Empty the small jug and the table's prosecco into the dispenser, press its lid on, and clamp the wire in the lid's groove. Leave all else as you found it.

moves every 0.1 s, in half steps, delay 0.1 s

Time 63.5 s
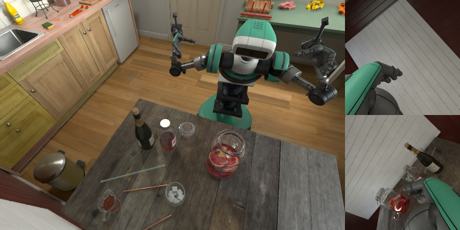C553 R515630468569502428428516432096t515488623i521606624m504606625r487607622l472604602e498711524 L630600388415490449448513584096t515512623i521394624m504394625r487393622l472396602e702678412

hold
B502496500
B506486500
B513473500
R490504499 B519460500
B524450500
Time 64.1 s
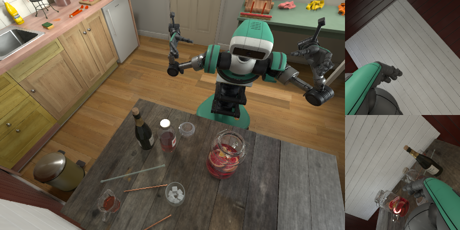C553 R505630466569502427428515432096t515488623i521606624m504606625r487607622l472604602e487711522 L620600386415490449448513584096t515512623i521394624m504394625r487393622l472396602e692678411

B527444500
B528443500
L500498502 B526446500
B523452500
B518462500
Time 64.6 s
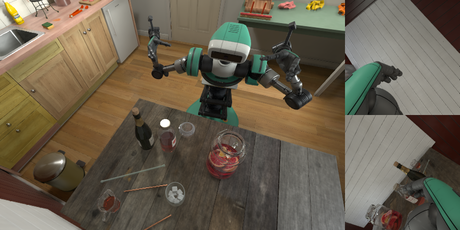C553 R474631461569501428428516432096t515488623i521606624m504606625r487607622l472604602e457711517 L589601381415490448448513584096t515512623i521394624m504394625r487393622l472396602e662678406

B513474500
B506488500
hold
hold
hold
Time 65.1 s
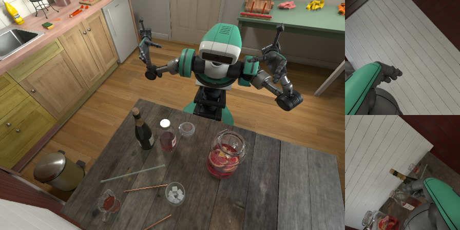C553 R468630460569502428428515432096t515488623i521606624m504606625r487607622l472604602e450711516 L583600380415490448447512584096t515512623i521394624m504394625r487393622l472396602e654678404

hold
hold
hold
hold
hold
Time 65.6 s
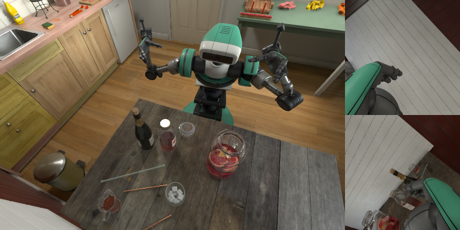C553 R467630460569502428428516432096t515488623i521606624m504606625r487607622l472604602e450711516 L582601379415490449448513584096t515512623i521394624m504394625r487393622l472396602e654678404

hold
L500498502
R502488504e500490496 L503486506e475500493
R503468508498500500500e501472494 L503466510498500500500e448496488
R503450510e504456496 L503446512e435484491
R501444508498500500500e504448500 L503440508e432476500
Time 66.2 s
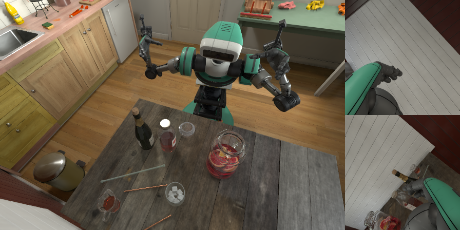C553 R467624461569501428428515432096t515488623i521606624m504606625r487607622l472604602e450706515 L582594381415489449448514584096t515512623i521394624m504394625r487393622l472396602e646676402

R500444504e504446502 L502444500e436476505
R500454498e508452501 L499456494e445482510
R499464494502500500500e512460501 L497466490e445488514
R499476492e518472498 L495480491e446500520
R497490492502500500500e514486496 L497496490502500500500e445512516
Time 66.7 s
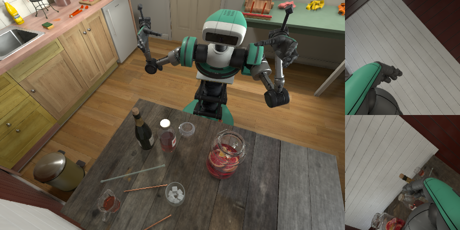C553 R467613460569501428428515432096t515488623i521606624m504606625r487607622l472604602e452695515 L582583380415489449448514584096t515512623i521394624m504394625r487393622l472396602e631672405

R497502494 L499504492e463514508
hold
L498498498
hold
hold
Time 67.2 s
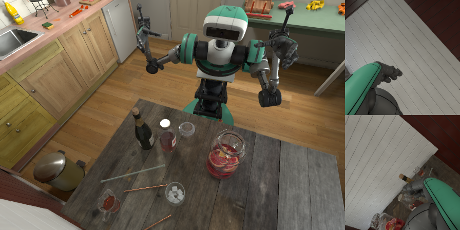C553 R467614459569501428428515432096t515488623i521606624m504606625r487607622l472604602e453695515 L582584379415490449448513584096t515512623i521394624m504394625r487393622l472396602e626674406

B500498502
B499494507
B498486514
B497479522
B496471530
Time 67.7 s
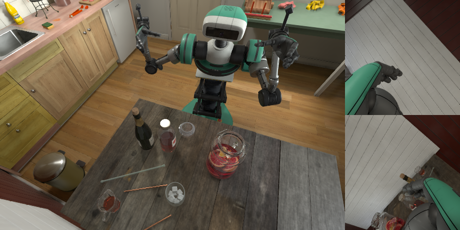C553 R464613457572501431432515429096t515488623i521606624m504606625r487607622l472604602e449695512 L583584382417490445444513582096t515512623i521394624m504394625r487393622l472396602e626674409

B495464537
B495458544
B495453550
B494449554
B494445558
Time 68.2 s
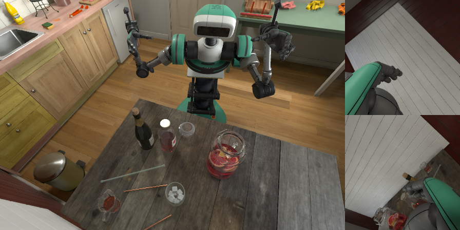C553 R455613448582501442443515419096t515488623i521606624m504606625r487607622l472604602e431695500 L583584392426490433433513573096t515512623i521394624m504394625r487393622l472396602e621674426

B494442561
B494439564
B494439564
B494439564
B494440563
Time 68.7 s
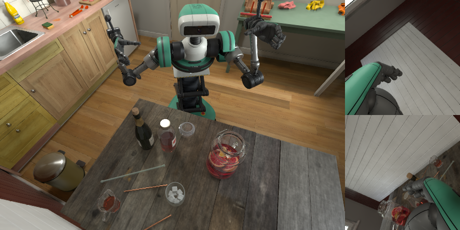C553 R443613432593501464464515408096t515488623i521606624m504606625r487607622l472604602e409695478 L581584408444490418417513554096t515512623i521394624m504394625r487393622l472396602e611674448

B494442561
B494445558
B494449554
B495454549
B495460543
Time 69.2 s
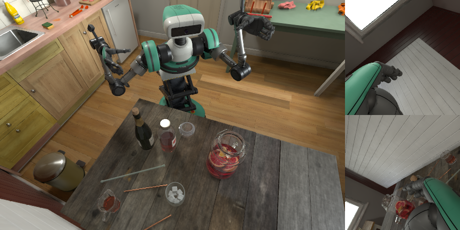C553 R436614416598501483483515403096t515488623i521606624m504606625r487607622l472604602e394695455 L576583419461490408408513537096t515512623i521394624m504394625r487393622l472396602e598674466

R504498500 B496466536
B496472529
B497479522
B498487514
hold
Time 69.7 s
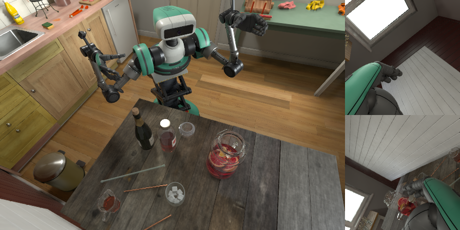C553 R434614409600501491491515402096t515488623i521606624m504606625r487607622l472604602e388695442 L573583424469490405405513530096t515512623i521394624m504394625r487393622l472396602e591674473

hold
hold
hold
hold
hold
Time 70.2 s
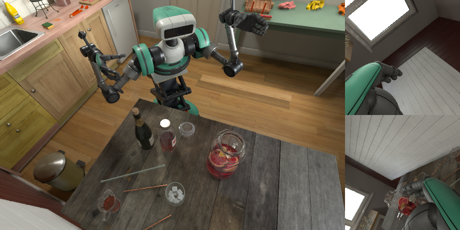C553 R435613409600501491491515402096t515488623i521606624m504606625r487607622l472604602e389695442 L574584424469490405405513530096t515512623i521394624m504394625r487393622l472396602e591674473

hold
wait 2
Rt500497499i500504498m500502499
Rt499489495i500513494m500508496r500505498l500502499
Rt499482490i500519488m500515491r500512493l499507495
Rt501481486i500519486m500515489r500519487l498515488
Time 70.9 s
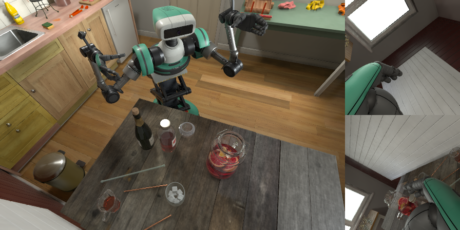C553 R435613409600501491491515402096t514477618i521617619m504615621r487612619l472607601e388695442 L574584424469490405405513530096t515512623i521394624m504394625r487393622l472396602e591674473

Rt500487488i500512489m500515488l498516485
Rt501493493i500507493m500510491l499511489
Rt498497497m500506495r500506494
Rt500499499l499504496
R500498498t500502502i500496503m500497503r500497502l500501499 L500500500
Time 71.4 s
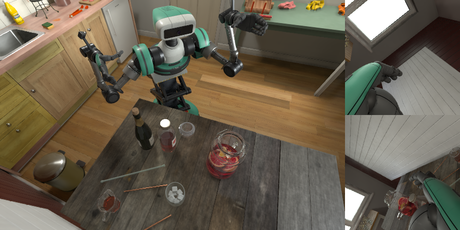C553 R435613409600501491491515402096t514464607i521630607m504630608r487630605l470621588e388695442 L574584424469490405405513530096t515512623i521394624m504394625r487393622l472396602e591674473

R494492481502502496500t501505505i500495505m500495505r500496504 L500502496502502498500
R487486455503506490500i500495504m500495504r500496504 L499506490506502497500
R480484426506510483500t500504502i500498501m500499500 L500510484509504495500
R473486400508514481500t500511506i500494503m500496501 L498514482513506494500
R471498385510516481500t500501501i500499500m500500501 L500518480513506494500
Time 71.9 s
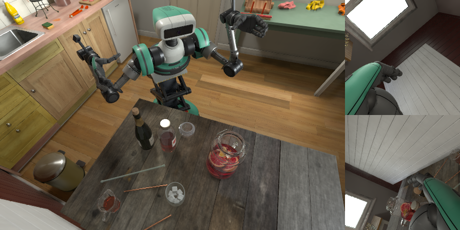C553 R432610395599492485487520403096t515471612i521623612m504625612r487625610l471621589e388694442 L574586421466496406407514533096t515512623i521394624m504394625r487393622l472396602e591673473

R472510378510518483500t500505503i500496502m500498501 L498522480513506492500
R474526378511522487500t501513506i500492504m500495502 L498524480513508492500
R474538378511524491500t500498499i500502499m500499500 L498526482513508492500
R479550382510522497500t500492496m500502500 L500526486513506494500
R481558385510522499500 L500526486513506494500
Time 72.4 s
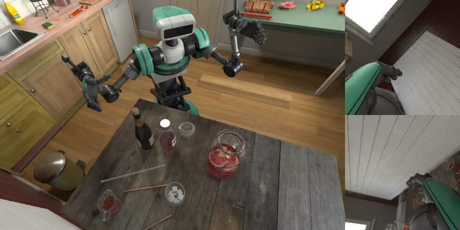C553 R426617364594486468473530408096t515474615i521622613m504623614r487625610l471621589e387693442 L574593417461510408410514540096t515512623i521394624m504394625r487393622l472396602e591675474

R482566391510524503500 L499528488511508495500
R484574395511524505500i500501500 L499530488511508495500
R487580399511522509500 L499530490511506495500
R487584403511522513500 L499530490511506495500
R486586407510522517500e489478495 L499532490509508495500
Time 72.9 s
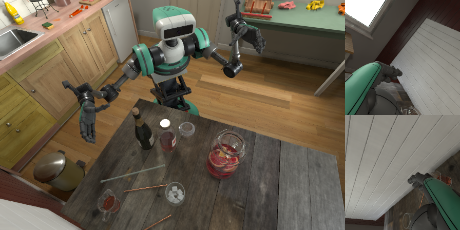C553 R422636337587495451455536418096t515470612i521624612m504624614r487625610l471621589e387691441 L573601414456521413413514547096t515512623i521394624m504394625r487393622l472396602e592678475

R486590409508522519500 L499532490509508495500
R488594413508520521500 L499534492509508495500
R489596417509520523500 L497534492511508495500
R485598419509520529500 L499538492511508495500
R485600421508518533500 L499540494509508495500
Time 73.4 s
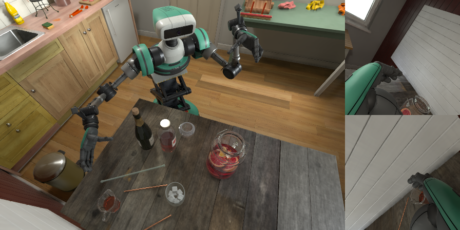C553 R418663312575518436434529431096t515470612i521624612m504624614r487625610l471621589e386685437 L573611411451531419418513555096t515512623i521394624m504394625r487393622l472396602e592682477

R483600423508516537500 L499542494509510495500
R484600427507516542500 L498544496511510495500
R482592432507514544500 L498544496511510495500
R483580439507510544500 L496540498509510495500
R487558455504508536500 L498530498508508495500
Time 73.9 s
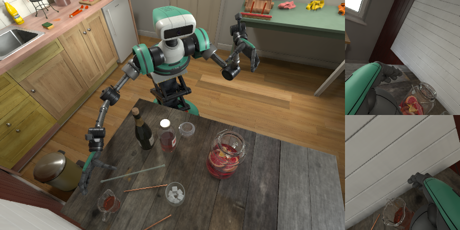C553 R413687295557545431421506439096t515470612i521624612m504624614r487625610l471621589e396686427 L572623411445540427423511563096t515512623i521394624m504394625r487393622l472396602e592688481

R493538471503506526500 L498522500506506497500
R496516486
R499502494500500504500
hold
R500500500 L500500500
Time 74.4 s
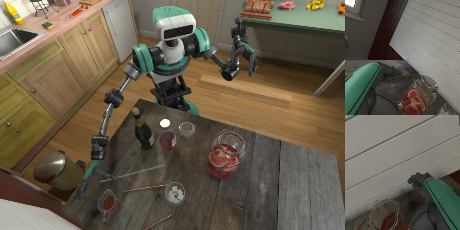C553 R412691292552550431420500440096t515470612i521624612m504624614r487625610l471621589e401686423 L571625411444542428424510565096t515512623i521394624m504394625r487393622l472396602e592689482

hold
R507508491t500506503i500494504m500495504r500494504l501495505
R519524474t500511507i500489508m500489508r500489508l501489509
R530536460t500511507i500489508m500488508r500488508l501488510
R533538454500498500500i500489507m500487507r500488507l500489508
R530532460i500488506m500488504r500488505l500491506
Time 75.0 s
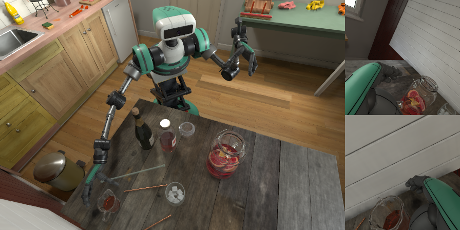C553 R417697285552550431420500439096t515481619i521612621m504611623r487611619l472605602e410686418 L572625410444542428424510565096t515512623i521394624m504394625r487393622l472396602e592690482

R525524469t500502501i500487504m500488502r500489503l500490505
R516514480t500506503i500489502m500490501r500490501l500490505
R507506489500500502500t500509504i500491501m500489501r500488500
Rt500512503i500490500m500487500r500488500l500493503
R498498500500500500500t500511502i500488500m500488500r500488500l500490501
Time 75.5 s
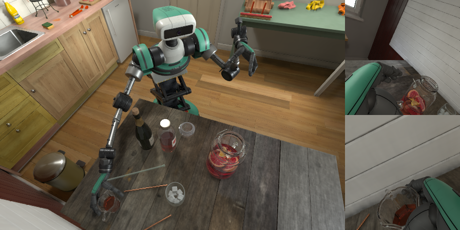C553 R421701280553550431421499439086t515491624i521593626m504591625r488592622l472592608e418683413 L572625410444542428424510565096t515512623i521394624m504394625r487393622l472396602e592690482

R500500502t500509501i500489500m500488500r500488500l500488501
Rt500511500i500489500m500488500r500488500l500490500
Rt500511500i500489500m500502500r500495500l500496500
Rt500505501i500499500m500499500l501500500
Rt501521501i500493499m500494498r500497499l500501500
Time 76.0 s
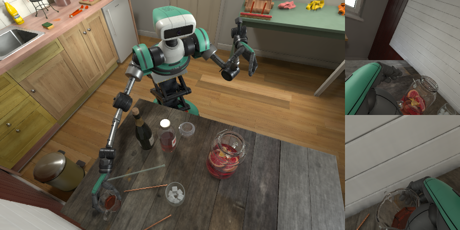C553 R421701280553550431421500439065t515502624i521580626m504583626r487581622l473579609e417683413 L572625411444542428424510565096t515512623i521394624m504394625r487393622l472396602e592690482

Rt502537497i499483497m500489497r500494499
Rt502540495i499480496m500488497
Rt502540493i499477495m500485497r501493499
R498494500i500476495l500497500
R498486500r501492499
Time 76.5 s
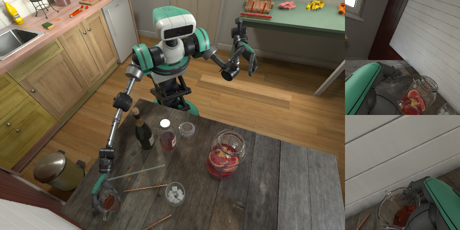C553 R421701280553550431421499439060t516506625i520581625m504582625r487581622l472579610e417683413 L572625411444542428424510565096t515512623i521394624m504394625r487393622l472396602e592690482

R500464504m501485497
R501436508
R502406514
R506382521e472474505
R514370533498498504500e467472508
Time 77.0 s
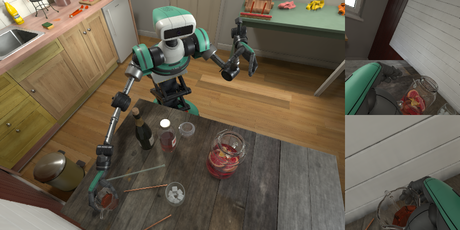C553 R421685282552550431421500439060t516506625i521580625m504581625r487581622l472576610e413680414 L571625410444542428424510565096t515512623i521394624m504394625r487393622l472396602e592689482

R521368542499494508500e469474508
R528374549499492510500t500539494e473478507
R535380557499490510500e475478507 Le506498503
R543386562497490512500e479478506
R550390569498490514500e482476504
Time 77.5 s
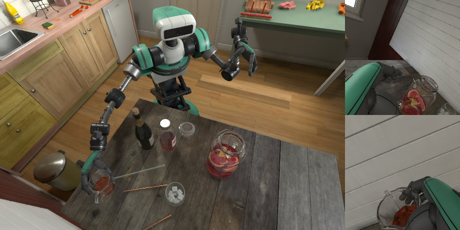C553 R429654295552554434425492435060t515506625i521580625m504581625r487581622l472576610e406674416 L572625410444542428424510565096t515512623i521394624m504394625r487393622l472396602e592689482

R561400574498488516500
R569408575498486518500
R579418576498486520500
R587426575498486520500
R597436574498484520500
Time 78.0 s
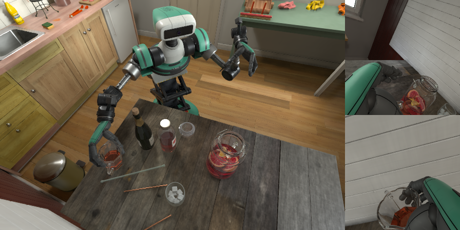C553 R443635312549560437432481429060t515506625i521580625m504581625r487581622l472576610e406669415 L571625410444542428424510565096t515512623i521394624m504394625r487393622l472396602e592689482

R608446568498484520500e530478483
R615458560496484521500
R622468551496484521500
R629484538498484520500
R632494526498486518500
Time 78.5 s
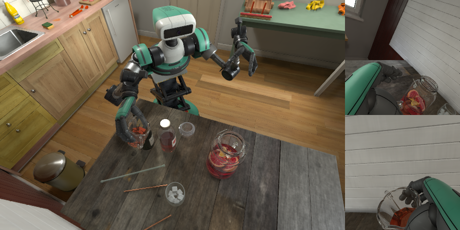C553 R475624329545568442448467421060t515506625i521580625m504581625r487581622l472576610e418664409 L571625410444542428424510565096t515512623i521394624m504394625r487393622l472396602e592689482

R632504509498488516500
R631512497498490516500e581482483 L500498502
R629520484498490514500e583480487
R626526474497492512500e586482492
R621532462499492510500e590484498
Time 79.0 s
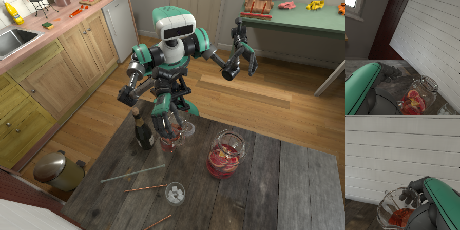C553 R504628328541572445460460418060t515506625i521580625m504581625r487581622l472576610e440660405 L572625410444542428424510565096t515512623i521394624m504394625r487393622l472396602e592689482

R616536455499494508500e593484506
R596532455498496504500e583482509
R570524464498498502500e564482511
R538514476498498502500
R515504490
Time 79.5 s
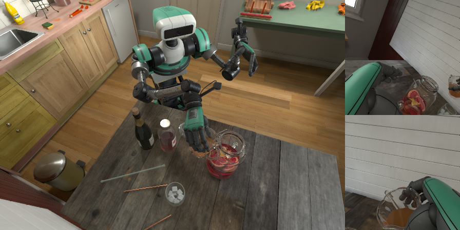C553 R530637318539575446466457416060t515506625i521580625m504581625r487581622l472576610e458656407 L572625410444542428424510565096t515512623i521394624m504394625r487393622l472396602e592689482

hold
hold
hold
hold
hold
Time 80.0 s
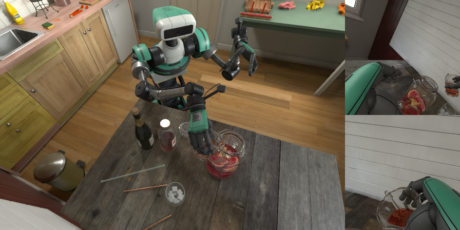C553 R530637317539574446466457416060t515506625i521580625m504581625r487581622l472576610e459656407 L572625410444542428424510565096t515512623i521394624m504394625r487393622l472396602e592689482

hold
R496494502
hold
hold
hold
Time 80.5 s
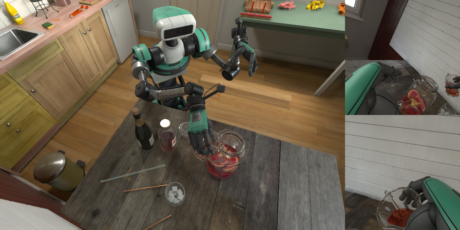C553 R530637317539574446466457416060t515506625i521580625m504581625r487581622l472576610e459656407 L572625410444542428424510565096t515512623i521394624m504394625r487393622l472396602e592689482

R506496501499498506500
R512494503497494512500
R521492506496488519500
R527490507494484523500
R531488511493488529500t499539494
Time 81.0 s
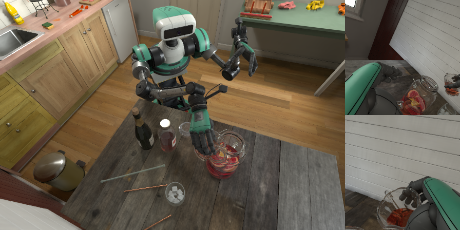C553 R533636318535577447475453416060t515506625i521580625m504581625r487581622l472576610e461653408 L572625410444542428424510565096t515512623i521394624m504394625r487393622l472396602e592689482

R532490515489494531500
R530492515488498534500
R523494511487500532500t503542492m500484497r500494499l500498500
R517494508489500525500
R511494507492500519500
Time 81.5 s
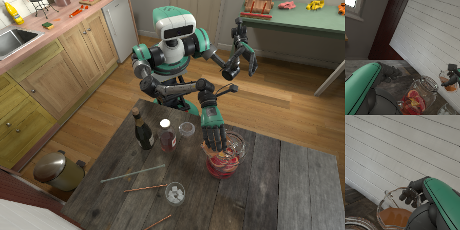C553 R539635320515578440494440420060t517506625i521580625m504581626r487580621l472575610e468649411 L572625410444542428424510565096t515512623i521394624m504394625r487393622l472396602e592689482

R507494505494500517500
R507494505494500515500t501542491i500475495m501483496l500499500
R507496507494500515500
R507496505494500517500
R505496506494500517500
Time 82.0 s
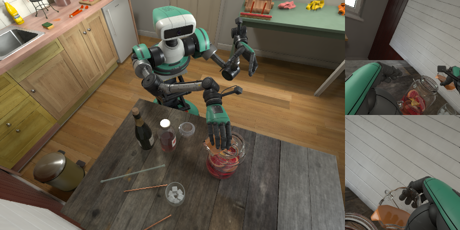C553 R541635321504576436502435424060t518506624i521580625m504581626r487580621l472574610e471648412 L572625410444542428424510565096t515512623i521394624m504394625r487393622l472396602e592689482

R507496505492500517500t501544491i499474495m500482496l500498500
R507496505494500515500
R507496505494500515500
R505496506494500515500
R505498506494500517500
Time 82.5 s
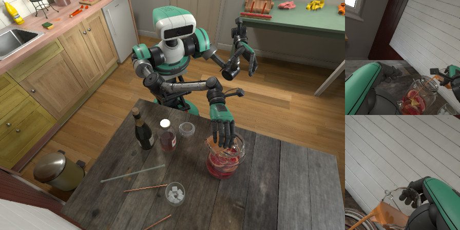C553 R542635321494572431511432428060t518505624i521580626m504580626r487579621l472572610e473648413 L572625410444542428424510565096t515512623i521394624m504394625r487393622l472396602e592689482

R504498504494500517500
R507496505494500517500
R507496505494500515500
R507496505494500517500
R504496504494500517500
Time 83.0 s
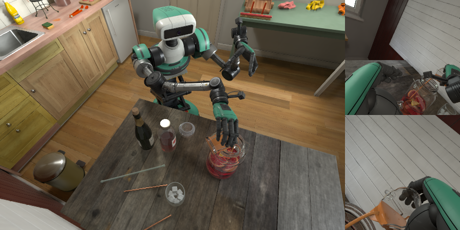C553 R543635322485567428520430431060t518505624i521580626m504580626r487579621l472572610e475647415 L572625410444542428424510565096t515512623i521394624m504394625r487393622l472396602e592689482

R507496505494500517500
R507496505494500515500
R507496505494498515500
R507496505494500515500
R507498505494500517500
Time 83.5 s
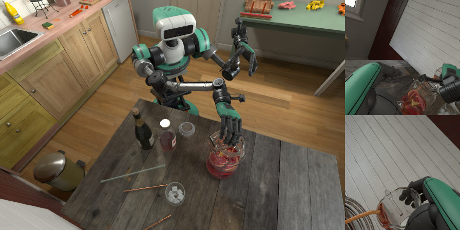C553 R545634322477561424530430435060t518505624i521580626m504580626r487579621l472572610e477647416 L572625410444542428424510565096t515512623i521394624m504394625r487393622l472396602e592689482

R509498505492500517500
R507496505494500515500e505494506
R507498505494500515500
R507496505494500515500
R509500505496500515500
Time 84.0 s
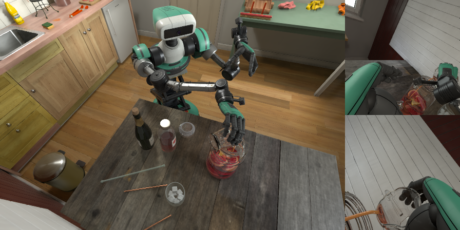C553 R546634323469552421539431439060t518505624i521580626m504580626r487579621l472572610e479647417 L572625410444542428424510565096t515512623i521394624m504394625r487393622l472396602e592689483

R506498503495500513500
hold
hold
R498496502
hold
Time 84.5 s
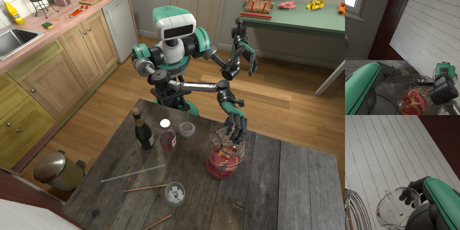C553 R547634323465548419544432441060t519505624i521580626m504580626r487579621l472572610e480647418 L572625410444542428424510565096t515512623i521394624m504394625r487393622l472396602e592689483

hold
hold
R494496499503502494500e496486502
R485496496508504485500
R473492495511504473500
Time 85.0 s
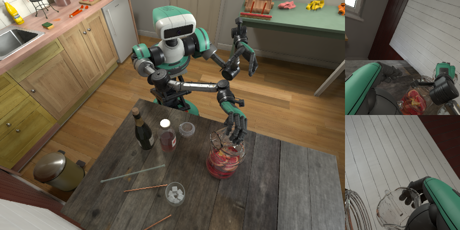C553 R546634323467552421540432439060t519505624i521580626m504580626r487579621l472572610e480645418 L572625410444542428424510565096t515512623i521394624m504394625r487393622l472396602e592689483

R462488500514502466500
R431476512511502471500
R402462523506504479500
R380456527502504482500e373502460
R376454526502506482500
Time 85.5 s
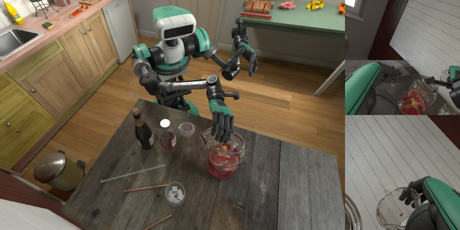C553 R528628326479564426522429433060t519505624i521580626m504580626r487579621l472572610e459646408 L572625410444542428425510565096t515512623i521394624m504394625r487393622l472396602e592689483

R376458522502506480500
R375462516503508475500
R372466508505508471500e403508499
R369468501505510469500e406508506
R368474493504510465500e411512512
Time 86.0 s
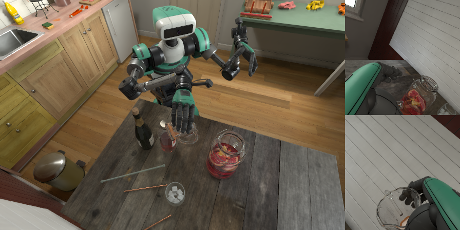C553 R500620329489569429504428430060t519505624i521580626m504580626r487579621l472572610e432648406 L572625410444542428425510565096t515512623i521394624m504394625r487393622l472396602e592689482

R370478486504512461500e415514518
R371488478505512457500
R372498470505512455500
R375510460507514453500
R378518453506516449500e446520522
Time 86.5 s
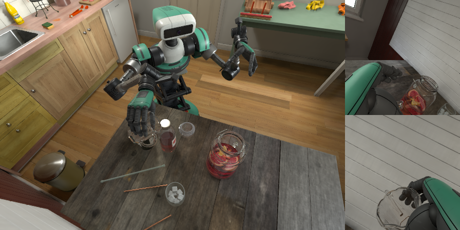C553 R465619321510573432468438428060t518505624i521580626m504580626r487579621l472572610e414653411 L572625410444542428424510565096t515512623i521394624m504394625r487393622l472396602e592689483

R385528446504516447500e450520524
R391540444504514447500
R401554439504514449500
R408566436505514451500
R420576436505514453500
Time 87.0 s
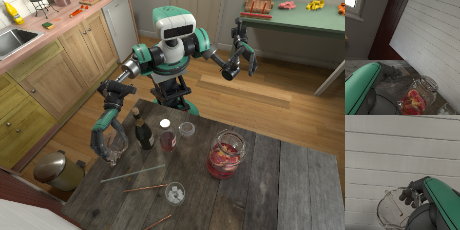C553 R439630306535566433436464431060t518506624i521580626m504580626r487579621l472572610e404659415 L571625410444542428424510565096t515512623i521394624m504394625r487393622l472396602e592689482

R429584440505512455500
R441594442504512459500
R450602445502510466500e500526502
R460610450503510470500e506526499
R465612454503508475500e514528496
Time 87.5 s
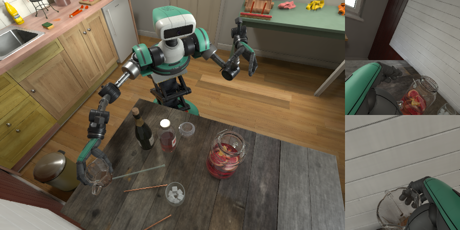C553 R426652292549555432423489437060t518506624i521580626m504580626r487579621l472572610e404666416 L572625410444542428424510565096t515512623i521394624m504394625r487393622l472396602e592689483

R477616460502506484500e517532494
R482618466501502490500e519532494
R489620473e520532496
R492614481
R499598488
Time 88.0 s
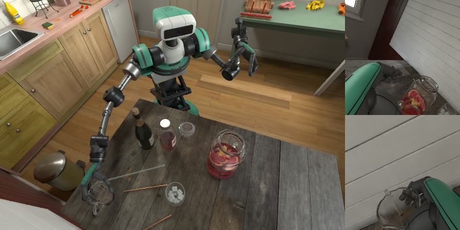C553 R421682282553550431421500439060t518506624i521580626m504580626r487579621l472572610e409674414 L572625410444542428424510565096t515512623i521394624m504394625r487393622l472396602e592689482

R501578492
R502554496
R502538500
R502522500
R500516502
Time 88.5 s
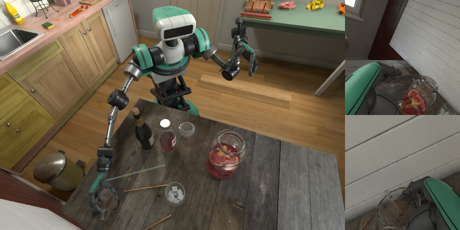C553 R421700280553550431421499439060t518506624i521580626m504580626r487579621l472572610e413678414 L572625410444542428424510565096t515512623i521394624m504394625r487393622l472396602e592689482

R500506502
hold
hold
hold
hold
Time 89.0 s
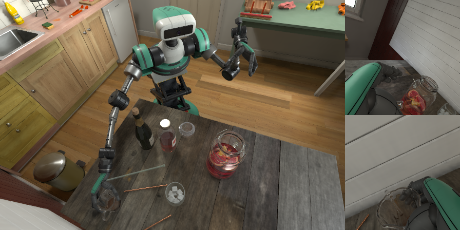C553 R421701280553550431421499439060t518506624i521580626m504580626r487579621l472572610e413679414 L572625410444542428424510565096t515512623i521394624m504394625r487393622l472396602e592689482

Rt502544490i500473494
hold
hold
Rt501523498i499486498m500491498r500497500
Rt500500501i499500500m500499500r500499500
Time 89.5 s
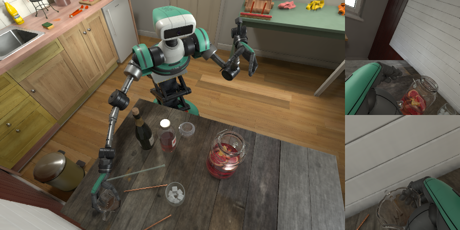C553 R421701280553550431421499439060t518505624i521580626m504580626r487579621l472572610e413679414 L572625410444542428424510565096t515512623i521394624m504394625r487393622l472396602e592689482

Rt500499500i500501500m500501500r500501500l500501500
Rt500499500i501502500m500502500r500502500l500502500
Ri501502500m500502500r500503500l500503500
Rt501499500i500502500m500503500r500503500l500504500
Rt500495500i500509500m500511499r501511500l500512500
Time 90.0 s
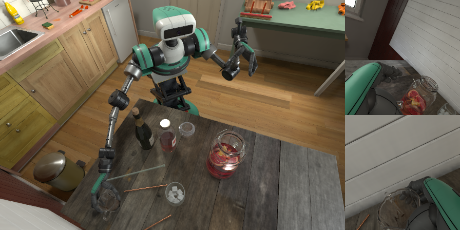C553 R421700280553550431421499439066t517502624i521583626m503583626r487582621l472575610e413679414 L572625411444542428424510565096t515512623i521394624m504394625r487393622l472396602e592689482

Rt498489500i500514500m501515499r501515500l500520498
Rt498487499i500517500m501516499r500517500l500522494
Rt499487496i500516497m500515498r500516499l501517493
Rt499486493i500515494m500516495r500516496l501514492
Rt499486492i500515492m500515493r500517492l500513491
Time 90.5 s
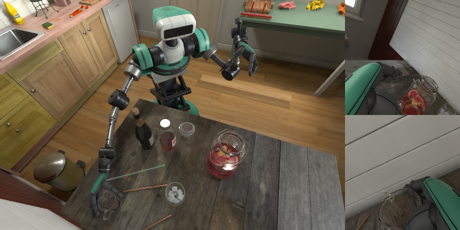C553 R421700280553550431421499439096t516482620i521607623m504608623r487608620l472604602e413679414 L572625411444542428424510565096t515512623i521394624m504394625r487393622l472396602e592689482

Rt498485490i500517489m500517489r500516490l499514489
Rt497486489i500517488m500514490r500515489l498514487
Rt500491491i500512490m500511491r500509493
Rm500507494r500507494l498507492
hold
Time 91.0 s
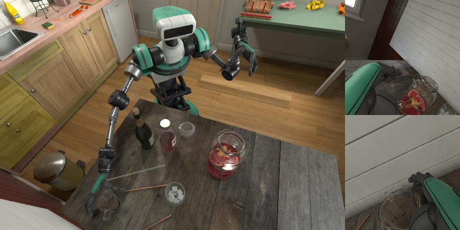C553 R421700280553550431421499439096t514464606i521629607m504629609r487629607l470623586e413679414 L572625411444542428424510565096t515512623i521394624m504394625r487393622l472396602e592689482

Rm500501499
R500498502
hold
R498498502
R498496502
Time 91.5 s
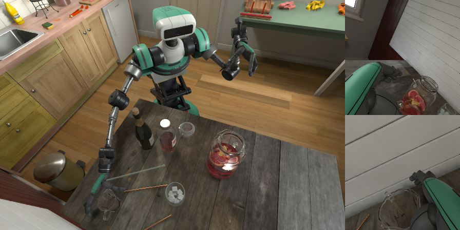C553 R421700281553550431421499439096t515464606i521630607m504630608r487631605l469625583e413679414 L572625411444542428424510565096t515512623i521394624m504394625r487393622l472396602e592689482

R496496504
R495494507
R493494509
R493490511
R490488515
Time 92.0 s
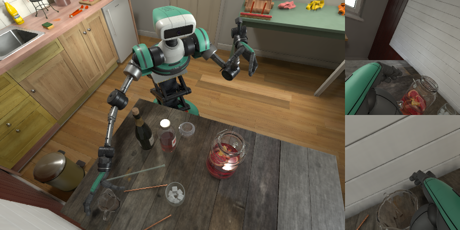C553 R419699282552550431421499439096t515464606i521630607m504630608r487631605l469625583e410679415 L572625411444542428424510565096t515512623i521394624m504394625r487393622l472396602e592689482

R486484520
R481478526
R476472535
R478466539
R484462538e451480532
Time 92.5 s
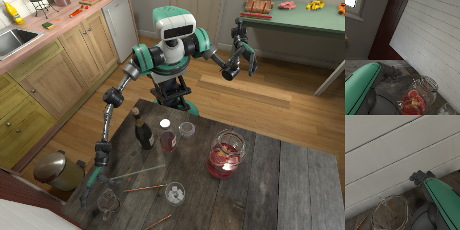C553 R414693289552550431421499439096t515464606i521630607m504630608r487631605l469625583e399679422 L572625410444542428425510565096t515512623i521394624m504394625r487393622l472396602e592689482

R493470527e466480522
R497484512
hold
hold
hold
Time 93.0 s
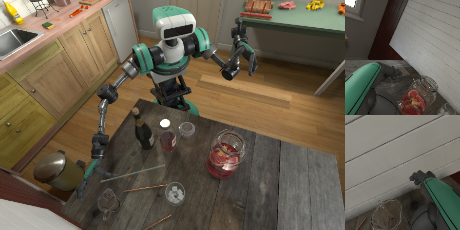C553 R414690293552550431421499439096t515464606i521630607m504630608r487631605l469625583e395676424 L572625411444542428424510565096t515512623i521394624m504394625r487393622l472396602e592689483

hold
hold
R498498500
hold
hold
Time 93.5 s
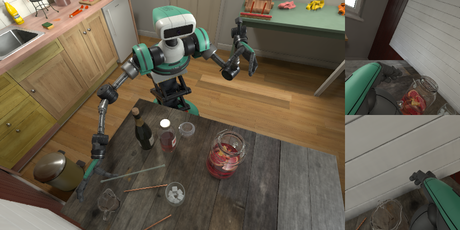C553 R413689292553550431421499439096t515464606i521630607m504630608r487631605l469625583e395676424 L572625411444542428424510565096t515512623i521394624m504394625r487393622l472396602e592689483

hold
B500503497
B502510490
B505522479
B508535468
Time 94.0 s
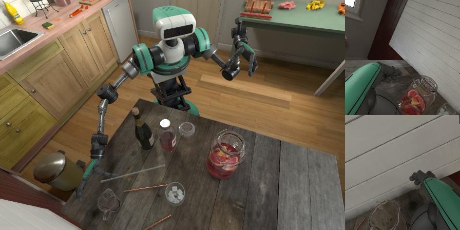C553 R411690294551550431420500440096t515464606i521630607m504630608r487631605l469625583e396676428 L571624410443542429426511566096t515512623i521394624m504394625r487393622l472396602e595689480

B510546458
B512554450
B514561444
B515566439
B516568436
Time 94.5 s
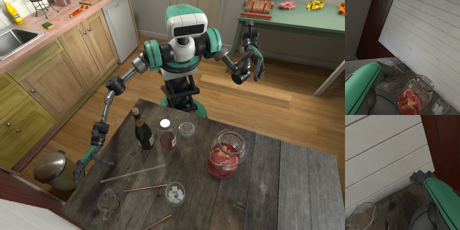C553 R401689313539550423411499454096t515464606i521630607m504630608r487631605l469625583e408676449 L578625401432542440437510577096t515512623i521394624m504394625r487393622l472396602e614689466

B517568436
B516566438
B515561442
B513554448
B510546457
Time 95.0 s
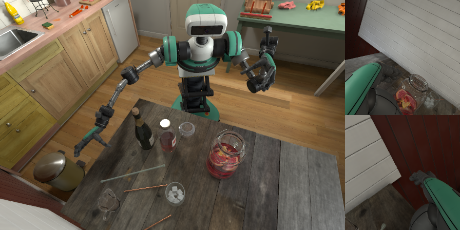C553 R391689341522550416403499474096t515464606i521630607m504630608r487631605l469625583e427676471 L583625388421542456456510589096t515512623i521394624m504394625r487393622l472396602e631689444

B507537466
B505525477
B503513488
hold
hold
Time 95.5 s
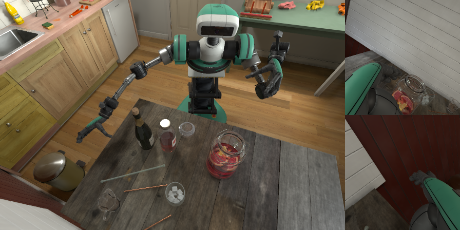C553 R389689352514550415401499483096t515464606i521630607m504630608r487631605l469625583e435676478 L585625382417542463464510593096t515512623i521394624m504394625r487393622l472396602e636689436

hold
hold
R502498500
hold
hold
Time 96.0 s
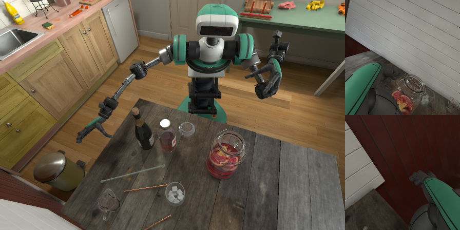C553 R389689352514550415401499483096t515464606i521630607m504630608r487631605l469625583e435676477 L584625382417542463464510593096t515512623i521394624m504394625r487393622l472396602e636689436

hold
hold
R508496499500492500500
R518492498498484498500
R536486502496474496500
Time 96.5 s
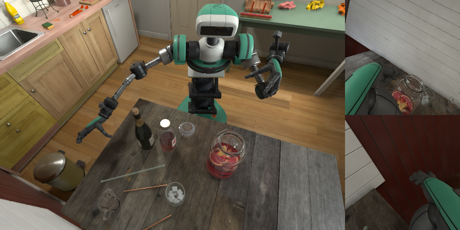C553 R390689352517550415402499480096t515464606i521630607m504630608r487631605l469625583e434676478 L584625382417542463464510593096t515512623i521394624m504394625r487393622l472396602e636689436

R555484504496466496500
R576480510496458496500
R590478514493454495500
R601478521493454495500
R605480524493452495500
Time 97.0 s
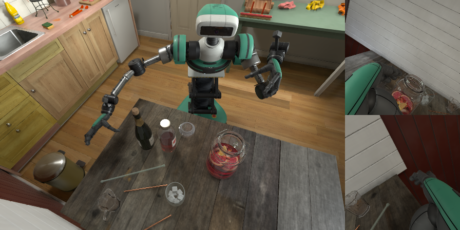C553 R411684355548545425416501446096t515464606i521630607m504630608r487631605l469625583e431672486 L584625382417542463464510593096t515512623i521394624m504394625r487393622l472396602e636689436

R608482530493450495500
R606486532493448495500
R594494534495448494500
R578500532495448494500
R551506528495454494500
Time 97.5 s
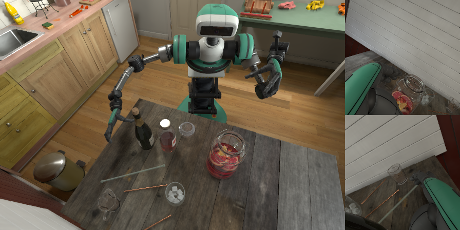C553 R434681363575540447442500419096t515464606i521630607m504630608r487631605l469625583e430674491 L584625382417542463464510593096t515512623i521394624m504394625r487393622l472396602e636689436

R529510523495462494500e510526479
R511508513496476496500e508516483
R505502506e503508492
Re502504498
hold
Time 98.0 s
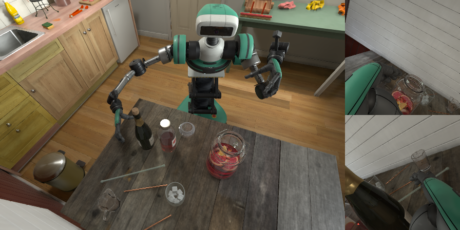C553 R440683368586536464462499408096t515464606i521630607m504630608r487631605l469625583e432678488 L584625382417542463464510593096t515512623i521394624m504394625r487393622l472396602e636689436

hold
R510506497t500505506i500494505m500495505r500493505l501496505
R521512492t500511510i500489510m500489510r500488510l502491510
R537518486i500489509m500488509r500488510l502491510
R544520481t500509506i500488509m500487509r500488509l501490509
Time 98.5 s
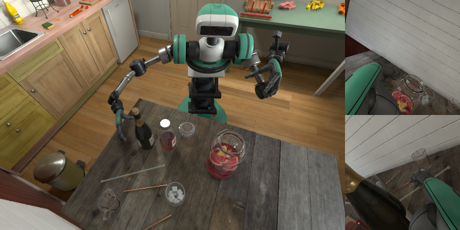C553 R444685366586536464462499408096t515473614i521620615m504621617r487621613l471617592e432679487 L584625382417542463464510593096t515512623i521394624m504394625r487393622l472396602e636689436

R550520478t500506504i500486509m500488508r500487508l501489509
R552516478t500504502i500487507m500488506r500486506l501489508
R546512481t500504502i500485505m500487503r500486503l501490506
R536506484t500505502i500488502m500488501r500488501l500490505
R527504489t500508505i500495501m500489501r500488500l500493504
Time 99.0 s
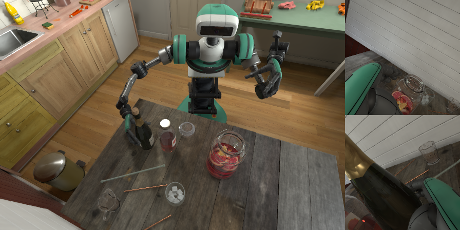C553 R455689361586536464462499408096t515481619i521601625m504602625r487601622l472602604e434682485 L584625382417542463464510593096t515512623i521394624m504394625r487393622l472396602e636689436

R519504494t500507504i500501500m500488500r500489500l500498502
R512502499t500510503m500488500r500489500l500499501
Rt500510502m500488500r500502500l500496502
R502500502502500500500t501509503i500490501m500496500r500499500l500491503
Rt501523504i499481501m500492499r500496500
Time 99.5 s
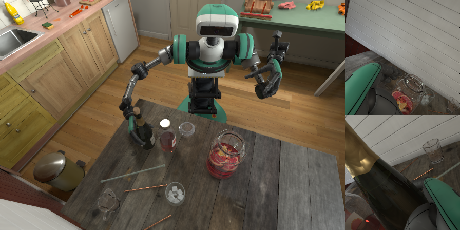C553 R458689360586536464462499408088t515491623i521598625m504589626r487593622l472593608e434683484 L584625382417542463464510593096t515512623i521394624m504394625r487393622l472396602e636689436

Rt501540503i499476501m500487498
Rt502548502m500484498r500494500l501494502
Rt501544501m500483497r501493500l501493502
Rt500541501i500482501r501492500
Rm500482497
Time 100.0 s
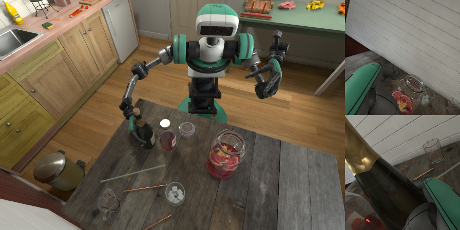C553 R458689360586537464462499408079t516496625i521591626m504590626r487593621l472592608e434682484 L584625382417542463464510593096t515512623i521394624m504394625r487393622l472396602e636689436

Rt499539501
hold
hold
R498494498t498540500
R498484498 L498500498
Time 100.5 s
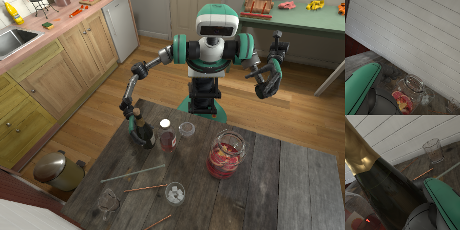C553 R458689360586537464462499408080t516496625i521591626m504590626r487593621l472592608e434682484 L584625382417542463464510593096t515512623i521394624m504394625r487393622l472396602e636689436

R496466496 L496498496500502502500
R495442492 L491496493502502504500
R498412482495502507500 L484490484502502504500
R501390472492504515500t505539500i500480500m501486497r501494500l502494502 L472488469503502506500
R507392457491508525500 L460484452503504506500
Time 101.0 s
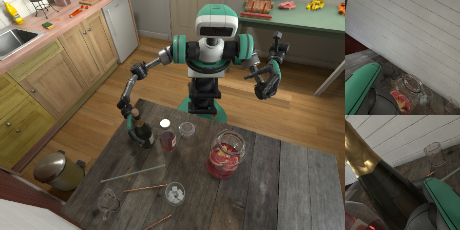C553 R458679357585538463461498408077t511499625i520591626m503589626r487592621l471592608e435679479 L581624379416541465465508593096t515512623i521394624m504394625r487393622l472396602e634687434

R516404444489510529500 L448482435503504508500
R529420434488510534500i500481500l502496501e523468433 L439478426503502508500
R536428430486510536500e528468430 L435478421503502508500
R547438430484510538500 L433476421501502506500
R555446433484512540500 L433476423501502506500e470446481
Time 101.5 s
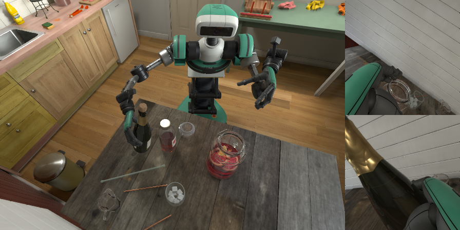C553 R464660339568556452457476413076t513499625i520591625m503590626r487592621l471592608e441672463 L565619358412537469468503595096t515512623i521394624m504394625r487393622l472396602e622679428

R567456436484512538500t502539500i501481501l502495501 L431478425501502506500e484438486
R578462441486512538500 L436480429503502508500e492430487
R593470449486510536500 L441484436503502508500e491434489
R598478459488508534500 L450486445503502508500e489438493
R603484470489506527500t500539500 L457490461501502506500e490450497
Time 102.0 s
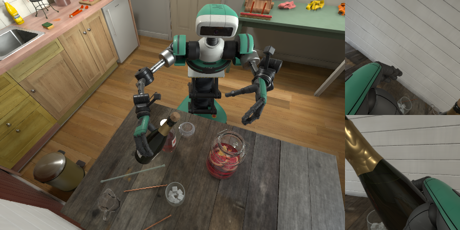C553 R483655323545566440460455420077t514498625i520591625m503590626r487592621l471591608e453668449 L549615340410533473471499596096t515512623i521394624m504394625r487393622l472396602e619662424

R603486482491506523500 L467492474501502506500e490462499
R586490496492504517500 L478496486
R561490503495502511500 L487496495500500504500
R529490505
R511490507 L498496504
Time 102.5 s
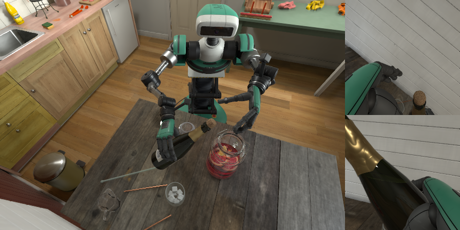C553 R501655320535568435463446424077t513498625i520591625m503590626r487592621l471591608e461668443 L543614335408530474472497596096t515512623i521394624m504394625r487393622l472396602e616657424

Rt499540500m502486498l502496501
hold
R501488506500500504500
hold
hold
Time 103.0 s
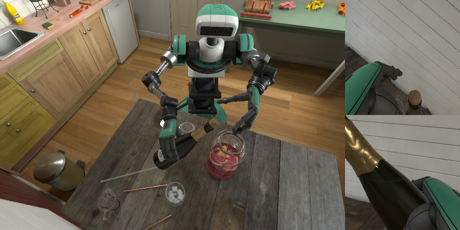C553 R501655320534568435463446424078t513498625i520591625m504590626r487592621l471591608e461668443 L543614335408530474472497596096t515512623i521394624m504394625r487393622l472396602e616657424

hold
hold
R503486508t499540500 L503494508
R503486510 L503492512
R503486510
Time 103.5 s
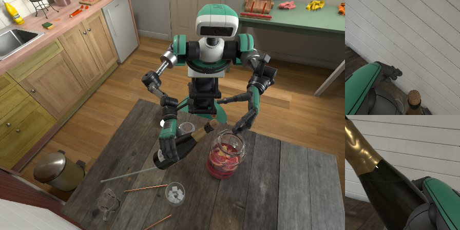C553 R501655320534568435463446424078t512498625i520591625m504590626r487592621l471591608e461668443 L543614335408530474472497596096t515512623i521394624m504394625r487393622l472396602e616657424

hold
hold
L485504490502502500500t500499500i500501500m500501500r500501500l500501500
L469510475504502500500t500494501i500506501m500507500r500507500l500505503
L459512474504502500500t500489501i500511501m500512500r500512500l500508504
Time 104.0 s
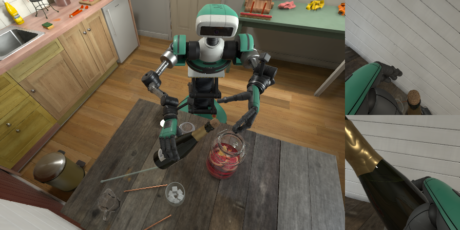C553 R501654321534568435463446424078t512498625i520591625m504590626r487592621l471591608e461668443 L542615334408531475473496596096t515511623i521396625m504395625r487394622l472397603e613655424

L462512484504502500500t500485501i500514501m500512500r500512500
L469508493t500487500i500512500m500512500r500512500l501507503
L477504496502500500500t500488500i500511500m500512500r500512500l501507503
L488500501502500500500t500487500i500511500m500512500r500512500l500511502
Lt500487500i500511500m500512500r500512500l500514501
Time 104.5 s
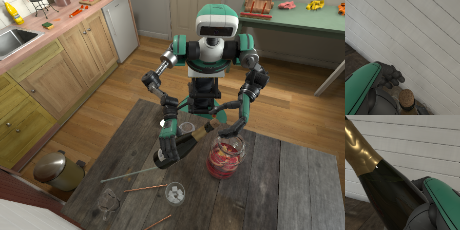C553 R501654321534568435463446424078t512498625i520591625m504590626r487592621l471591608e461668443 L533618329408532477474493596060t515491624i521416626m504415625r488415622l473409608e606651425

Lt500490500i500512500m500512500r500512500l500512500
Lt500491500i500512500m500512500r500512500l500511500
Lt500491500i500513500m500512500r500512500l500512500
Lt500490500i500512500m500512500r500512500l500512500
Lt500490500i500504500m500505500r500505500l500510500
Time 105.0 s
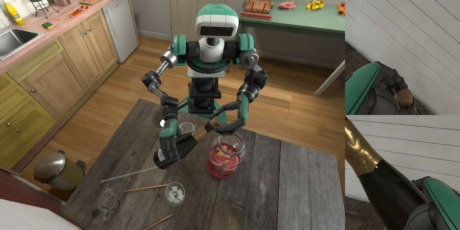C553 R501654321534568435463446424078t512498625i520591625m504590626r487592621l471592608e461668443 L533618329408532477474493596025t515475625i521435626m504435626r487436622l473432609e606651425

Lt500493498i500506498m500501499r500506500
Lt502478492i499513495m500505497l500504500
Lt504465484i499521491m500510495
Lt504462482i499523490m501511495
Lt504462483i499525490m501513495r500501500l500502500
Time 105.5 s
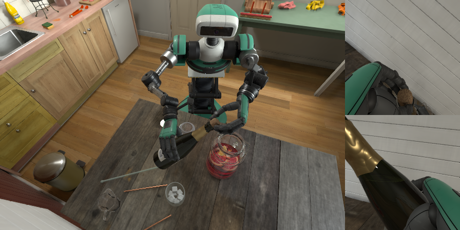C553 R501654321534568435463446424078t512498625i521591625m504590626r487592621l472592608e461668443 L533618329408532477474493596021t515471624i522435626m504435625r488442622l472439609e606651425

L503492506r500501500
L505490506
L511484507i495525490
L515480508
L523472507
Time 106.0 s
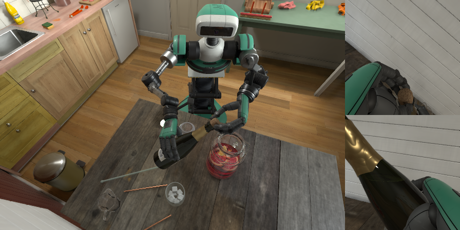C553 R502654321534568435463446424078t513498625i521591625m504590626r487592621l472592608e461668443 L534617329408532478474492596021t514471624i521435626m504435625r488443622l472441609e606651425

L529466509498500502500
L531466511
L527466511
L529464511
L529466511
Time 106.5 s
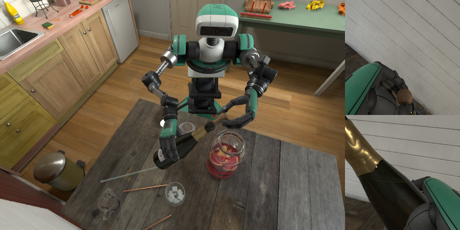C553 R501655321534568435463446424078t512498625i521591625m504590626r487592621l472592608e461668443 L540610330408531477474493596021t514471624i520435626m503435625r488443622l472441609e609647425

L525470509
Rt501540500i501481500m500486497l500495502 L519476510
L513484507
hold
L501494506t507463483
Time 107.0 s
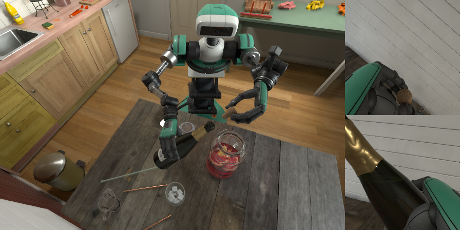C553 R501654321534568435463446424077t512498625i521590625m503590626r487592621l471592608e461668443 L545605331408531477474493596021t514471624i520435626m503435625r488443622l472441609e610645425

hold
hold
hold
R503486506499500506500 L520500500500500496500
R503486506499502510500l501496501 L542508493501498492500t503464484
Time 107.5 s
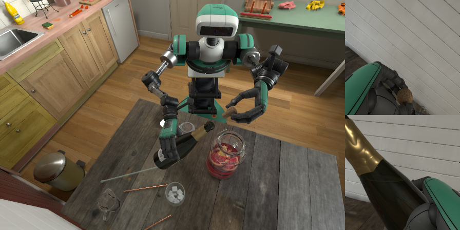C553 R501654321534568435463446424077t512498625i521590625m503590626r487592621l471591609e461668443 L545605331408532477474493596021t516471624i520435626m503436625r488443622l472441609e611644425

R505484506497502512500 L565524487504496485500
R507484505498502514500 L577542483506494479500
R507484505496502517500 L580560481507492473500
R505486506496502517500 L576570481507492473500e538516500
R505488506498502514500 L571578484507492473500e538520498
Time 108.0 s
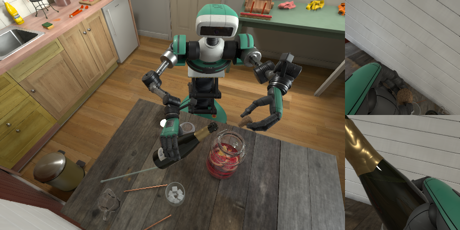C553 R502654320525569432469440427077t512498625i521590625m503590626r487592621l471591608e462668442 L564619326417550475467493594021t516471624i520435626m503436625r488443622l472441609e618646425

R504488504497502512500 L565586485507492473500
R504488504497502512500 L561588485507494473500
R503488506497502512500 L555592488507494473500
R503488506497502512500 L553592488507492473500
R505488506497502512500 L547596489507492475500
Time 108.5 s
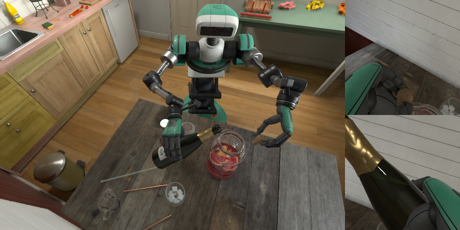C553 R502653320517569430473435429077t513498625i521590625m504590626r487592621l471591608e463667441 L579643321432569474460495592021t516471624i520435626m503436625r488443622l472441609e626655426

R504490504497502512500 L545596489507494477500
R504490504497502512500 L543600489506494477500t502464484i500527490
R504490504497502512500 L539600492506494479500e521534506
R505490506497502512500 L535602492506494479500
R505490506499502512500 L533602492504494481500
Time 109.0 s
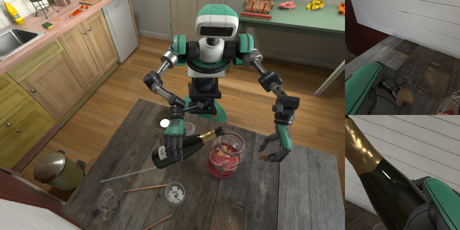C553 R503654319510569428478431431077t513498625i521590625m504590626r487592621l471591608e464667441 L590670318448582476454497589019t511471623i528438626m504435626r488443622l472441609e630664427

R507490505499500510500 L530606495504496483500t508466485i492522490m501515494
R504492504497500510500 L526606495503496488500t511467487
R504492504497502512500 L524604497503498492500t511474491i494519493m501513495
R504492504497502512500 L518596498t508477492i499519493m501511495
R505490506497502510500 L512582501500500498500t504475491m501508496
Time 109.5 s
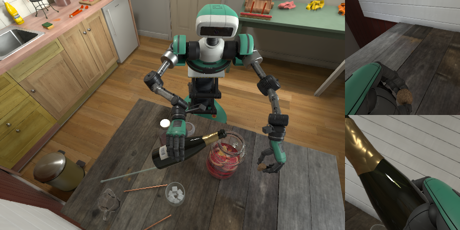C553 R504654318503568427483428433077t513498625i521590625m504590626r487592621l471591608e465668440 L597698316457588478452499588021t517472624i521435626m504437625r488443622l472441609e631674429

R505490506499502508500 L506562501t501474491i499520493
R503492506499502506500t498540500i500482501l502496501 L504542504t501471489i498521492m500508497e505514506
R503490506499500506500 L502526504t502470488i497522491
L502516504t503469488i497523491m501509497
Lm501510496
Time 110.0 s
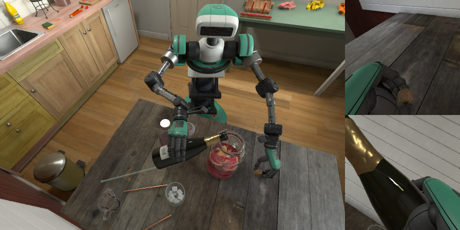C553 R504655318500567426485427434078t513497625i521591625m504590626r487592621l472591608e465668440 L598709316458588478452499588021t516472624i521435626m503437625r488443622l472441609e632679430

Lt503468487
Lt503467486
Lt503466486i499524490
Li499525490
R501488506500500504500 Lt501482495i500513496m501505498
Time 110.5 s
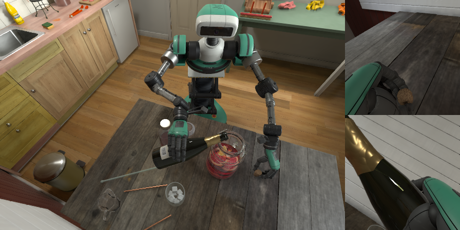C553 R504655318500567426486426434078t513497625i521591626m504590626r487592621l472591608e465668440 L598710316458588478452500588021t516472624i519435626m503437625r488443622l472441609e632679430

R503486506501500506500 Lt500500499i501500500m501500500
R503482506499500508500 Lt500501500i501499500m500499500r500499500l500499500
R505478508499500512500 Lt500501500i500499500m500498500r500498500l500498500
R505476508498500514500 L502494504t500501500i500499500m500498500r500497500l500497500
R505474508498500516500 L503490506t500502500i500498500m500497500r500496500l500496500
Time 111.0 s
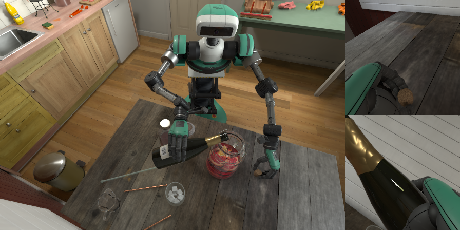C553 R504653318496567425490425434078t513497625i521591626m504590626r487592621l472591608e466667440 L598710316458588478452499588026t516475624i521433626m503435625r488441622l472440609e632679430

R505476508498500516500t497540500 L507486505t499507500i500491499m500492500r500488500l500491500
R503476508500500516500 L509478507t499511500i500488499m500487500r500482500l498482500
R503474508500500516500 L511472509t499514500i500485499m501484500r500479500l500483501
R501472506498500516500 L511468511t500515500i500486500m501484500r500485500l500483500
R501470506498500516500e498482500 L511468511t500510500r500488500l502490499
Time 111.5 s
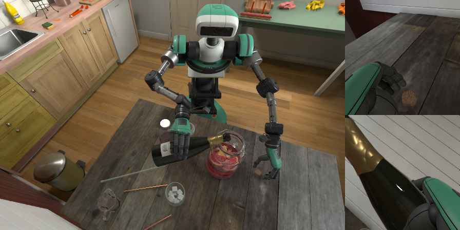C553 R504649318487564424500423436078t513497625i521591626m504590626r488592621l472591608e466664439 L600706317458588478452499588060t515491624i521415626m504416625r487417622l472416610e634678431

R499472506498500516500e498482500 L509464509
R499470506498500516500e498482500 L509462509l501497499
R499470508500500516500e500484500 L509458509l500496499
R501472508500500516500e500484500 L507458509
R503470506498500514500e502484500 L507456507
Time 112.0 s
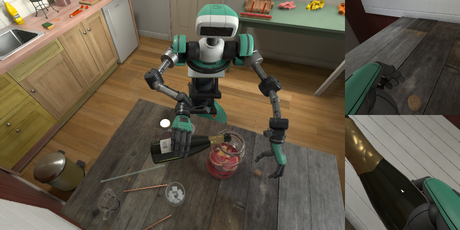C553 R503645318480561423509423437078t513497625i521591626m504589626r488592621l472591608e466661439 L602698318458588478452499588070t515496624i521411626m504411625r487410622l473409608e636675431

R503470506498500514500e502484500 L505456508
R503470508498500516500e502484500 L503456508
R503470508500500516500t496540499e502484500 L501458508
R505470508500500516500e502484500 L499458506
R503470506500500514500e502486500 L498458504
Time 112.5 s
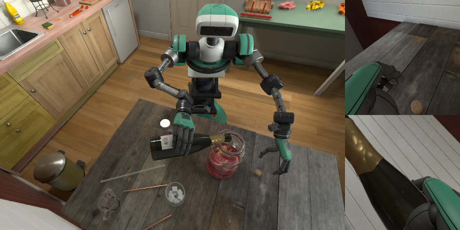C553 R503640318472556422520424438077t513499625i521591626m504590626r488592621l472591608e467658438 L602687319458588477452500588070t515496624i521411626m504411625r487410622l473408608e637671430

R505470506498500514500e502486500 L496460504
R505468508498500516500e502484500 L496462504
R507470509498500516500e504484500 L494466505
R507468507498500514500e504484500 L496468504
R509470507498500514500e504484500 L496470504
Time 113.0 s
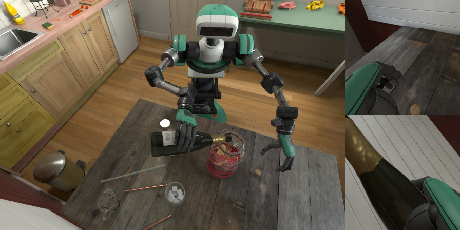C553 R504634318465550421529425440077t513499625i521591626m504589626r488592621l472591608e468654438 L601679319458588477452500588070t515496624i521411626m504411625r487410622l473408608e635666429

R509474507500500514500e504486500 L496480504
R507478505501500510500e504488500 L498486502
R505480508501500506500e504490500
R505484508499500506500e502494500
R505482508499500506500e502492500
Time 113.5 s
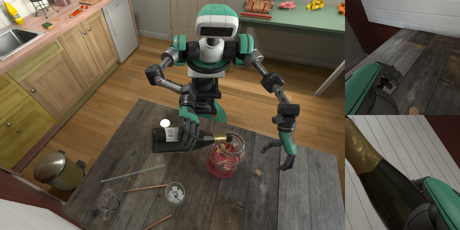C553 R505631318461546420535428441077t513499625i521591626m504590626r488592621l472591608e469653438 L600677319458588477452499588070t515496624i521411626m504411625r487410622l473408608e634665428

R505482508499500506500e502492500
R505482506501500506500e502490502
R507480507501500508500e502490502
R507482507501500508500e502492502
R507482507499500506500e504492500
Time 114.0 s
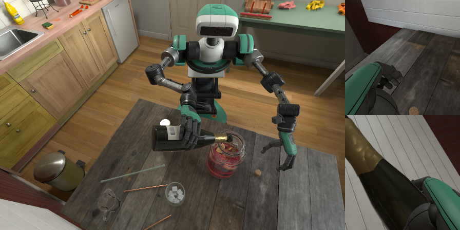C553 R506629318459544420539429441077t513499625i522591626m504590626r488592621l472591608e469651438 L600677319458588478452499588070t515496624i521411626m504411625r487410622l473408608e634666428

R505484506499500506500t495539499i500480500m500485497r501494500l500496501e504492500
R505484508499500506500e502492500
R505484508501500506500e502492500
R507482505501500506500e502492502
R507480505499500506500e504492500
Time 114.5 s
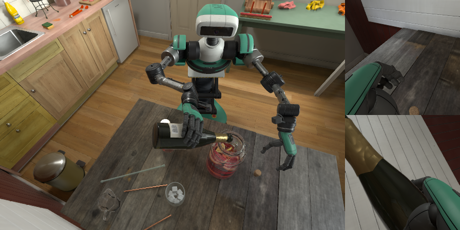C553 R507627318457541420542431441076t513499625i522590625m504589626r488592621l472591608e470650437 L600677319458588478452499588070t515496624i521411626m504411625r487410622l473408608e634666428

R507482507499500506500e504492500
R507484507499500506500e504492500
R507484507501500506500e504490500
R507486507501500506500e504492500
R505486506501500506500e502494500
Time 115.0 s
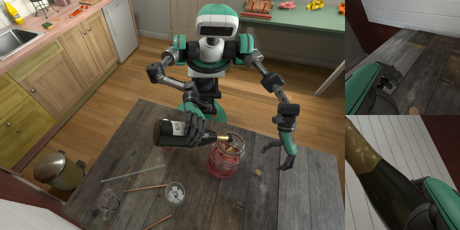C553 R508625319454538419546433442076t513499625i522590625m504590626r488592621l472592608e471649437 L601677319458588478452499588070t515496624i521411626m504411625r487410622l473408608e634665428

R503486506e502494500
Re502498500
R503488506
hold
hold
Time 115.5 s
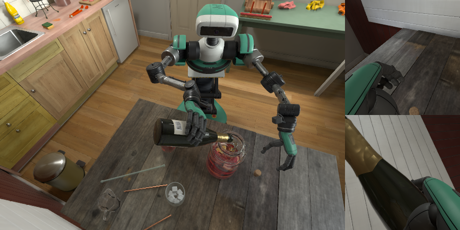C553 R509624319454537419547433442076t513499625i522590625m504590626r488592621l472592608e471648437 L600677319458588477452499588070t515496624i521411626m504411625r487410622l473408608e634665428

hold
hold
R499492506t497539500i499482501 L500494502
hold
hold
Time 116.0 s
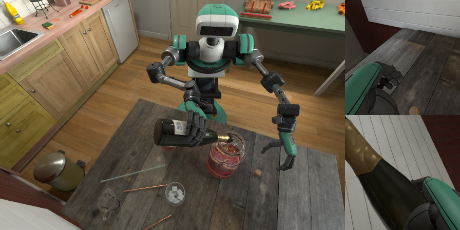C553 R508624318454537419547433442078t513498625i522591626m504590626r488592621l472592608e471649437 L601677319458588478452499588070t515496624i521411626m504411625r487410622l473408608e634665428

hold
hold
hold
hold
R501490506
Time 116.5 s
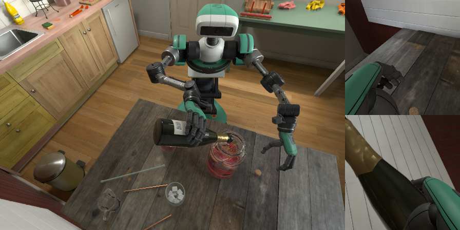C553 R508624318454537419547433442078t512497625i522591626m504590626r488592621l472592608e471649437 L600677319458588478452499588070t515496624i521411626m504411625r487410622l473408608e634665428

R503490506500500502500
R503488506
R505490506500500502500
R503488506500500502500
hold
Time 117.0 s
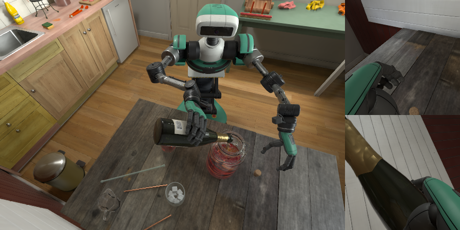C553 R509623318453536419548434442078t512497625i522591626m504590626r488592621l472592608e471648437 L600677319458588478452499588070t515496624i521411626m504411625r487410622l473408608e634665428

R503488506500500502500t498540500i498480500m501486497
hold
R505488506500500502500
hold
R503488506498500502500
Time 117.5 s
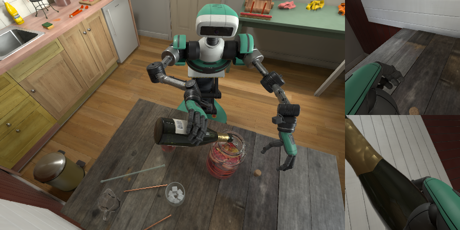C553 R509622318453535419549435442078t513497625i521590625m505590626r488592621l472592608e472648437 L600677319458588478452499588070t515496624i521411626m504411625r487410622l473408608e634665428

R503490506
R503490508500500502500
R505490508
R505488506500500502500
R503490506500500502500
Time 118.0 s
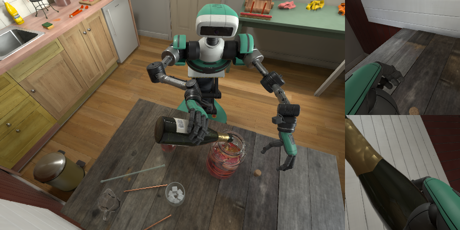C553 R509622319452534419550435443078t513497625i521590625m505590626r488592621l472591608e472647437 L600677319458588478452499588070t515496624i521411626m504411625r487410622l473408608e634665428

R503490506500500502500
R503490506500500502500t499540500i499481501m500486497r500494501
hold
R503490506500500502500
R505490506500500502500i499480500r500496500
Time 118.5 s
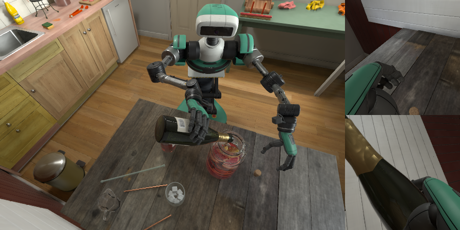C553 R510621319451533419552436443078t513497625i521591626m504590626r488592622l472591608e472647437 L600677319458588478452499588070t515496624i521411626m504411625r487410622l473408608e634665428

R505488506500500502500
R505490506500500502500
R505490506
R503490506500500502500
R503490506
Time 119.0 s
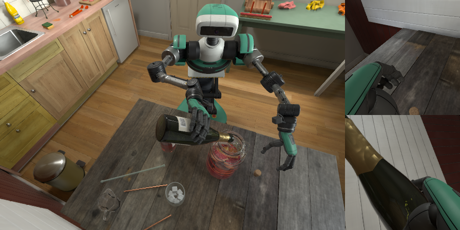C553 R510621319451532419553437443078t514498625i521591625m504590626r488592622l472591608e473647437 L600677319458588478452499588070t515496624i521411626m504411625r487410622l473408608e634665428

R503490506500500502500
hold
R503490506500500502500
R505490506500500502500
Re500492502
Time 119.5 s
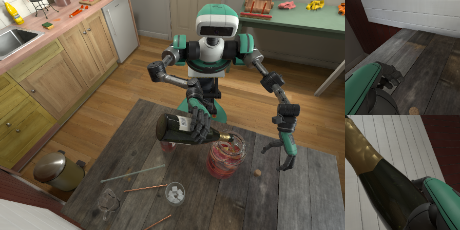C553 R510620319450531419554438443078t513498625i521591625m504590626r488592622l472591608e473646437 L600677319458588477452499588070t515496624i521411626m504411625r487410622l473408608e634665428

R504492504500500502500
R502490504
R503490506500500502500
R503490506
R503490506500500502500
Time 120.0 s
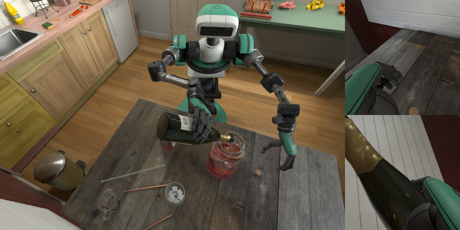C553 R511619319450530419555439443078t514498625i521591625m504590626r488592622l472591608e473645437 L600676319458588477452500588070t515496624i521411626m504411625r487410622l473408608e634665428

Rt497540500r500495500l501496501
R503492506500500502500
R502492504500500502500
R502490504
R505490506500500502500
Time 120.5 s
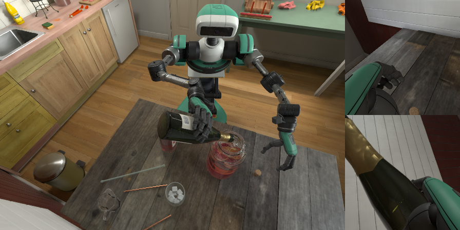C553 R512618319449529419556440443078t513497625i521591625m504590626r488592622l472591608e474645437 L600677319458588477452499588070t515496624i521411626m504411625r487410622l473408608e634665428

hold
R503492506498500502500
R502492504
R500492504500500502500 L498496502
hold
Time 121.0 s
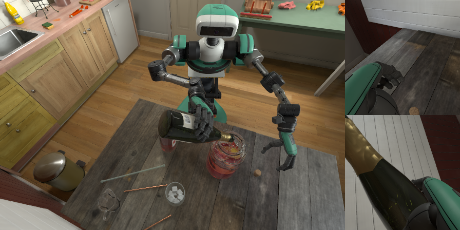C553 R512618319449527419557440444078t513498625i521591625m504590626r488592622l472592608e474645437 L600676319458588477452500588070t515496624i521411626m504411625r487410622l473408608e634665428

hold
hold
hold
hold
hold
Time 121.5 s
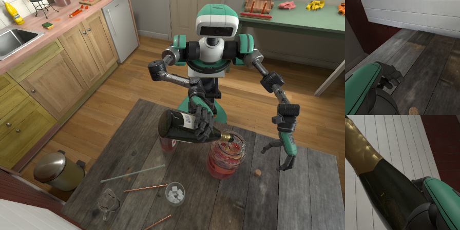C553 R512618319449527419557440444078t513498625i521591625m504590626r488592622l472592608e474645437 L600676319458588477452499588070t515496624i521411626m504411625r487410622l473408608e634665428

R502494504
hold
hold
hold
hold
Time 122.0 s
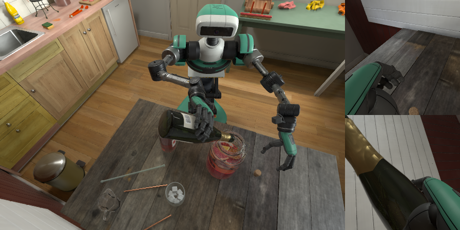C553 R512618319449527419557440444078t513498625i521591625m504590626r488592622l472592608e474645437 L600676319458588477452500588070t515496624i521411626m504411625r487410622l473408608e634665428

hold
Rt496540500
hold
hold
hold
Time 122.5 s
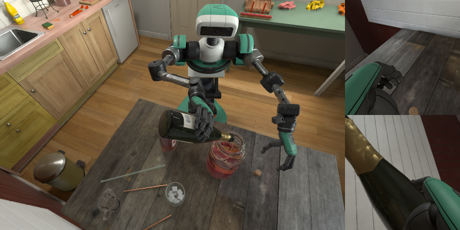C553 R512618319449528419557440444078t513497625i521591625m504590626r488593622l472592608e474645437 L600676319458588477452500588070t515496624i521411626m504411625r487410622l473408608e634665428

hold
hold
hold
hold
hold
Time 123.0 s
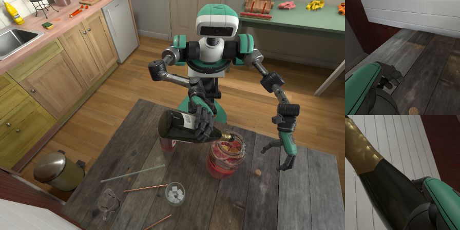C553 R512618319449528419557440444078t513497625i521591625m504590626r488593622l472592608e474645437 L600676319458588477452500588070t515496624i521411626m504411625r487410622l473408608e634665428

hold
hold
hold
hold
hold
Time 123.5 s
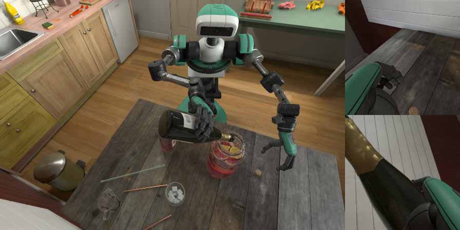C553 R512618319449528419557440444078t513497625i521591625m504590626r488593622l472592608e474645437 L600676319458588477452500588070t515496624i521411626m504411625r487410622l473408608e634665428

hold
hold
hold
hold
hold
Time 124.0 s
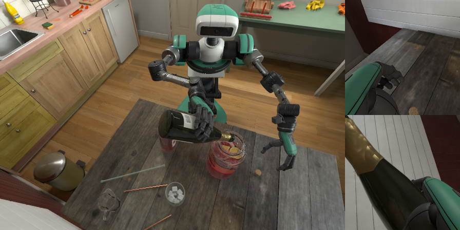C553 R512618319449528419557440444078t513497625i521591625m504590626r488593622l472592608e474645437 L600676319458588477452500588070t515496624i521411626m504411625r487410622l473408608e634665428

hold
hold
hold
hold
hold
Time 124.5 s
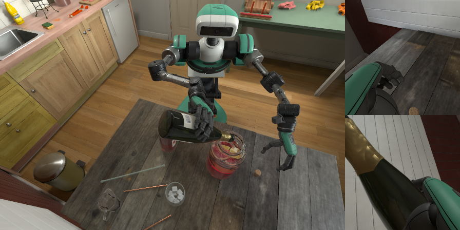C553 R512618319449528419557440444078t513497625i521591625m504590626r488593622l472592608e474645437 L600676319458588477452500588070t515496624i521411626m504411625r487410622l473408608e634665428

hold
Rt498540500i500480501m500485497l500495502
hold
hold
hold
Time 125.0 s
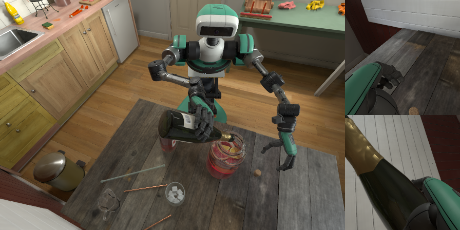C553 R512618319449528419557440444078t513498625i522592625m504590626r488593622l472592608e474645437 L600676319458588477452500588070t515496624i521411626m504411625r487410622l473408608e634665428

Rl500496501
hold
hold
hold
hold
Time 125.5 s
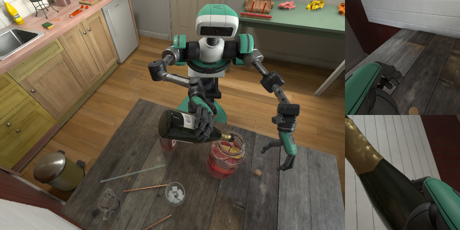C553 R512618319449528419557440444078t513498625i522592625m504590626r488593622l472592608e474645437 L600676319458588477452500588070t515496624i521411626m504411625r487410622l473408608e634665428

hold
hold
hold
Rl501495502
R500496504
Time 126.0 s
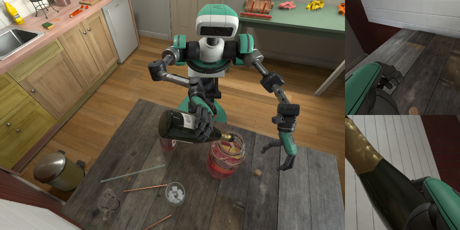C553 R512618319449528419557440444078t513498625i522592625m504590626r488593622l472592608e474645437 L600676319458588477452500588070t515496624i521411626m504411625r487410622l473408608e634665428

R492504503501500492500
R480518502502502482500l501498501
R468536500503502470500
R462552498504502459500e477532507 L500498502
R454554501507502453500e471534511
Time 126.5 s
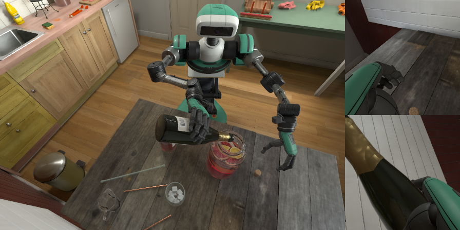C553 R508624319453536420547433442078t513498625i522592625m504590626r488593622l472592608e470650437 L600676319458588477452500588070t515496624i521411626m504411625r487410622l473408608e634665428

R446546506509500451500e464530516
R430526518511496451500e449524528
R409510528515494450500e436514541
R404500539514494448500e435506546
R414510544516494448500e439508547
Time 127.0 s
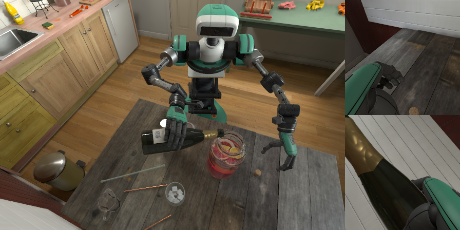C553 R491634322476560424517425436078t513497625i522592625m504590626r488593622l472592608e457655445 L600676319458588477452500588070t515496624i521411626m504411625r487410622l473408608e634665428

R430518542517492450500e447512546
R438524541517492450500e451514548
R444528542517492450500e455518549
R447534544517494450500e459518547
R451536544517492450500e463518546
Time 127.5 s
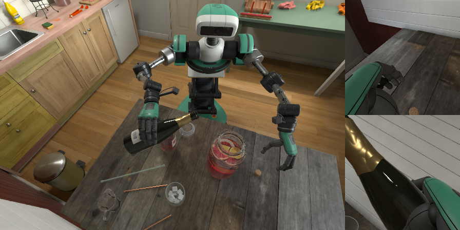C553 R474643333516574434486436425078t512498625i522592625m504590626r488593622l472592608e445659456 L600677319458588478452499588070t515496624i521411626m504411625r487410622l473408608e634665428

R455542543517492450500e465518548
R457544545517492450500t500539500r501495500e467518550
R461548545517494450500
R463552544517492450500
R465558546517492450500
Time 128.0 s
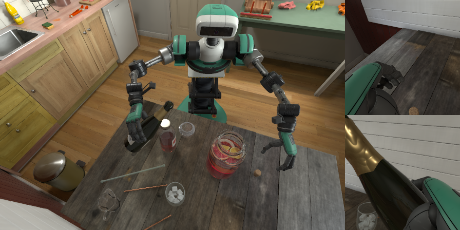C553 R464655344552567447468458415078t512498625i522592625m504590626r488593622l472592608e436665469 L600676319458588477452500588070t515496624i521411626m504411625r487410622l473408608e634665428

R467562546516492448500
R469568548516492448500
R473576547517492450500
R475582547517492452500
R483580542514494462500t501539500i499478500
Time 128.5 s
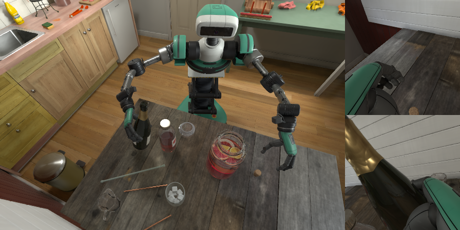C553 R458673356580544460461487409078t512498625i522592625m504590626r488593622l472592608e432671481 L600676319458588477452500588070t515496624i521411626m504411625r487410622l473408608e634665428

R490572533508496479500
R497556525503498492500
R502540516
R503524508
R502516504e500498502
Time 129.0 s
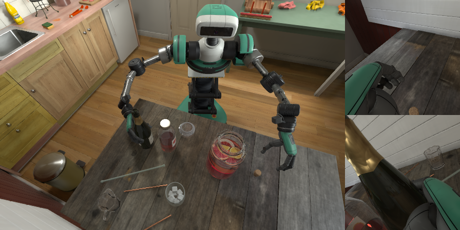C553 R457687361585536463462495408077t512498625i521591625m504590626r488593622l472592608e432675486 L600676319458588477452500588070t515496624i521411626m504411625r487410622l473408608e634665428

hold
hold
Rt502539500i500479501m500485497r500494500
hold
hold
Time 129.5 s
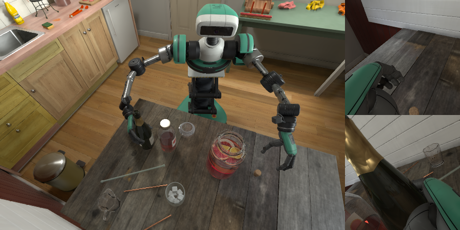C553 R457688361585536462462494408078t512498625i521592625m504590626r488593622l472592608e432675486 L600676319458588477452500588070t515496624i521411626m504411625r487410622l473408608e634665428

R500500502t501523502i499487501m500491498r500497500l500498501
Rt500504501i500497501m500498500r500499500l500499500
Rt500499500i500501500m500501500r500501500l500501500
Rm500501500r500502500l500502499
Rt500501501i500501500m500502500r500503500l500503499
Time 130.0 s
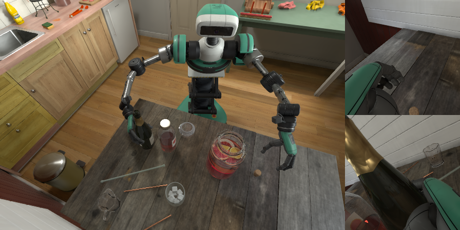C553 R457688361585537462462494408085t512493624i521594625m504592626r488594622l472592608e432675486 L600676319458588477452500588070t515496624i521411626m504411625r487410622l473408608e634665428

Rt500501501i500501500m500503500r500503500l500503499
Rt501497499i500509499m500511499r500509500l500507497
Rt502490495i500514497m500519497r500514498l500513493
Rt503482491i499519493m500520494r500516495l500515491
Rt501481490i499520489m500514493r500516492l500515489
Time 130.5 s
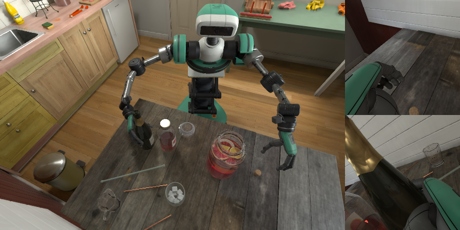C553 R457688361585537463462494408096t514480619i521612621m504611623r488610619l472607601e432675486 L600676319458588477452500588070t515496624i521411626m504411625r487410622l473408608e634665428

Rt500484488i500514490m500511491r500515490l499514488
Rt499491491i500511490m500511491r500513490l498514486
Rt501495494i500507493m500511491
Rm500508493r500507494
hold
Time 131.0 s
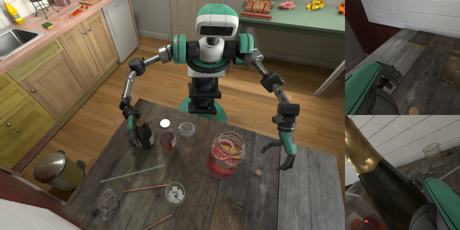C553 R457688361585537463462495408096t515464607i521629608m504628610r488627607l470624585e432675486 L600676319458588477452500588070t515496624i521411626m504411625r487410622l473408608e634665428

Rl500501499
Rm500501500
R498498502
R496496502
R496496502
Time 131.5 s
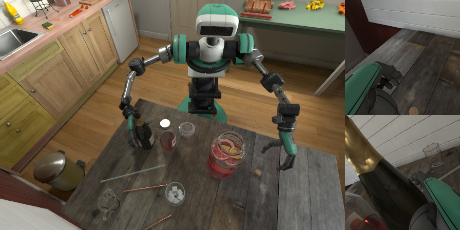C553 R456688361585537463462495408096t515464606i521630607m504631608r488631604l469625583e432675486 L600676319458588477452500588070t515496624i521411626m504411625r487410622l473408608e634665428

R494494503
R491494505
R487492506
R483488508
R475482511
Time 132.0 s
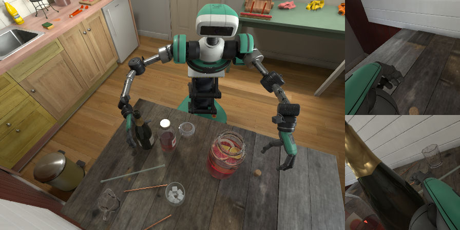C553 R454687362585537463462494408096t515464606i521630607m504631608r488631604l469625583e431674487 L600676319458588477452500588070t515496624i521411626m504411625r487410622l473408608e634665428

R465476514
R451464514
R431448512
R420436505
R423434493
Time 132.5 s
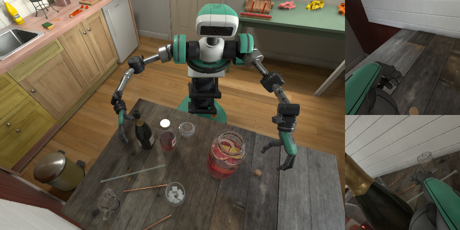C553 R442678365585537463462494408096t515464606i521630607m504631608r488631604l469625583e431671486 L600676319458588477452500588070t515496624i521411626m504411625r487410622l473408608e634665428

R444446486
R471470489
hold
hold
hold
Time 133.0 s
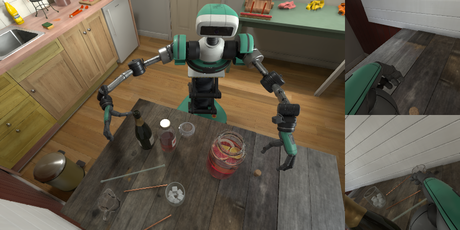C553 R432669363585537463462495408096t515464606i521630607m504631608r488631604l469625583e433671479 L600676319458588477452500588070t515496624i521411626m504411625r487410622l473408608e634665428

hold
hold
R502502498
hold
R500502498
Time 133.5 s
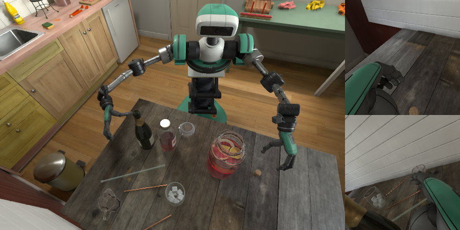C553 R432670362585537463462495408096t515464606i521630607m504631608r488631604l469625583e433671479 L600676319458588477452500588070t515496624i521411626m504411625r487410622l473408608e634665428

hold
hold
hold
B500502498
B502509493
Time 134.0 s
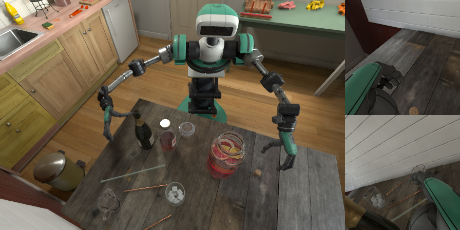C553 R432670362585537463462495408096t515464606i521630607m504631608r488631604l469625583e433671479 L600676319458588477452500588070t515496624i521411626m504411625r487410622l473408608e634665428

R502498500 B504519486
B506530478
B507539470
B509548463
B511555457
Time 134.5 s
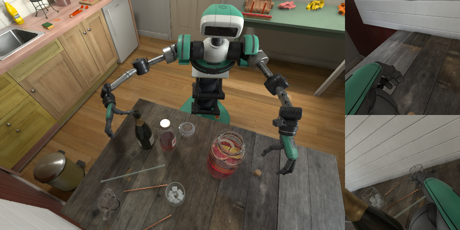C553 R434670368582537457455495411096t515464606i521630607m504631608r488631604l469625583e445671485 L599676313456588480458500591070t515496624i521411626m504411625r487410622l473408608e641665418

B513562452
B515566449
B516570446
B516571445
B516571444
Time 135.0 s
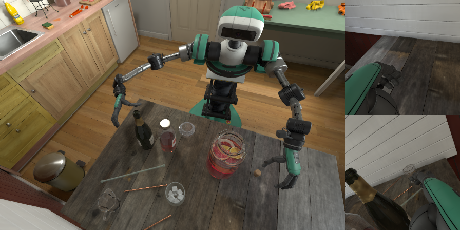C553 R440670382573537443440495420096t515464606i521630607m504631608r488631604l469625583e473671496 L593676299454588488475500597070t515496624i521411626m504411625r487410622l473408608e653665394

B515569446
B515567448
B513562452
B512556456
B510549462
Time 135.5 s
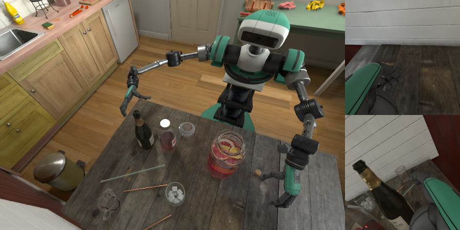C553 R449670395562537430427494432096t515464606i521630607m504631608r488631604l469625583e501671501 L584676285452588497493499600070t515496624i521411626m504411625r487410622l473408608e660665369

B508541469
B506531476
B504521484
B502511491
hold
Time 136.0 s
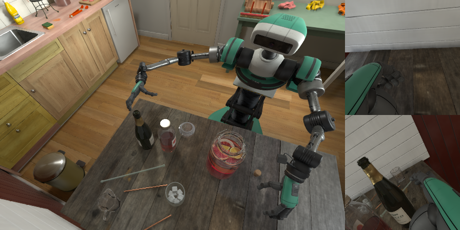C553 R455670400555537425421495439096t515464606i521630607m504631608r488631604l469625583e514671501 L579676279452588502502499600070t515496624i521411626m504411625r487410622l473408608e662665357

hold
hold
hold
hold
Li500499499
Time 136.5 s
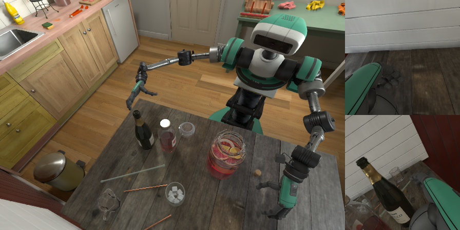C553 R454670401555537425421495439096t515464606i521630607m504631608r488631604l469625583e513671501 L579676280452588502502500600070t515496624i521411626m504411625r487410622l473408608e662665357

Lt500507500i500491498m500496500r500499499
Lt497521497i500477493m500483497r500490498l499496498
Lt498531490i500471489m500474492r500476493l498486493
Lt501529485i500474487m500468486r500466486l498477486
Lt500519486i500481488m500479489l498474479
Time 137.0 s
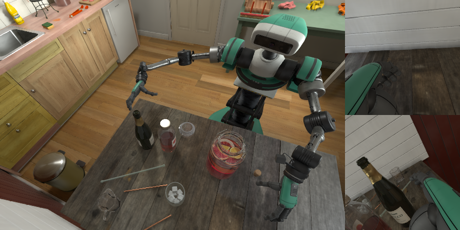C553 R454670401555537425421495439096t515464606i521630607m504631608r488631604l469625583e513671501 L579676280452588502502500600096t513523618i521384617m504389620r487392617l471398604e662665357

Lt499509491m500486491l499483485
Lt501504495r500492495
Li500499499l499496495
R506500499502498500500 Lr500497498l499497497
R525504491512496497500
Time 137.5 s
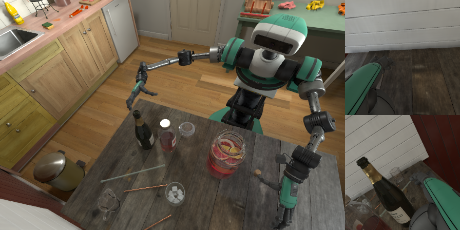C553 R455670401555537425421495439096t515464606i521630607m504631608r488631604l469625583e513671501 L579676280452588502502500600096t515536606i521370607m504369608r487369605l469375584e662665357

R552512482521492494500
R582522475535488492500
R601530471547490493500
R613536469556494498500
R615542471559502503500
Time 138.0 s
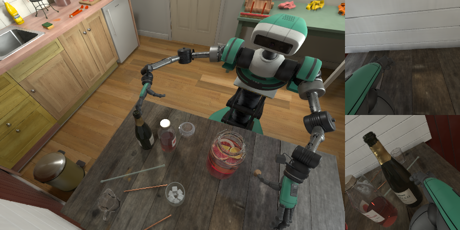C553 R472676396562552442425517435096t515464606i521630607m504631608r488631604l469625583e513667504 L579676280452588502502500600096t516537606i521370607m504369608r487369605l469376585e662665357

R612548473555512510500
R602548475548522519500
R592540476537532528500
R582530475524538534500
R576520475504540538500
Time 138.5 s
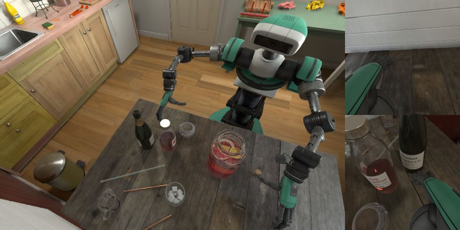C553 R500689390539583459410525464096t515464606i521630607m504631608r488631604l469625583e513666501 L579676280452588502502500600096t516537606i521370607m504369608r487369605l469376585e662665357

R566512477490538537500e498504482
R554504482481530530500
R541496489480520522500
R522498496487510511500
hold
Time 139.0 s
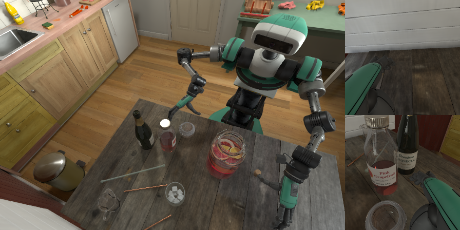C553 R511690386508582444401499485096t515464606i521630607m504631608r488631604l469625583e513667499 L579676280452588502502500600096t516537606i521370607m504369608r487369605l469376585e662665357

hold
R500498500
R500498500t500501501i500497502m500498501r500499501l500499502
R503514492502506500500t500506506i500491507m500493506r500493506l502494507
R506538477504516500500t500512509i500487510m500488510r500488510l502490511
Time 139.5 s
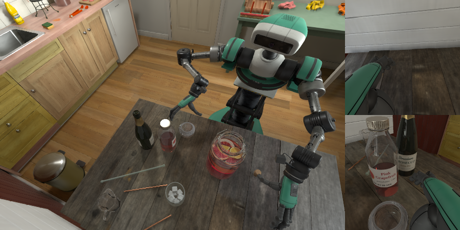C553 R511691385507582444401499486096t515465608i521626610m504628610r488629606l470623586e512668498 L579676280452588501502500600096t516537606i521370607m504369608r487369605l469376585e662665357

R509554469506522499500t500511508i500488509m500488509r500488509l502490510
R508556467506522499500t500508505i500487508m500487508r500488508l501489509
R505548471506520501500t500505503i500488507m500488507r500488507l501489508
R504536477506518501500t500504502i500489506m500489506r500489506l500490507
R500522486504512500500t500504502i500489503m500489503r500490504l500490506
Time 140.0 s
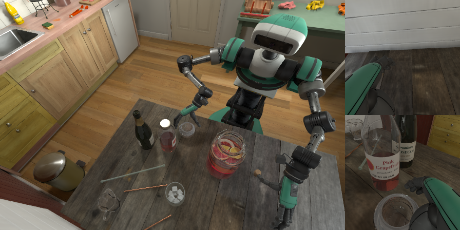C553 R512704378498585448400500504096t515479618i521607624m504608624r488609620l472605601e514675483 L579676280452588501502500600096t516537606i521370607m504369608r487369605l469376585e662665357

Rt500505503i500489502m500489501r500490502l500492504
R500500500t500508504i500498500m500488500r500489500l500495503
Rt500507504i500502500m500489500r500488500
Rt500510503m500500501r500495500
Ri500492501m500498500r500497500l501496502
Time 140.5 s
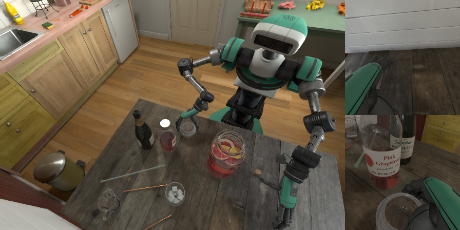C553 R512705377497586448400500506096t516487622i521601625m504596625r488592622l472597606e514676481 L579676280452588501502500600096t516537606i521370607m504369608r487369605l469376585e662665357

Rt500524503i500483502m500492500l501496502
Rt500536502i500476502m501483499
Rt500539501i499479501m501483499
Rt500542502i499473499m501477498r500497500l500498501
Rt501544502r500493500l500495501
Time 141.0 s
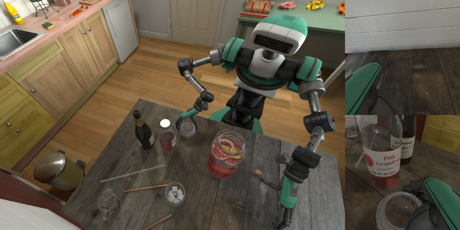C553 R512705377497586448400500506089t515491623i521595626m503596625r488592621l473592608e514676481 L579676280452588502502500600096t516537606i521370607m504369608r487369605l469376585e662665357

Rm501478498
R502494500t501546502i499476499m501480498 L496490504500502504500
R502486500 L493476509499504510500
R506468497498500498500e496486496 L488458517498508518500
R509450495495500494500e495480492 L483442528499510526500
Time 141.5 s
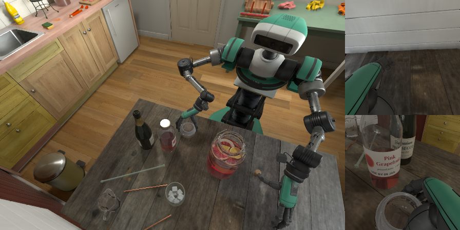C553 R512702377498585448400501506090t516490623i521594626m503595626r487589621l473587609e514675481 L577672281447585502505500600096t515537606i521370607m504369608r487369605l469376585e663666357

R515426488490498481500e495478492 L477428543502514534500
R522408481482496466500e497480494 L474418555502514540500
R525398475475496455500e497480492 L475420561502514540500
R529398471472496451500e499484488 L477424563502514540500
R531400468472494449500 L481436563504514536500
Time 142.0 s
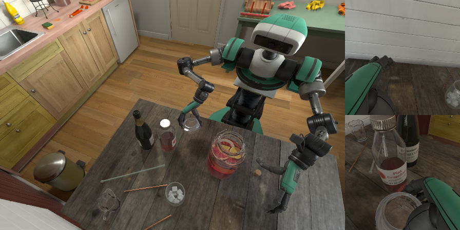C553 R518683372519575437404526502090t516490623i521594626m503595626r487589621l473587609e513670479 L570654293426566509515503599096t515537606i521370607m504369608r487369605l469376585e668670357

R532402466472494449500 L483438562504514534500
R532406466472494449500t500545502r501495500 L485444560506512532500
R532408466472496449500 L487448560506510532500
R532412464472496449500 L489452560506510532500
R534414464472494449500e509502469 L491454559506512532500
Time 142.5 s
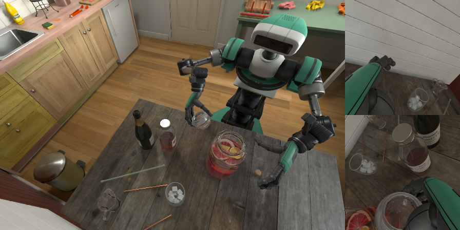C553 R529655362552538424428568485090t515490623i521594625m503595626r488589621l473587609e514670471 L564638310410539520524506597096t515537606i521370607m504369608r487369605l469376585e670676358

R536418464472494449500e509504469 L492456557506512532500
R536418462472496449500e512508466 L493460559506512532500
R536422462472496449500e514514462 L495462559508512531500
R538420460470496449500 L497460559508512533500
R538428462472496449500 L499466561508514535500
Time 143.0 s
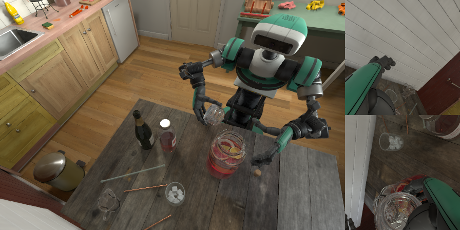C553 R537636353563498423462586466090t515490623i521594625m503595625r488589621l473588609e518672462 L562627324406515530531508595096t515537606i521370607m504369608r487369605l469376585e669684360

R538430462472496451500 L499468563508514539500e494544521
R530446466477496458500 L502474554508514535500
R523460475483498470500 L505482542507512529500
R513480487490498483500 L505490524504508520500
Rt499544502m502480498r500495500 L501496512
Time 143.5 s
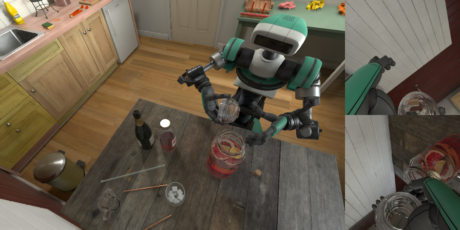C553 R545620345558461429495585448090t515490623i521594625m503595625r488589621l473588609e523676454 L562620338410485540539513591096t515537606i521370607m504369608r487369605l469376585e667694365

R502498500500500498500
hold
R502498502
hold
hold
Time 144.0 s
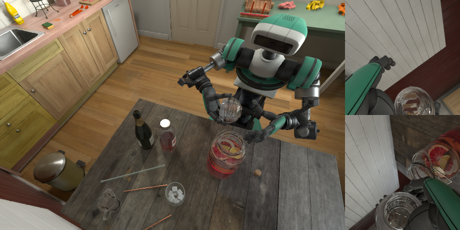C553 R545620345558460429496585448090t514490623i521594626m504595625r487589621l473588609e523676454 L562619338410484541539513591096t515537606i521370607m504369608r487369605l469376585e667694365

R500498502t501543503i498475499 L498502500
R500498504
L498502500
hold
hold
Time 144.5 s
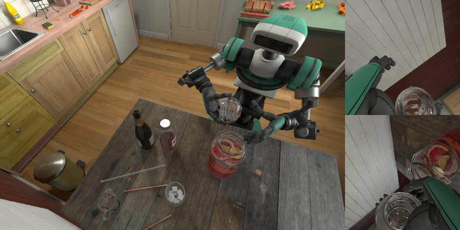C553 R545620345558460429496586448090t514489623i521593625m504595626r487589622l473588609e523676454 L562620338410484541539513591096t515537606i521370607m504369608r487369605l469376585e667694365

hold
L479500512499502506500t500495506i500506505m500506505r500506505l502506506
L458500525497504510500t500489510i500512510m500512510r500512509l502510511
L445502530495506513500t500489509i500512510m500512510r500512510l502512511
L451500528495506513500t500490506i500513509m500513509r500512509l500512509
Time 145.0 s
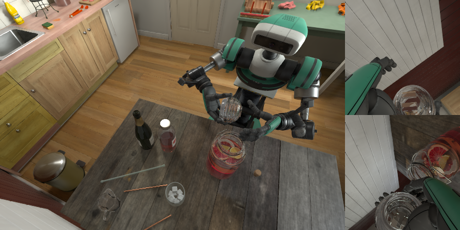C553 R545620345558460429496586448090t514489623i521593625m504595626r487589622l473588609e523676454 L555620341412480543540517590096t515527615i521380616m504380617r487380613l472386595e662695367

L460500523495504511500i500514508m500513507r500512508l500511508
Rt502543503 L472500517497504508500t500496503i500514507m500513506r500513506l500510506
L485498510t500496502i500513504m500512503r500513503l501508505
Lt500495503i500511502m500511501r500512501l501506503
Lt500491504i500510500m500511500r500512500
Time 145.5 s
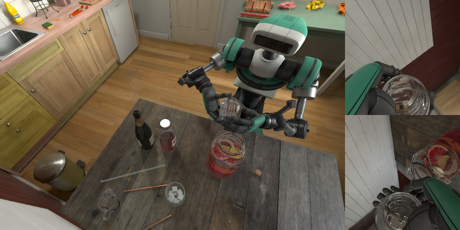C553 R545620345558460429496586448090t515489623i521593625m504595625r487589621l473588609e523676454 L548620345415476546542522588096t515518620i521400625m504400625r487400622l472402605e657695369

Lt500489504i500499500m500511500r500510500l500503502
R500496500 Lt500488503m500499500r500505500l500506503
Lt500491501r501500500l500502501
Lt499491502i500505501m500504500r500501500l500501501
Lt500477503i500515502m500512500r500504500
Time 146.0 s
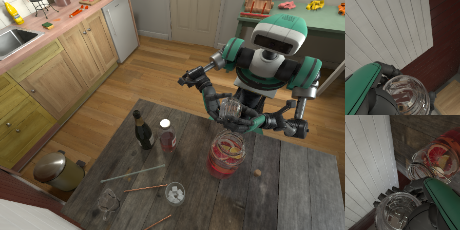C553 R545620345558460429496586448090t515489623i521593625m503595625r487589621l473588609e523676454 L548620345415476546542522588091t516506624i521400625m504401625r488405621l472406608e657695369

Rt502542503 Lt501461501i499523502m500517500r500507501
L500500502t501455498i499524501m500517499r501508501
Lr501508500
Lr501507500
hold
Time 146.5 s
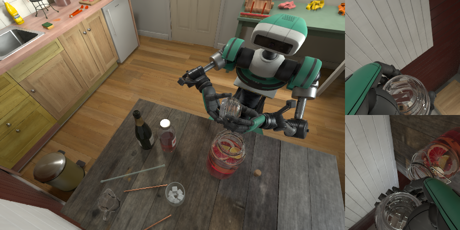C553 R545620345558460429496586448090t515489623i521593625m503595625r487589621l473588609e523676454 L548620345415476546542522588087t516505625i521402625m504402625r487407622l472407608e657695369

R500498500t500521504i499488501m501490500r500498500 Lr501508500
R498498502t499500500i500499500m500499500r500500501
R494500505t500499499i500501500m500501500r500501500l500501500
R491500507t500499499i500501500m500501500r500502500l500502500
R485504512t501499499i500502500m501502500r500502500
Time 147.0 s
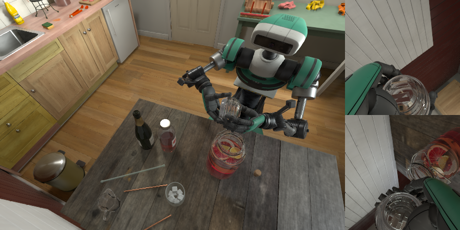C553 R544620346558460429496586448095t515487622i521596625m503597625r487591622l473589609e522676455 L548620345415476547542522588087t516505625i521402625m504402625r487407622l472407608e657695369

R478506517t500497498i500502500m501502500r500503500
R469510526t500492496i500511498m501513498r501513499l500510496
R457512533t501487493i500519493m500518494r501518497l499518491
R455518525497500510500t499484490i500519491m500519491r501524491l500522486 L504496500497498490500
R464520506491498527500t497489492i500514491m500512492r500515493 L507494493489498475500
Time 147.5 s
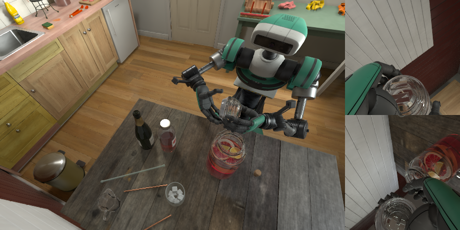C553 R535623351559461429494585448096t516473615i521614619m504616620r488612618l473606601e520679460 L548621345414478546542521588087t516505625i521403625m504403625r487407622l472407608e657695368

R477524489486498540500t499496496i500507495r500510494l500509493 L511492487483498460500t500456498
R488524479485498546500t501501501r500505497 L512498481480498450500
R491526477487498544500t501503503l499504497 L510504479478496444500
R492526479488498540500t501504502l499504497 L507508477477496442500
R492530479490496539500t500502501l499504496 L506510477477496442500
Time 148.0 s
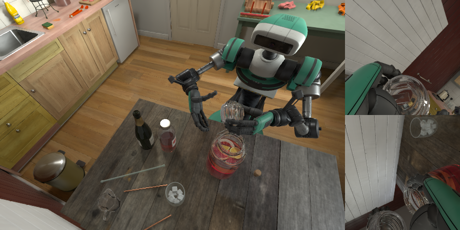C553 R532631347572476434467571438096t515472614i521621614m504622615r488622612l473615595e521679459 L551623340413523544548516586087t515505625i521403625m504403625r487407622l472407608e661677359

R492532479492496537500l499504496 L506512477477496442500
R492534479492496537500l499503497 L504514477477496442500
R492538479492496539500 L502516478477496442500
R489542477493496541500 L500520478476496444500
R489546475493496543500 L498522480476496444500
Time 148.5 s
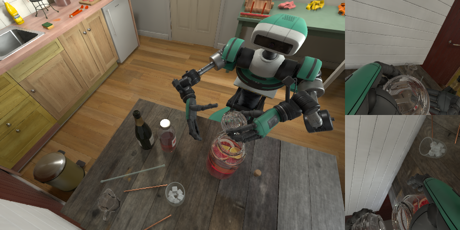C553 R529641341579497439448551431096t515472614i521621614m504622615r488623612l472616593e522679456 L552630333436569533551507586087t515505625i521403625m504403625r487407622l472407608e656656358

R485558472493494547500 L498526480478496444500
R480568468494492553500 L496528482480496446500
R478572468496492553500e507498487 L498528486483496460500
R481566470495492547500e507496487 L499522492490498479500t499456499m501516500
R488548479498494532500 L502514496
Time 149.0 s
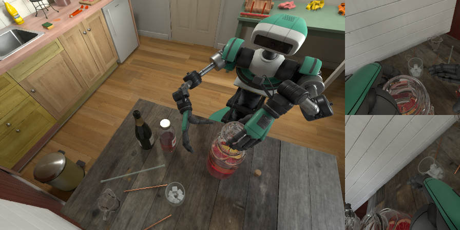C553 R524659333578528443437522425096t515472614i521621614m504622615r488623612l472617593e524679453 L553638328467592520550499587087t515505625i521403625m504403625r487407622l472407608e647643363

R495522491500496516500
R498504500
hold
hold
hold
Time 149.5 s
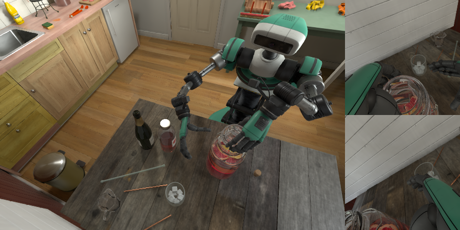C553 R524662332576533445437517424096t515472614i521621614m504622615r488623612l472617593e525679452 L553639328467592519550500587087t514506625i521403626m504403625r487407622l472407608e647644363

hold
R502498500 L502496502t501456498
L502494502
hold
hold
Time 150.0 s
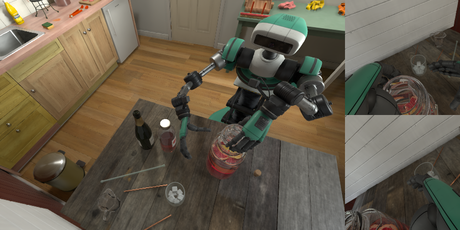C553 R524662332576533445437517424096t515472614i521621614m504622615r488623612l472617593e525679452 L553638328467592519550500587087t514506624i521403625m504403625r487407621l472407608e647643363

L502498502
hold
Rt500503502i500498502m500498502r500496502l500496503
Rt500508505i500492506m500492506r500491506l500491507 L502500500502502500500t502456499
Rt500512507i500488508m500488508r500488508l500489508 L502504498504502500500
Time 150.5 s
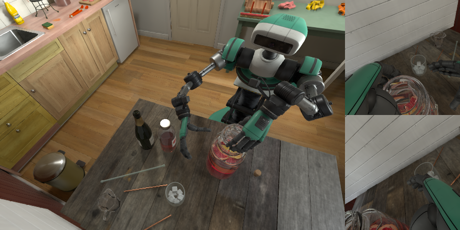C553 R524662332576533445437517424096t515475616i521618617m504619618r488618614l472610598e525679452 L553639328467592520550499586087t515506624i521403625m504403625r487407621l472407608e647644363

R500498500i500486507m500487507r500489507l500490506 L500510498506504499500
Rt500506503i500486505m500487504r500488504l500491505 L500516500506504499500
Rt500504502i500488503m500488502r500488502l500490505 L502518500
Rt500506503i500493502m500490501r500489501l499489503 L502520500
Rt500510503i500492501m500489501r500488500l500489502 L502518500
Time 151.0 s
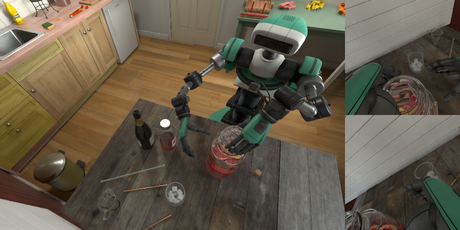C553 R524662332576533445437517424096t515487622i521598625m504599625r488599622l473590609e525679452 L553643328468592524552496585087t515506625i521403625m504403625r487408621l472407608e648646363

Rt500511502i500488500m500488500r500489500l500490501 L502516500
Rt500509501i500489500m500488500r500489500l500488500 L502514500e509502493
Rt500510500i500490500m500488500r500488500l500488500 L500516502e511506495
Rt500511500i500489500m500488500r500488500l500496500 L500518502
Rt500510500i500489500m500488500r500488500l500497500 L500524502502500498500
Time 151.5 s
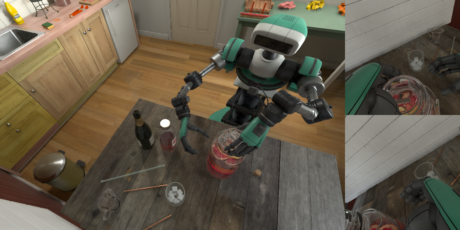C553 R524662332576533444437517424061t515504625i521581626m504579626r488579622l473574609e525679452 L554646327467592523552497585087t516505625i521403625m505403625r488407621l472407608e650648361

Rt500511500i500488500m500495500r500495500 L500530502
Rt500511500i500494500m500495500r500495500 L498536500t501454498m499514500r500506501
Rt500511500i500496500m500496500r500496500 L498542500
Rt500501500i500498500m500499500 L498544500
Rt501510498i500493498m500495499 L496544500
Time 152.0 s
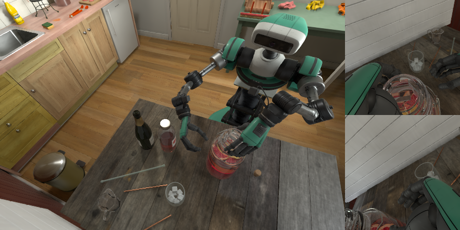C553 R524662333576533444437517424037t515519625i520570626m504570626r488571622l472572609e525679452 L554647328466591522553499585087t518504625i522402625m505402625r488406621l472407608e651649361

Rt500503500i501499500m500499500
R498500496t500504500i500499500m500499500
Rt501514497i500494499m500497499
Rt500502500i500502500m500501500
hold
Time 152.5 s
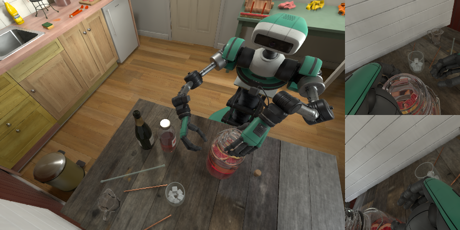C553 R524662333576533444437517424021t516530623i521564625m504567625r488570622l472572609e525679452 L554647328466591522553499585087t519504625i522401625m505401625r488406621l472407608e651650361

hold
R495504494
R493504493
Rt500499500
hold
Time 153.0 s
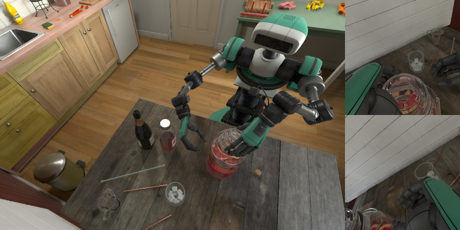C553 R524662332576533444437517424030t515525624i521569625m504570625r488570622l472572609e525679451 L554647328466591522553499585087t519504625i522401625m505401625r488406621l472407608e651650361

hold
Rt502501500i500502500
Rt523512499i501516501m500509503r499503501
Rt545531488i503546493m500531504r498517502l498507500
Rt547549472i504558482m500561492r497548495l493523496
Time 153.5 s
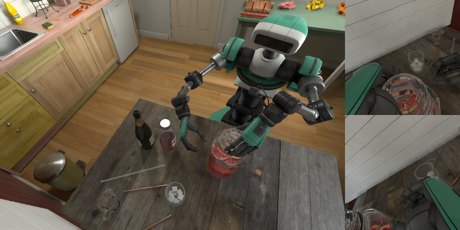C553 R524662332576533444437517424033t531531625i522581626m504576628r487572623l472572609e525679451 L554647328466591522553499585087t519504625i522401625m505401625r488406621l472407608e651650361

Rt524558459i504548476m501569475r496561483l490536488
Rt494551460i503527480r497547479l491537481
Rt489529477i502513488
Ri500504497m500504496r500507493
Rt498496504i495484514m499485511r500497502l500501498
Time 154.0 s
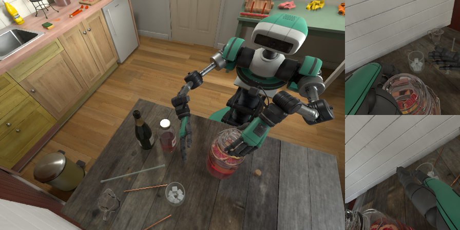C553 R524662332576533444437517424030t560602575i527642599m504651604r483639603l461618590e525679451 L554647328466591522553499585087t519504625i522401625m505401625r488406621l472407608e651650361

Rt495482512i490452529m499437521r501465517l502485510
Rt486467513i491424524m501403492r505419505l508446512
Rt473458504i497426508m503418457r507411464l515426485
Rt470461494i500456498m500460453r505445447l513443459
Ri501486497m501491475r502484465l511479461
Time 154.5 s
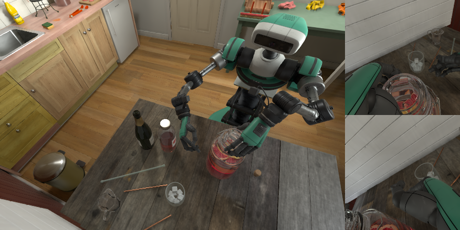C553 R524662332576533444437517424000t538564587i517555627m505547589r489544591l470547590e525679451 L554647328466591522553499585087t519504625i522401625m505401625r488406621l472407608e651650361

Ri500497499m501499492
Rt495498497r500500495l501500494
R497508492500502500500t499499498
R502516486t499499498l500500499
R510524479500502500500
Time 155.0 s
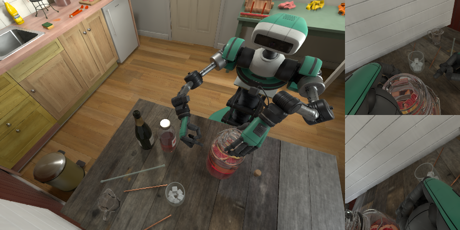C553 R524663331576533444437517424000t523544582i517547624m507544575r490540566l478539559e526679451 L554647328466591522552499585087t519504625i522401625m505401625r488406621l472407608e651650361

R520526478500504500500
R526522481t499501499
R529512489500504500500
R527502493
R524496497
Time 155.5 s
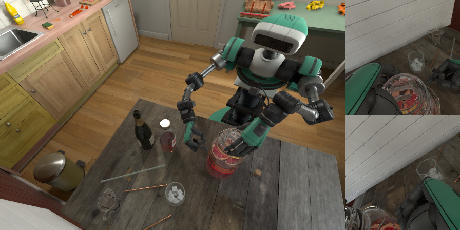C553 R531666328574533441434516426000t521544580i517547624m507544575r490540566l477539560e527682451 L554647328466591522552499585087t519504625i522401625m505401625r488406621l472407608e651650361

R520494498
R516488496
R514484496i500501500
R516480496
R516478496i500501500
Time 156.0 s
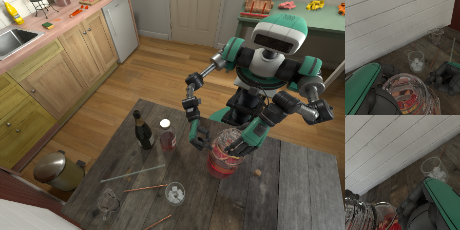C553 R534662329574533441434516427000t521544580i517549625m507544575r490540566l477539560e527681451 L554647328466591522552499585087t519504625i522401625m505402625r488406621l472407608e651650361

R517474494
R517474494
R513482494
R506486495i500501501
R504494496
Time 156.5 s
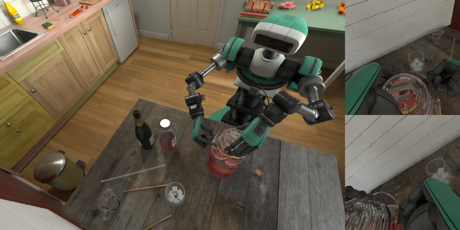C553 R538657329574533441434516426000t521544580i517547624m507544575r490540566l477539560e527679449 L554647328466591522552499585087t519504625i522401625m505401625r488406621l472407608e651650361

Ri500501500
Rt500499501
hold
Ri500498500 Lt498462499i499521502m500513500r499506501
Rt501499501 L496532498t499484502i499509502m500505501r500502500
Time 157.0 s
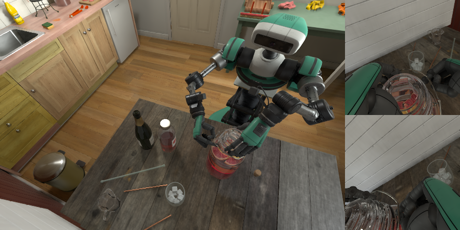C553 R538656329574533441435516426000t521545580i517548624m507544575r490540566l477539560e527679449 L554647328466591522552499585087t519504625i522401625m505401625r488406621l472407608e651650361

Ri500499500 L496518498t500501500i500499500m500499500r500499500
Ri500501500 L494506499l500499500
L496496500t499501500i500499500m499499500r500499500l500498499
L498490502t500500501i500498500m500498500r500498500l500497499
L500488502t500502500i500496500m500495500r500496500l500496498
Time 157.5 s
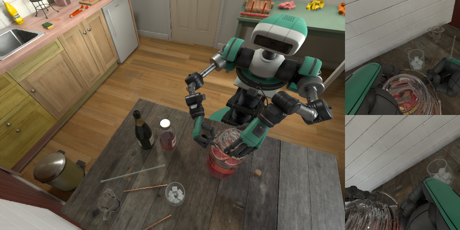C553 R538657328574533442435516426000t521544581i518545624m507544575r490540566l477539560e527679449 L554646327468592523552496585093t519508624i522399625m505400625r488403621l473406608e649648362

Ri500502501 L502488500t498509497i500491497m500488498r500488499l500492496
L504486498t497514493i499486493m499481493r500482495l499482488
L506480495t495512494i500482490m499480491r500485495
Rt501500500i499501500 L507474493t498507496i500491494m499484492r499491496
L513464494i500498499m500496498r499496498l499494495
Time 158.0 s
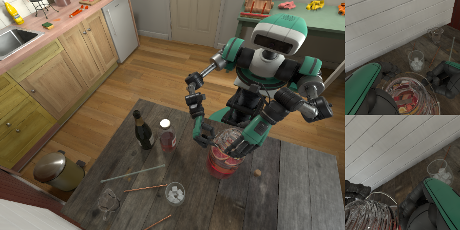C553 R538656328574533441435516426000t521544581i518547624m507544575r490540566l477539560e527679449 L554642327468592524552496585096t515521618i521382617m504380618r488384616l473391599e648644363

L519454494i500502501m500504502r500499499l500496497
Rt500501500 L525452493m500506502l499496497
Ri500502501 L529458491m500504502
L523474493m500502501
L512488497
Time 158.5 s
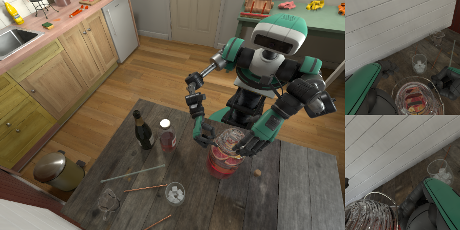C553 R538656328574533442435516426000t521544580i518546624m507544575r490540566l477539560e527679449 L560631325468592524552496585096t515523618i521383618m504382619r488383615l472386595e649638364

hold
L500502500
hold
Lt502499500i500499500
Lt526482505i501493497m500496499r499499500
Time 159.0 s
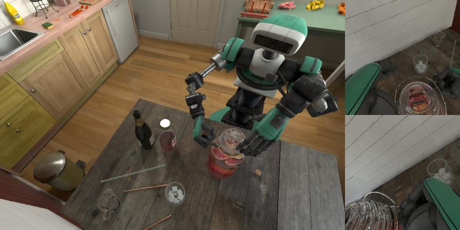C553 R538656328574533442434516426000t521544580i518547624m507544575r490540566l477539560e527679449 L561630325468592524552496585096t516523618i521383617m504383619r488383615l471386595e649638364

Lt554451498i503484490m500484496r498492497l499499499
Lt558422479i504481485m500476492r497484492l495496496
Lt528408460i504486488m501472485r496478485l491494494
Lt491422459i503489489m501483489r497485489l490490489
Lt475452474r498492493l493494493
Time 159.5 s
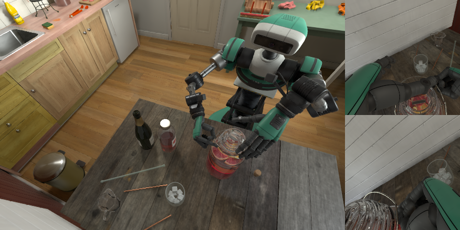C553 R538656328574533441434516426000t521544580i518547624m507544575r490540566l477539560e527679449 L561630325468592524552496585046t579417583i526360601m505350605r483360602l463380590e649638364

Lt485483492i501497497m500499499
Lt492499504i501505506m500518513r500504504
Lt492509512i502513513m500567521r502540520l502517513
Lt485515517i502524519m500602487r506590505l509559516
Lt476519514i502520514m501582449r507594458l516581484
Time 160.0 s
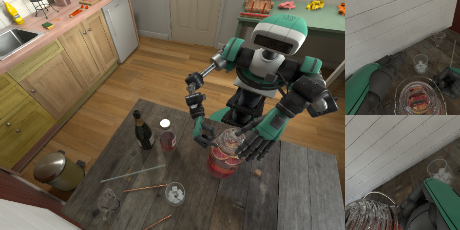C553 R538657328574533442434516426000t521544580i518547624m507544575r490540566l477539560e527679449 L561631325468592524552496585000t553408587i529371611m505422622r486407620l464403603e649638364

Lt480513507m500538443r504556440l514560455
Lt487506502i499511505r501512457l510522459
Lt497503501r500499486l503501479
Lm500500497r500499496
R500498500 L506502497502498502500l500499496
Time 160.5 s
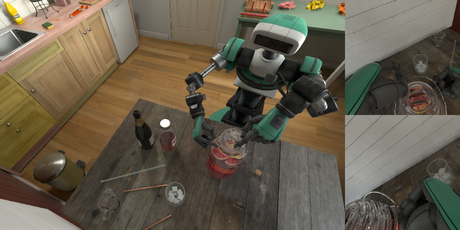C553 R538657328574533442434516426000t521544580i518547624m507544575r490540566l477539560e527679449 L561631325468592524552496585000t533420594i529390621m505460565r490463560l478463557e649638364

R498496500 L519506494505496508500t500501500
R496492498 L537514488510494517500
R494488497498500502500 L557526488517492526500t499501500
R494486497496500502500 L570542492522490534500e600592461
R494486497496500502500 L575556502524490538500
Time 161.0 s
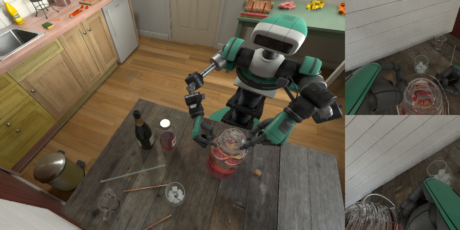C553 R537655328574533441434515426000t521544580i518547624m507544575r490540566l477539560e527678449 L568634323455584529548496588000t533422595i529390621m505460564r490462559l478462554e663652357

R494484499496500502500 L570564514524490538500
R494484501496500502500 L561570523526490537500
R494486501496500502500 L552576530526490537500
R496488500496500500500 L544580535526490537500
R498490500496500500500 L534580538526490537500
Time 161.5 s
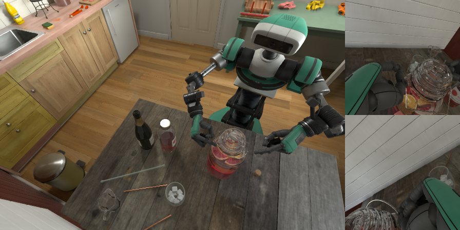C553 R535651327573532440434511425000t521544580i518547624m507544575r490540566l477539560e527676448 L584653330425554538541492591000t533422595i529390621m505460564r490462559l478462554e691679360

R498490500496500502500 L522572536524490536500e586568549
R498490502496500502500 L510560531522490532500e565552545
R498492502 L502544522517492524500e540538534
L498528514512496517500e521526524
R500498500
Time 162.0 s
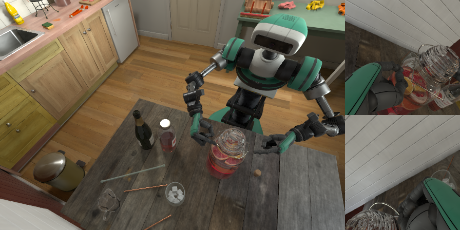C553 R535649327573532440434509425000t521544580i518548625m507544575r490540566l477539560e527676448 L586666337412528539536486592000t533422595i528390621m505460564r490462559l478462554e706692370

L498502502
hold
Ri499500500 L500500502500500500500
hold
hold
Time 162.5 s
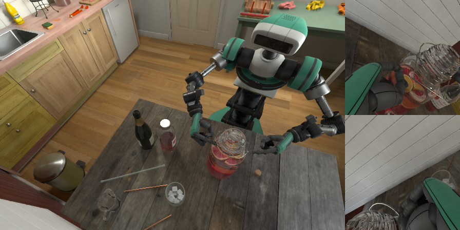C553 R535649327573532440434509425000t521544580i517548625m507544575r490540566l477539560e527676448 L586666337412526539536486592000t533422595i528390621m505460564r490462559l478462554e706692370

hold
R500498502
R502496504 L500500498
R503496506
R502498504 L498500500
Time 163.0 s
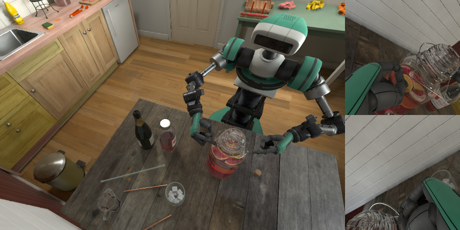C553 R535649328573532439434509425000t521544580i517548625m507544575r490540566l477539560e527676448 L586666337412526539536486592000t533422595i528390621m505460564r490462559l478462554e706692370

Ri500499500
L500500502
hold
hold
Ri500498500 L499500506
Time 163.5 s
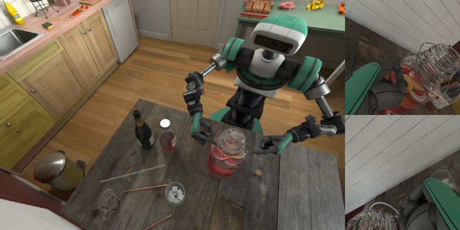C553 R535649328573532440434509425000t521544580i517549625m507544575r490540566l477539560e527676448 L585666337412526539536486592000t533422595i528390621m505460564r490462559l478462554e706692370

L493500511500498500500
L484498516
Ri500497499 L478494523
L479490530
L486482534
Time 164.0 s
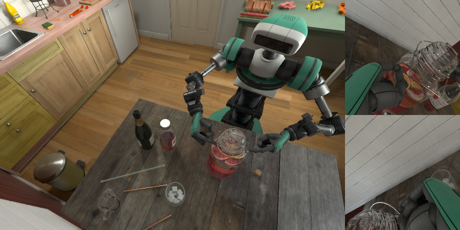C553 R535649328573532440434509425000t521545580i517548625m507544575r490540566l477539560e527676448 L582666341411526538536486592000t533422595i528390621m505460564r490462559l478462554e703693370

Ri501497499 L495468531498500496500
L501458524497500494500
L504452518497500492500
Ri500496499 L503450512497500490500
L499448506495500489500
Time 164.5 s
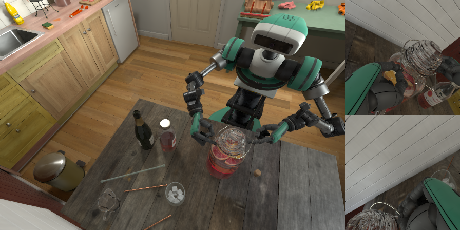C553 R535649328573532440434509425000t521545580i517548625m507544575r490540566l477539560e527676448 L581656347413532537534486593000t533422595i528390621m505460564r490462559l478462554e699689366

Ri500497499 L494448501495500489500
L490450497495500489500
L487452491495500489500
L483454488495498489500
L478458484495498489500
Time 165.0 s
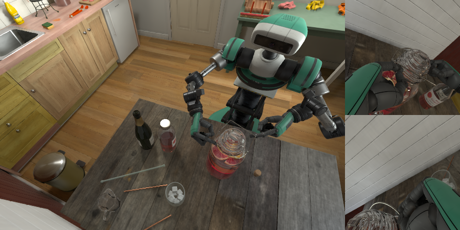C553 R535649328573532440434509425000t521544580i517548625m507544575r490540566l477539560e527676448 L578644345417542535533487594000t533422595i528390621m505460564r490462559l478462554e689680359

L476462481495500489500
L473468477495500491500
L473476475495500492500
L475486475495498494500
L482492480
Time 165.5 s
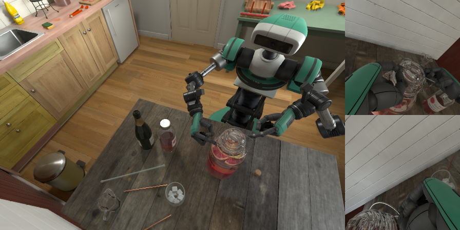C553 R535649328573532440434509425000t521544580i517548625m507544575r490540566l477539560e527676448 L572638339420550534532487594000t533422595i528390621m505460564r490462559l478462554e678671356

L489496489
L496498496500500500500
hold
hold
hold
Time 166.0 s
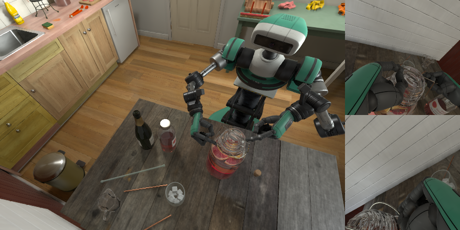C553 R535649328573532440434509425000t521544580i517548625m507544575r490540566l477539560e527676448 L570637337421551533531488594000t533422595i528390621m505460564r490462559l478462554e676670356

hold
hold
L502498502
hold
hold
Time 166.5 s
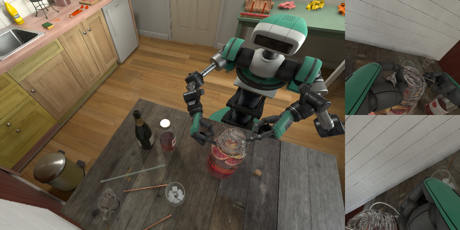C553 R535649328573532440434509425000t521544580i517548625m507544575r490540566l477539560e527676448 L570637337421551533531488594000t533422595i528390621m505460564r490462559l478462554e676670356

R496496500498502502500
R490496497
R482494498
R476490501 L500498502
R479482506i500501500
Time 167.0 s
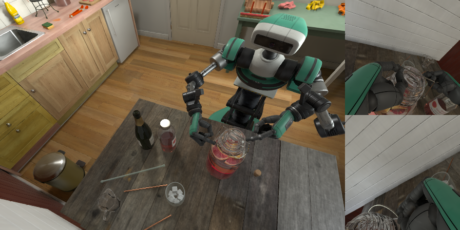C553 R532648327572532439434508426000t521544580i517546624m507544575r490540566l477539560e527675448 L570637337420551533531488594000t533422595i528390621m505460564r490462559l478462554e676670356

R489476511
R504472516e489488509
R516474518e489492513
R524484515
R527494509
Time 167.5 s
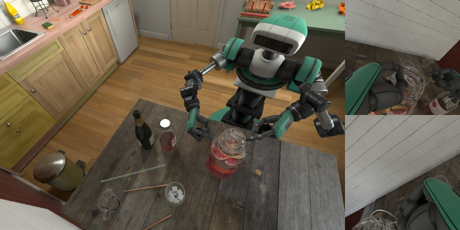C553 R532643330572532439433508426000t521544580i518545624m507544575r490540566l477539560e525673450 L570637337421551533531488594000t533422595i528390621m505460564r490462559l478462554e676670356

R526508501
R524518495
R511524491
R499524490
R491522491
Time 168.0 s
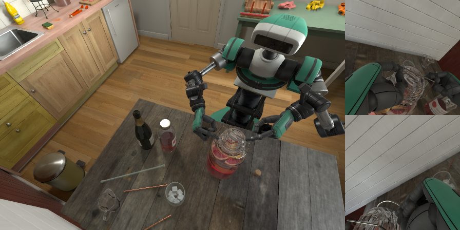C553 R537646330572532439433508426000t521544580i518545624m507544575r490540566l477539560e525676450 L570637337421551533531488594000t533422595i528390621m505460564r490462559l478462554e676670356

R491524493
R491524493
R493524495
R496520496
R496516498i499506502
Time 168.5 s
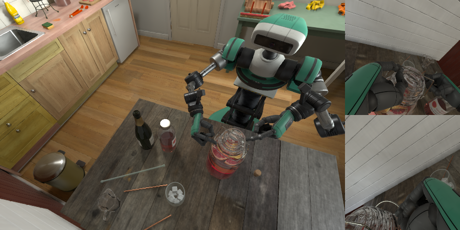C553 R535652328572532439434508426000t521544580i518545623m507544575r490540566l477539560e526678450 L570637337420551533531488594000t533422595i528390621m505460564r490462559l478462554e676670356

R496516500
R496516500i499504501
R498516500i499504501
R500514500
R502514502i499503501
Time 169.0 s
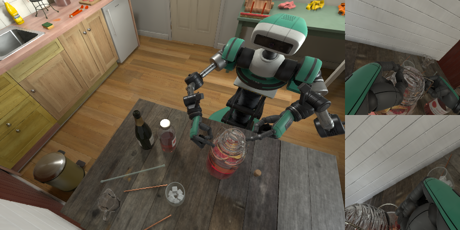C553 R534657328572532439433508426000t521544580i517547624m507544575r490540566l477539560e526681451 L570637337421551533531488594000t533422595i528390621m505460564r490462559l478462554e676670356

R502514504i500502501
R502512504i500501500
R502510502i500499500
Ri500498499
R500506502i500501500
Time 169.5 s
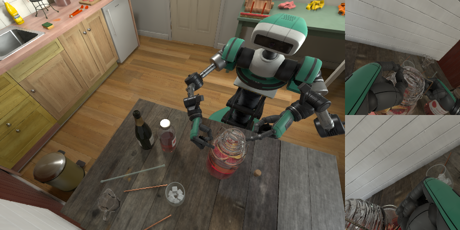C553 R535659328572532438433508426000t522544580i517548624m507544575r490540566l477539560e527682451 L570637337420551533531488594000t533422595i528390621m505460564r490462559l478462554e676670356

Ri500501500
Ri499503501
Ri499504502
R498504500 L502498500
R496502500i499502501 L504496498
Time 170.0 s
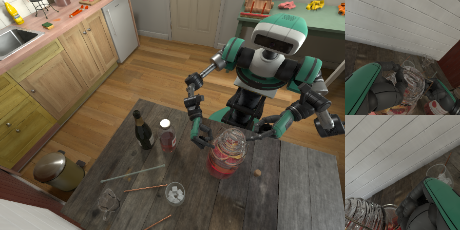C553 R535659328572532439434508426000t522544580i517548625m507544575r490540566l477539560e526682452 L571637337420551533531488594000t533422595i528390621m505460564r490462559l478462554e676670356

R492498503i499500500 L506492497
R487492506i500498499 L511486495
R479484510500500500500i500499500 L519480494
R475476515 L527472493
R470470521i500501501 L539466492
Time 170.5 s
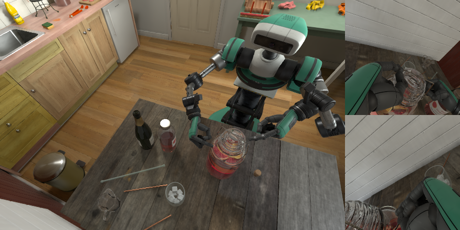C553 R532657330572532439434508426000t522544580i517547624m507544575r490540566l477539560e525681452 L573634336421551533531488594000t533422595i528390621m505460564r490462559l478462554e678669356

R465464528 L553462490
R458464535e482480520 L563460489
R456464539e480480522 L567460490
R458468539 L566462493e538482500
R466472534 L558468496
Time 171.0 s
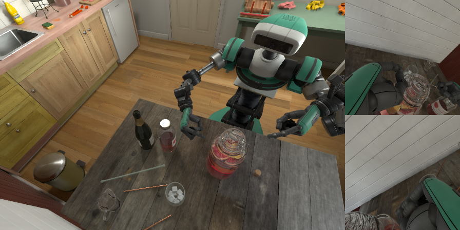C553 R521648338572532439434508426000t522544580i518547624m507544575r490540566l477539560e521677457 L589624333420551533531488594000t533422595i528390621m505460564r490462559l478462554e685665356

R476482523 L540480498
R489490511 L518490498
R496498502
hold
hold
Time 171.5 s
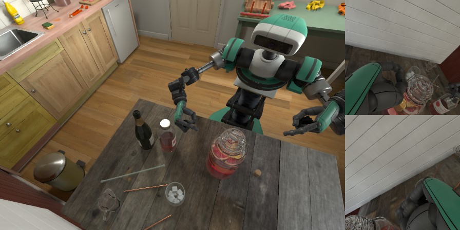C553 R518646341572532439434508426000t522544580i518547624m507544575r490540566l477539560e520676458 L594621333420551533531488594000t533422595i528390621m505460564r490462559l478462554e688664356

hold
L502498502
Lt500502502
Lt499515515i498501501m500502511r500502504l500501501
L500500500t493547530i495502502m500489540r500501529l502505514
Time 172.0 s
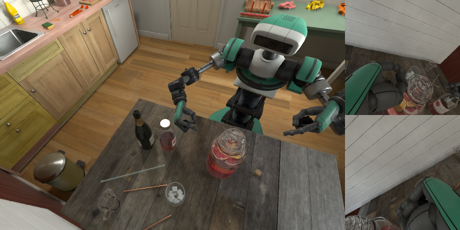C553 R518646341572532439434508426000t522544580i518547624m507544575r490540566l477539560e520676458 L595621333420551533531488594000t533424596i528390622m505460565r490462559l478462554e688664356

Lt488573527i494504502m499458556r498479555l500495540
Lt486566513i495503502m499436544r498443556l496460551
Lt489545498m499447518r498438531l493429529
Lt494522495m499473502l495445507
Lt497510497m500490499r500481498l497474495
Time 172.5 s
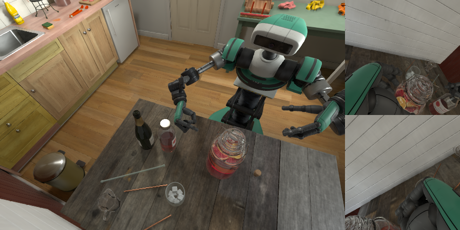C553 R518646341572532439434508426000t522544580i518547624m507544575r490540566l477539560e520676458 L595621333420551533531488594096t516509624i521394624m504397625r488405623l473404606e688664356

Lm500496500r500489498l499492496
Ll500496498
Rt499500503i499505502m500500501
Rt499498517i499519504m499501513r500499506l500499502
Rt496481538i500538504m498512534r500500526l501497516 Ll500498499
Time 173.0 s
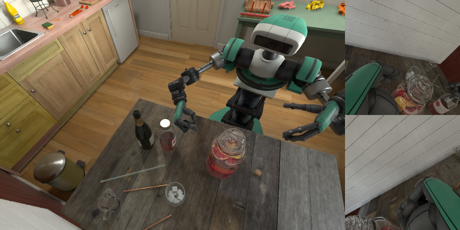C553 R518646341572532439434508426000t521544586i517554626m506543579r490539567l477538560e520676458 L595621333420551533531488594096t515512623i521394624m504393625r488394622l472396603e688664356

Rt495452539i502544501m498542546r498526550l499513540
Rt496450523i505538496m499553534r496563546l495548544
Rt498466504m500543513r498564525l494562524
Rt499485497i502510497m500525501r500533504l496549500
Rr501513498l499520494
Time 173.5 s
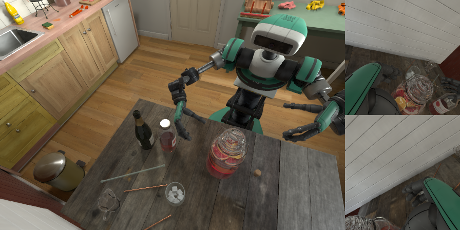C553 R518646341572532439434508426094t516492624i521604625m504598626r487600623l472590608e520676458 L595621333420551533531488594096t515512623i521394624m504393625r488394622l472395602e688664356

Rl500506497
Rm500502500l500502499
hold
hold
Rl500501500
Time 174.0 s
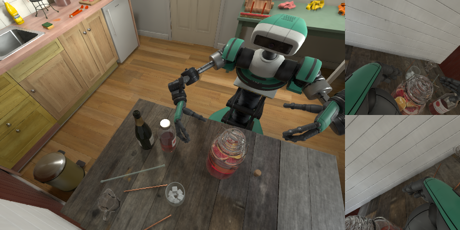C553 R518646341572532439434508426096t515488623i521603625m504606625r488606622l472602603e520676458 L595621333420551533531488594096t515512623i521394624m504393625r488394622l472395602e688664356

hold
Rl500502499
hold
hold
hold
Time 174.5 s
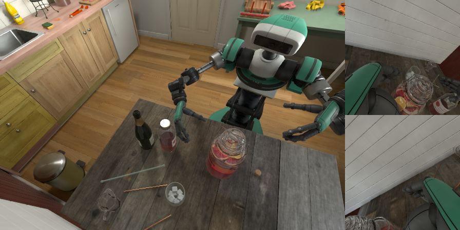C553 R518646341572532439434508426096t515488623i521603625m504606625r488606622l472605602e520676458 L595621333420551533531488594096t515512623i521394624m504393625r488394622l472395602e688664356

hold
hold
hold
hold
hold
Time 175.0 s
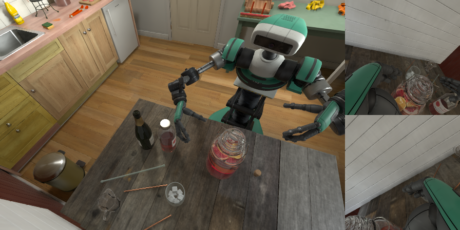C553 R518646341572532439434508426096t515488623i521603625m504606625r488606622l472605602e520676458 L595621333420551533531488594096t515512623i521394624m504393625r488394622l472395602e688664356

hold
hold
hold
hold
hold
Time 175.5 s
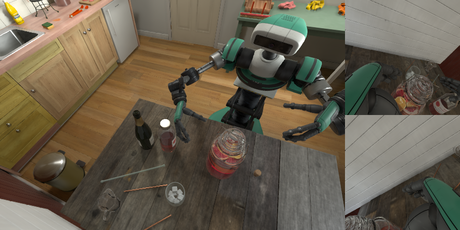C553 R518646341572532439434508426096t515488623i521603625m504606625r488606622l472605602e520676458 L595621333420551533531488594096t515512623i521394624m504393625r488394622l472395602e688664356

hold
hold
hold
hold
hold
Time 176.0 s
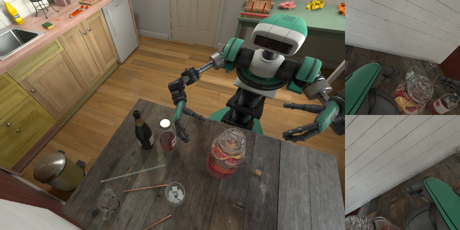C553 R518646341572532439434508426096t515488623i521603625m504606625r488606622l472605602e520676458 L595621333420551533531488594096t515512623i521394624m504393625r488394622l472395602e688664356

hold
hold
hold
hold
hold
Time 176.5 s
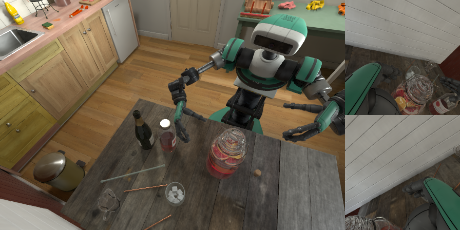C553 R518646341572532439434508426096t515488623i521603625m504606625r488606622l472605602e520676458 L595621333420551533531488594096t515512623i521394624m504393625r488394622l472395602e688664356

done
